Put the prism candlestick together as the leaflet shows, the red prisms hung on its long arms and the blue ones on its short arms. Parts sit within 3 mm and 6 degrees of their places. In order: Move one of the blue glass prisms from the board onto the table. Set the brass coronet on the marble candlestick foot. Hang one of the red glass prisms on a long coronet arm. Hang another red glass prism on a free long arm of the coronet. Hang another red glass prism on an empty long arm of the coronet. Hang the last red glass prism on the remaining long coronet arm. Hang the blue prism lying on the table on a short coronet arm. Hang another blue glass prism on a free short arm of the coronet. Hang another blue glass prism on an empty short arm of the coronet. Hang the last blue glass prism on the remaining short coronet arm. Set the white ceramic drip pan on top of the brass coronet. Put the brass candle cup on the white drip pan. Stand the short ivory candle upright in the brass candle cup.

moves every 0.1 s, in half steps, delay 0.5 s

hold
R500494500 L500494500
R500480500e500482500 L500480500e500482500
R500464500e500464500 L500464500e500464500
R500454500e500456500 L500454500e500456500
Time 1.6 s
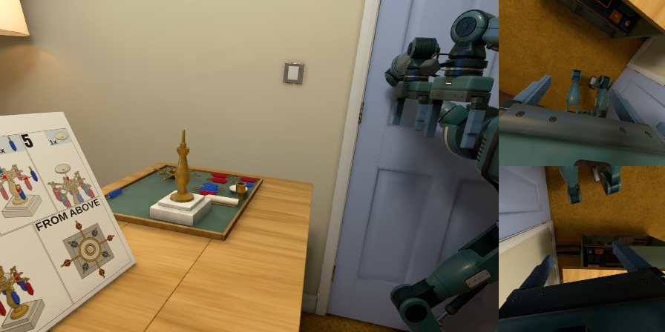C516 R618522474500600501503501400110e639481546 L605522407499600500497500600110e644480344

R500456500e500458500 L500456500e500458500
R500462500e500460500 L500462500e500460500
R500478500e499470502 L500478500e499470497
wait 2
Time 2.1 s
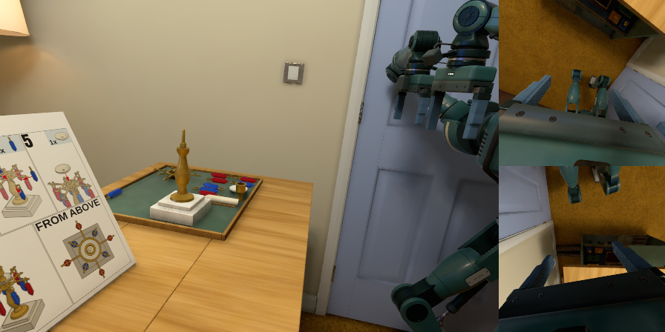C516 R618517474500600501503501400110e640478545 L605516407499600500497500600110e644476344

hold
hold
hold
B502500502
B509502506
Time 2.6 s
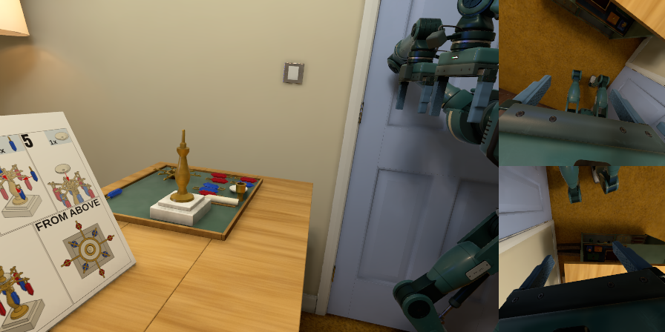C516 R618510474500600501503501400110e639469546 L605510407499600500497500600110e644468344

B519504513
B530506519
B539508526
B547511531
B553513536
B559514540
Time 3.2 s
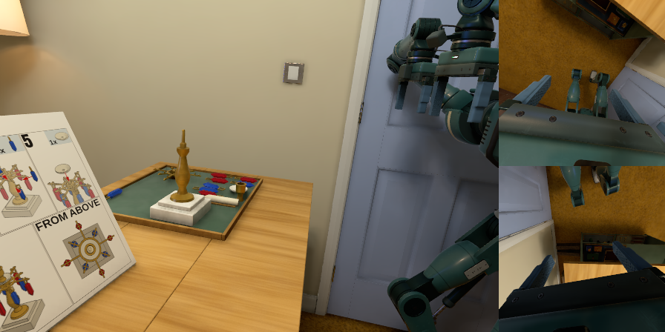C516 R616510473500600500504500400110e637469545 L604509406499600500496500600110e643468343

B563514542
B565515544
B566516545
B565516544
B563515543
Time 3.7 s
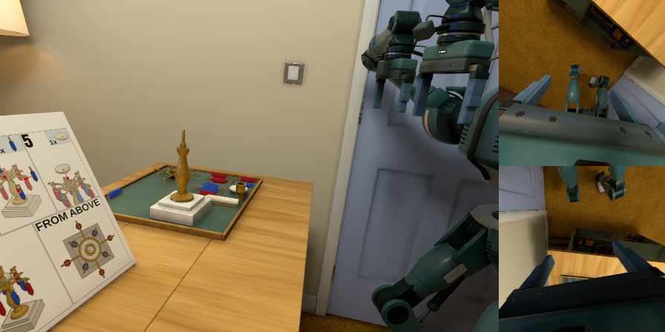C516 R589510456500600501515501401110e597469527 L584509388499600500485500599110e630468328

B559514540
B554512537
B548511532
B540509527
B531507521
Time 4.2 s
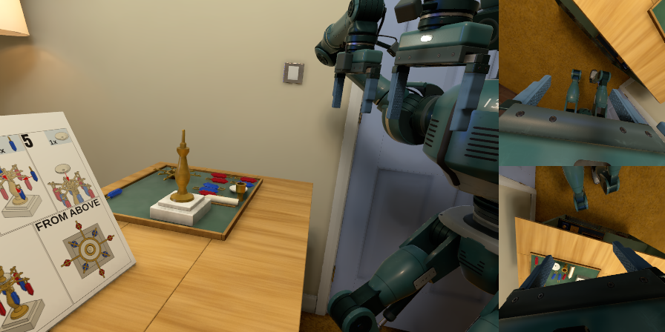C516 R553510426500600501532501405110e550469498 L560509358500600500468500595110e615468307

B521504514
B511502507
hold
hold
hold
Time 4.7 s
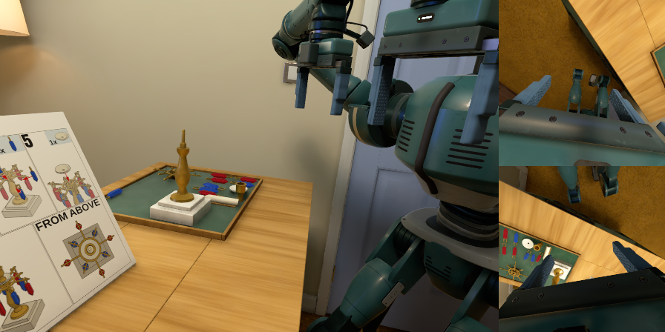C516 R531510400500600501543501410110e521469473 L546510334500600500457500590110e608468291

hold
hold
R496500500498508499482
R488498500497516498500
R474498501496530495500
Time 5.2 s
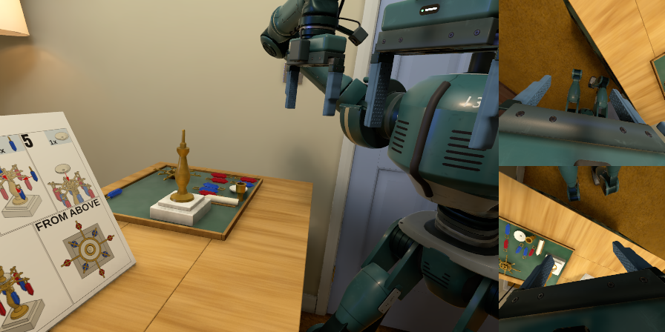C516 R528510396500600500545501411110e518469470 L545509330500600500455500589110e607468289

R461498503495542493500
R447498504493554492500
R437500505492560493500e502508524
R431504509492562493500e504508525
R427504511492564493500e503512523
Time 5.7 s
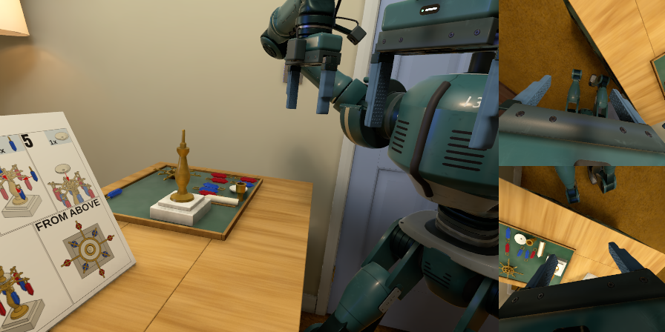C516 R526510396501600499537499407092e518469471 L545509330500600500455500589110e607468289

R425508515493566492500e500514521
R422512515493566492500e499514518
R423516518495566493500e498514515
R422518520496566491500e497514510
R423520523497566494500e497512510
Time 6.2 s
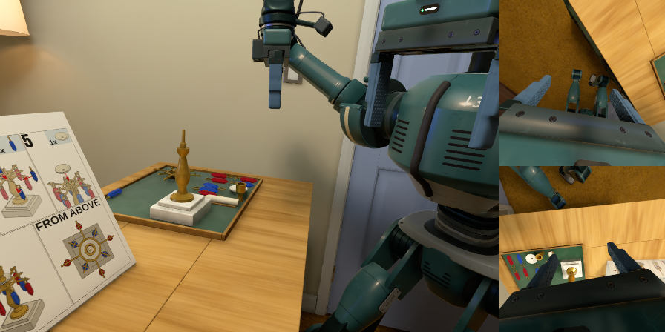C516 R508510399505599489478490403092e518473478 L545509330500600500455500589110e607468289

R422522524497568494500e498510508
R423526525497568494500e497510505
R424530528499566495500e496510502
R426532529499566495500
R426534529498566496500
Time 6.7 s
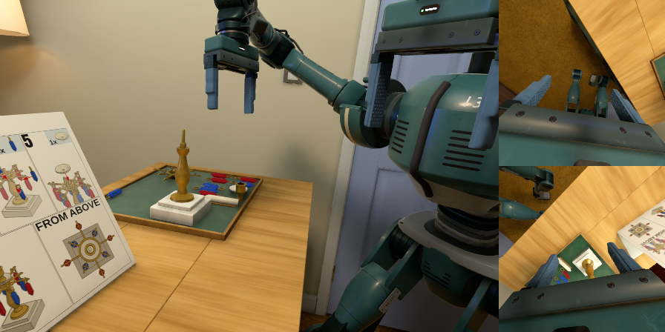C516 R489514403504598482429490431092e517476481 L545509330500600500455500589110e607468289

R427536532498566496500
R427540535498566496500
R426544536498568499500
R427548539498568499500
R430548538498566499500
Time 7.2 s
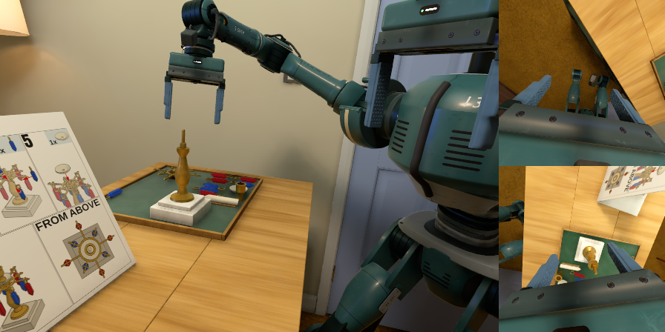C516 R466522412496598479400494493092e515480482 L545509330500600500455500589110e607468289

R432550539499566502500
R434554538498568503500
R438556540497568505500e482536492
R438558540499566506500e484538488
R439562541498566508500
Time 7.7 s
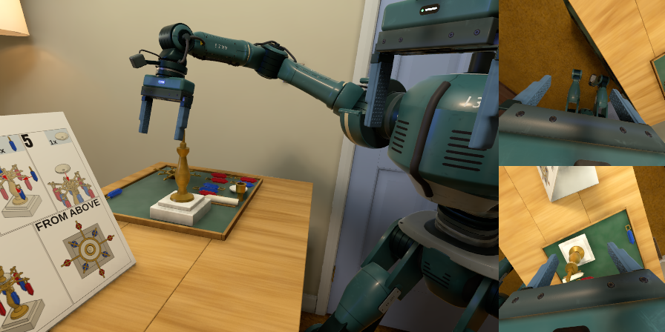C516 R446534422486597482416497554092e512485480 L545509330500600500455500589110e607468289

R443564539497566510500
R445566540498564512500e485540482
R451564534498558512500
R459560527498550512500
R469548519499542511500
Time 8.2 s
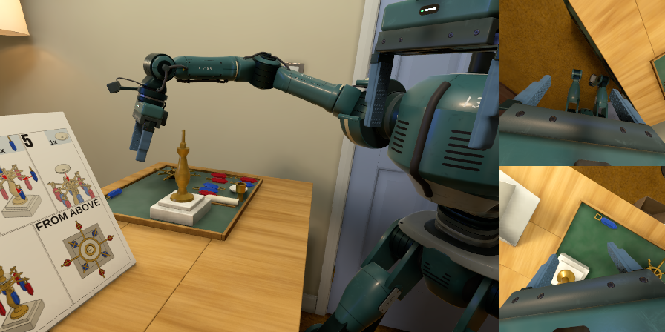C516 R429550433473596493464497593092e508493476 L544509330500600500455500589110e607468289

R476538514500534509500
R483528509500524507500
R491518508500516504500e497518494
R495508504e498514499
hold
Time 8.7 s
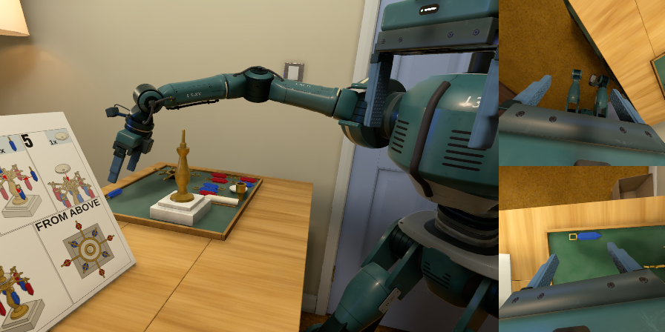C516 R416566441463593507515499599092e504502469 L544509330500600500455500589110e607468289

hold
hold
hold
R496506500
R493514500501498503500
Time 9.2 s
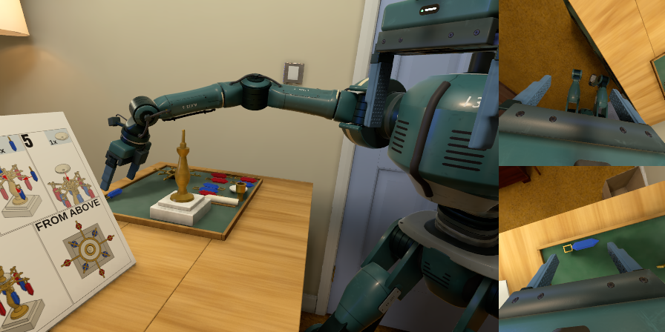C516 R414570443461591511528500596092e503506467 L545509330500600500455500589110e607468289

R488524500501496503500
R485530503500496500500
R483530502500496500500
R487526502
R492518502
R495510501499500502460
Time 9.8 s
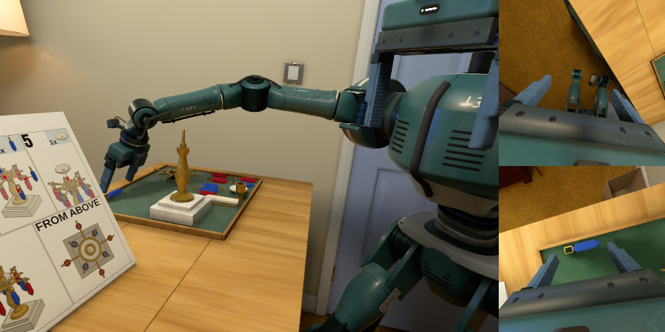C516 R413572443460591511526500596092e503507466 L544509330500600500455500589110e607468289

R497504501500500500460
R499502502500500500460
R500500500500500500460
R500500500502500501490
R503494499500500500490
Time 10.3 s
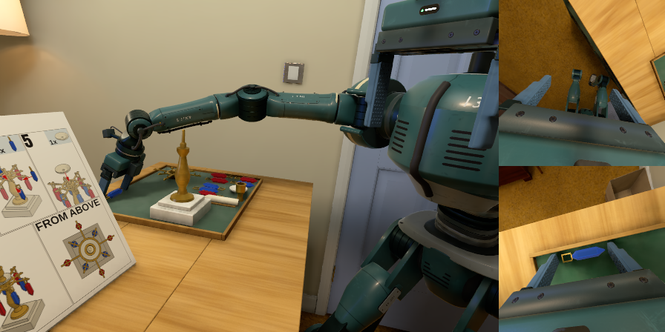C516 R409579443459591510524500597088e502513461 L544509330500600500455500589110e607468289

R505488499500500500490
R508478498
R512472495
R518460492
R527450490498498499500
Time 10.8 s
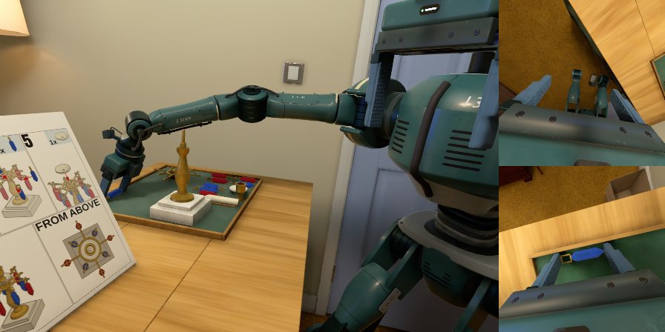C516 R410579443459591510524500597080e502513461 L544509330500600500455500589110e607468289

R537436484
R546426480498496499500
R554418473
R561414470
R569412468501496498500
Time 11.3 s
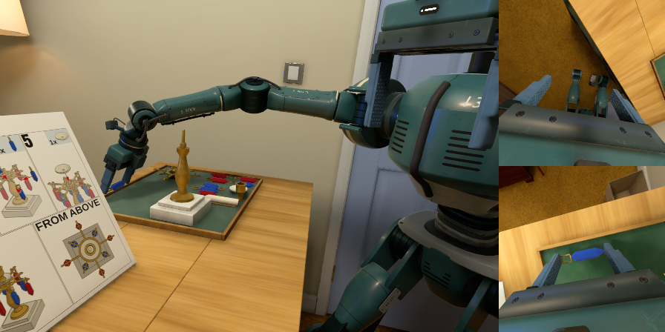C516 R414570442459591510524500597080e503505468 L544509330500600500455500589110e607468289

R574412466e527452529
R578416464498498499500e526454524
R584422463
R589428461
R594434461
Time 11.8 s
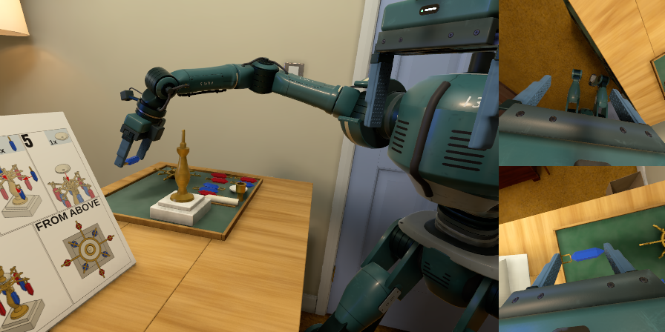C516 R429548435459591508521500598080e509492479 L544509330500600500455500589110e607468289

R599444460
R603454460
R608464460501502498500e516466496
R610476461e515466490
R610490461501502498500e512470486
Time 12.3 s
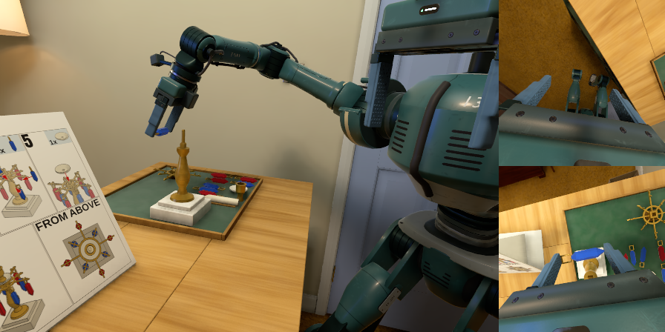C516 R452527425459591507520501598080e516482485 L544509330500600500455500589110e607468289

R608502465501502498500e508474482
R597512470501504498500e505476480
R586520475e502480476
R570524478500502496500
R556524483502502497500
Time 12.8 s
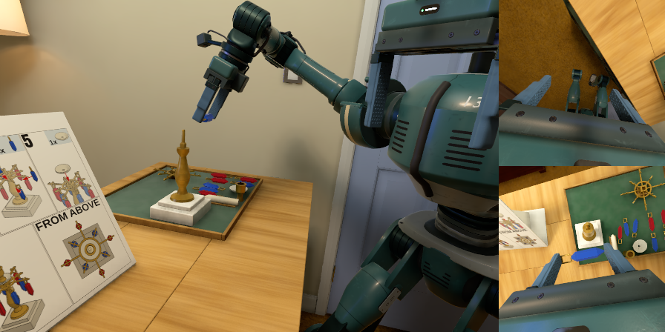C516 R481519415459591509522501598080e520474484 L545509330500600500455500589110e607468289

R538518490501502498500
R525512493
R513506498
hold
hold
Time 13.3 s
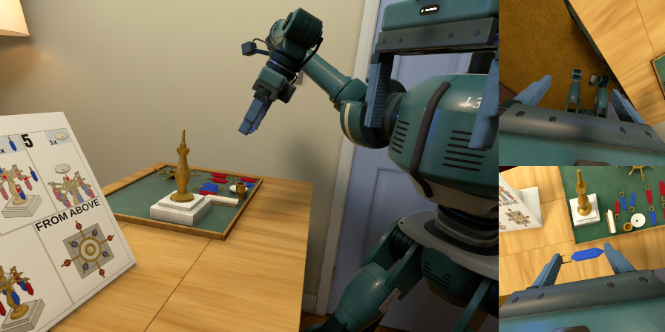C516 R501524409460591510524500597080e521469480 L545509330500600500455500589110e607468289

R498500499
B499500499
B499500493
B499499482
B500498469
B499497457
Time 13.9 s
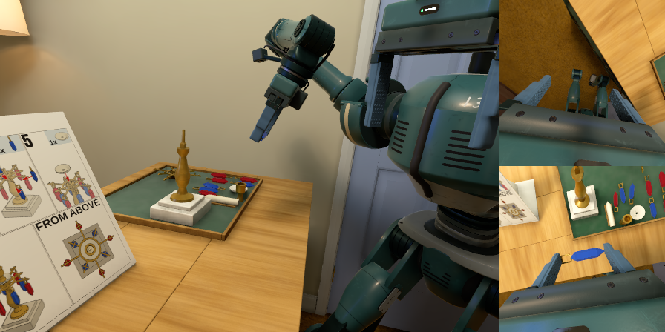C516 R505526408460591511525500597080e521468477 L545509330500600500455500589110e607468289

B499496447
B498496438
B498496431
B498496427
B498495425
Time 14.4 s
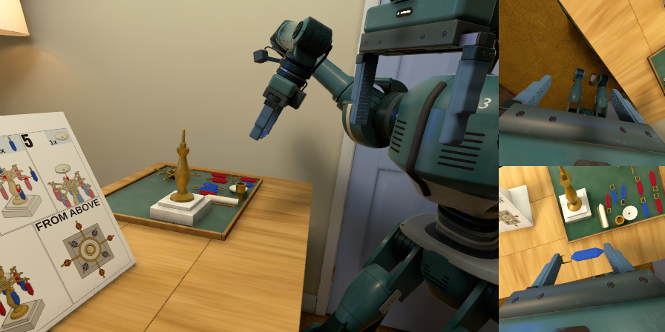C516 R506526416461591513531499595080e525468482 L540509336500600500461500592110e601468290

B497495424
B497495426
B498496432
B499497439
B499497447
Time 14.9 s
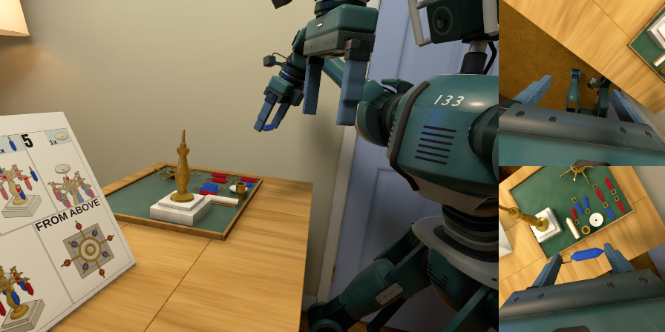C516 R513526448466591524556500583080e551468508 L523509362500600500488500599110e568468303

B499497457
B499498469
B499499481
hold
hold
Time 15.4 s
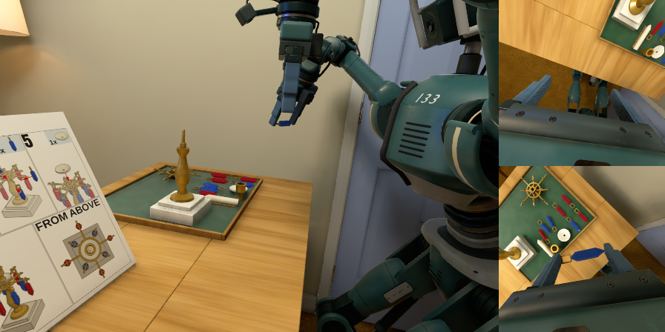C516 R526526473472591531574500568080e574468522 L516509387500600500511500599110e548468317

hold
hold
hold
R496508491
R493520480500498500500
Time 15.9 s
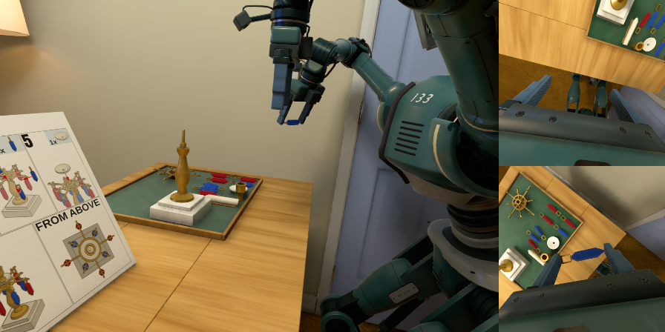C516 R532526481475591533579500561080e586468526 L515509396499600500519500598110e539468325

R487536463500496500500
R481552448500494500500
R476566433500494500500
R472574424500494500500
R471578421500494500500
R471580421497492501500e427522426
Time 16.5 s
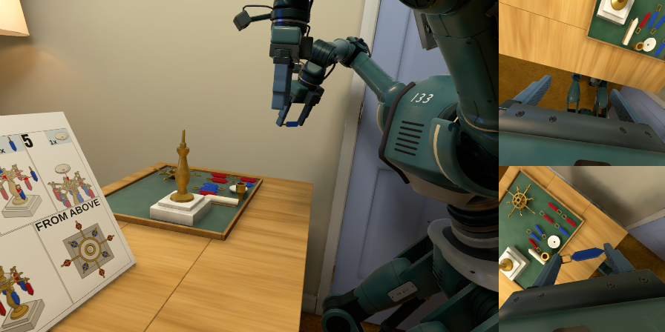C516 R531528479475591533579500562080e584468525 L515509396499600500519500598110e539468325

R474580425497492501500
R475578431499494502500
R476574440499494502500
R482568451500494500500
R487560463498494499500
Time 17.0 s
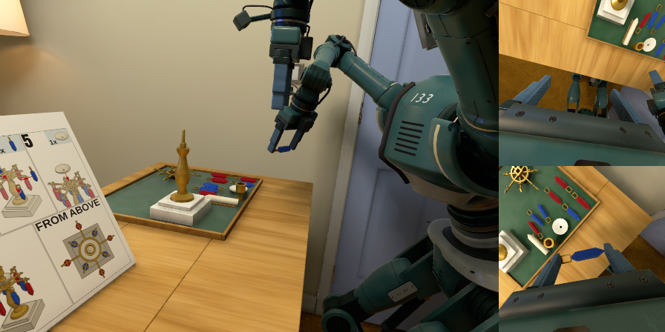C516 R523548459473591532575498566080e561472506 L515509396499600500519500598110e539468325

R492552474
R494538487499498502500
R497524494
R499510497
hold
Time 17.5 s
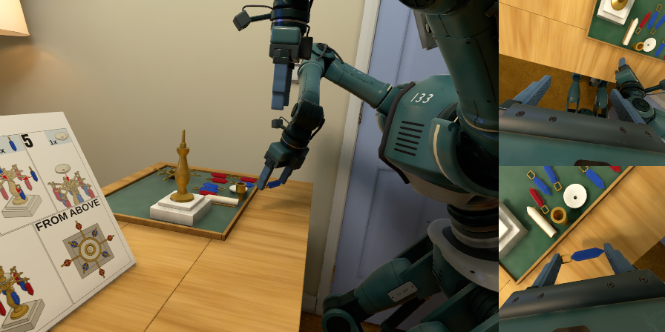C516 R517567444471591531571499570080e549481491 L515509396499600500519500598110e539468325

R500500500
hold
hold
R500508500
R498518499
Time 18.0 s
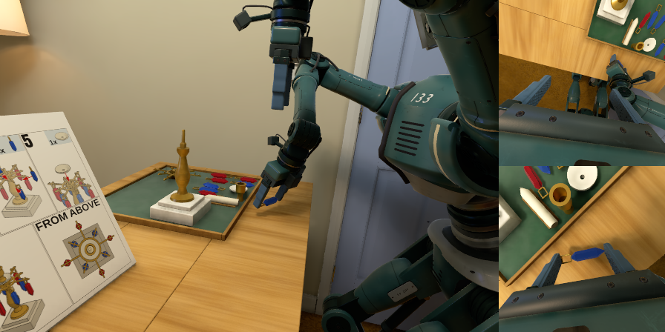C516 R516576440470591529570500572080e545487487 L515509396499600500519500598110e539468325

R498526499
R500528500501498498500
R500520500
R500510500
hold
R500502500500500500512
hold
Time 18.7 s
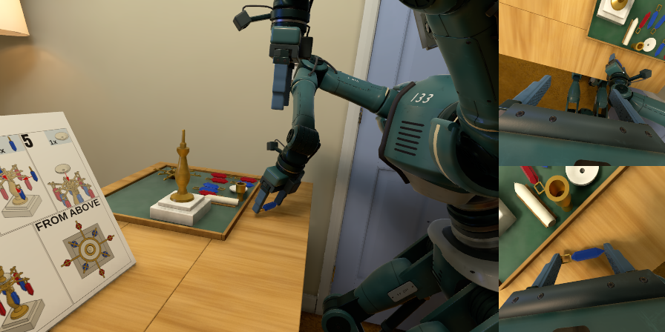C516 R515581440470591530569499572080e544490486 L515509396499600500519500598110e539468325

hold
hold
hold
R503492499
R504484498e504486500
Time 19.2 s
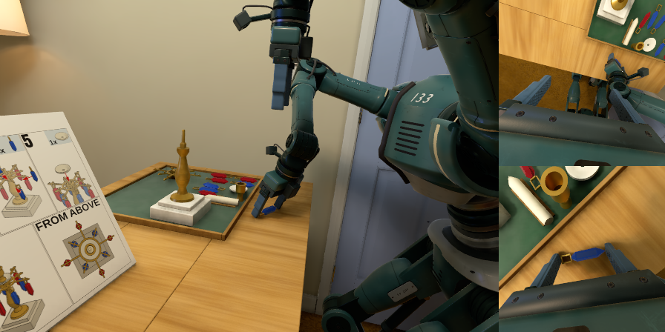C516 R515582439470591530569499572088e543491486 L515509396499600500519500598110e539468325

R505472496500498500500e507476500
R503462495501494498500
R499456497503484495500
R494454503506472490460
R487454511509458484460
R478454515511446481460
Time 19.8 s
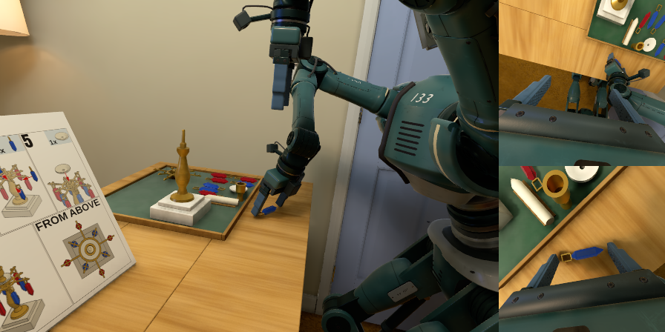C516 R516579439470591529568499573092e544488486 L515509396499600500519500598110e539468325

R469454522512440479460
R461454528512436479465
R455458534514434480500
R451462537513432482500
R449466537512430484500
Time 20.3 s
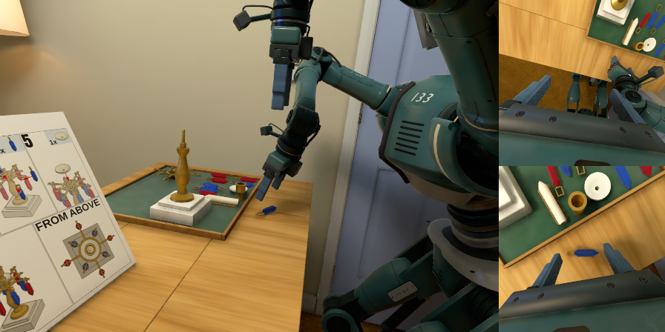C516 R514567440472592526542487590069e548482491 L515509396499600500519500598110e539468325

R448470539512430486500
R446474543511432488500
R443478543510432490500
R441484542512430491500
R441488542513430494500
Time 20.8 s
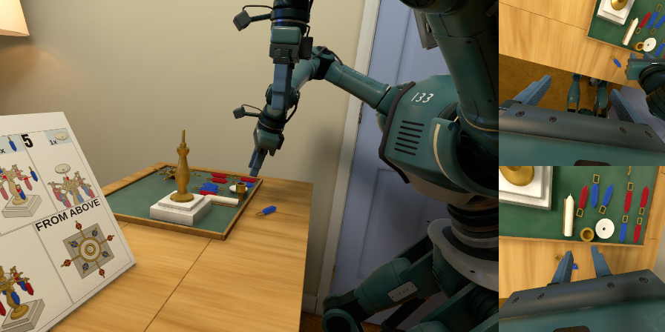C516 R503556448475594522486474596034e551481499 L515509396499600500519500598110e539468325

R440492544515430495500e501512510
R439494546515430497500
R439500546517430498500
R439506546519430499500
R437510545521432503500
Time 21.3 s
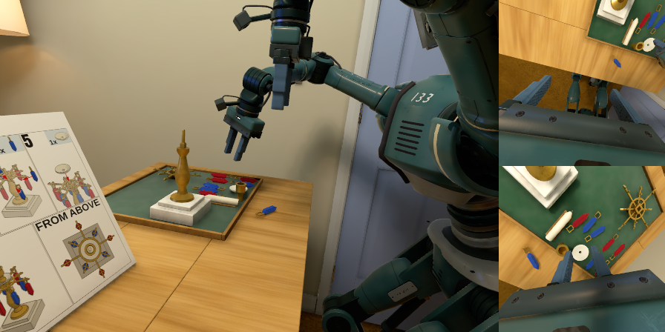C516 R486550461474595515425470559034e553485506 L515509396499600500519500598110e539468325

R437512545521432503500
R440516544524432502500
R442522541526432503500
R446526538528434504500
R449530537529436505500
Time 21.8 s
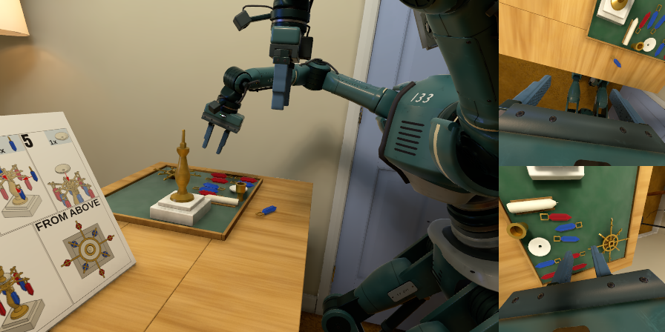C516 R470550473467594512406467497034e552491507 L515509396499600500519500598110e539468325

R451532534529438505500
R454534532531440506500
R462532527529446505500
R468532521528454504500
R475528516525462505500
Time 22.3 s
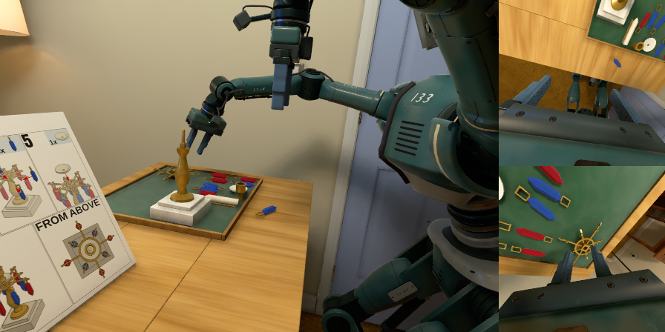C516 R455556485458590511427474436034e548500505 L515509396499600500519500598110e539468325

R482524511520468505500
R487516506514478503500
R491510504511486501500
R497506501
hold
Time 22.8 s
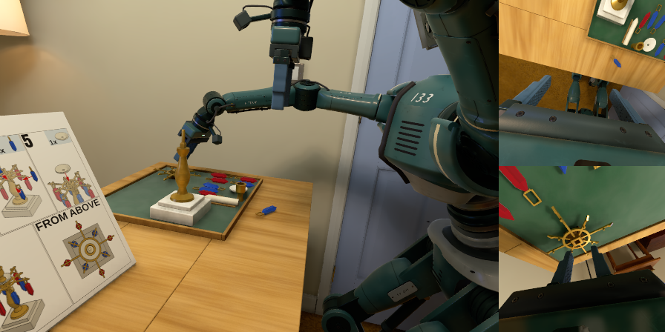C516 R445565491449585513466494406034e546508502 L515509396499600500519500598110e539468325

hold
hold
hold
R498508503 L500500496
R499518506499500502500 L500500488
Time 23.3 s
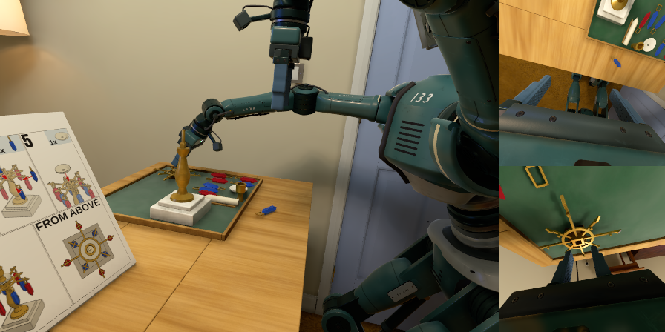C516 R443567492447584514478501403034e545510501 L515509396499600500519500598110e539468325

R497526505 L499500481
R494528506 L500500475
R495522501 L500500472
R496514500500500500466 L498500471
R498506499 L500498472
L500500472
L500500472
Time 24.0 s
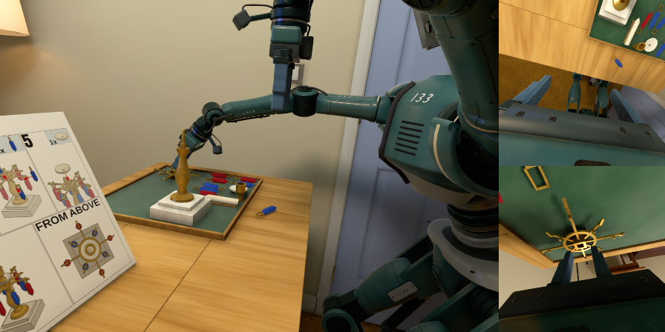C516 R442571493446583513477501403034e545513500 L515509393499600500519500598110e540469322

L500500475
L501500482
L499500490
R503492499 L499500495
R505482499
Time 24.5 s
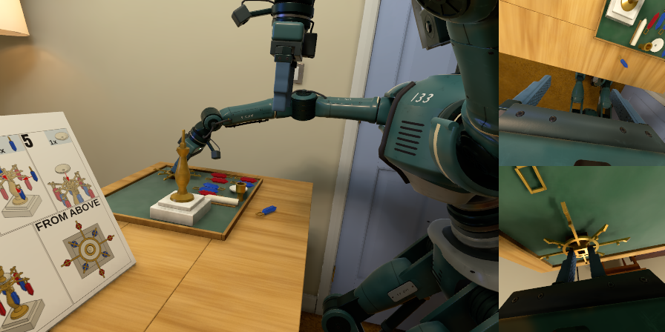C516 R442574493446583513477501403023e544514499 L515509385499600500519500598110e543472316

R510462494
R514446487
R517430475500502500500
R518420460
R519414446e507438495
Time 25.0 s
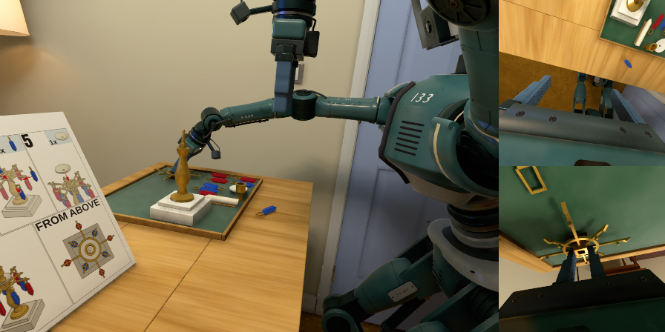C516 R442573493446583513477501403023e545513500 L514509381499600500519500598110e543473314

R522412434
R522414425
R521416420500502500500
R521418415
R521422411
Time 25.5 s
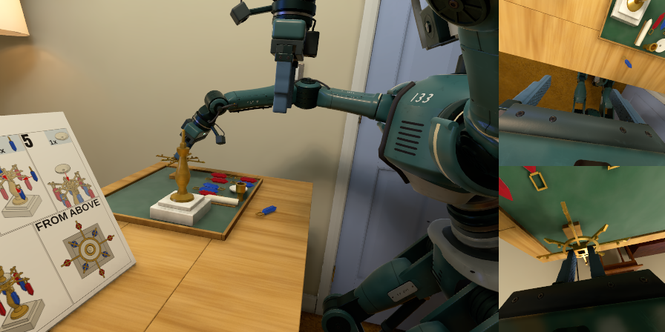C516 R446558488446583514476501403023e547503504 L515509381499600500519500598110e543473314

R523428407
R521432406500502500500
R521440406
R522448404
R520462412
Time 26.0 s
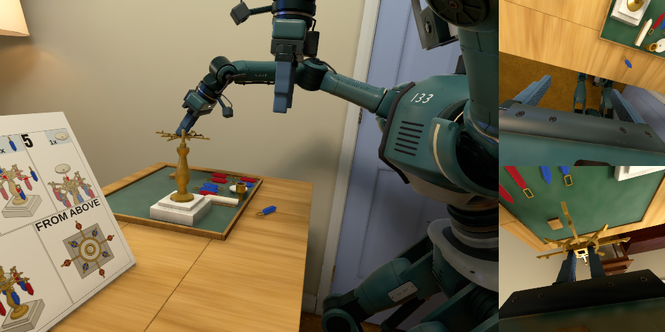C516 R452534465446583514475501403023e547487494 L515509381499600500519500598110e543473314

R520476421
R516494435500502500500
R511508449
R507514467
R503514483
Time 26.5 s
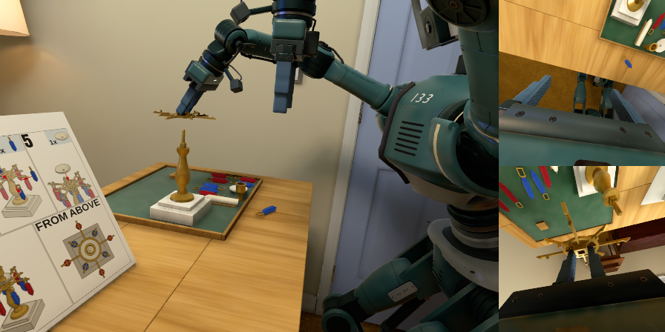C516 R459518440447583515475501403023e547479477 L515509381499600500519500598110e543473314

R501508494
hold
hold
hold
hold
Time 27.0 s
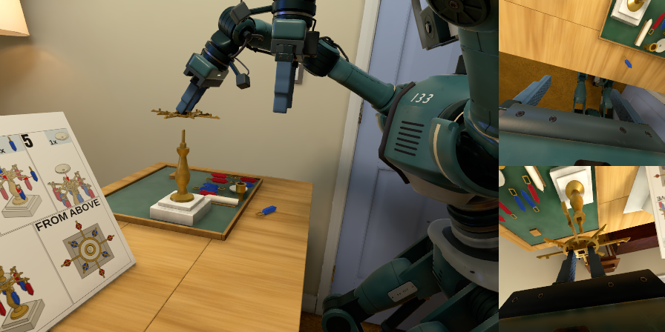C516 R462518426447583515473501404023e546480469 L515509381499600500519500598110e543473314

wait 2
R500502500
R500506500
R500512500
R499516497
R499518497
R499518497499498502500
R500516500
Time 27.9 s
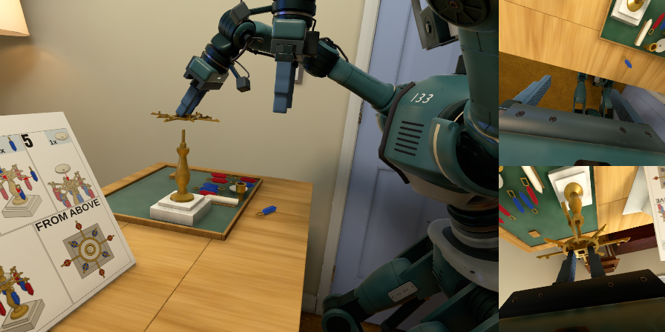C516 R462519425447583515474501404023e546480469 L515509381499600500519500598110e543473314

R500512500
R500508500
R500506500
hold
hold
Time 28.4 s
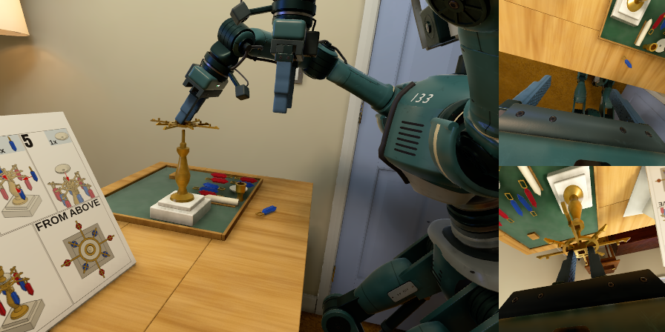C516 R462524425446583515474500403023e545482470 L515509381499600500519500598110e543473314

hold
R501506498
R501514498
R502522501501500498500
R502526501
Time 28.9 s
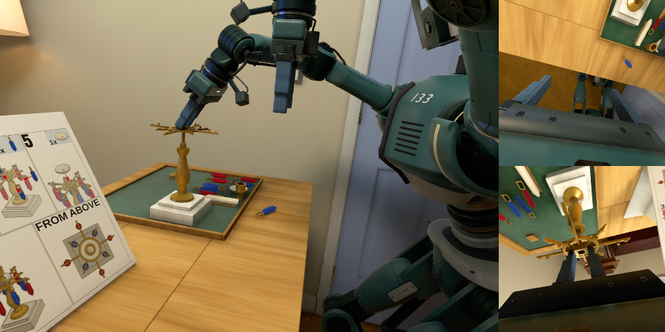C516 R461526425446583515474500403023e545482470 L515509381499600500519500598110e543473314

R502524501
R500518500
R500510500
R500506500
hold
hold
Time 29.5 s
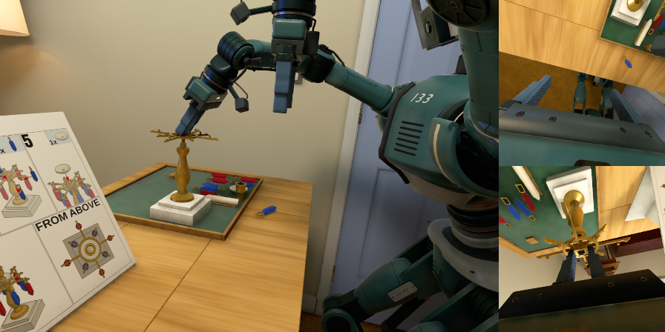C516 R462531425447583515474501403023e544484471 L515509381499600500519500598110e543473314

hold
R503504499
R503510499
R501512498
R501508498
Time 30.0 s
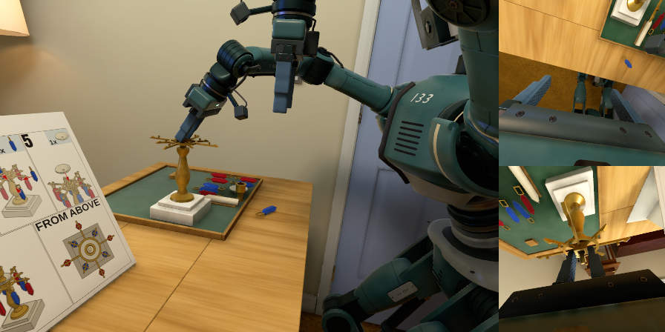C516 R461533425447583515474501403023e544485471 L515509381499600500519500598110e543473314

hold
R503500499498500499510
hold
hold
hold
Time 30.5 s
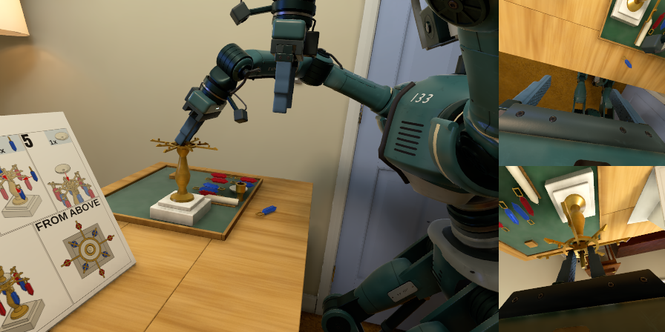C516 R461535425447583515474501403023e543486471 L515509381499600500519500598110e543473314

hold
R502494501
R504484500
R508472498
R511464497
R514456503501500498500
R517456514500500496494
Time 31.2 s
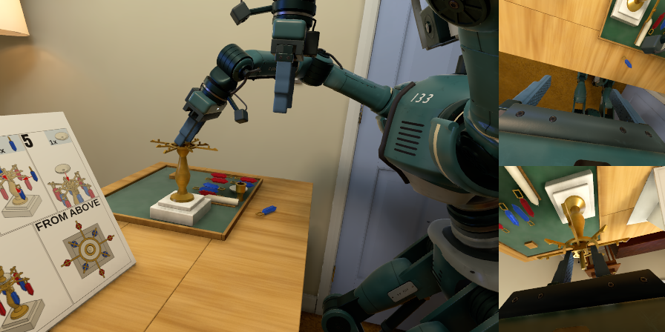C516 R462535425447584514474500403033e543486472 L515509381499600500519500598110e543473314

R521468535497500489500e513476530
R524484560496500484500
R523508580497500482500
R523532594495500481500
R520550599495498481500
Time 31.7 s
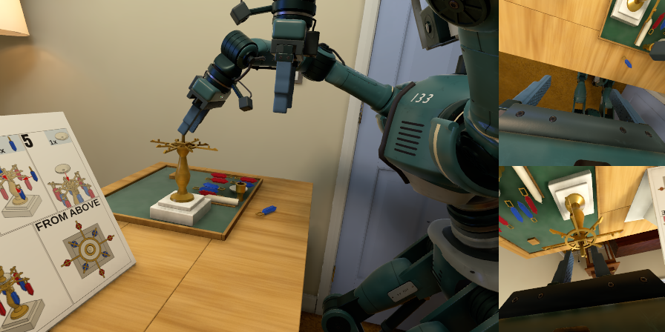C516 R465526425448584515474501403033e546481473 L515509381499600500519500598110e543473314

R520558599495498481500
R520566594496500479500
R519572592496500479500
R518578589496500479500
R516580585496500479500
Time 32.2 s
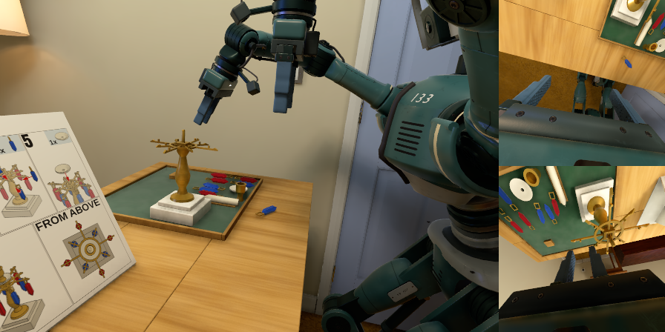C516 R471528445461591511475501403027e549481492 L515509381499600500519500598110e543473314

R515580578495500481500
R516580569495500481500
R513576558496500484500e502536517
R510570547496498486500
R507562536498498487500
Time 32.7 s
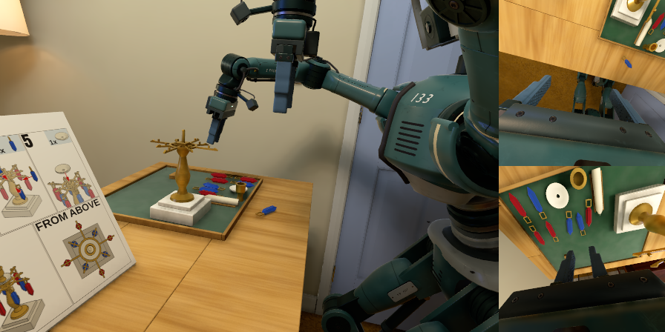C516 R476547470479598506476501403027e552492508 L515509381499600500519500598110e543473314

R506554526497500489500
R504538514498500492500
R503524506
R501510503501500498500
hold
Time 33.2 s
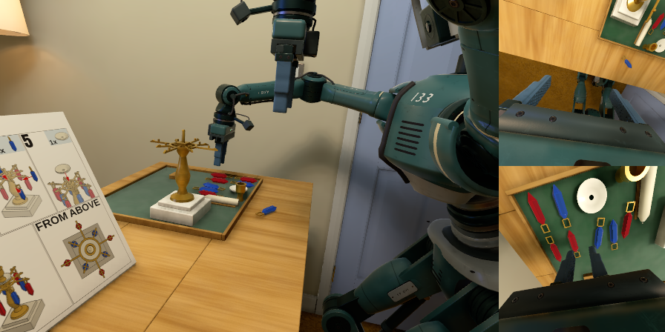C516 R479565485493600502476500403027e552501513 L515509381499600500519500598110e543473314

R500500500
hold
hold
R499508502
R497518501
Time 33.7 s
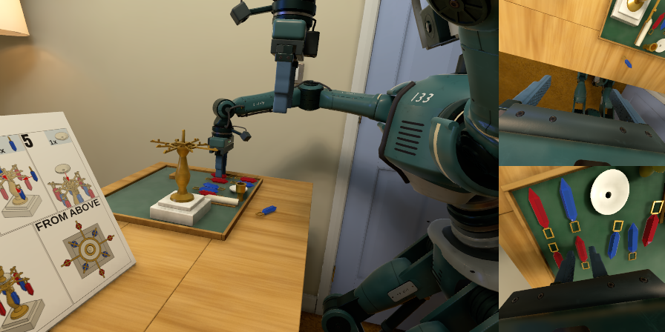C516 R480575489500600500477500403027e551507512 L515509381499600500519500598110e543473314

R497524501
R497524501
R500518500
R500512500500500500473
R500506500
hold
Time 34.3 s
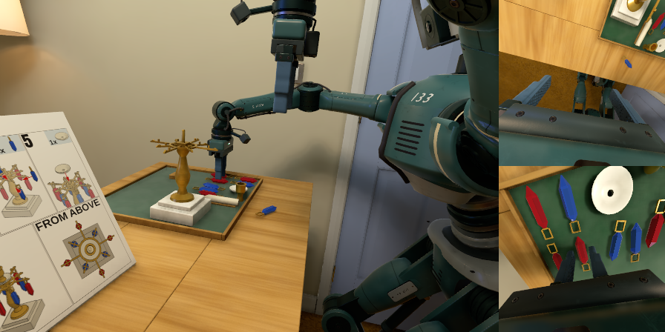C516 R479577489500600500477500403027e551508512 L515509381499600500519500598110e543473314

hold
R500498500
R500492500
R500480500
R501462498501498503500
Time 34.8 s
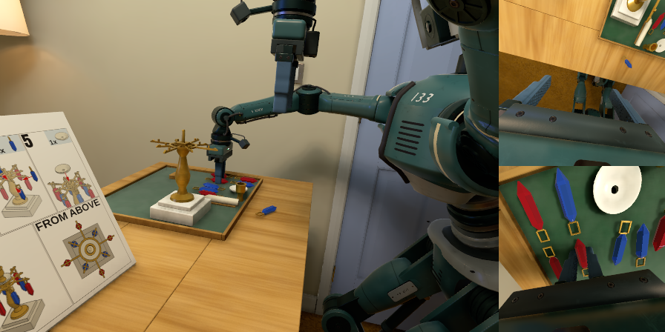C516 R479581489500600500477500403017e550510511 L515509381499600500519500598110e543473314

R504446493502494504500
R510430483505490507500
R518422469506486513500
R528416456507482516500e526440519
R535414442509480517500
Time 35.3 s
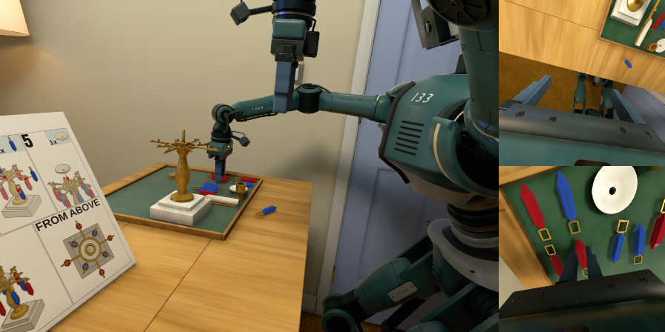C516 R479578489499600500477500403017e551509511 L515509381499600500519500598110e543473314

R541416429509478517500
R546418420509478517500
R550424416511478518500
R552432412510478519500 L499500502500500500460
R552442410508478518500e507448472 L496502511502498497460
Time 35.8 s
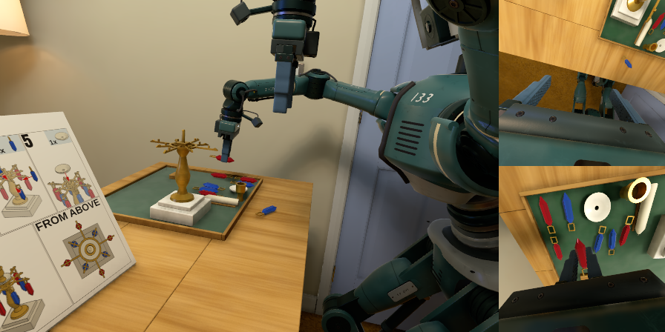C516 R485555480486599506491505401017e557494516 L515509381499600500519500598110e543473314

R550450409509478517500 L490506526505494491460e488494521
R545464413509480517500 L479510548507488483460e475494539
R540478422507482516500 L469514570511484476460e460498558
R528496435506482513500 L461520588513480473460
R515510449506486510500 L458524598515480469460
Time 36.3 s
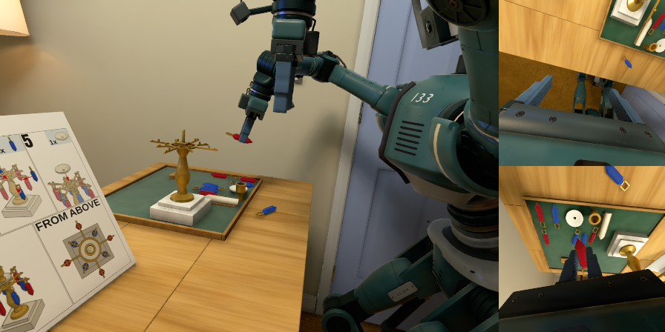C516 R499536457467594511510515402017e560480513 L514509382500600500519500598096e543473315

R504516468504490509500 L458526602515480469464
R500516484501492505500 L460526602517478470500
R500510493 L469528595515480474500e465532577
L477530584514482476500e473532567
L487530566512484479500
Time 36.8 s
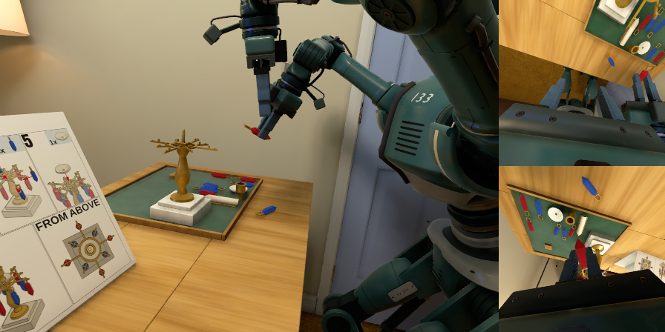C516 R508532437453588511523525406017e558472502 L506513402522597512502487599051e532474331

L497530549510488483500
L502524533507492488500
L504516521505494491500
L504508509
hold
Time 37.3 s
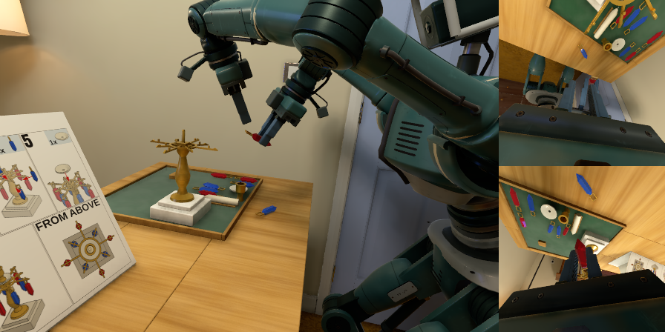C516 R508534435451586510526526407017e557473500 L499521426542586529481477595024e523483351

hold
L498500499
hold
hold
hold
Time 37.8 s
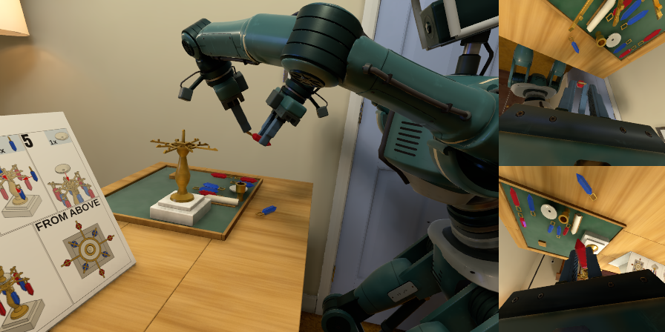C516 R508534435451586510526526407017e557473500 L500525431546582534475476594024e521487353

L505506503
L509514505
L509518508
L509518508
L509516508
L507512504500500500475
L503506502
hold
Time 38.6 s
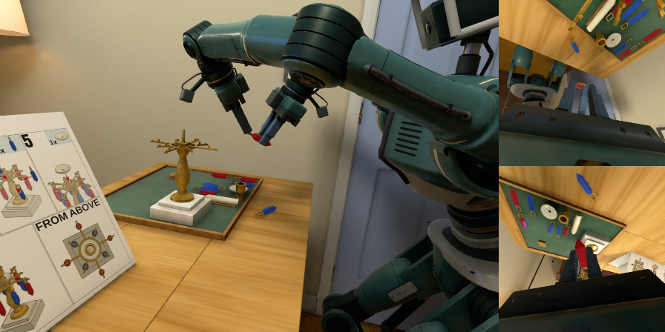C516 R508534435451586510526526407017e557473500 L501527431546582534475475594024e521488353

hold
R500500500502500501513
hold
hold
hold
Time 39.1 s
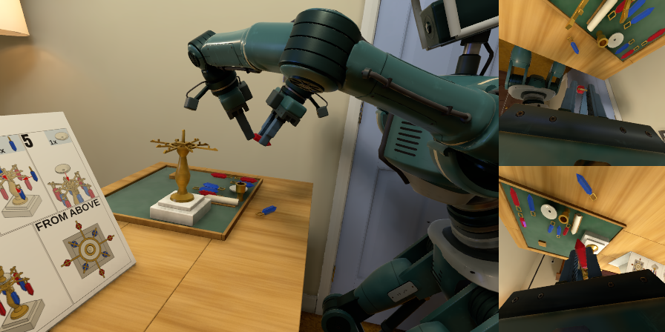C516 R508534435451586510526526407017e557473500 L502530433546582534475475594015e520489352

R500498500
R503492499 L497496498
R507486500 L493490496
R514476499498502499500 L489482491
R519466504499502497500 L486476485501500503500
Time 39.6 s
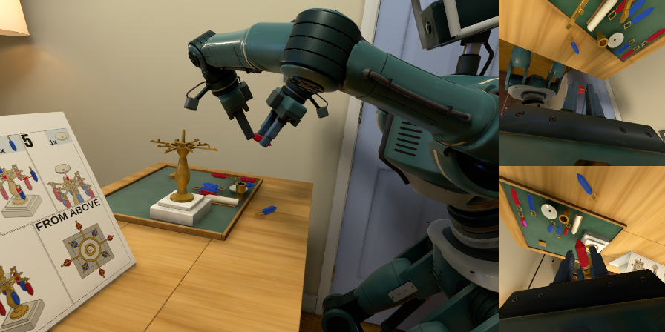C516 R508534435451586511526527407030e557473500 L502530433546582534475475594015e520489352

R519466520498506492500 L478472469499500511500
R515474538496512486497 L467468453500500521500e516466468
R504492565492516482500 L453468437498500531500e520464454
R493512586492520477500 L439468426496500539500e523470448
R485536599492522474500 L422472423496500544500e520476456
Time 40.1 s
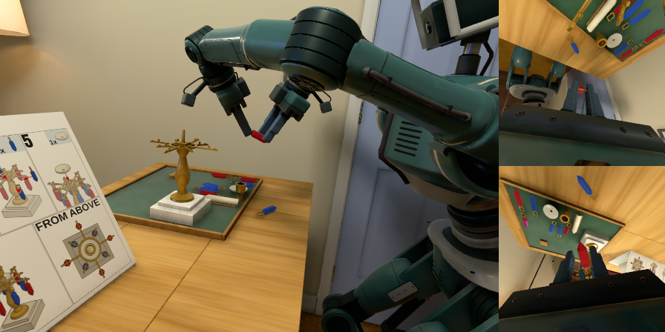C516 R510530434451587511525526407030e558471500 L501527431546582534475475594015e521488352

R481550602492520474500 L406476426495502545500e517482470
R479562601492520474500 L391486440492504546500e506490494
R477568597493522473500 L382496456490504545500e497498514
R477574593493522475500 L377510478488504541500e489508540
R482578589493522475500 L376522499488506541500e480516560
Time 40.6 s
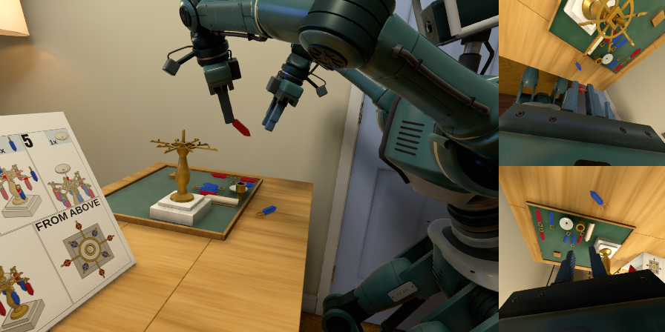C516 R511529453469595511514516402027e564475514 L486518414519593533483470594015e526480341

R483580582493520475500 L384534526486508540500
R485580574492520477500 L396544544485510538500
R488576562493518480500 L418552564484512532500
R492570551495516481500 L440556576485514531500
R497562537496514484500 L471552580486516524500
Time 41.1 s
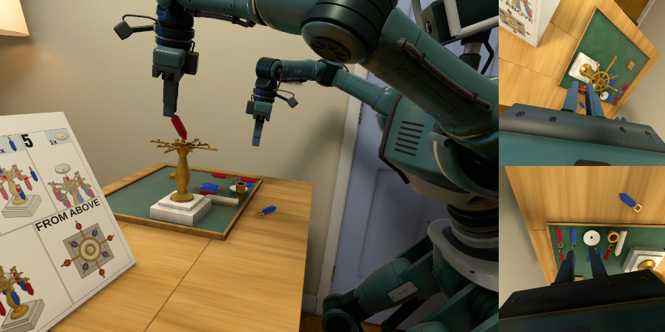C516 R505548479495600506497506400027e566489525 L454518404482595525499475597015e524481347

R500554525496512486500 L492548574486514520500
R501538514496508491500 L510540563489512515500
R500524507499506495500 L519532552493512512500
R501510503 L517522535495510509500
R500504500500500500500 L513514521
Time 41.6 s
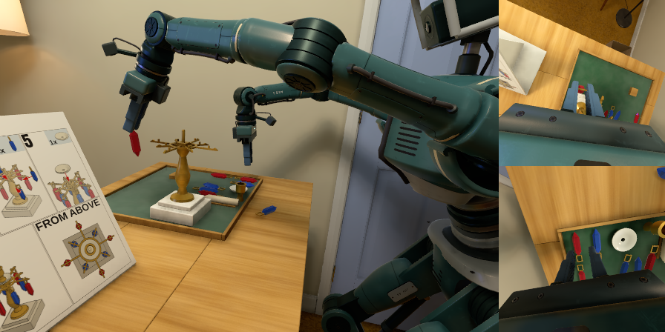C516 R502566494514599499482502402027e564499526 L435530419459590517515489598015e521489366

L507506511497502501500
R500500500
hold
hold
hold
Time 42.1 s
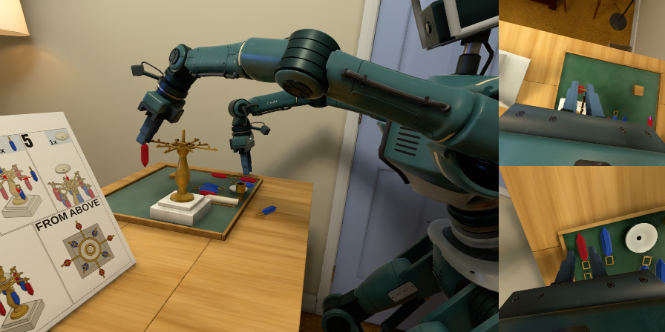C516 R502574497520598496477501403027e562505525 L438539432450585514525499597015e521492373

R503508499 L503500499
R504518498e498502499 L507500500502502501500
R505526499e498504499 L512500500
R505526499 L515500497500502500500
R505522499498500499500 L521500496
R503514499498500499474 L522500494
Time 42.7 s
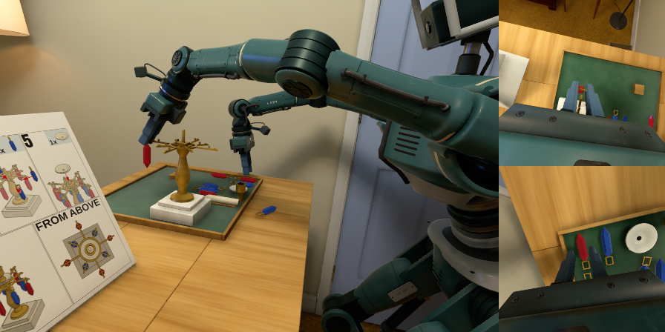C516 R502574497519598496477501403027e562505525 L439539433450586514526500597015e521492374

L516504496501500498500
R500502500 L511508497e503490490
L505508499
L503504499
L500504500
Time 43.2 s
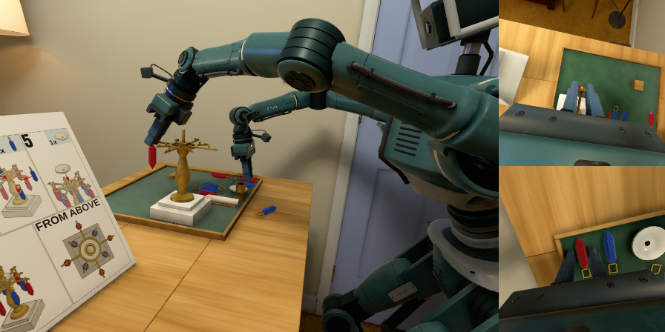C516 R504580497520598496477500403027e562506525 L443539432450585515527500596015e521489369

R500500500 L500502500500500500510
R497492501
R496482502
R493464500501498503500
R489450499503496506500
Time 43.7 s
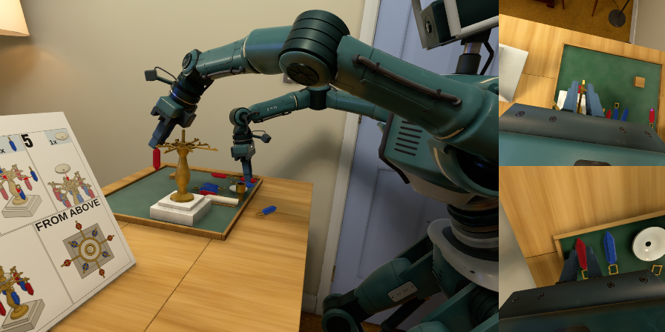C516 R504580497520598496477500403017e561507525 L445540432450586515527499596015e521487366

R489438491507492511500 L503494499
R491432483509488517500 L508488498
R493424473512482523500 L514478496
R494420462513480526500 L518470497
R496418451514478529500e515446495 L525460496503498495500
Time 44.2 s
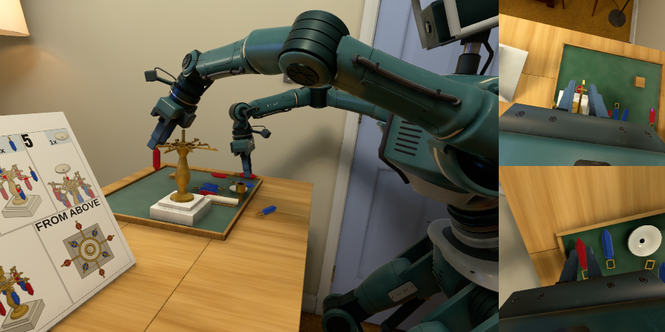C516 R502573497518598497479501402017e562503525 L445540432450586515527499596025e521487366

R498418443515478530500e511444488 L533454498506496485500
R500422436515478530500e507448483 L545444505508492474500
R501426429514478529500 L558438515511488465500
R499436428514478529500 L573436530516488456500
R499446428515478527500 L585442541519486451500
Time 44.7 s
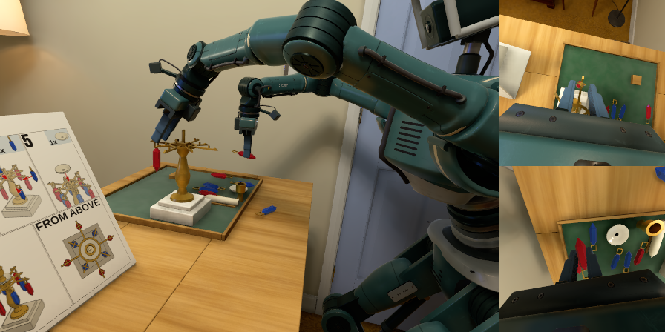C516 R500553489496599509494509401017e566491525 L449534431451586515527498596025e523482363

R497462432514480524500 L591460550517484450500
R495476437512482523500 L594478558517484450500
R488494449509484521500 L584502555515486453500
R484508463508486518500 L569520549514488460500
R484516479506490513500 L553532540513490466500
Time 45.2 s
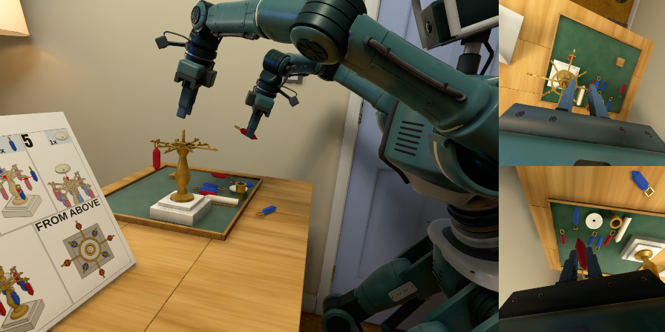C516 R501535472469593519508523403017e566481521 L464519435477595522515482597025e525478365

R489512491504494509500 L539534532510492471500
R495506497 L525528521506494481500
L514520515505496487500
R500500500 L506510506
hold
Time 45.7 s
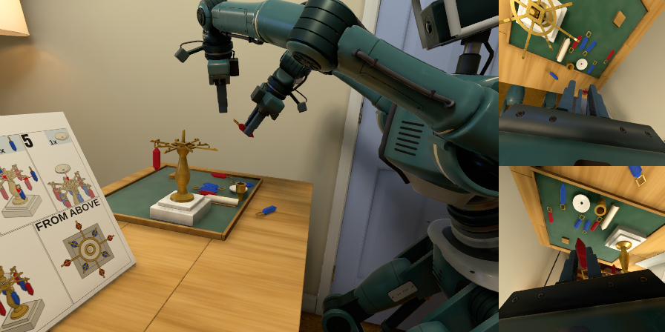C516 R498533458449583522517535408017e562476512 L486518448513593534491467594025e524481371

hold
hold
hold
L501506503
L502514508499500502500
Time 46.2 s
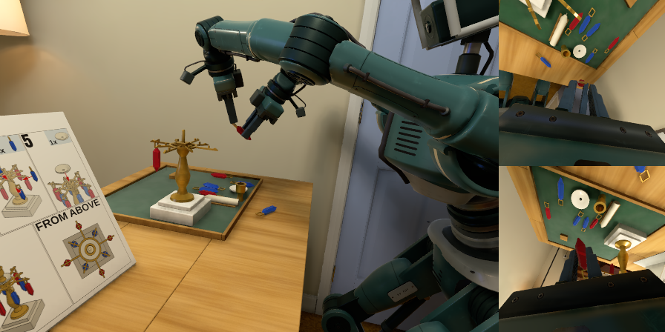C516 R497534457446581522518536409017e561477512 L491523453525589539482464592025e522486371

L504520509e501498505
Re502494497 L504520509497500501500
L505516507
R500500500 L503512506500500500475
L501508503
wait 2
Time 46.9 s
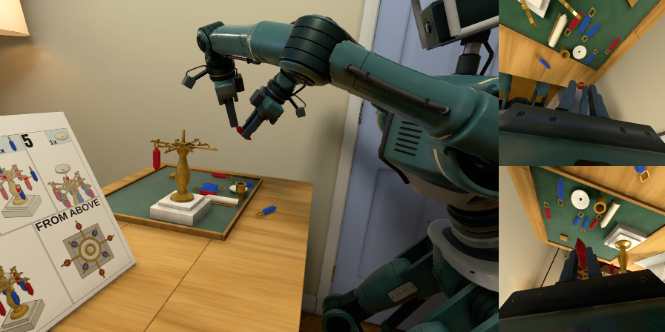C516 R497534457446581522518536409017e561477512 L492526454524589539483465592025e522487372

R500500500500500500513
hold
hold
hold
hold
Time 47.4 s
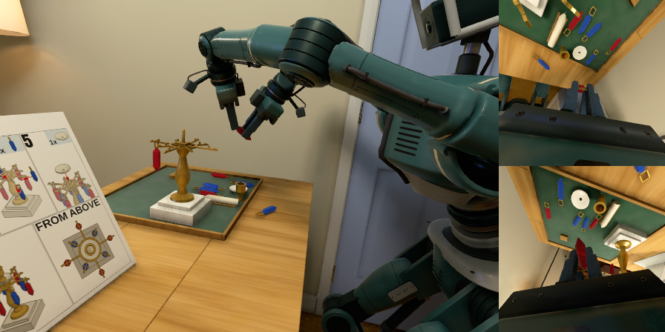C516 R497534457446581522518537409017e562476511 L492529455524589538483465592015e522487373

R503494499 L499494497
R508488498 L497488494
R516478496 L494480490499500502500
R524472498498502499500 L494472487498500503500
R532472509497506498500 L491466479497502510500
R538482526494508494497 L492462470495506518500
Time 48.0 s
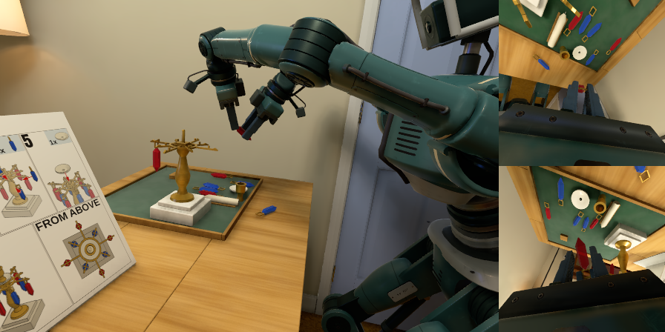C516 R497534457446581522518537409030e562476511 L492529455524589538483465592015e522487373

R533504551491512492500 L494468458491510527500
R522528570487516490500 L497476445488510533500
R505550584486518488500 L501492434486512536500
R489562588486518488500e530544552 L505510427484512539500
R474568586488518489500 L506528430484514539500
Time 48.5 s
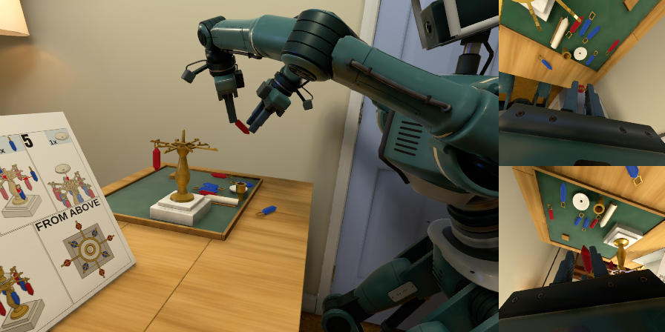C516 R502528458447582522516535408030e565473513 L491523452521591537484466593015e523484371

R464570583488518489500 L504540433485514538500
R454574577485518489500 L499548444486512536500e519482446
R449576570485518489500 L498550455488510533500e516484463
R446574562487516490500 L493548468488508530500
R442570552489516491500 L487544474490508526500
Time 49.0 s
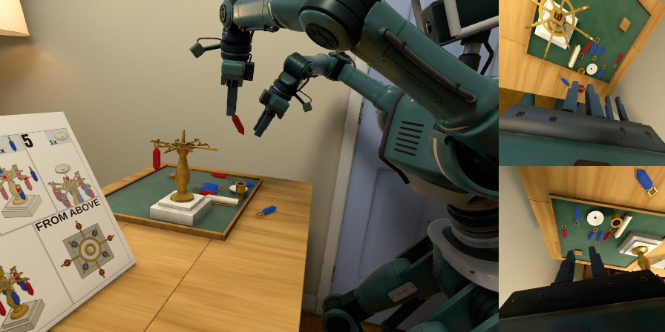C516 R506537477458589519505523403027e574481527 L490519436494596526504474597015e527473355

R443564539489516491500 L484538484492508523500
R447558528491514492500 L484532491494508519500
R454548515491510495500 L486524497495506513500
R461540508493510496500 L489516499497502510500
R472530500495508497500
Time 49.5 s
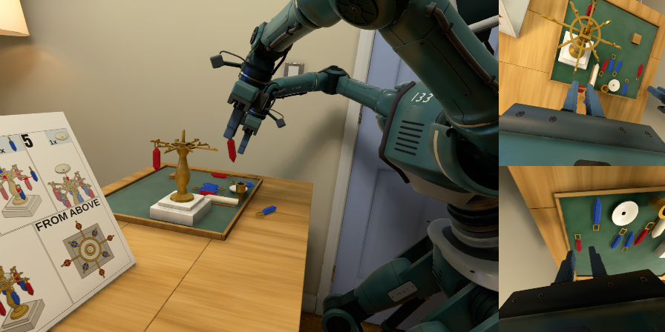C516 R492558498471595512490509401027e571496531 L489532422462591516521492597015e531469342

R482520499497504498500
hold
hold
hold
R500500500
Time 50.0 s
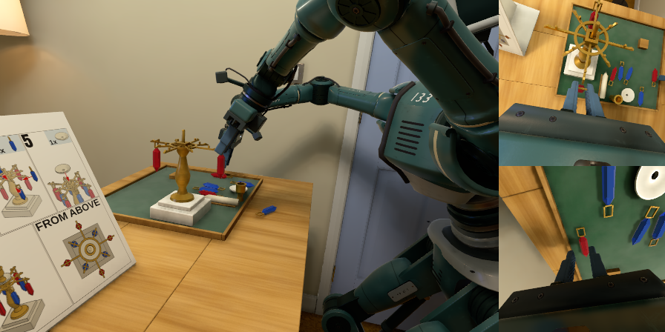C516 R480572504479597507479502402027e561504524 L485539420450586514526499596015e531470342

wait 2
R498510499 L496500500
R496518500 L493500500499500502500
R494526499 L487502502
R494528499498500499500 L484502504
R495522501 L481502505502500501500
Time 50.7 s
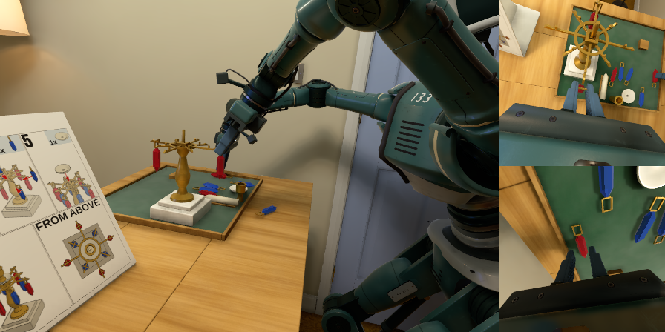C516 R478574504479598506478501403027e560505524 L485539420450586514526499596015e531470342

R497512501500500500474 L481502505
L484504504
L489506503
L495506501
L497504501
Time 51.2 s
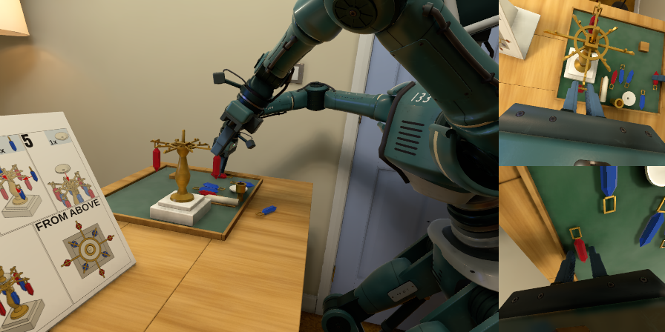C516 R477579504480598505478501403027e559508522 L483539421450585514526500596015e530471343

L500502500
L500502500500500500510
R500492500
R503482499
R506468497
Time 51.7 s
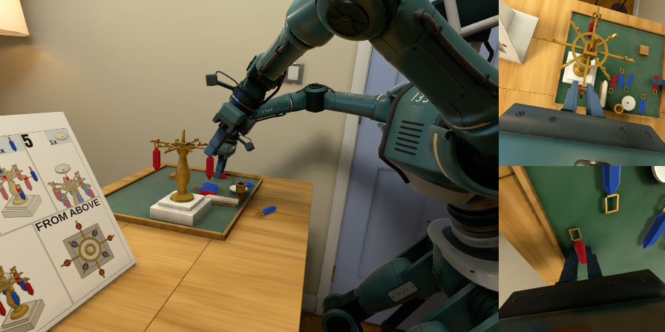C516 R477580504480598505478501403017e559508522 L479540422449585514526499596015e529472345

R510458494499500497500 L502498501
R512450486497500494500 L504494500
R515450478494498490500 L508488498
R517450466493498484500 L512478495
R517452454491500483500 L518470497e516480493
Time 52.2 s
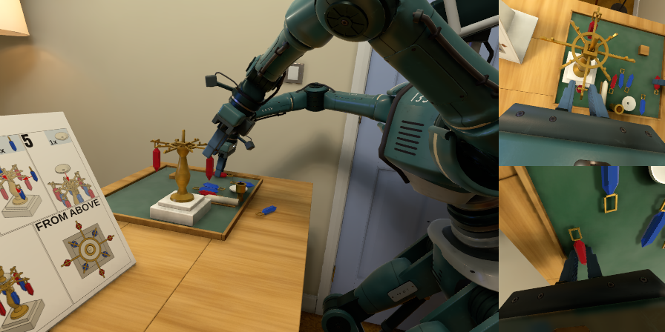C516 R477579504480598505478501403017e559508522 L479541422449585514526499596025e529473345

R517454443491500483500e483474474 L526466499500500504500e521474496
R519456435492498482500 L534464505500500509500e521472500
R519456430492498482500 L544470523500500516500e521468516
R518460428490498481500 L554482542500500521500e520464541
R518466428490498481500 L560500560500500525500
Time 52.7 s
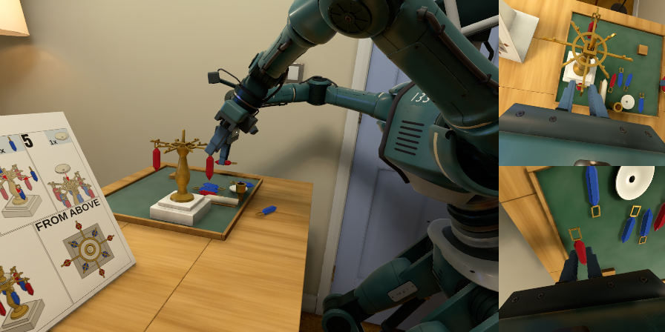C516 R481565497488599501478498402017e559501521 L481537421449585514526499597025e531470343

R518470428491500483500 L562516572499500530500
R520476433491500483500 L561528579499500530500
R518482441493498484500 L556532580500500528500
R516490447492498486500 L542534575501500526500
R516496452493500489500 L530534565502500524500
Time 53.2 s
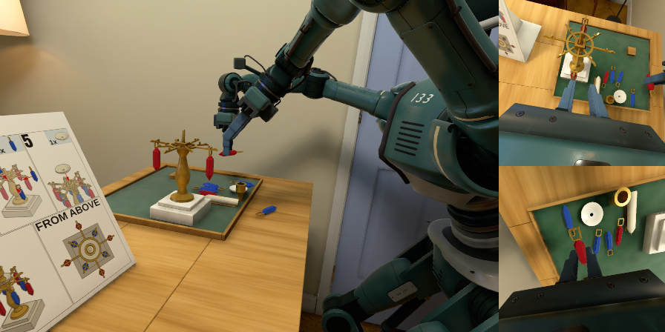C516 R486553479505600492479494402017e553496511 L493530427438577514526503597025e536461351

R514506460494500490500 L514532552500500521500
R513514468494500490500 L500528541499500518500e504532562
R510516478495500493500 L490522526500502512500e492534534
R507512488498500496500 L489516515500502507500e487526515
Le491514504
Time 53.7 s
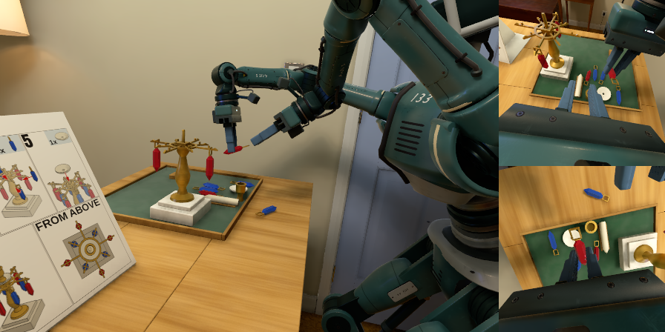C516 R491548462519597485478489403017e548496504 L507538447420558514524510597025e540462382

L497502501
hold
hold
hold
L496504500501498503500e493508500
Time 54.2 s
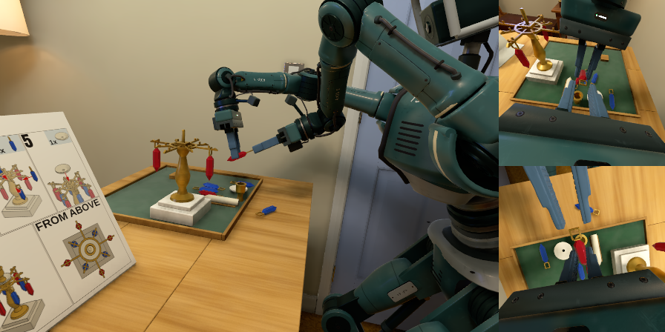C516 R494551456525595482478487403017e547498502 L507545456414548515523512596025e539469392

L488506500e485518498
L483510502e482522495
L480510502e482520495
L483510502e488516498
L488506500500500500475
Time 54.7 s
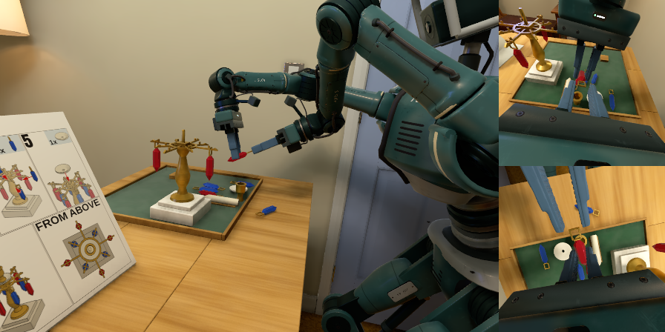C516 R494551456525595482478487403017e547499502 L506545456414548515523512596025e539470391

hold
L499500502
hold
R502500501501500498513
hold
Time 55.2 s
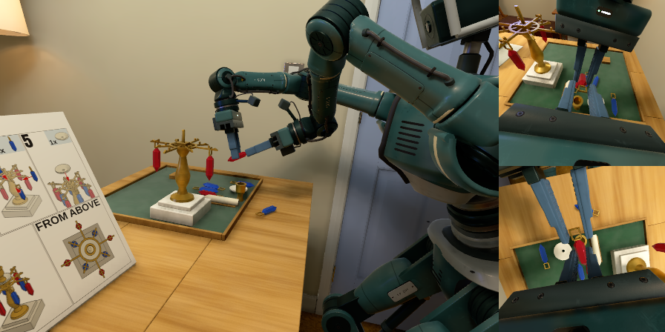C516 R494551456525595482478487403017e547498502 L502547456413547514522512597025e535474391

R500500500
L500500500
hold
R499494502 L505498499
R496484502 L510494499
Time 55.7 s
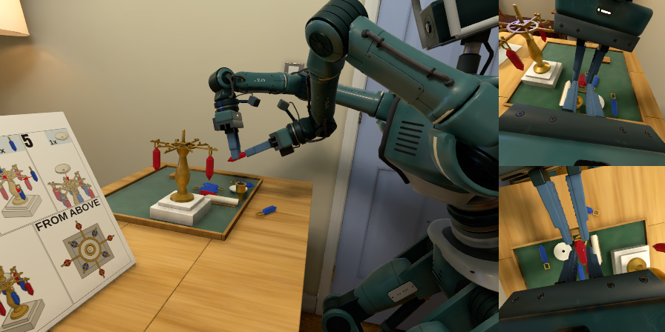C516 R494551456526595482478487403023e547499502 L502547456413547514523512597015e535475391

R493472505 L518488497
R491466511501500503500 L527484490501496498500
R496466523504502509500 L529476477507488492500
R502476533506504513493 L528468463510478487500
R505494540511506518500 L518460441515468478500
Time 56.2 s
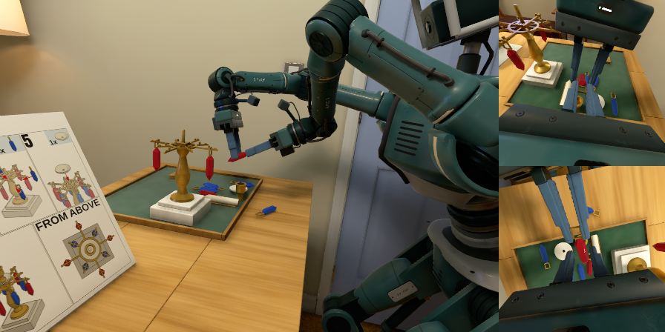C516 R493550456526595482478488403030e547498501 L503547456413547514523512597015e535474391

R507516541513508521500 L502458420519460474500
R502536529513508526500e532490546 L479458407523454472500
R495554518513508526500e523496532 L463464400525452468500
R485562503515508527500 L446470400523450467500
R475564488515508527500 L435476403523450467500
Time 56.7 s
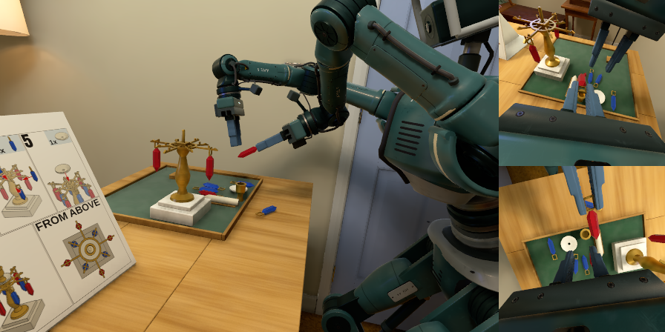C516 R493543463517598486476490403022e551493507 L509539448417555505509504600015e535469384

R470558476513508526500 L427484410525450468500
R467552472511508525500 L421492416525450468500
R469544473510506522500 L414498425525452468500
R470538476510506519500 L411504433522454469500
R471532479511506518500 L410512444521454471500
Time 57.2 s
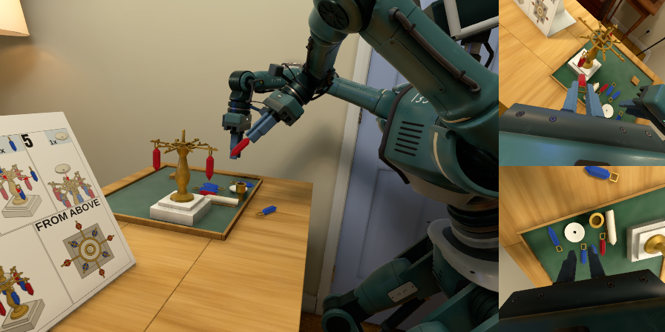C516 R490557467491600499470497405023e555493513 L498530422438578487463486592015e530469356

R472528480509506517500 L412518457523454472500
R475524483507504516500 L420524475521458475500
R476520486506504513500 L432530491517462478500
R483516490504504509500 L448532507515468481500
R491510492503502506500 L463532516513474485500
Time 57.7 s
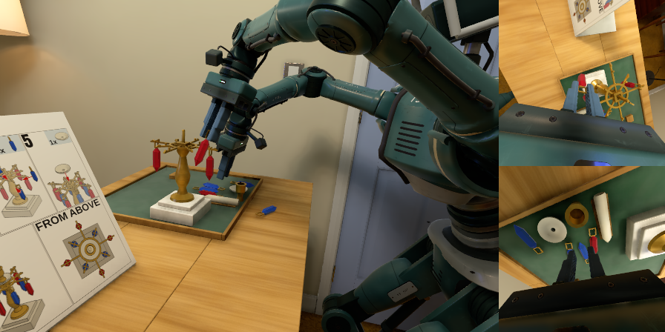C516 R482568460474596510465500406023e550496507 L477529404469594486426485566015e527477343

R495504497 L478526518509482489500
L489516515506488494500
L495508509
L499502502
hold
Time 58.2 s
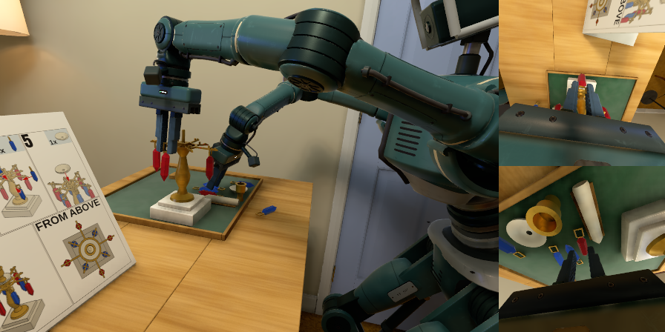C516 R476573457463592517461501408023e546498500 L459537400495600497406496533015e520489353

hold
hold
R497506501501500505500 L501498503501500498500
R496512500502500508500 L499498506
R492520502502500508500 L501500514
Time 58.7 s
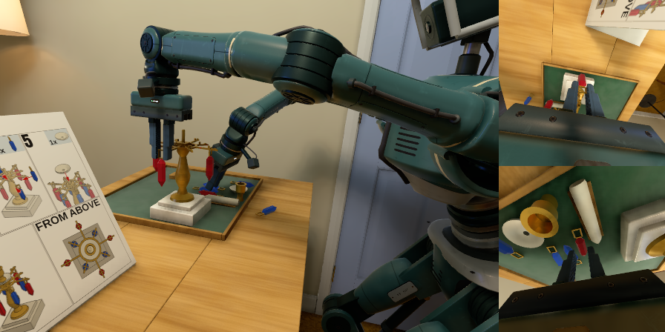C516 R476574456462591517461501408023e546498499 L457540403499600500403499526015e519493360

R489526503503500506500 L503500518
R489522503 L504500521
R492514502499500502478 L504502521
L504506516
L503506511
L501508505
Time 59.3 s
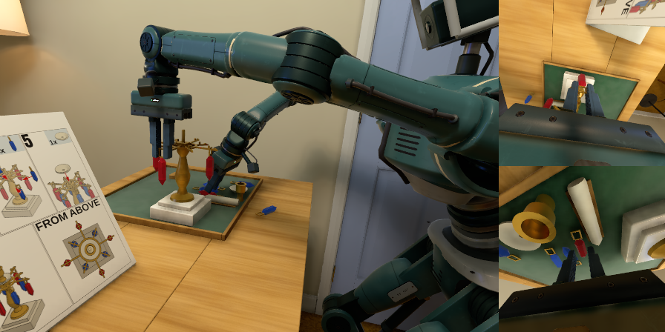C516 R475576457458589518461501408023e545499499 L457540404500600501403500526015e519493362

hold
L500504500
L500502500501502498510
R503496499
R505490499 L500500500500500500500
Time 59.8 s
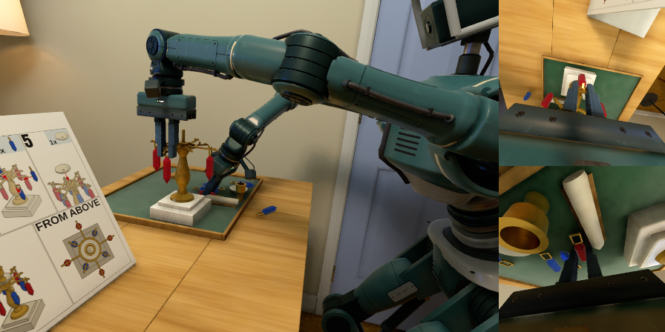C516 R473579457457588519461500408017e545502498 L458541409500600501403500526015e519494365

R509478496
R515470495500502500500 L498498499
R518466492499504497500e504472498 L500492500
R519464490499510495500 L500486500
R522464490496516491500 L500474500
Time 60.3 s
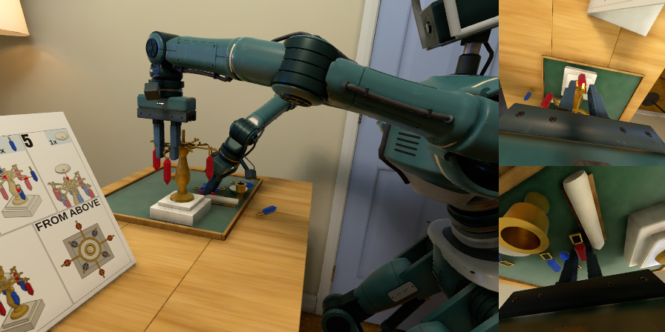C516 R474579457457588519461500408017e545501498 L458542409501600501404500527025e519494365

R524464491494520487500 L500464500503498499500
R526462492492524486500 L503460502505492499500
R527462493491526483500 L505460503509482496500
R531460495491528483500 L511462504517468491500
R532456497491530483500 L515464506523458488500
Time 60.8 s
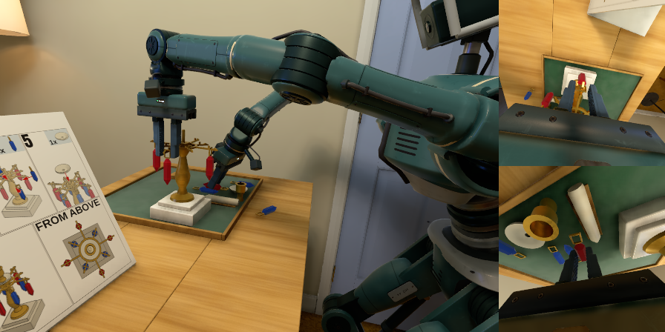C516 R478570455460589520456501410017e546495498 L458539409500600501404500526025e519493366

R532456500489532482500 L525464505526450483500
R534456501490534481500 L533466507527446476500
R533454503490534481500 L537472507528444472500e503494435
R530454503489532482500 L541478509525444468500
R526454503488532481500 L542482508523446465500
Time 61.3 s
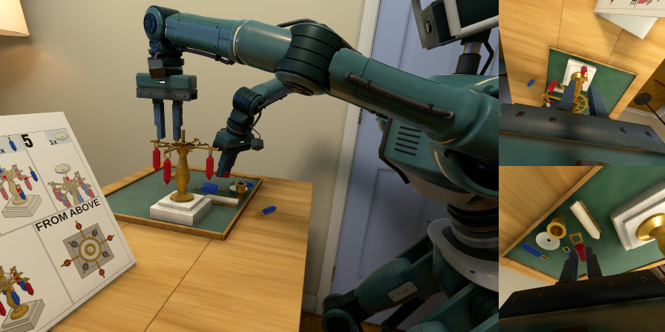C516 R486560453478595520436501423017e547490498 L460529410504599511400503509025e520489363

R524454502489532480500 L543484509520446461500
R520454498489534482500 L543488506518446457500
R518454492489534482500 L543492506517448454500
R516458484489532482500 L542496508515452453500
R514464476489530482500 L540498507513452450500
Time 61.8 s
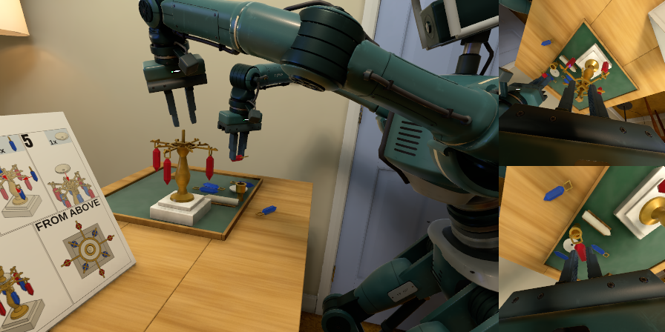C516 R495548453499599513416506446017e549487500 L470521412515591539412530463025e521489346

R513470468491530483500 L538500506511454449500e515512453
R512476463490528485500 L535500506509456448500
R514486464491524488500 L533502507508458445500
R514496467491522488500 L533504507507458444500
R516502468493520489500 L533508507505460443500
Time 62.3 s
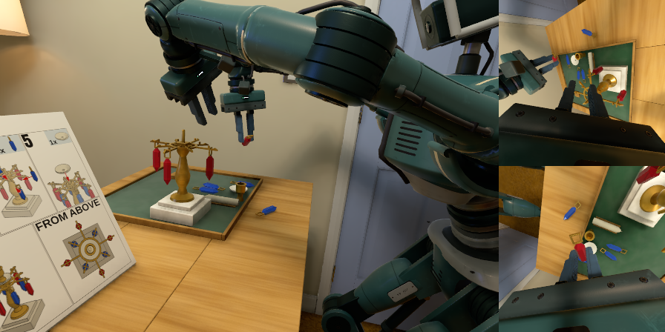C516 R500537451516599500406516470017e550485499 L480519414524576560451563439025e523492333

R515504469493518489500e500500500 L533508507506462441500
R515506474493516492500 L530508508506464441500
R515506478495514493500 L528508507504466440500
R511506485494510494500 L527510509502466439500
R506504490496508495500 L524510511502468439500
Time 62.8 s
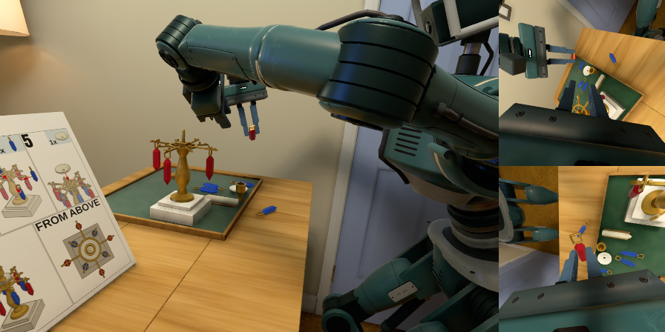C516 R503531442528595486404527492017e548485496 L490519415529557577515576437025e528497321

L523512513501470438500
L521514512502470436500
L520512514502472439500e510506487
L516510516501476441500e508502491
L512508516501478445500e506500494
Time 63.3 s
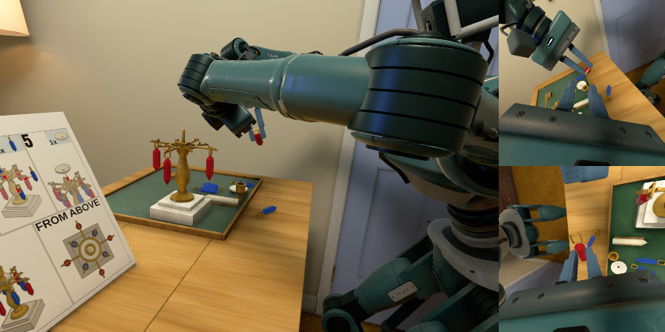C516 R507533435532591476406534504017e548487497 L498521418527536589576549457025e533502311

L508508514502482453500e501506498
L506504513502484460500
L505504512501486466500
L504504509500490475500
L500502507500494484500
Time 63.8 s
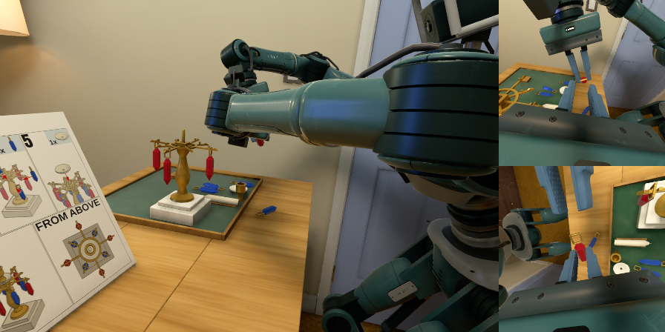C516 R508533435533591475407535505017e548487497 L503524421520523595598502479025e535503308

hold
hold
hold
hold
hold
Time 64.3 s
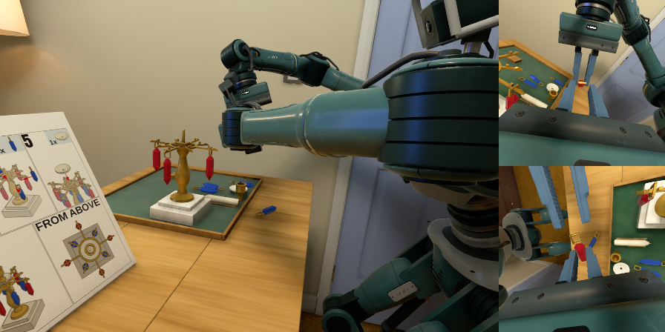C516 R507533435533591475407535505017e548487497 L505526425513516598594466493025e536504307

L502502508498500499500
L504504516
L506506522
L505506524498502499500
L502504520
L501502514500500500475
hold
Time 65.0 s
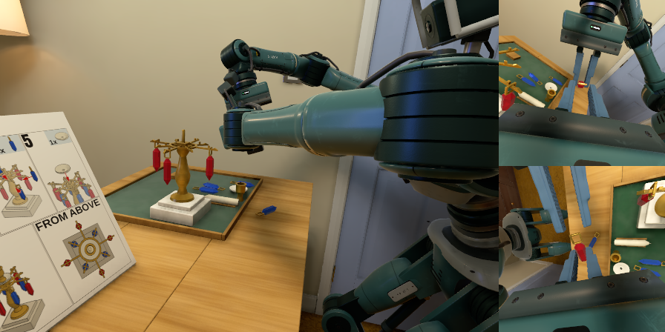C516 R507533435533591475407535505017e548487497 L505526427513517598593464494025e535504308

hold
L500500500
R500500500500500500513
hold
hold
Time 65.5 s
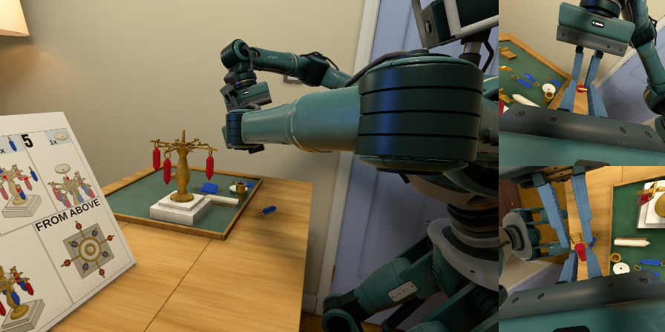C516 R507533435533591475407535505017e548487497 L506527431514517598593464493016e532504311

hold
hold
R499494502 L500498496
R495486504 L499498490
R490474510501502503500 L496496479
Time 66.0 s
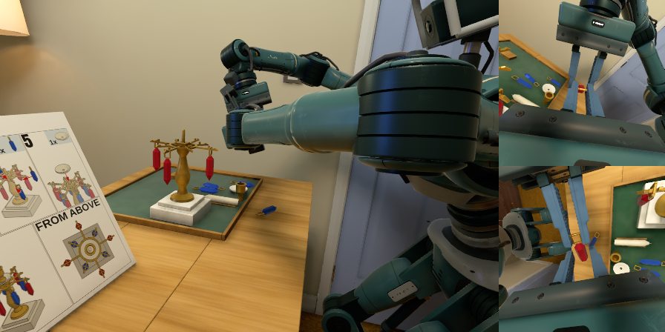C516 R508533435533591475407535505030e548487497 L506527431514517598593463493015e532504311

R485466519501504503500 L493494473497502501500
R487474534501510505500 L484488475490504506500
R493496549504518509497 L473482487481508512500
R506532559506526513500 L458482513471514518500
R518564557508532514500 L442484536465516521500
R530592540509534517500 L433494561460518526500
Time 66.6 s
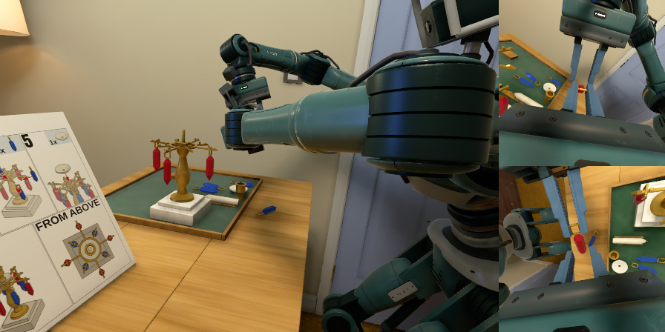C516 R506529437532592475406534506030e548486497 L505527428514517598593463493015e534504310

R537606519508536518500e540510560 L430506575457518526500
R539612499509536517500e528506536 L429520577458516525500
R540608486509534517500e512504516 L432530571461516524500
R534596473507530516500e496502495 L438540559466516524500
R528584467505528515500 L446546545469514522500
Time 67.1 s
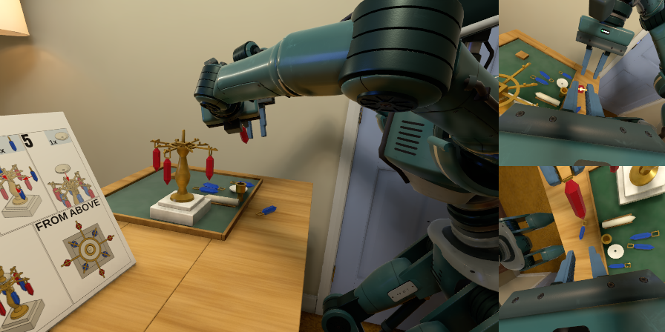C516 R508539451514596475408521531027e558485514 L493523433520546586597478489015e528488326

R519568467505524512500 L457548526473512519500
R512554467504520509500 L466546511478510515500
R505538475503514506500 L477536501484506512500
R502524485501508503500 L487524495489504507500
R501510494 L495512497
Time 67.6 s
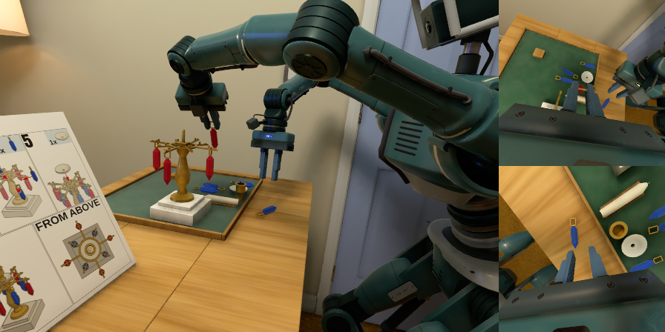C516 R516565448494598481418506557027e561486518 L477530449519575564598493479015e522484359

hold
hold
hold
hold
R499508497502502501500 L499500497
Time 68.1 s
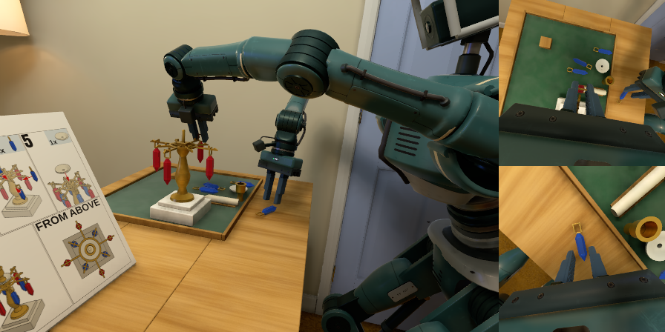C516 R518577442485598486426499568027e555487510 L470539451514586550596500473015e522491377

R498518496 L497500494499502502500
R496526495 L495500488
R495526497 L496500484
R497520498e491504488 L494500478498500499500
R498512499500500500474e494500490 L494502478
Re499498497 L497504482
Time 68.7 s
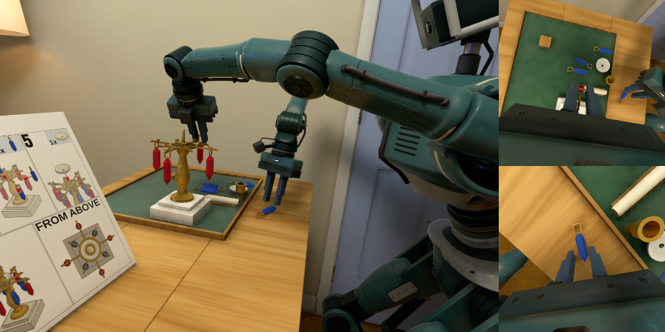C516 R518578441484598486427498568027e555487510 L470539451514586550596500473015e522492377

R500502500 L497506489
L499506495
L499506497
hold
R500498500 L500502500500500500510
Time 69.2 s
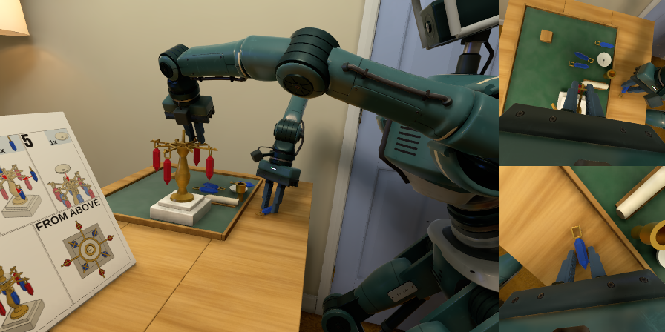C516 R517583441485598486427498568018e552489507 L469540445514586549596500473015e521491374

R502492501
R503482502 L500500500
R504468505
R504454505497500501500 L500498500
R504442505490500501500 L499494497
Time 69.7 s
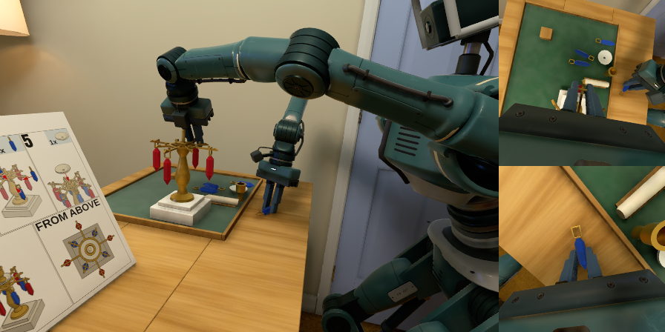C516 R517583441485598486427498568017e552489507 L468541444514586548596500473019e521491373

R501436505485498503500 L499488495
R495426501481498505500 L497478489
R489420499476498505500 L497472482
R485414498475498504500 L499464477505502496500
R481412496474498506500 L509458473508506491500
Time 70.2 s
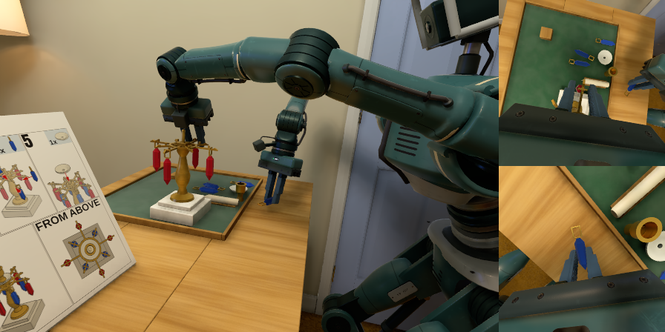C516 R519573442484597483427500568017e557485512 L468540444514586548596500473025e521491373

R478416494475498507500 L527458465514512483500
R479422493476498505500e521502519 L550460457521516475500
R478432490477500503500 L570472455527520469500
R478444485479500504500 L584482458528522467500
R479464481482498503500 L588492467526520467500
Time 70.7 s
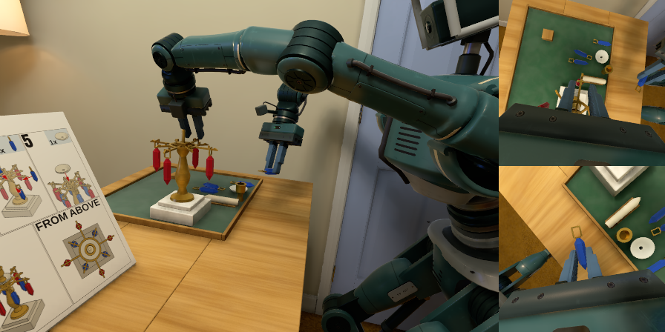C516 R516553441481592465426510566017e566484522 L468533440517585550596498471025e521489371

R479480476485498503500 L583498476524518470500
R484494479489500503500 L570506490521516475500
R490502485492500502500 L559508501519514479500
L542510508512510484500
L524508507508506491500
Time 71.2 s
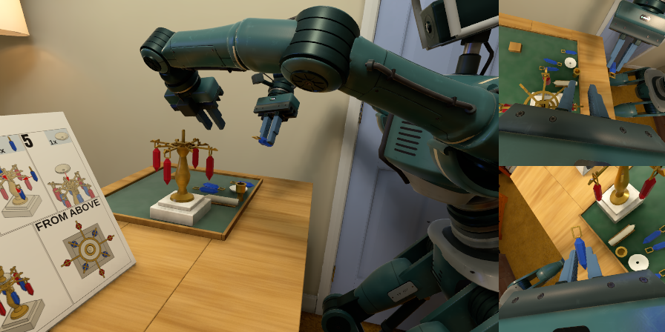C516 R511535438477581446424520562017e571486527 L484525429545566561587483454025e520488353

L511504504503504495500
hold
L501500503501500498500
L500500500
L500500500500500500500
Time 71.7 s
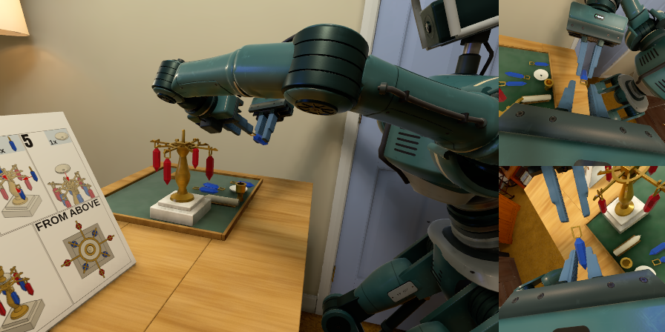C516 R508534434477576440423523560017e569489527 L500527427563545563577475441025e520495341

L500500500
hold
hold
L505504503
L511506509
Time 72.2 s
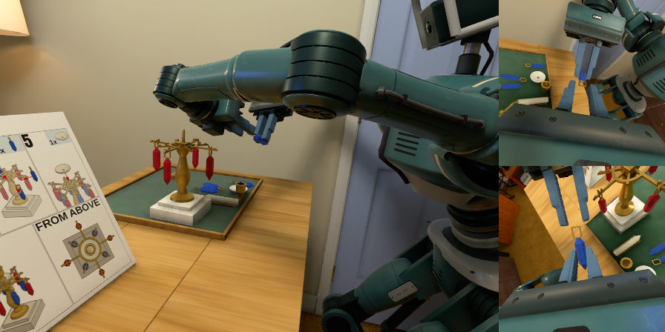C516 R508534434477576440423523560017e569489527 L501527428564543563576475440025e520496341

L515508513
L516510516502500501500e501492503
L513510514e501494503
L508506509500500500475e499500502
hold
hold
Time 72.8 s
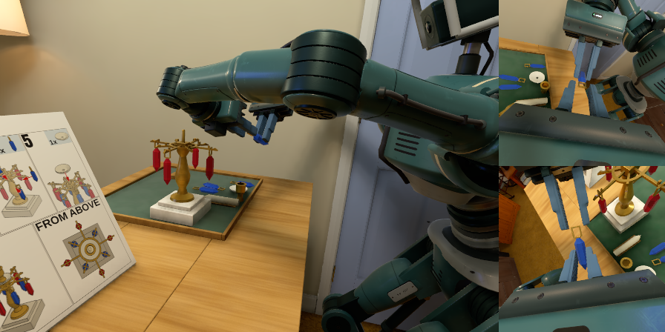C516 R508534434477576440423523560017e569489527 L503528429564543563576475440025e520496341

hold
R500500500500500500513 L500500500
hold
hold
hold
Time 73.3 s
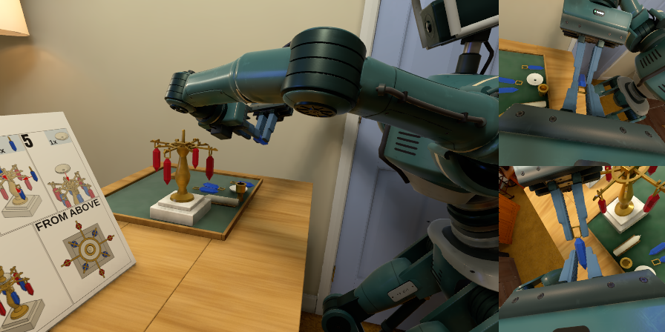C516 R508534435476576440423523560017e569488527 L505529432564543563576475440015e520496341

hold
R502494504 L498498496
R504488509 L493494492
R507478520501502498500 L485490487499502502500
R507472532502506497500 L479488484497502505500
R504482549507516492500 L478492483492506514500
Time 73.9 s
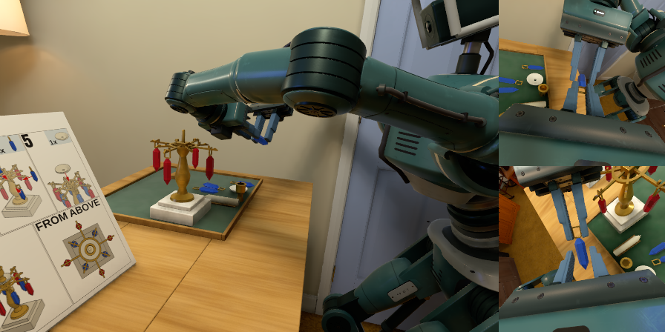C516 R508534434476576440423523560030e569488527 L505529432564543563576475440015e520496341

R501500563513526485497 L473496487487512523500
R492528578517538478500 L469504498480518535500
R483556590522546473500e515484502 L465514510474522545500
R479580594524550470500e500486493 L463522520471524550500
R478592591524552470500 L462526527469526554500
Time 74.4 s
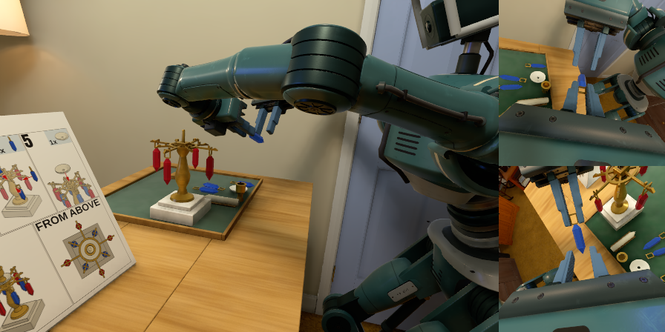C516 R509529442475578443428524565030e574487530 L501527428563548561576477439015e520494342

R478598587526554471500 L462528527469526554500
R479598580526552471500 L462526527470524552500
R483592566522546473500 L463526520472522549500
R487584555520542477500 L466524515475520543500
R491572541518536480500e460530477 L471520506480518535500
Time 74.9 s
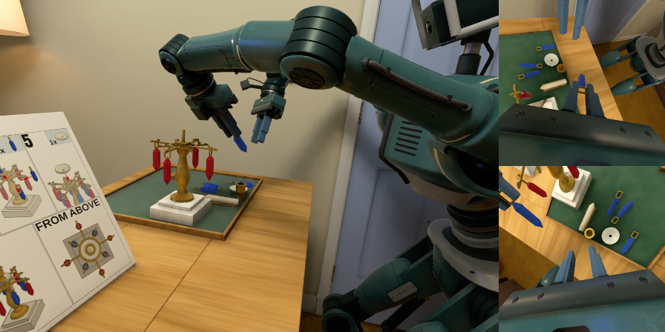C516 R506542463477591467462523590027e577484530 L492531430549579538570490429015e521488356

R493560528514528483500 L477518501486514529500
R497542517510520490500 L483514497490510522500
R500524509507512495500 L488506498492506514500
R501512503504506498500
hold
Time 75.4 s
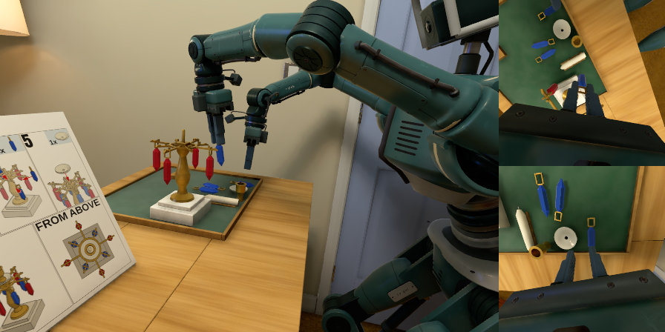C516 R501568483493600495513505599027e565489523 L482538436511599506554499416015e525481376

hold
hold
hold
R500508500 L498502499
R500518500498498499500e497522505 L495502497
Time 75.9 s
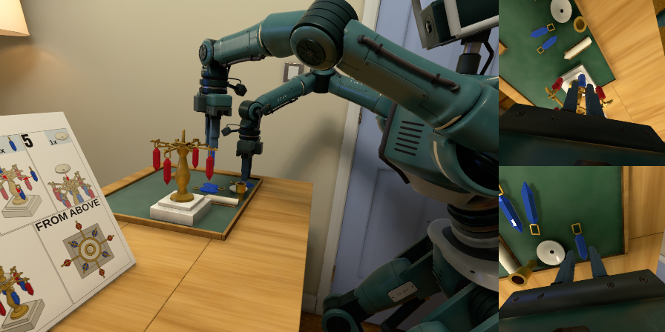C516 R500574485499600501524499597027e561492521 L479540435500600500550500413015e527479377

R497526501e496532507 L490502494
R499526502e495526504 L485502489
R500520500 L482502487
R500512500500500500474 L481502489e493516496
R500506500 L486504492
L490506494
L495506497
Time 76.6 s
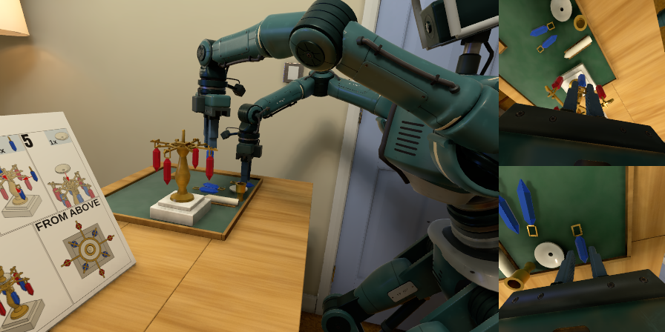C516 R500579485500600501523500597027e561496522 L478540435500600500550500413015e526480377

L498506499
hold
R500498500 L500502500500500500510
R500492500
R500480500
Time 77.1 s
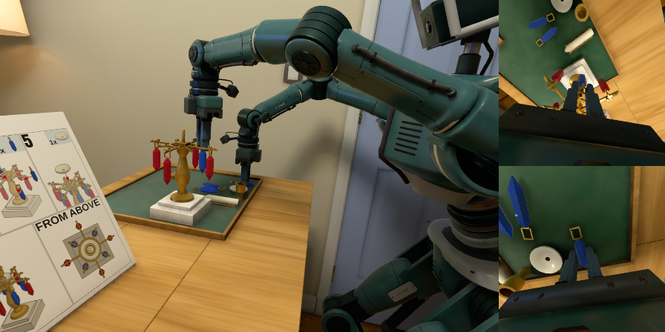C516 R500581485500600501523499597017e560497522 L474541432500600500550500413015e525483377

R500464496501500503500
R501448489503498506500 L500498500
R502436476506494513500 L500494500
R504430461508492518500 L500486500
R507430439508490523500 L500476500
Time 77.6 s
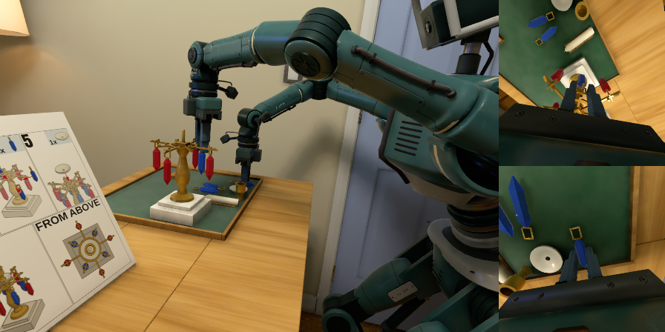C516 R500580485500600501523499597017e560497522 L474542432500600500550500413024e525483377

R511432421509490528500 L500468500
R513438404510490531500e495440456 L504460498503504499500
R515446393510488531500e488440440 L511460493506510494500
R515454389511488529500e479448428 L525468480509520489500
R514464386511488529500e474454416 L538478469513528485500
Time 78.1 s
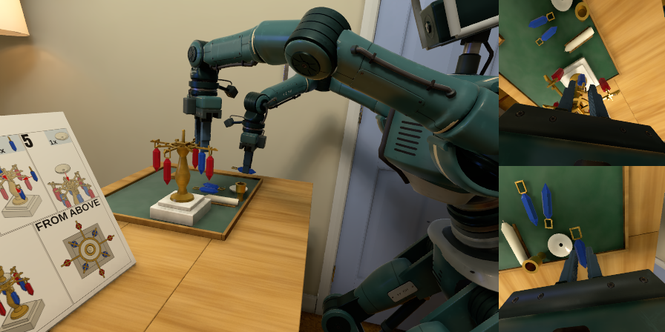C516 R501564478488599505519497598017e564486521 L474540432500600500550500413025e525483377

R513474385510488531500e474460405 L554496457518534480500
R512484387509488528500e475470398 L564512452520538477500
R507496398508490526500e475484398 L563524455519536479500
R499506412507490525500e478494405 L556532463516534479500
R493516432506490522500 L547534474514530483500
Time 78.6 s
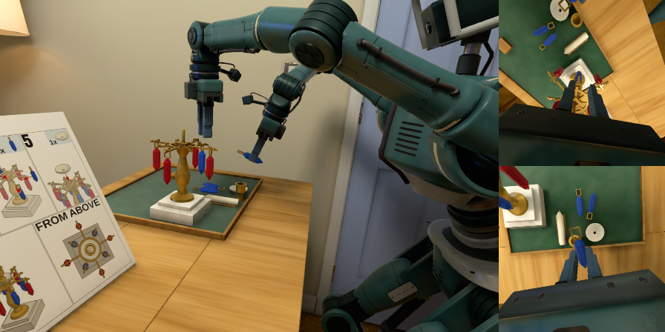C516 R504550454462592512511492599017e561474509 L476531430504600503543501410025e526479373

R488522449505492519500 L537534484512524486500
R486520469504496514500 L525526493509516489500
R488514484502496508500 L515518497504510493500
R493508496502498504500 L507508500502506497500
hold
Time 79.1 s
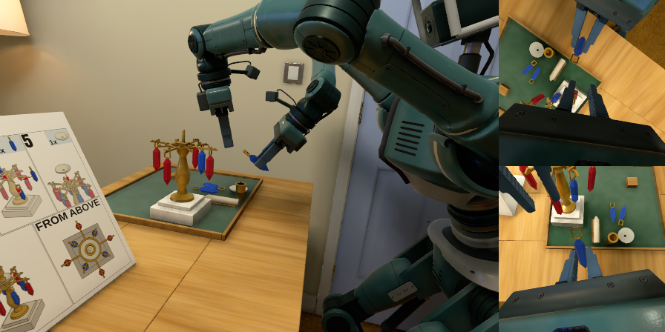C516 R506547425439578515503484599017e555467482 L492535419525596515512512401025e524480351

R500500500500500500500
hold
hold
L501508503
L502514504498498499500
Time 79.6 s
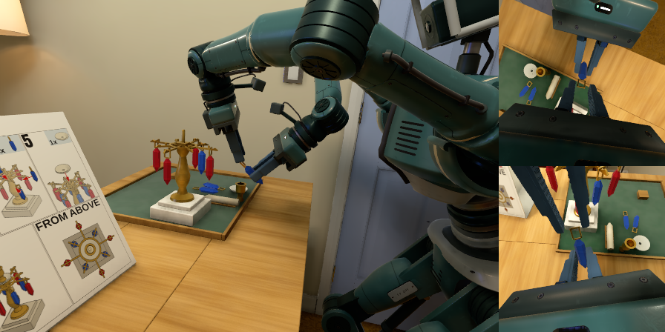C516 R503551417430570514501481598017e551470471 L498541416536592517499518402025e523485346

L507520504
L507520504
L505516503
L503510502500500500475
L503506502
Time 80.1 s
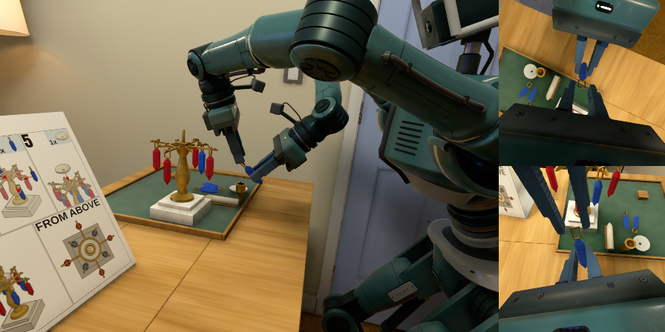C516 R503551417430570514501481598017e551470471 L498542417536592517500518402025e522485346

hold
hold
R500500500500500500513
hold
L500500500
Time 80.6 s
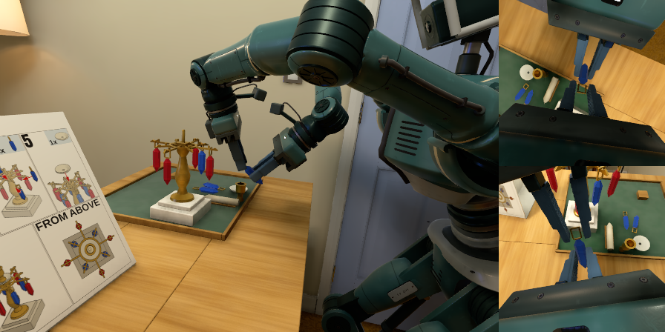C516 R504551417430570514501481598017e551470471 L499546418536592517500518402016e522487346

hold
hold
R505496499 L498494499
R511488497 L495490497
R520478498 L493482496
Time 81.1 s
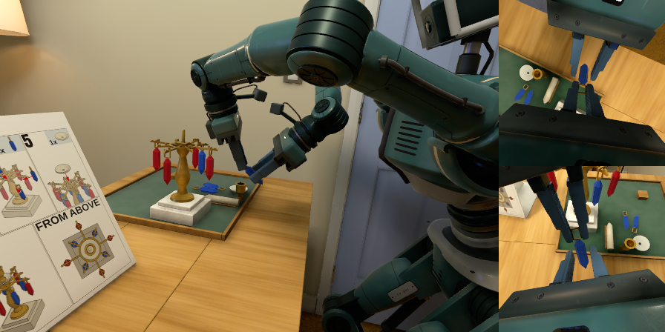C516 R503551418430570514501481598030e551470471 L500546418536592516500518402015e522487346

R530472501499502497500 L490476497501502503500
R532468513496506491500 L487474495502508508500
R528468532492512486497 L483474493504514514500
R512480560490516481500 L477478492505522519500
R491494580489518475500e517504588 L474484490507528525500
R470512593486520471500e509522593 L468488487509532528500
R454526596485520473500e503538587 L465490485512536532500
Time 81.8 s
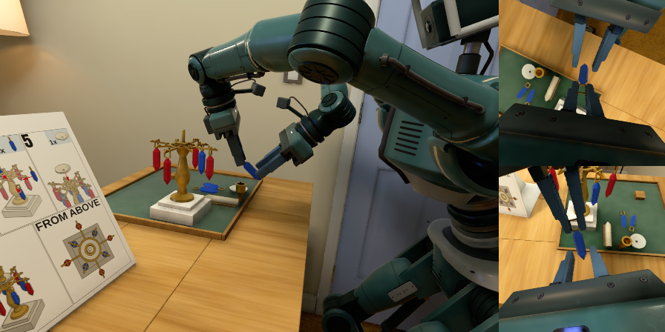C516 R508547417430570515501481598030e553467472 L498542417536592517499518402015e522486346

R442538594487520474500 L461494484511538534500
R435542590487520474500 L459496483511538534500
R434546584487520474500 L458498485511538534500
R432552579487520474500 L460502486511538534500
R432554574489520475500 L462504490510534531500
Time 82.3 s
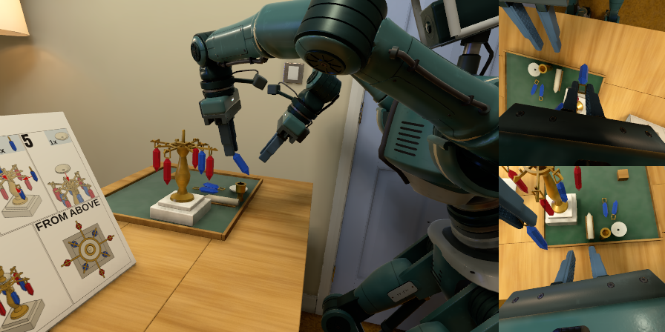C516 R508544434448584516513490599027e557467492 L492537414521597516474521406015e524483344

R435554566488518477500 L465504494509532528500
R442552557490516478500 L471506498508528526500e503512479
R448550546490516481500 L476508502508524523500e504508481
R460548534493514484500 L481510505508522518500
R470542524494510487500 L486510508505518515500
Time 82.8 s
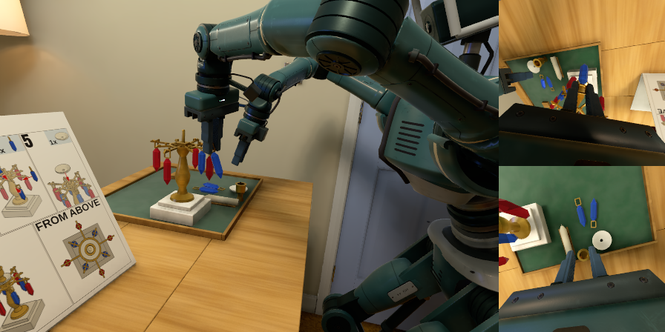C516 R491555458473596511530497595027e555482506 L481536410496597523437516424015e526484335

R482532515496508491500 L490506506503512511500
R489522507496506495500 L494504503502508508500
R495510504
R497502501500500500500
hold
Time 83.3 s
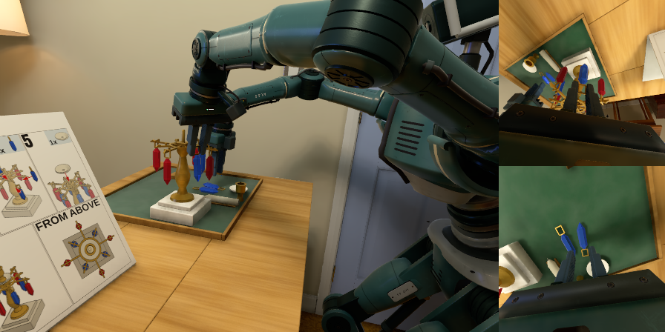C516 R476570473495600503544500590027e546501501 L473538410481592534416503446015e526488329

hold
hold
R499508502 L500498504500502500500
R499518502 L498498508
R500526500503500499500 L494500510
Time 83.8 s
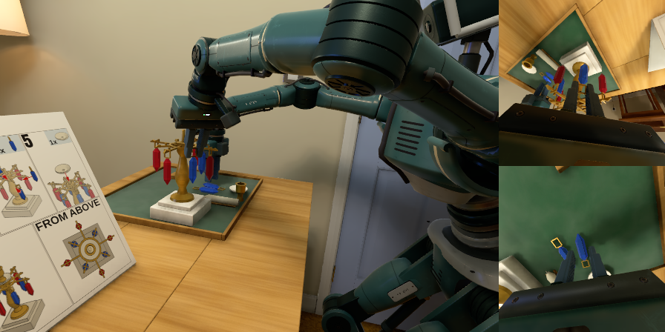C516 R474574474499600500547500588027e545505499 L472539411479591537414500450015e526488329

R498526499 L492500514
R498520499 L490502517502500501500
R500514500500500500474 L490502522
L490504517
L494506510
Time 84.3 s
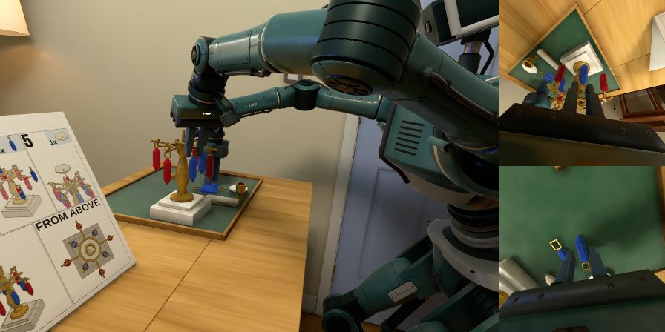C516 R474577474499600501547499588027e544507498 L471539413479591537413500451015e526488330

R500500500 L497506505
L499506502
hold
L500502500500500500510
R500494500
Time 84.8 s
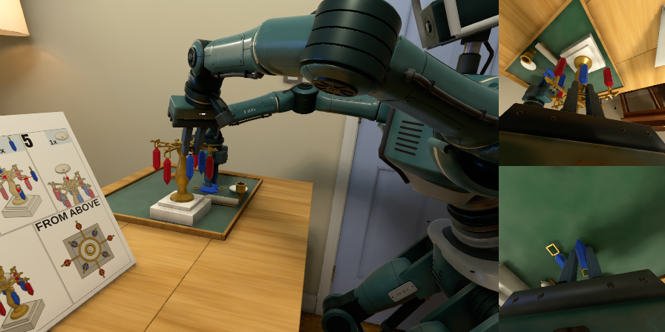C516 R474581474499600502547499588017e544508497 L469540417479590537413500451015e524489334

R500486500
R500474500500502500500
R501466498498504499500 L501498498
R504454498494508499500 L502494497
R506444497490516497500 L503488495
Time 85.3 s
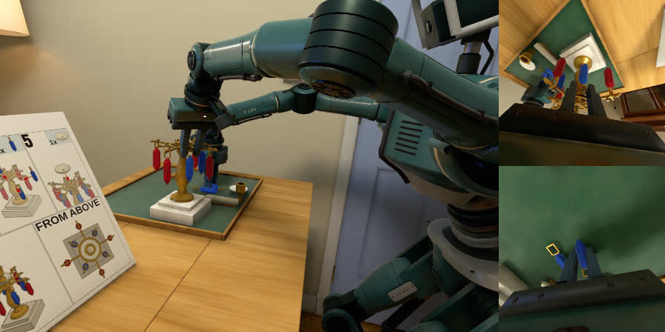C516 R474580474499600502547499588017e544508497 L469541417479590538413500451025e524490335

R511432493487528495500 L505478491
R517424487482536495500 L507470488500502500500
R525416484478542494500 L511462488502504501500
R531410483474544492500 L519456495503508502500
R537408480474546490500 L532450509506514506500
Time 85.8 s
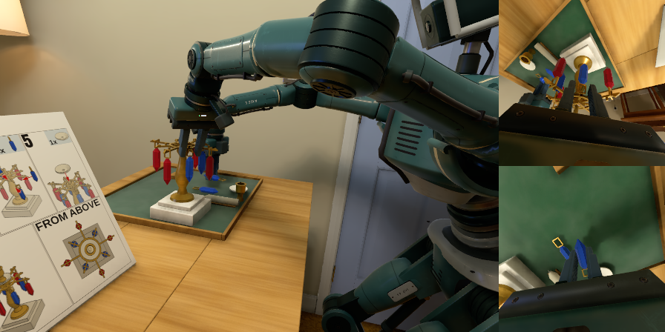C516 R474570474500600498553502585017e545503500 L469539417479590537413500451025e524489334

R541412477475546491500e541456542 L544452528509520508500
R544420475476544493500 L557458549513526510500e508488493
R545432473476542493500 L566468565512528511500e504486505
R542452471479538493500 L568478578512528511500e497492514
R536472470482534492500 L564486582515528511500e493498521
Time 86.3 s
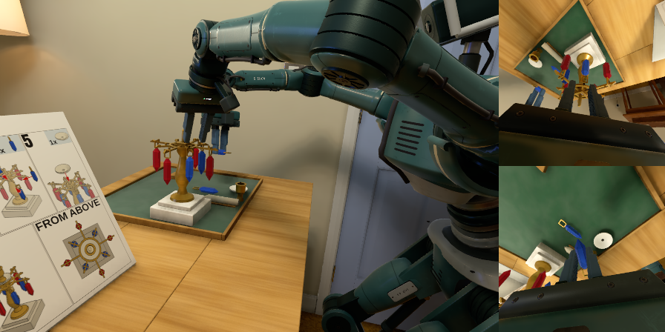C516 R482547469501597477582513556017e552493509 L474529415479589541410499456025e527486330

R526494471483528493500 L553498576513526510500
R518510473487524495500 L544506569511524509500
R508516482490518497500 L531514559509520508500
R502512488494510499500 L520518546509516505500
R501506494 L511516534507512504500
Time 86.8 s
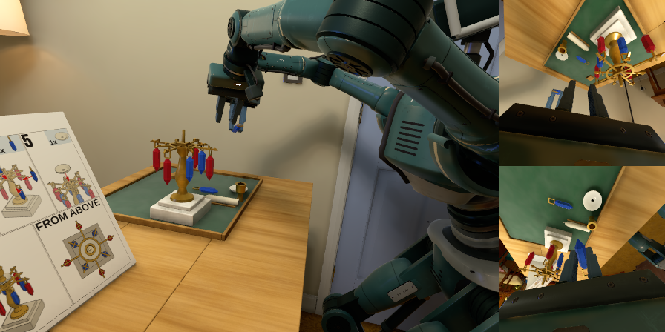C516 R493532462494591458597515519017e563485520 L491521433483581556402493480025e527483332

R501502498500502500500 L504512521505508503500
L501506510
L501502503
hold
hold
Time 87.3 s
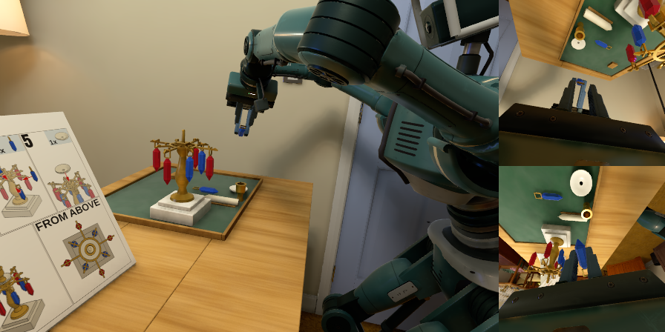C516 R495534457490587452599513504017e566486523 L498524446488576564401488495025e524486337

hold
L498506503
L495512509
L494518510497500501500
L496518511
L498514512500500500500
L500510509500500500475
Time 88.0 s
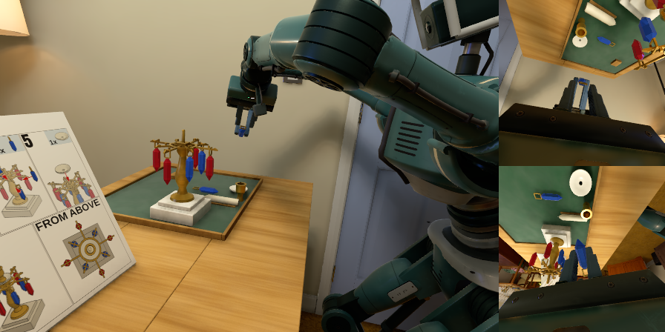C516 R495534457490587453599513503017e566486523 L499525448489574566401488497025e523488339

L500504504500500500500
L499500502
hold
R500500500500500500513 L500500500
hold
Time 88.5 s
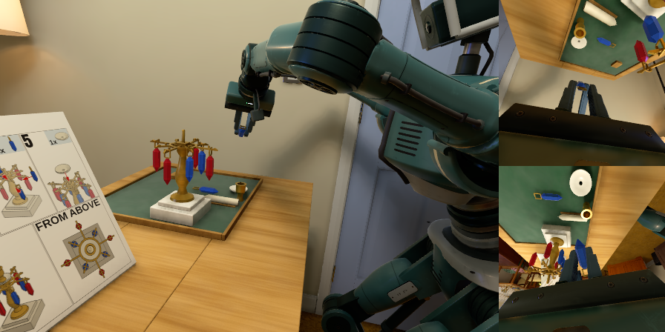C516 R495534457490587453599513503017e566486523 L498529451489575565401487497025e522489342

hold
hold
hold
R501494503 L500496496
R500488507 L501490494
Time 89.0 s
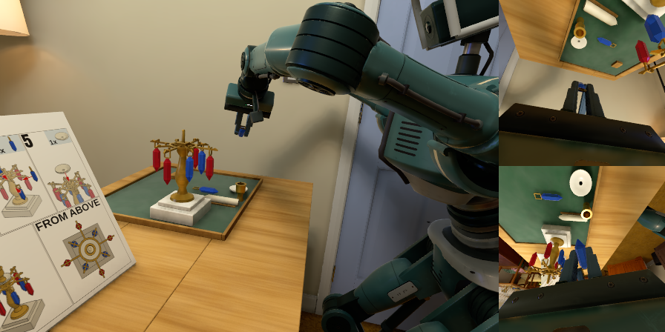C516 R495534458490587453599513503018e566486523 L498530452489575565401487498015e522489342

R503476515500498500500 L501484487
R502470524502496501500 L498480480498500503500
R500472537507488504500 L486474471493502512500
R497482546512476507497 L473472466488506521500
R485506554519464511500 L452470459478508531500
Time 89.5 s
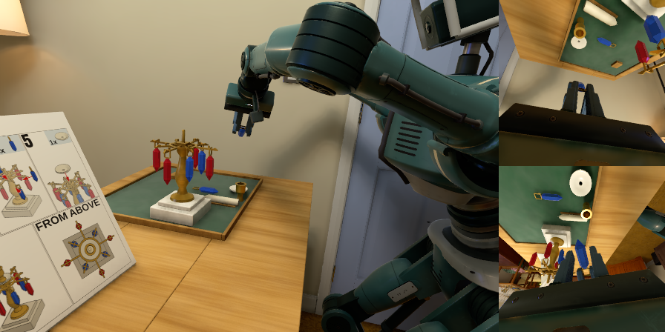C516 R495533458490587453599513503030e566486523 L498529451489575565401487497015e522489342

R475534555526456515500 L433470452469510538500e513464505
R465562545530450517500 L417470448462514538500e511464518
R460582530530446517500 L406472446456518537500
R457594510531444518500 L397482446453522531500
R457598494531444518500 L392492447449526524500
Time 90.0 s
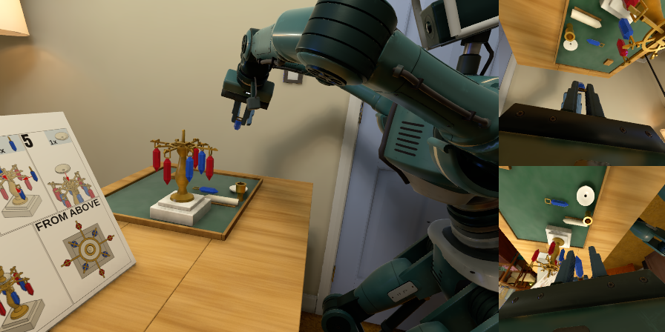C516 R494528469493591459596517522027e567485523 L492522443479578559404472503015e524485338

R459594479531446518500 L391506449446530518500
R463588472529450519500 L395518454446530510500
R469574469525456517500 L410534460448530502500
R476562470522460515500 L428548466453530498500
R480552470519466511500e479512465 L453560473456528496500
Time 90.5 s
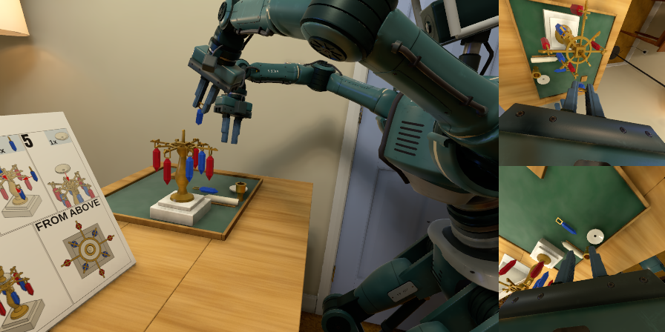C516 R485547475494598480573518565027e559490518 L469516430463586534418452532015e525479344

R485544473516472509500e480506466 L475566479461528492500
R489532480511480509500e486506476 L498564487468524491500
R494522487508486507500e494508490 L515556495473520491500
R497510494 L517540498481514494500
R499504497502498501500 L515526502488510493500
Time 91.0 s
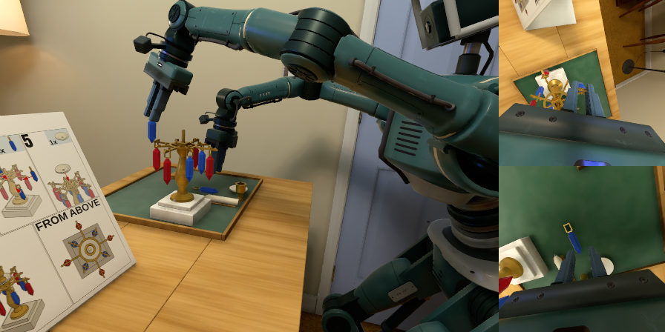C516 R476567468484599500537506593027e550498507 L445524419464593502435473571015e522485369

R500500500 L509514500
L504506500498502499500
hold
hold
hold
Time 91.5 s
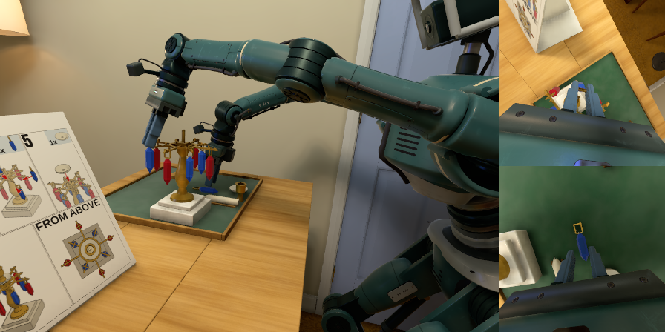C516 R474574464479598505523500597027e547500502 L446538417469594485449497586015e522494379

R499508502 L501500503
R498518503 L504500505
R496526502 L511500509501500498500
R495526501 L516498509
R496520502 L517500510501500498500
R499512502500500500474 L518502508
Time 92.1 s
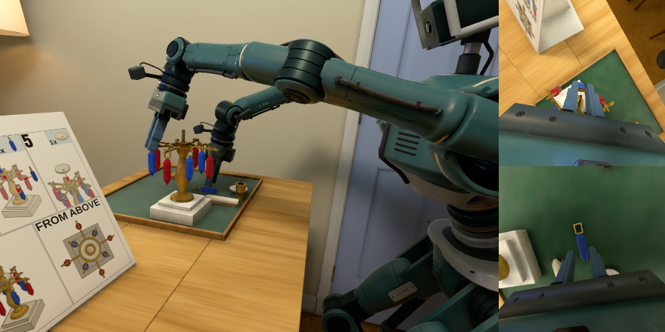C516 R474574464479598506523499597027e546500502 L447539417470594483450499587015e522494379

R499506502 L516504509
L510506506
L505508503
L502506501
L500504500
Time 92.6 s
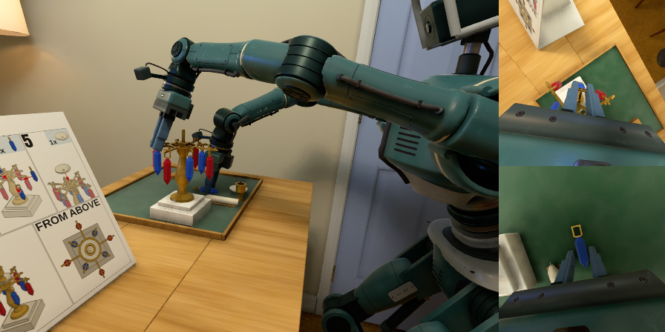C516 R473579465479598506523499597027e546503501 L450539419471594484450499587015e522493377

R500498500 L500502500500500500510
R501492498
R503482499
R506470497497496501500
R509462496495492501500 L500498500
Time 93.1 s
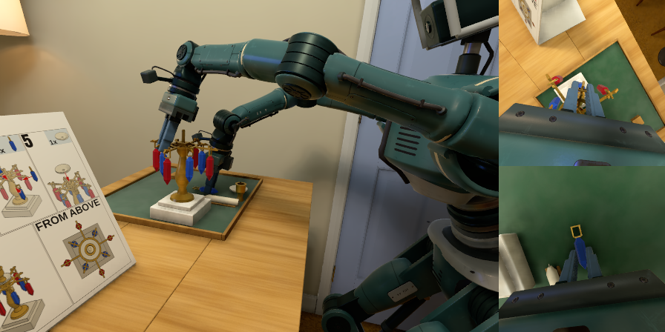C516 R473580465479598506523499597017e546504501 L452541420471594484450499587015e521492376

R507458495487486506500 L502494501
R508460493478480510500 L503486502
R508460493471472514500 L509476505
R508460493468466516500 L512466507503498499500
R513458494465462517500 L514460508505494496500
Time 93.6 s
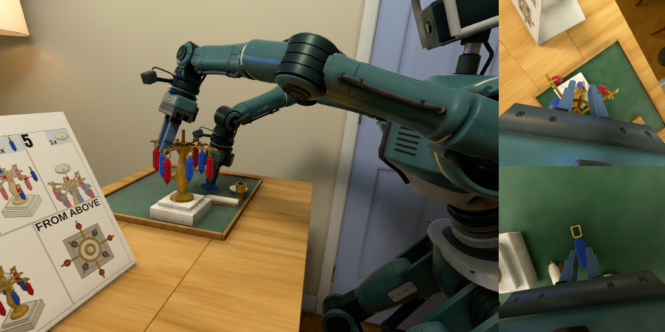C516 R474576464478598504521501598017e547500503 L452541420471594484450499587025e521492376

R516456496461460519500 L519458506508488491500
R519456499461460519500 L529454510514476483500
R521456500461460519500 L537450507520466477500
R522454499461458519500 L548454504525460473500
R523454499461458519500 L557458505527456469500
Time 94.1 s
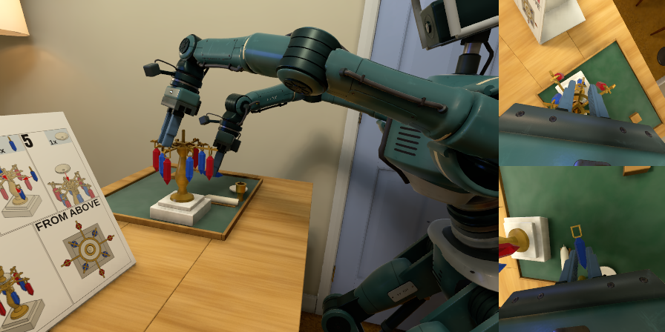C516 R477565463470592475495524597017e557502519 L454535421472595485449499586025e522489376

R526454499460460521500 L566464505528452467500
R528456500460460521500 L573470509531452467500
R529456498461458519500 L574480515531452465500
R530456496461458519500 L568488525531450465500e492504422
R529460494464460519500 L560496541530450464500
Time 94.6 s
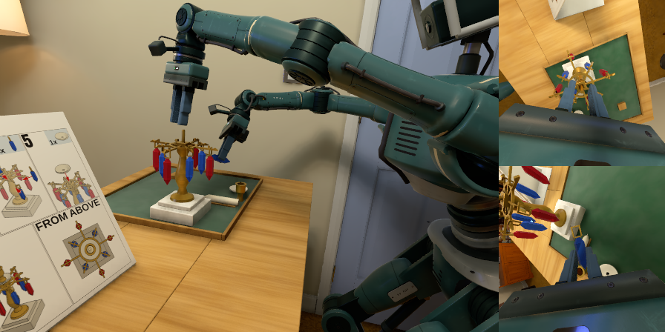C516 R482554462472573437459550576017e566512529 L463524423491599495430497571025e524486379

R529466489465464517500 L551500557531452465500
R525474484469468514500 L538508566531452467500
R522480482473472515500 L529512567528454467500
R517486482477476512500 L520518562526460471500
R513492482481480510500 L515520555524464474500
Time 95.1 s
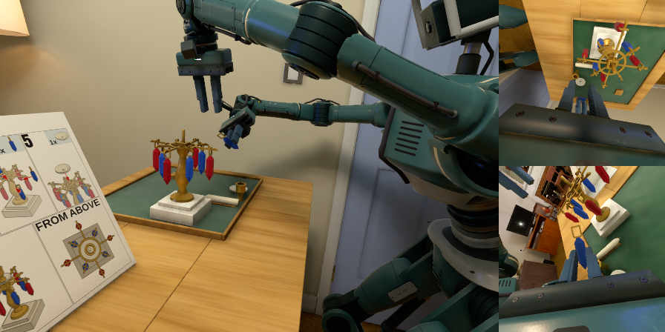C516 R489541462492540409427560533017e568523530 L481516426517595524406508534025e522484361

R508494486487486506500 L511520545521470480500
R505496491491490504500 L508518539517474482500
L505514528512482486500
L503510515508488493500
L500504507504494498500
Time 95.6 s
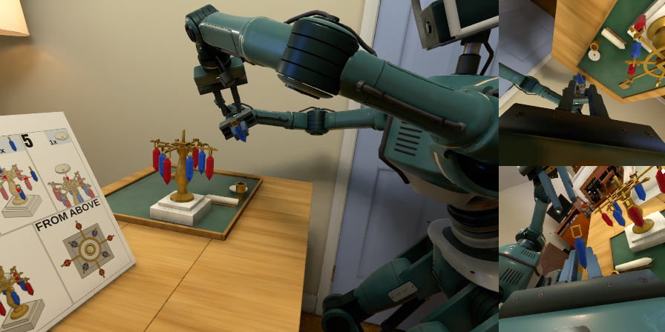C516 R496534457517512402414551491017e561531522 L492519444527576559407536496025e519494350

R501500498
hold
hold
hold
L503506506
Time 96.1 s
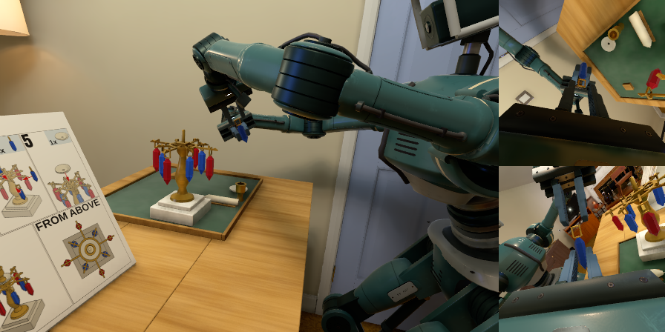C516 R497534456523507403414548483017e560532520 L493522452523565572414548485025e518498348

L505510512
L507514516
L506516517501502498500
L505514515
L502508508500500500475
L502504504
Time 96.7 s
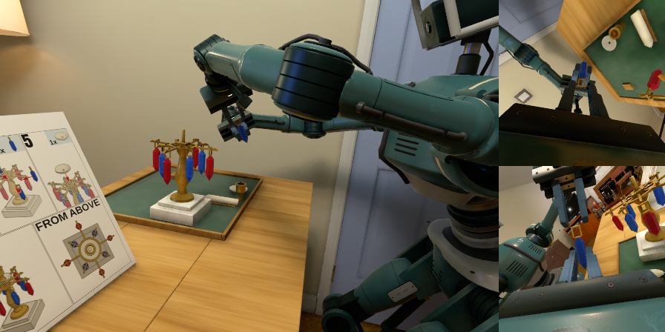C516 R497534455523507403414548483017e560532520 L493523452523565573414548485025e518498348

hold
hold
R500500500500500500513
hold
hold
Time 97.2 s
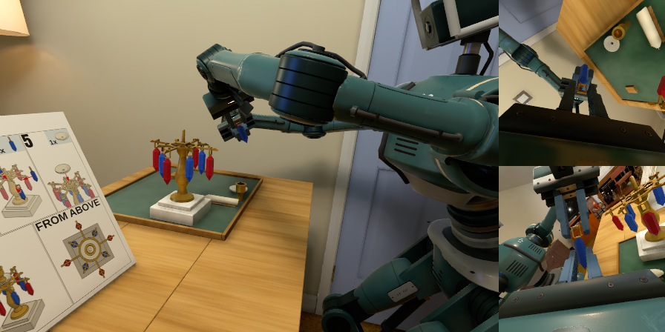C516 R497534456523507403414548483017e560532520 L495526456524565572414549485016e518500351

hold
hold
R499498506 L498496496
R496498516 L495492493
R493498528501502498500 L492486486e503488490
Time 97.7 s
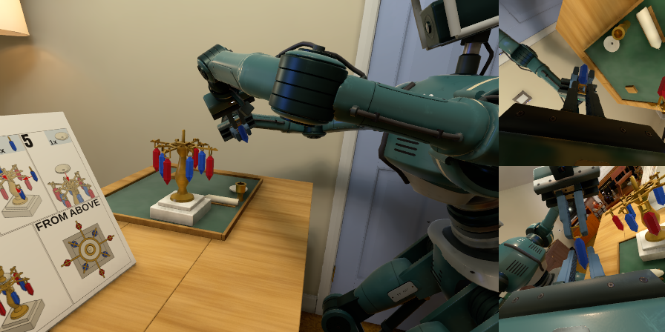C516 R497534456523507403414548483029e560532520 L495526456524565572414549485015e518500351

R492498534503504495500 L489484482499498502500
R491500536507508488500 L477486487498494503500
R488506533514514480537 L465492494497490505500
R488512530521524468500 L454498499495486509500
R489518524526530459500 L445502503493482512500
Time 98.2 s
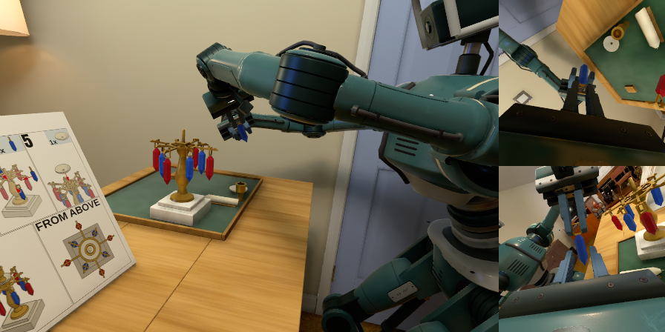C516 R496534459522507403414548484030e560531520 L494525455524565572414549485015e518499350

R492526518528534456500 L438508504492482514500
R492534514530534452500 L435512502489482515500
R491540511529536450500e525468528 L430514497485484514500
R493542508529536450500 L430514494480486514500
R497542505530536451500 L436518491480488514500
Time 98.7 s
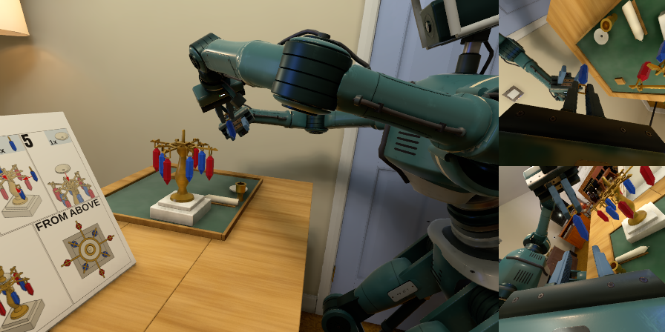C516 R494535467511516402424565502044e563529524 L485523453515568572413544476015e518496350

R499544502530536451500 L443522486479490513500
R500544500530538451500 L452524479479492513500
R502544501530536451500 L463526476480494511500
R504544500530536451500 L473528475481498510500
R504544500531536449500 L479530476482500508500
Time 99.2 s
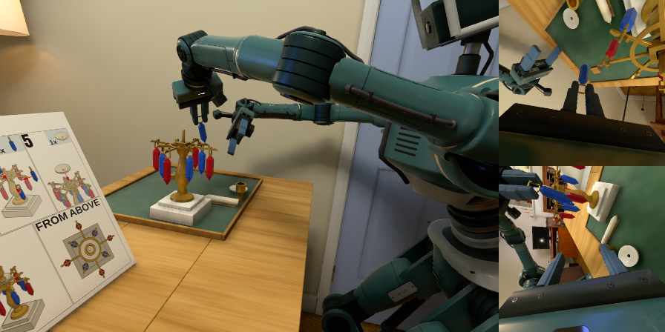C516 R491546470492545411473585546067e571520533 L466527453494578562413526458015e519493363

R504542500531536449500 L485530478482500508500
R505540499530536451500 L490526481484500507500
R507538500530536452500 L495518485490500506500
R509536500529534454500 L494512490494500503500
R507534500527530458500
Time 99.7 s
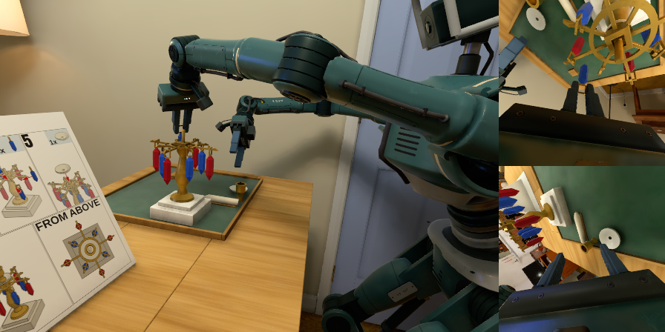C516 R492559470492573432530567568067e569512531 L456534447483587546413509451015e520494370

R507528500524528463500 L500504500
R508524498520524470500
R505520499515518474500
R505514499511514481500
R503508499507508488500
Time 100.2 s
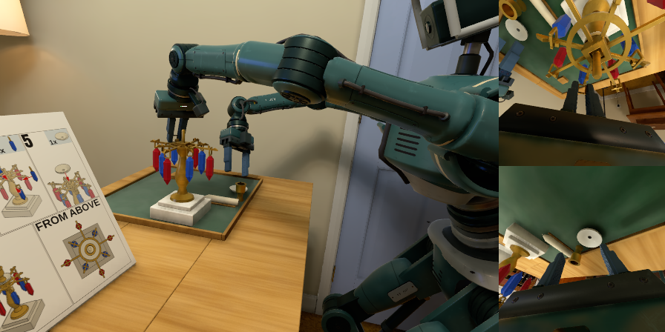C516 R494569471509588454573526564067e559506522 L454539443479590538413501451015e520494370

R503504499503504495500
hold
hold
hold
hold
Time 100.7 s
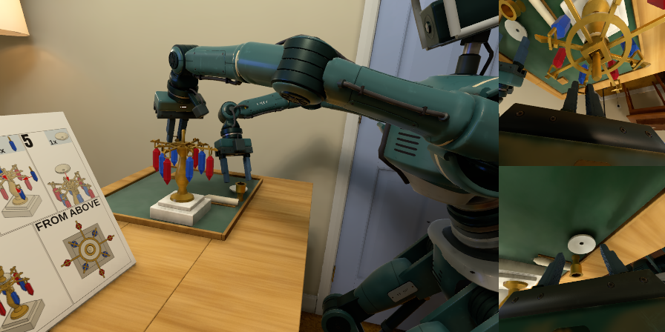C516 R495573470521590463585501552067e553506515 L454539443479590538413501451015e520494370

R498508499500498500500 L502498497
R499518497 L501498494497500501500
R503524495 L504498489
R503526495 L508498486
R502520497e498504496 L509498480
R501512498500500500460e498498496 L509500480
R500504500500500500460 L509504484
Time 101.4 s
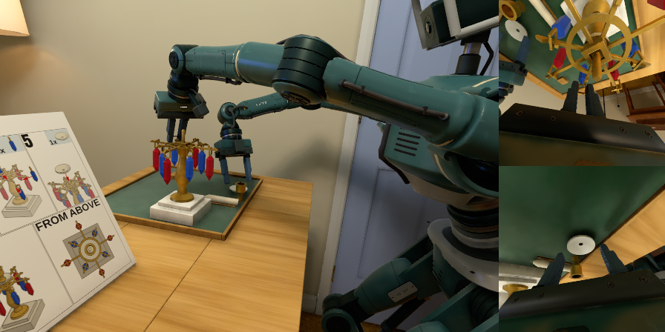C516 R495574470522590463585501552067e553506514 L454539443479590538413501451015e520494370

R500502500500500500460 L506506490
R500500500500500500460 L503508495
R500500500500500500490 L501506498
R500500500500500500490
R500500500500500500490 L500500500500500500510
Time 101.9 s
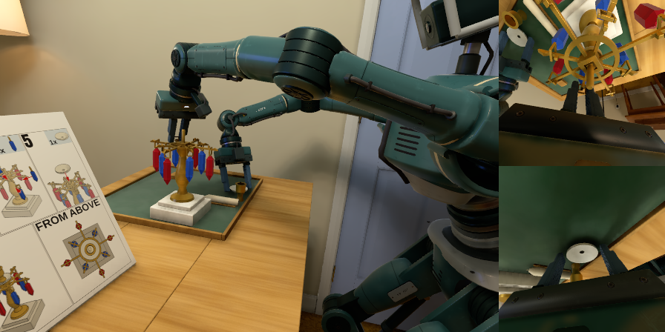C516 R496579469522590463585500553064e552508514 L456539439479591537413500450015e519492364

R499496502
R499488502
R498476503
R495468504500502500500
R492456502500508500500 L501494498
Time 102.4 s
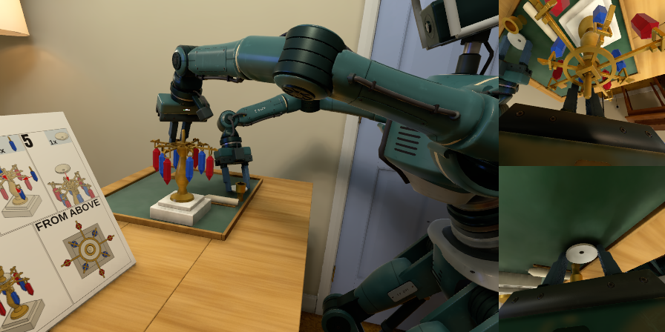C516 R496579469522590463585500553055e552508513 L457540437479591537413500451015e519492361

R488444498500514500500 L503488495
R481430485500522500500 L505478491
R474418473500530500500 L507470488
R466412460500536500500 L511462485497506501500e509474489
R460408449500540500500 L515456481496514502500
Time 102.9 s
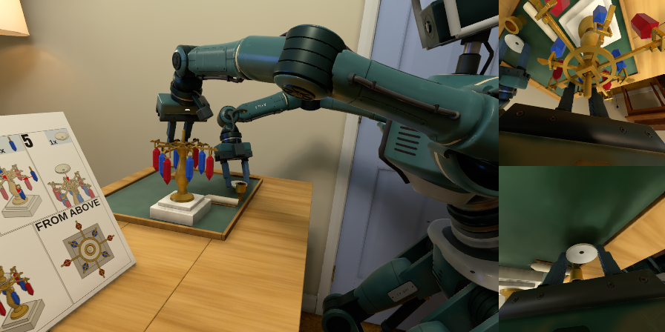C516 R495575470522590463585500552055e552506514 L457540437479591537413500451025e519492361

R456408440500540500500 L521452471493526505500
R455410433500542500500 L531454458489538507500
R453416429499542502500 L544464442483548509500
R449420427499542502500 L556476426479552509500
R447428424500542500500 L565490415478554506500
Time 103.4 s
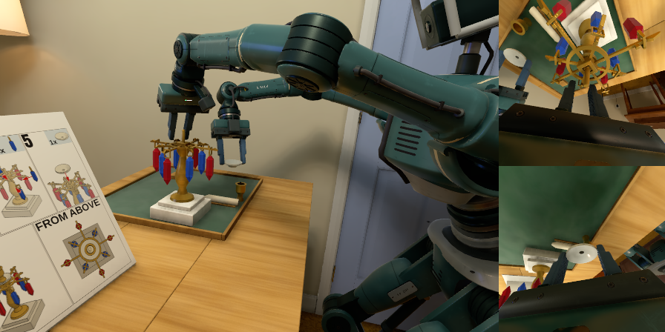C516 R489556464513590459595501531055e553497512 L459534435479591536412499452025e520488359

R448438422500540500500 L569500408475554504500
R452454427499538502500 L568506405474550501500
R456472436499534502500 L565508410473546499500e528490440
R462492446499530502500 L559510421474540497500
R469506457500526500500 L552510429476536493500
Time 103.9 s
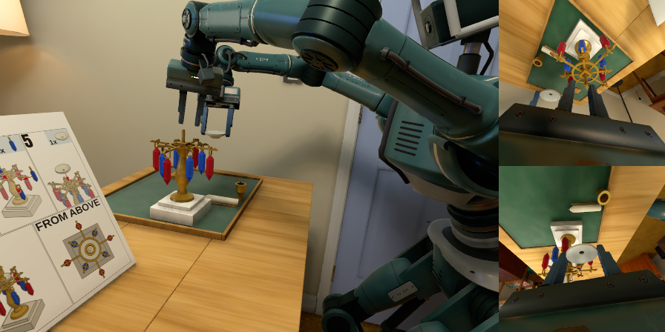C516 R477532446495590457600501492055e549486499 L469523422485594531402488487025e524482346

R480514475500520500500 L545510441479530493500
R489516487499512502500 L538508453481524494500
R496510495499506502500 L530506468487516495500
L518504480491510495500
L509502489495506497500
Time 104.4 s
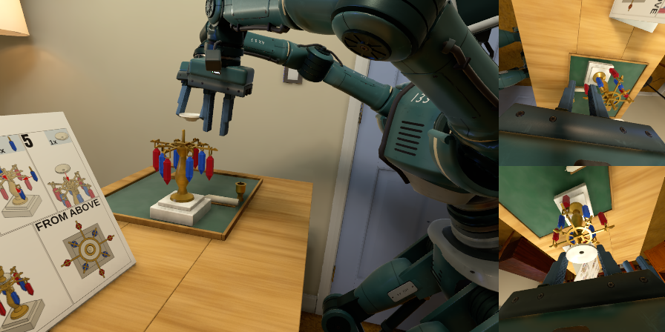C516 R464521426480590461590502457055e544484474 L487525396494599512408490537025e532480325

hold
hold
hold
hold
hold
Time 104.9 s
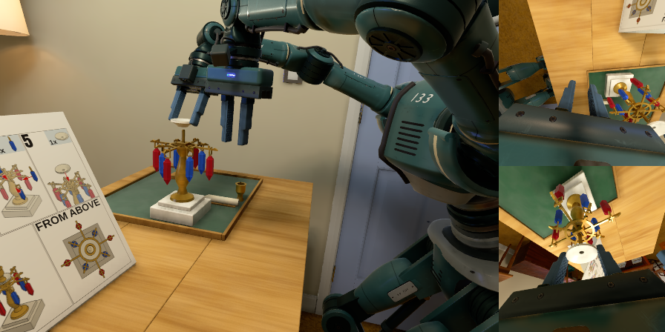C516 R462524424476590463586502450055e544485473 L495526386499600500415499553025e534480321

R500502500
R500504500501500498500
R500506500
R500506500
R502508501
R502510501
R500510500
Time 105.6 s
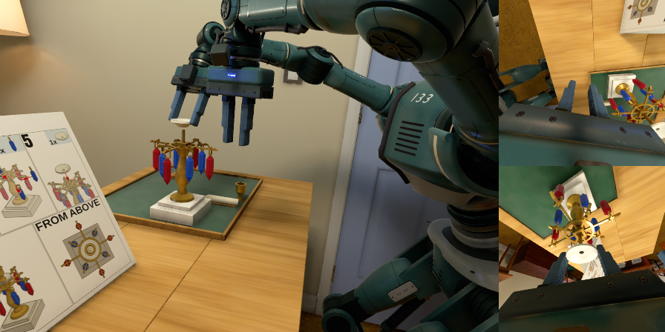C516 R462524424477590463587502450055e544485473 L495526386499600499416500554025e534480321

R500508500
R500506500
hold
hold
hold
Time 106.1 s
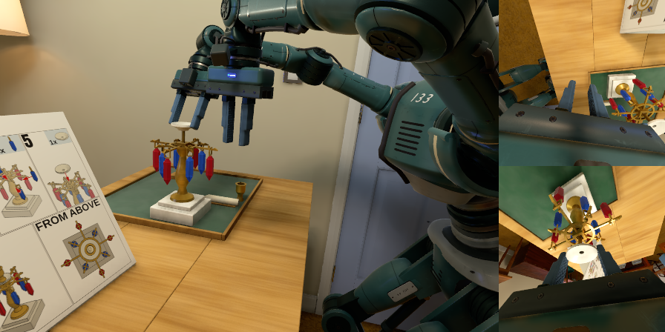C516 R462526424477590463587502450055e544486474 L495526386499600499416500554025e534480321

R500508500
R500516500
R500526500
R500528500
R500522500
R500512500
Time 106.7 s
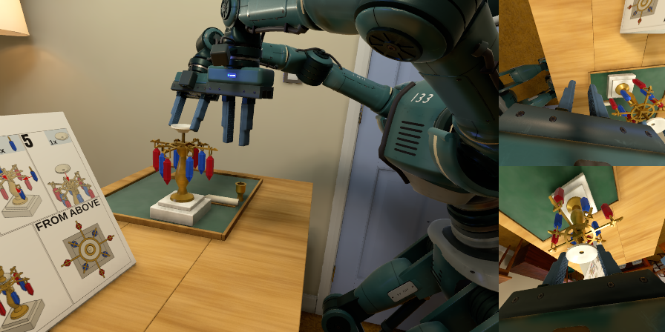C516 R462527424477590463587501450055e544486474 L495526386499600499416500554025e534480321

R500506500
R500504500500500500511
L500502500
hold
hold
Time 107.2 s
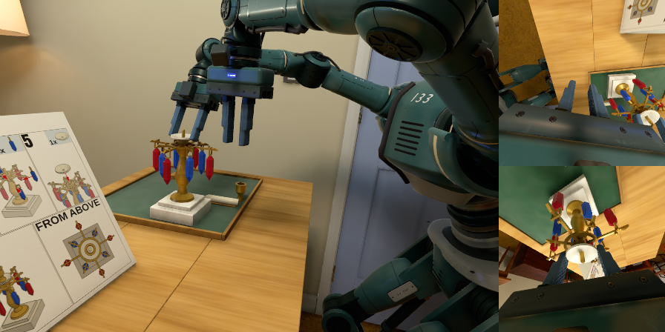C516 R462533424477590463587502450055e543488476 L495526386499600499416500554025e534480321

R500498500
R500492500
R501484503
R503470506502498501500
R506462510503494502500
R509460512506484506500
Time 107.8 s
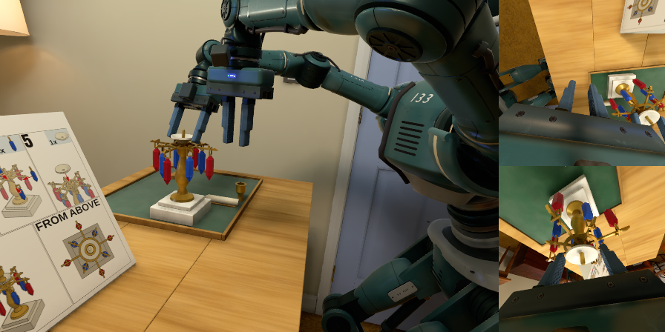C516 R462534424477590463587502450066e543488476 L495526386499600499416500554025e534480321

R511464513509474508500
R513468517515460513500
R516472521520448518500
R522474526521442519500e513474517
R526478531522440517500e517472523
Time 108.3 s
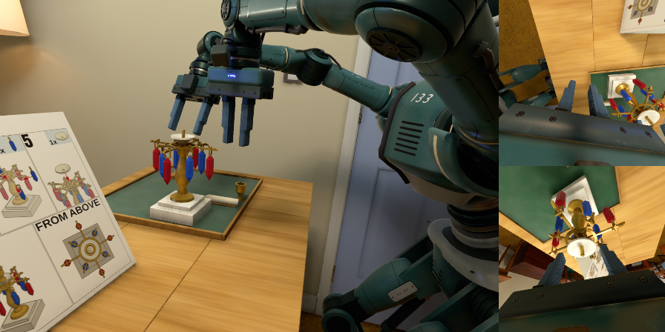C516 R463528425477590464588503452066e544485476 L495526386499600499416500554025e534480321

R529482535522438517500
R532484537522436515500
R535488536522434515500
R533490535520434514500
R534492538521436512500
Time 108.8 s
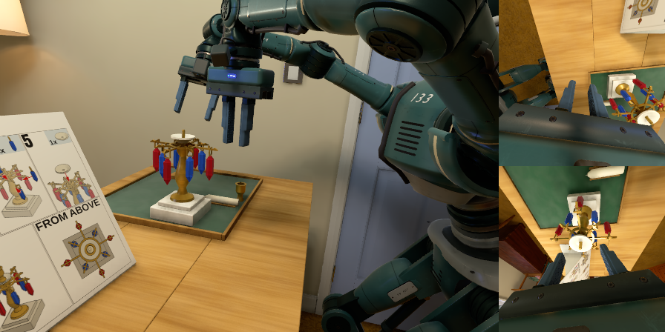C516 R467519430479593469598519491066e547480479 L495526386499600499416500554025e534480321

R533494539521436512500 L499500502500502500517
R534496540519434511500 L501504510500508500500
R536498541518434508500 L501510522501516503500
R537502540518432508500 L502520545499528506500
R537504540517432507500 L503530566498542508500e477498544
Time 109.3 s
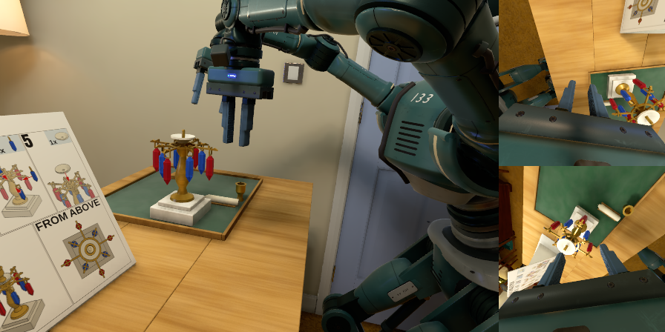C516 R476515441482596477577528557066e552474491 L495526386499600499416500554025e534480321

R536504541516434504500 L506540586498552508500e472500560
R536506541516434504500e521500535 L506546598497558510500
R535508539516432504500 L506550607499560511500
R535508539514432503500 L506550610499562511500
R535510539513432501500 L506552610499562511500
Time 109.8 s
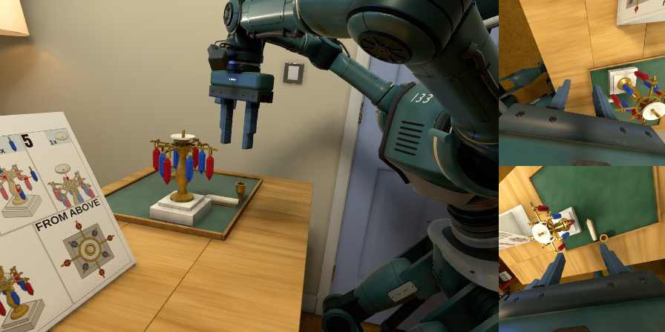C516 R485515451485598485532520593066e557473500 L495529391497600499423498564042e532480324

R535512539513432501500 L506554610499562511500
R534514538512430500500 L506556607499560511500
R534514538510430499500 L505556600499558511500e491530580
R535516536508432498500 L503554587500552509500e496528571
R533516535508432498500 L502552573500546509500
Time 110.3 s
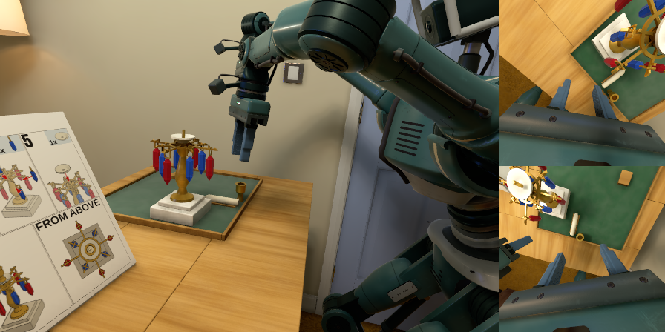C516 R496517463489599491464504593066e563475512 L498542420487599501473496596042e522484349

R531516534509432496500e518512524 L501548556500540507500
R529518530507436495500e519510523 L498542540500534507500
R525516526506442497500 L496532523500524504500
R521514524504448498500 L498520512501514503500
R517512519504456498500 L498510503501506503500
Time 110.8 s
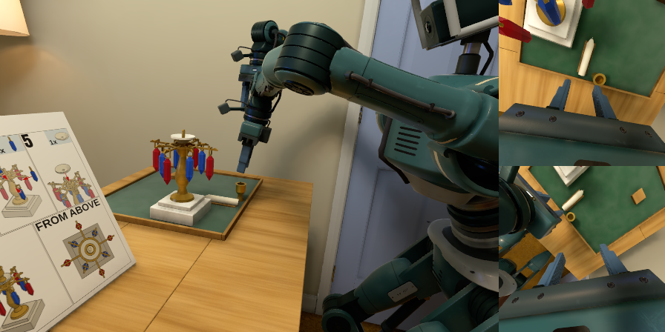C516 R505521473494600496415497552066e569480522 L499557447481598508526497597042e520493370

R513510514504464498500 L500504500
R509506508502474497500 L500500500500500500500
R506504506501484498500
hold
R500500500500498500500
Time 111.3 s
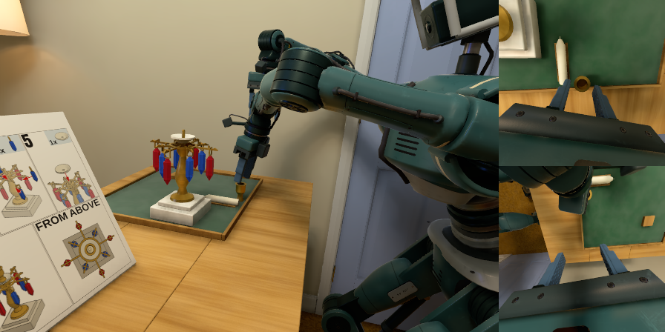C516 R511525480498600499400498504066e572482526 L499566455479597512547499588042e520498375

hold
hold
L497508501
L497516501
R500500500 L497524501
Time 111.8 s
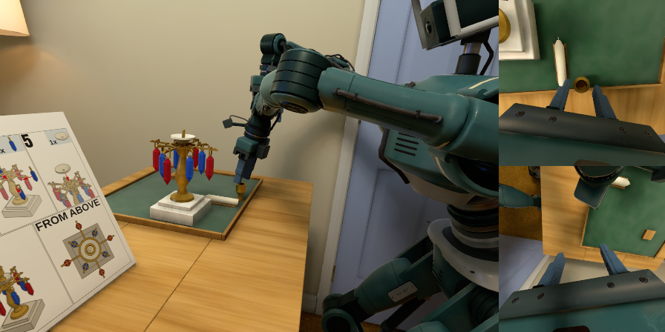C516 R514526483500600501402500482066e573484528 L499566455479597512548499588042e520498375

L497524501
L499518502
L499510502500500500460
L500506500500500500460
L498502499500500500460
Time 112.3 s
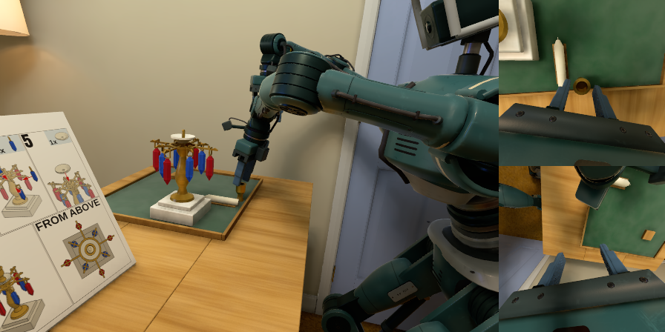C516 R514526482500600501402500482066e573484528 L499569455479597512548499588042e520499375

hold
hold
L500492500
L503482499
L506466494502498501500
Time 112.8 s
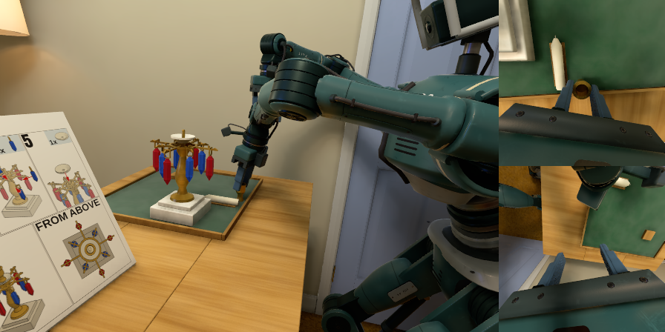C516 R514526482500600501402500482066e573484528 L498572455479597512548499588030e519501376

L508452486506496501500
L509442473511494501500
R500500500500502500463 L510438458512488502500
R498504496500508500500 L506430446515482502500
R494508490499516502500 L496424438513476501500
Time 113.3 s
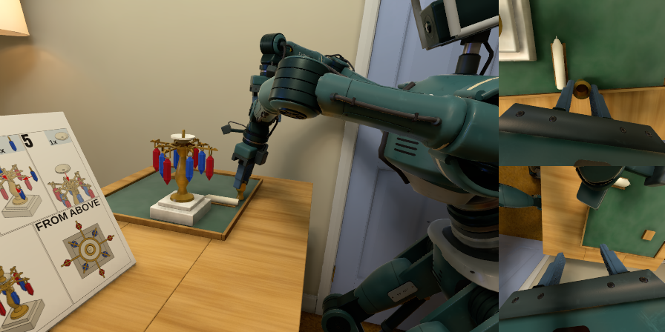C516 R514526482500600501402500482066e573484528 L499570455479597512548499588029e519500375

R488518481496528502500 L479416440510472499500
R481526473495540504500 L462412446506468497500
R475536463494550506500 L441412455501466494500e516462479
R470542455493556508500 L427416463497464494500
R467546453493560508500e474498476 L422424471493466496500
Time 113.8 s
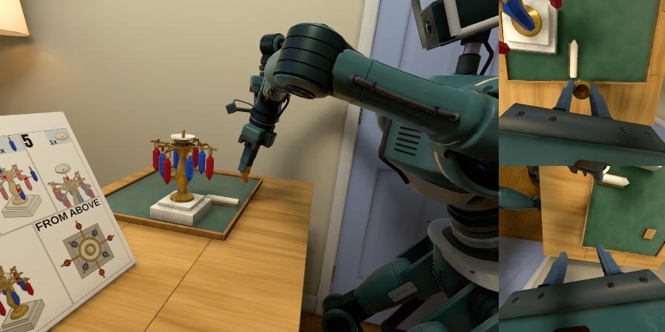C516 R513527482500600501401500486049e573484528 L500553444475595521538490592029e519491361

R466548451493564508500 L419434477490466497500
R466550451493564508500 L421446480489468496500
R465552452492564509500 L427456483489472496500
R465550452492564509500 L435470486490476497500
R465550452493564508500 L444482489491480500500
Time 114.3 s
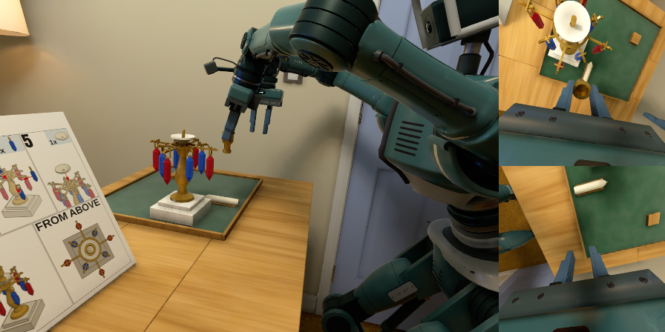C516 R507536473494600497404495529029e568486525 L486530432473595514508487599029e523482351

R465552452493564508500 L459490491493486500500
R467554456493564508500 L475496495496490500500
R470552460492562509500 L488498498
R472552464493558508500e471510454
R477548471494552506500
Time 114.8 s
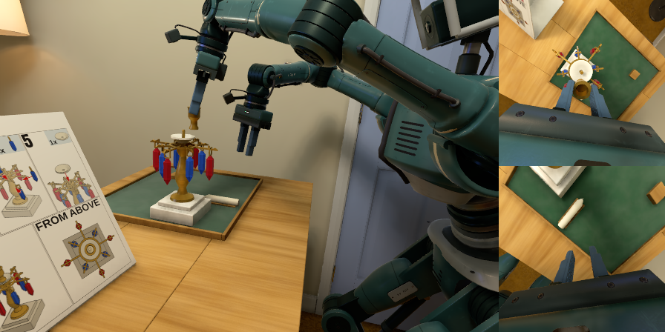C516 R497550460484599498438492578029e559487516 L467518427476597499481496598029e524479367

R481544477494548506500
R486538485496540507500 L500500500
R489530491497532505500
R493522496498522503500
R497514498497514501500
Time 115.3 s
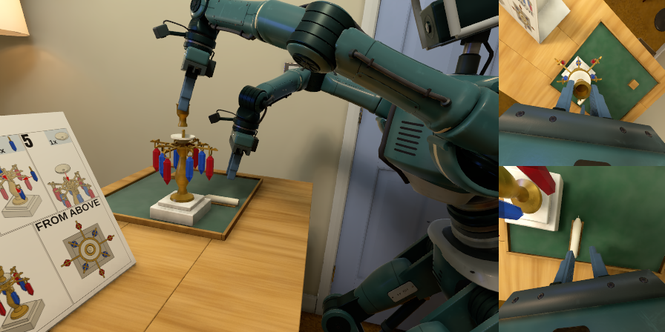C516 R488565448477597504495495600029e549491502 L462517426477597495475499597029e525481376

R498506499499508502500
hold
hold
hold
hold
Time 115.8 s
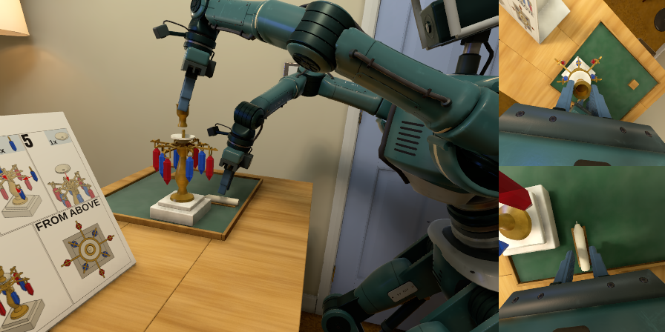C516 R485572446474596507521498598029e546494497 L462517426476597495475499597029e525481376

R500508500500498500500
R498518499 L501500498
R498526499 L503502499499500502500
R497528501 L502504501
R497520501 L500506500
R498512499498500499472 L500508500
R500506500 L501508498
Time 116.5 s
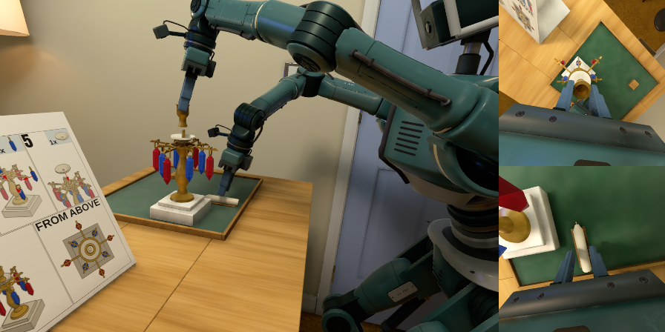C516 R485573446474596508523499597029e545495496 L462517426476597495475499597029e525481376

L502508501
L500508500
L500506500
hold
R500498500
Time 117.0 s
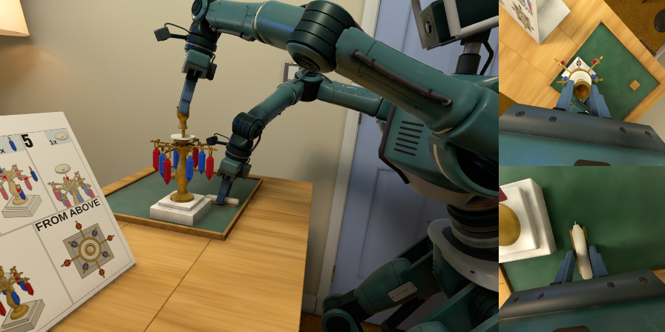C516 R485579446474596507523499597021e544499496 L462519426476597494475499597029e525481374

R500492500
R503484499
R504476498
R503472499
R503474499
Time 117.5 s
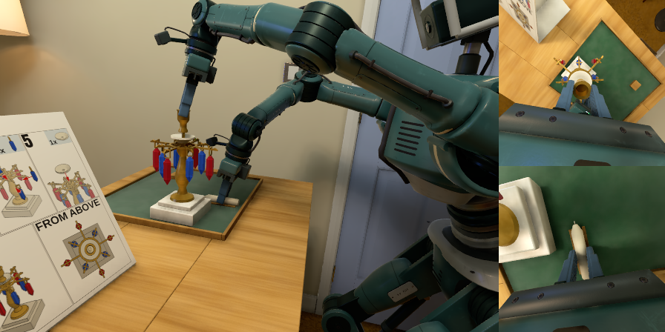C516 R485579446474596507523499597019e544499496 L463520426476597495475499597029e524482373

R503480499
R503488499
hold
hold
hold
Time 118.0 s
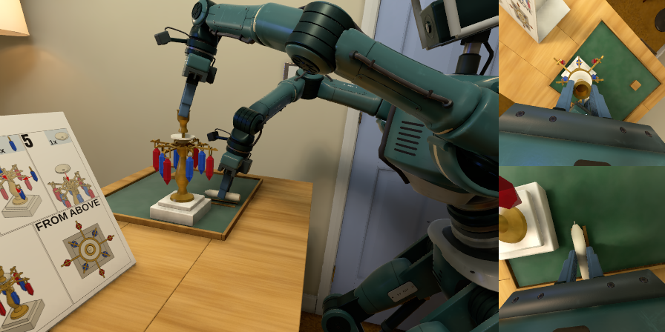C516 R485574446474596507523499597019e545496497 L463520426476597494475499597029e524482374

R494496506497496505500 L500506500
R487488511494492510500 L500512500
R476476521490486517500 L500518500
R466464527486480524500 L500518500
R459452532482476531500 L500514500
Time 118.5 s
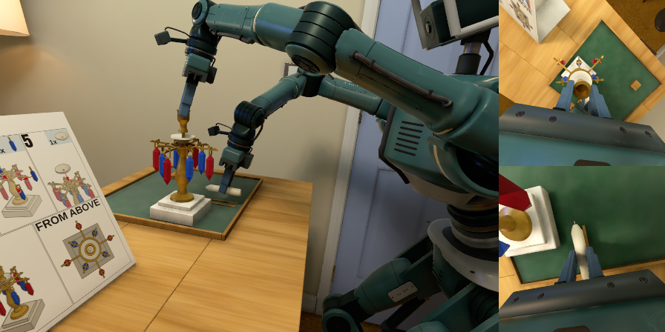C516 R486572445474596507523499597019e546495497 L463520426476597494475499597029e524482374

R455442530480472535500 L500508500
R454432524477470535500e542504563
R451426521476470537500 L500504500498500499512
R453418514475468539500
R456416509475468539500 L500502500500500500500
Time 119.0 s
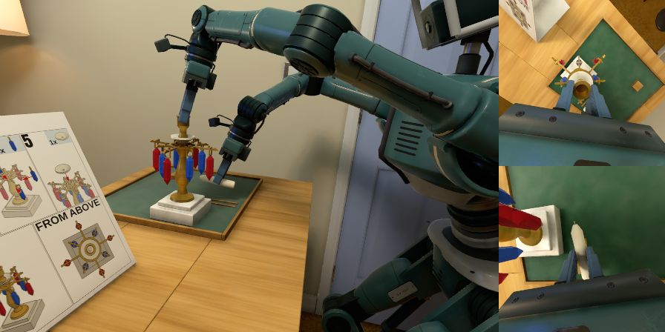C516 R480566450460591495510510599019e550494505 L463524426476597494475499597029e524483372

R457412503477468540500
R459410495477468540500 L499496497
R463408488477468540500 L500492500
R468410479477468540500 L502482501
R476412466477468540500 L507468500
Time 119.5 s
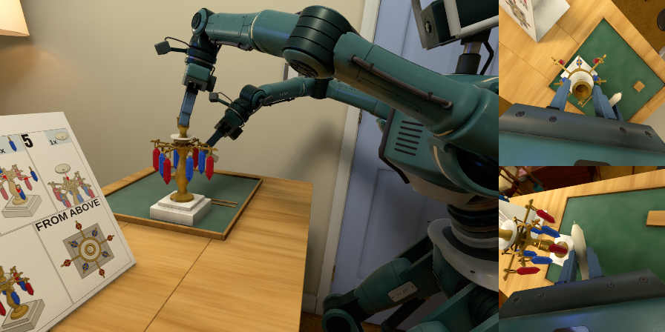C516 R466544456437566459471529591019e562499523 L463525426476597494475500597041e523484372

R482416455477468540500 L510456494
R492424442477468540500 L521450480
R498436435477470540500 L532450463
R506452432476472537500 L548460440
R513470434478474534500 L561472422
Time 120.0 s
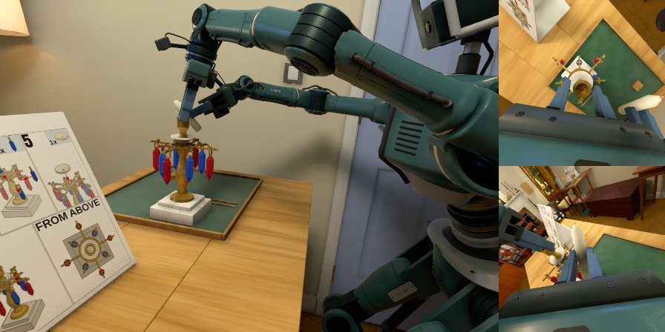C516 R457519451437530428435530570019e560515523 L463521426476597494475500597041e524482373

R517488438483476530500 L568484410e524474378
R519500446485478526500 L570492406
R518508460486482524500 L565498410
R516514468488486521500 L557502420
R513512477492488514500 L548502433
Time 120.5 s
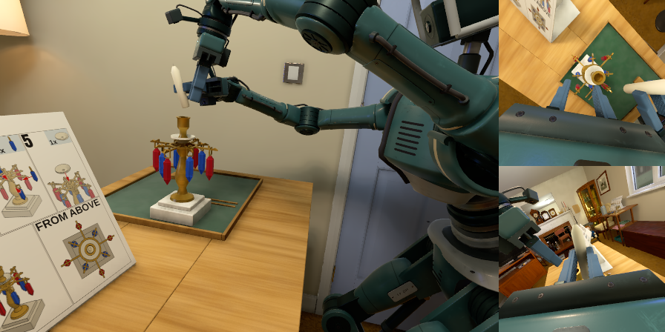C516 R457504434456493411411515543019e551530507 L473509414475597494475499597041e527474355

R509508484495492509500 L538502446
R504504493 L528502463
L517502478
R502500501 L508500491
L502500497
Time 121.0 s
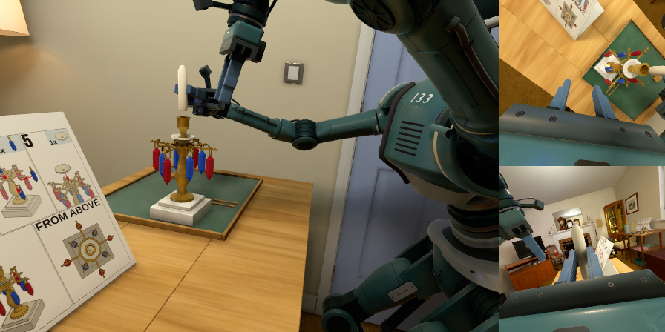C516 R462506424474476407404501527019e547539495 L489508391475597494475499597041e535473328

hold
hold
hold
hold
R497502501
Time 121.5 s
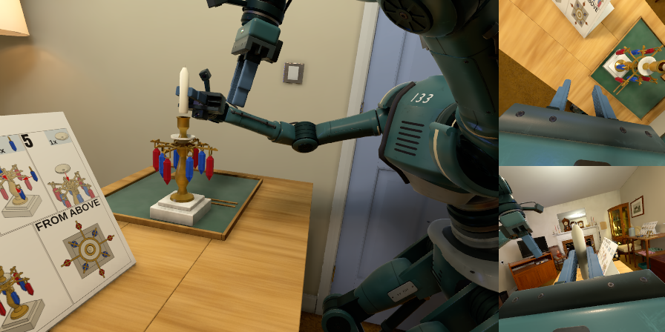C516 R463506423476474407403499526019e547539494 L494509385475597494475500597041e537474322

R497504501
R499506502501500498500
R502506501
R500508500
R500510500
R500510500498498499500
R500508500
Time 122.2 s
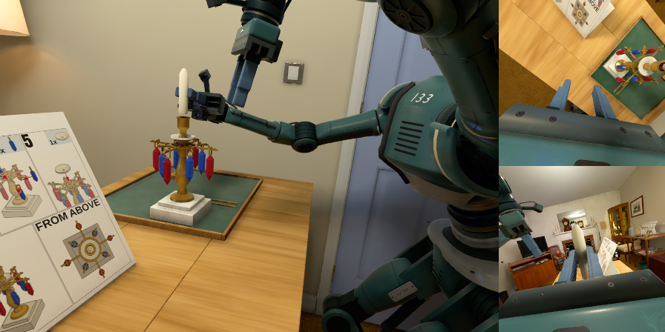C516 R462507423475475407403500526019e547539494 L494509385476597494475500597041e537474322

R500504500500500500500
R500502500
hold
hold
hold
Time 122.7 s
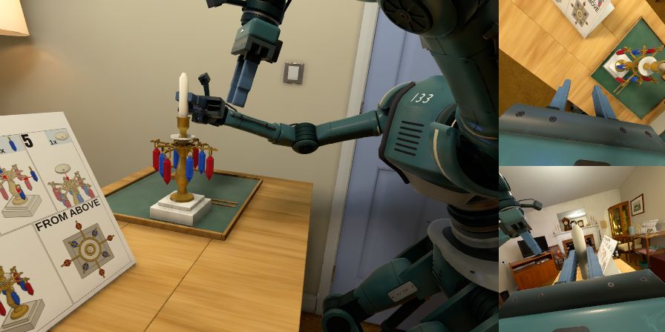C516 R462510423476474406403500525019e548540493 L494509385476597494475500597041e537474322

R500510500
R499518502
R499520502
R500516500
hold
R500502500500500500511
hold
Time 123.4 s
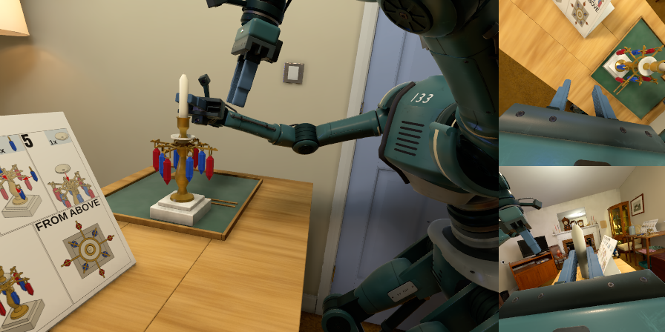C516 R462512423475475406403500525019e548541493 L494509385475597494475500597041e537474322

hold
hold
hold
R501502505
R505504515
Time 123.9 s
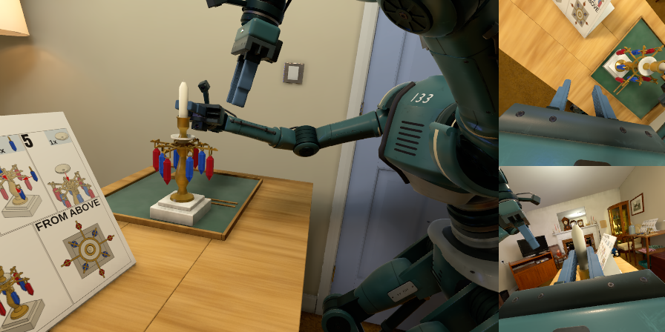C516 R462514423475474407403500525029e548542493 L494509385475597494475500597041e537474322

R508508530
R510508543
R514504552
R517498563
R519492571
R521488576
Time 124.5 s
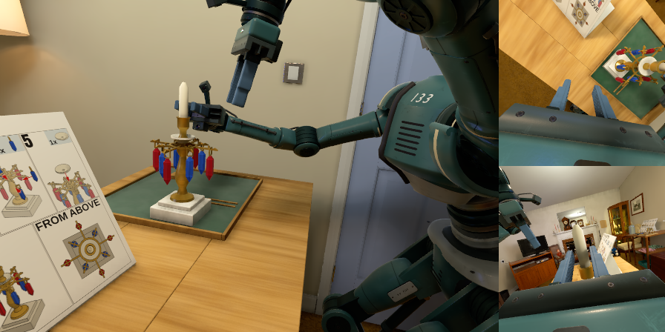C516 R463515425475474406403500525030e549543494 L494509385476597494475500597041e537474322

R521488576
R518490570
R513492554
R510492535
R504496516
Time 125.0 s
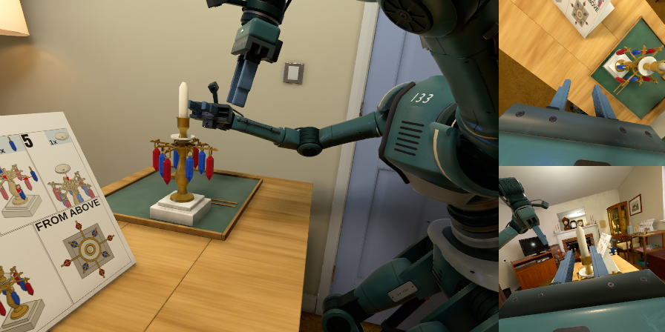C516 R468514444475474407403500526030e555544506 L494509385476597494475500597041e537474322

hold
hold
hold
hold
hold
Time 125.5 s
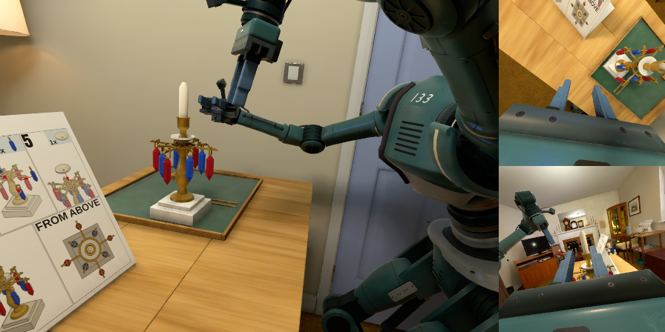C516 R471512457475474407403500526030e559543512 L494509385476597494475500597041e537474322

hold
hold
hold
hold
hold
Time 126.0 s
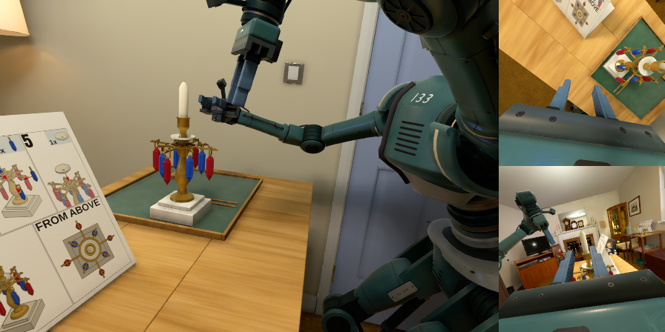C516 R471512457475474407403500525030e559543512 L494509385475597494475500597041e537474322

hold
hold
hold
hold
hold
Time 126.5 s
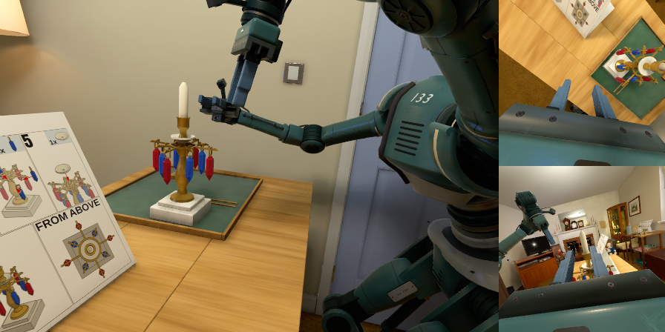C516 R471512457475474407403500525030e559543512 L494509385475597494475500597041e537474322

done
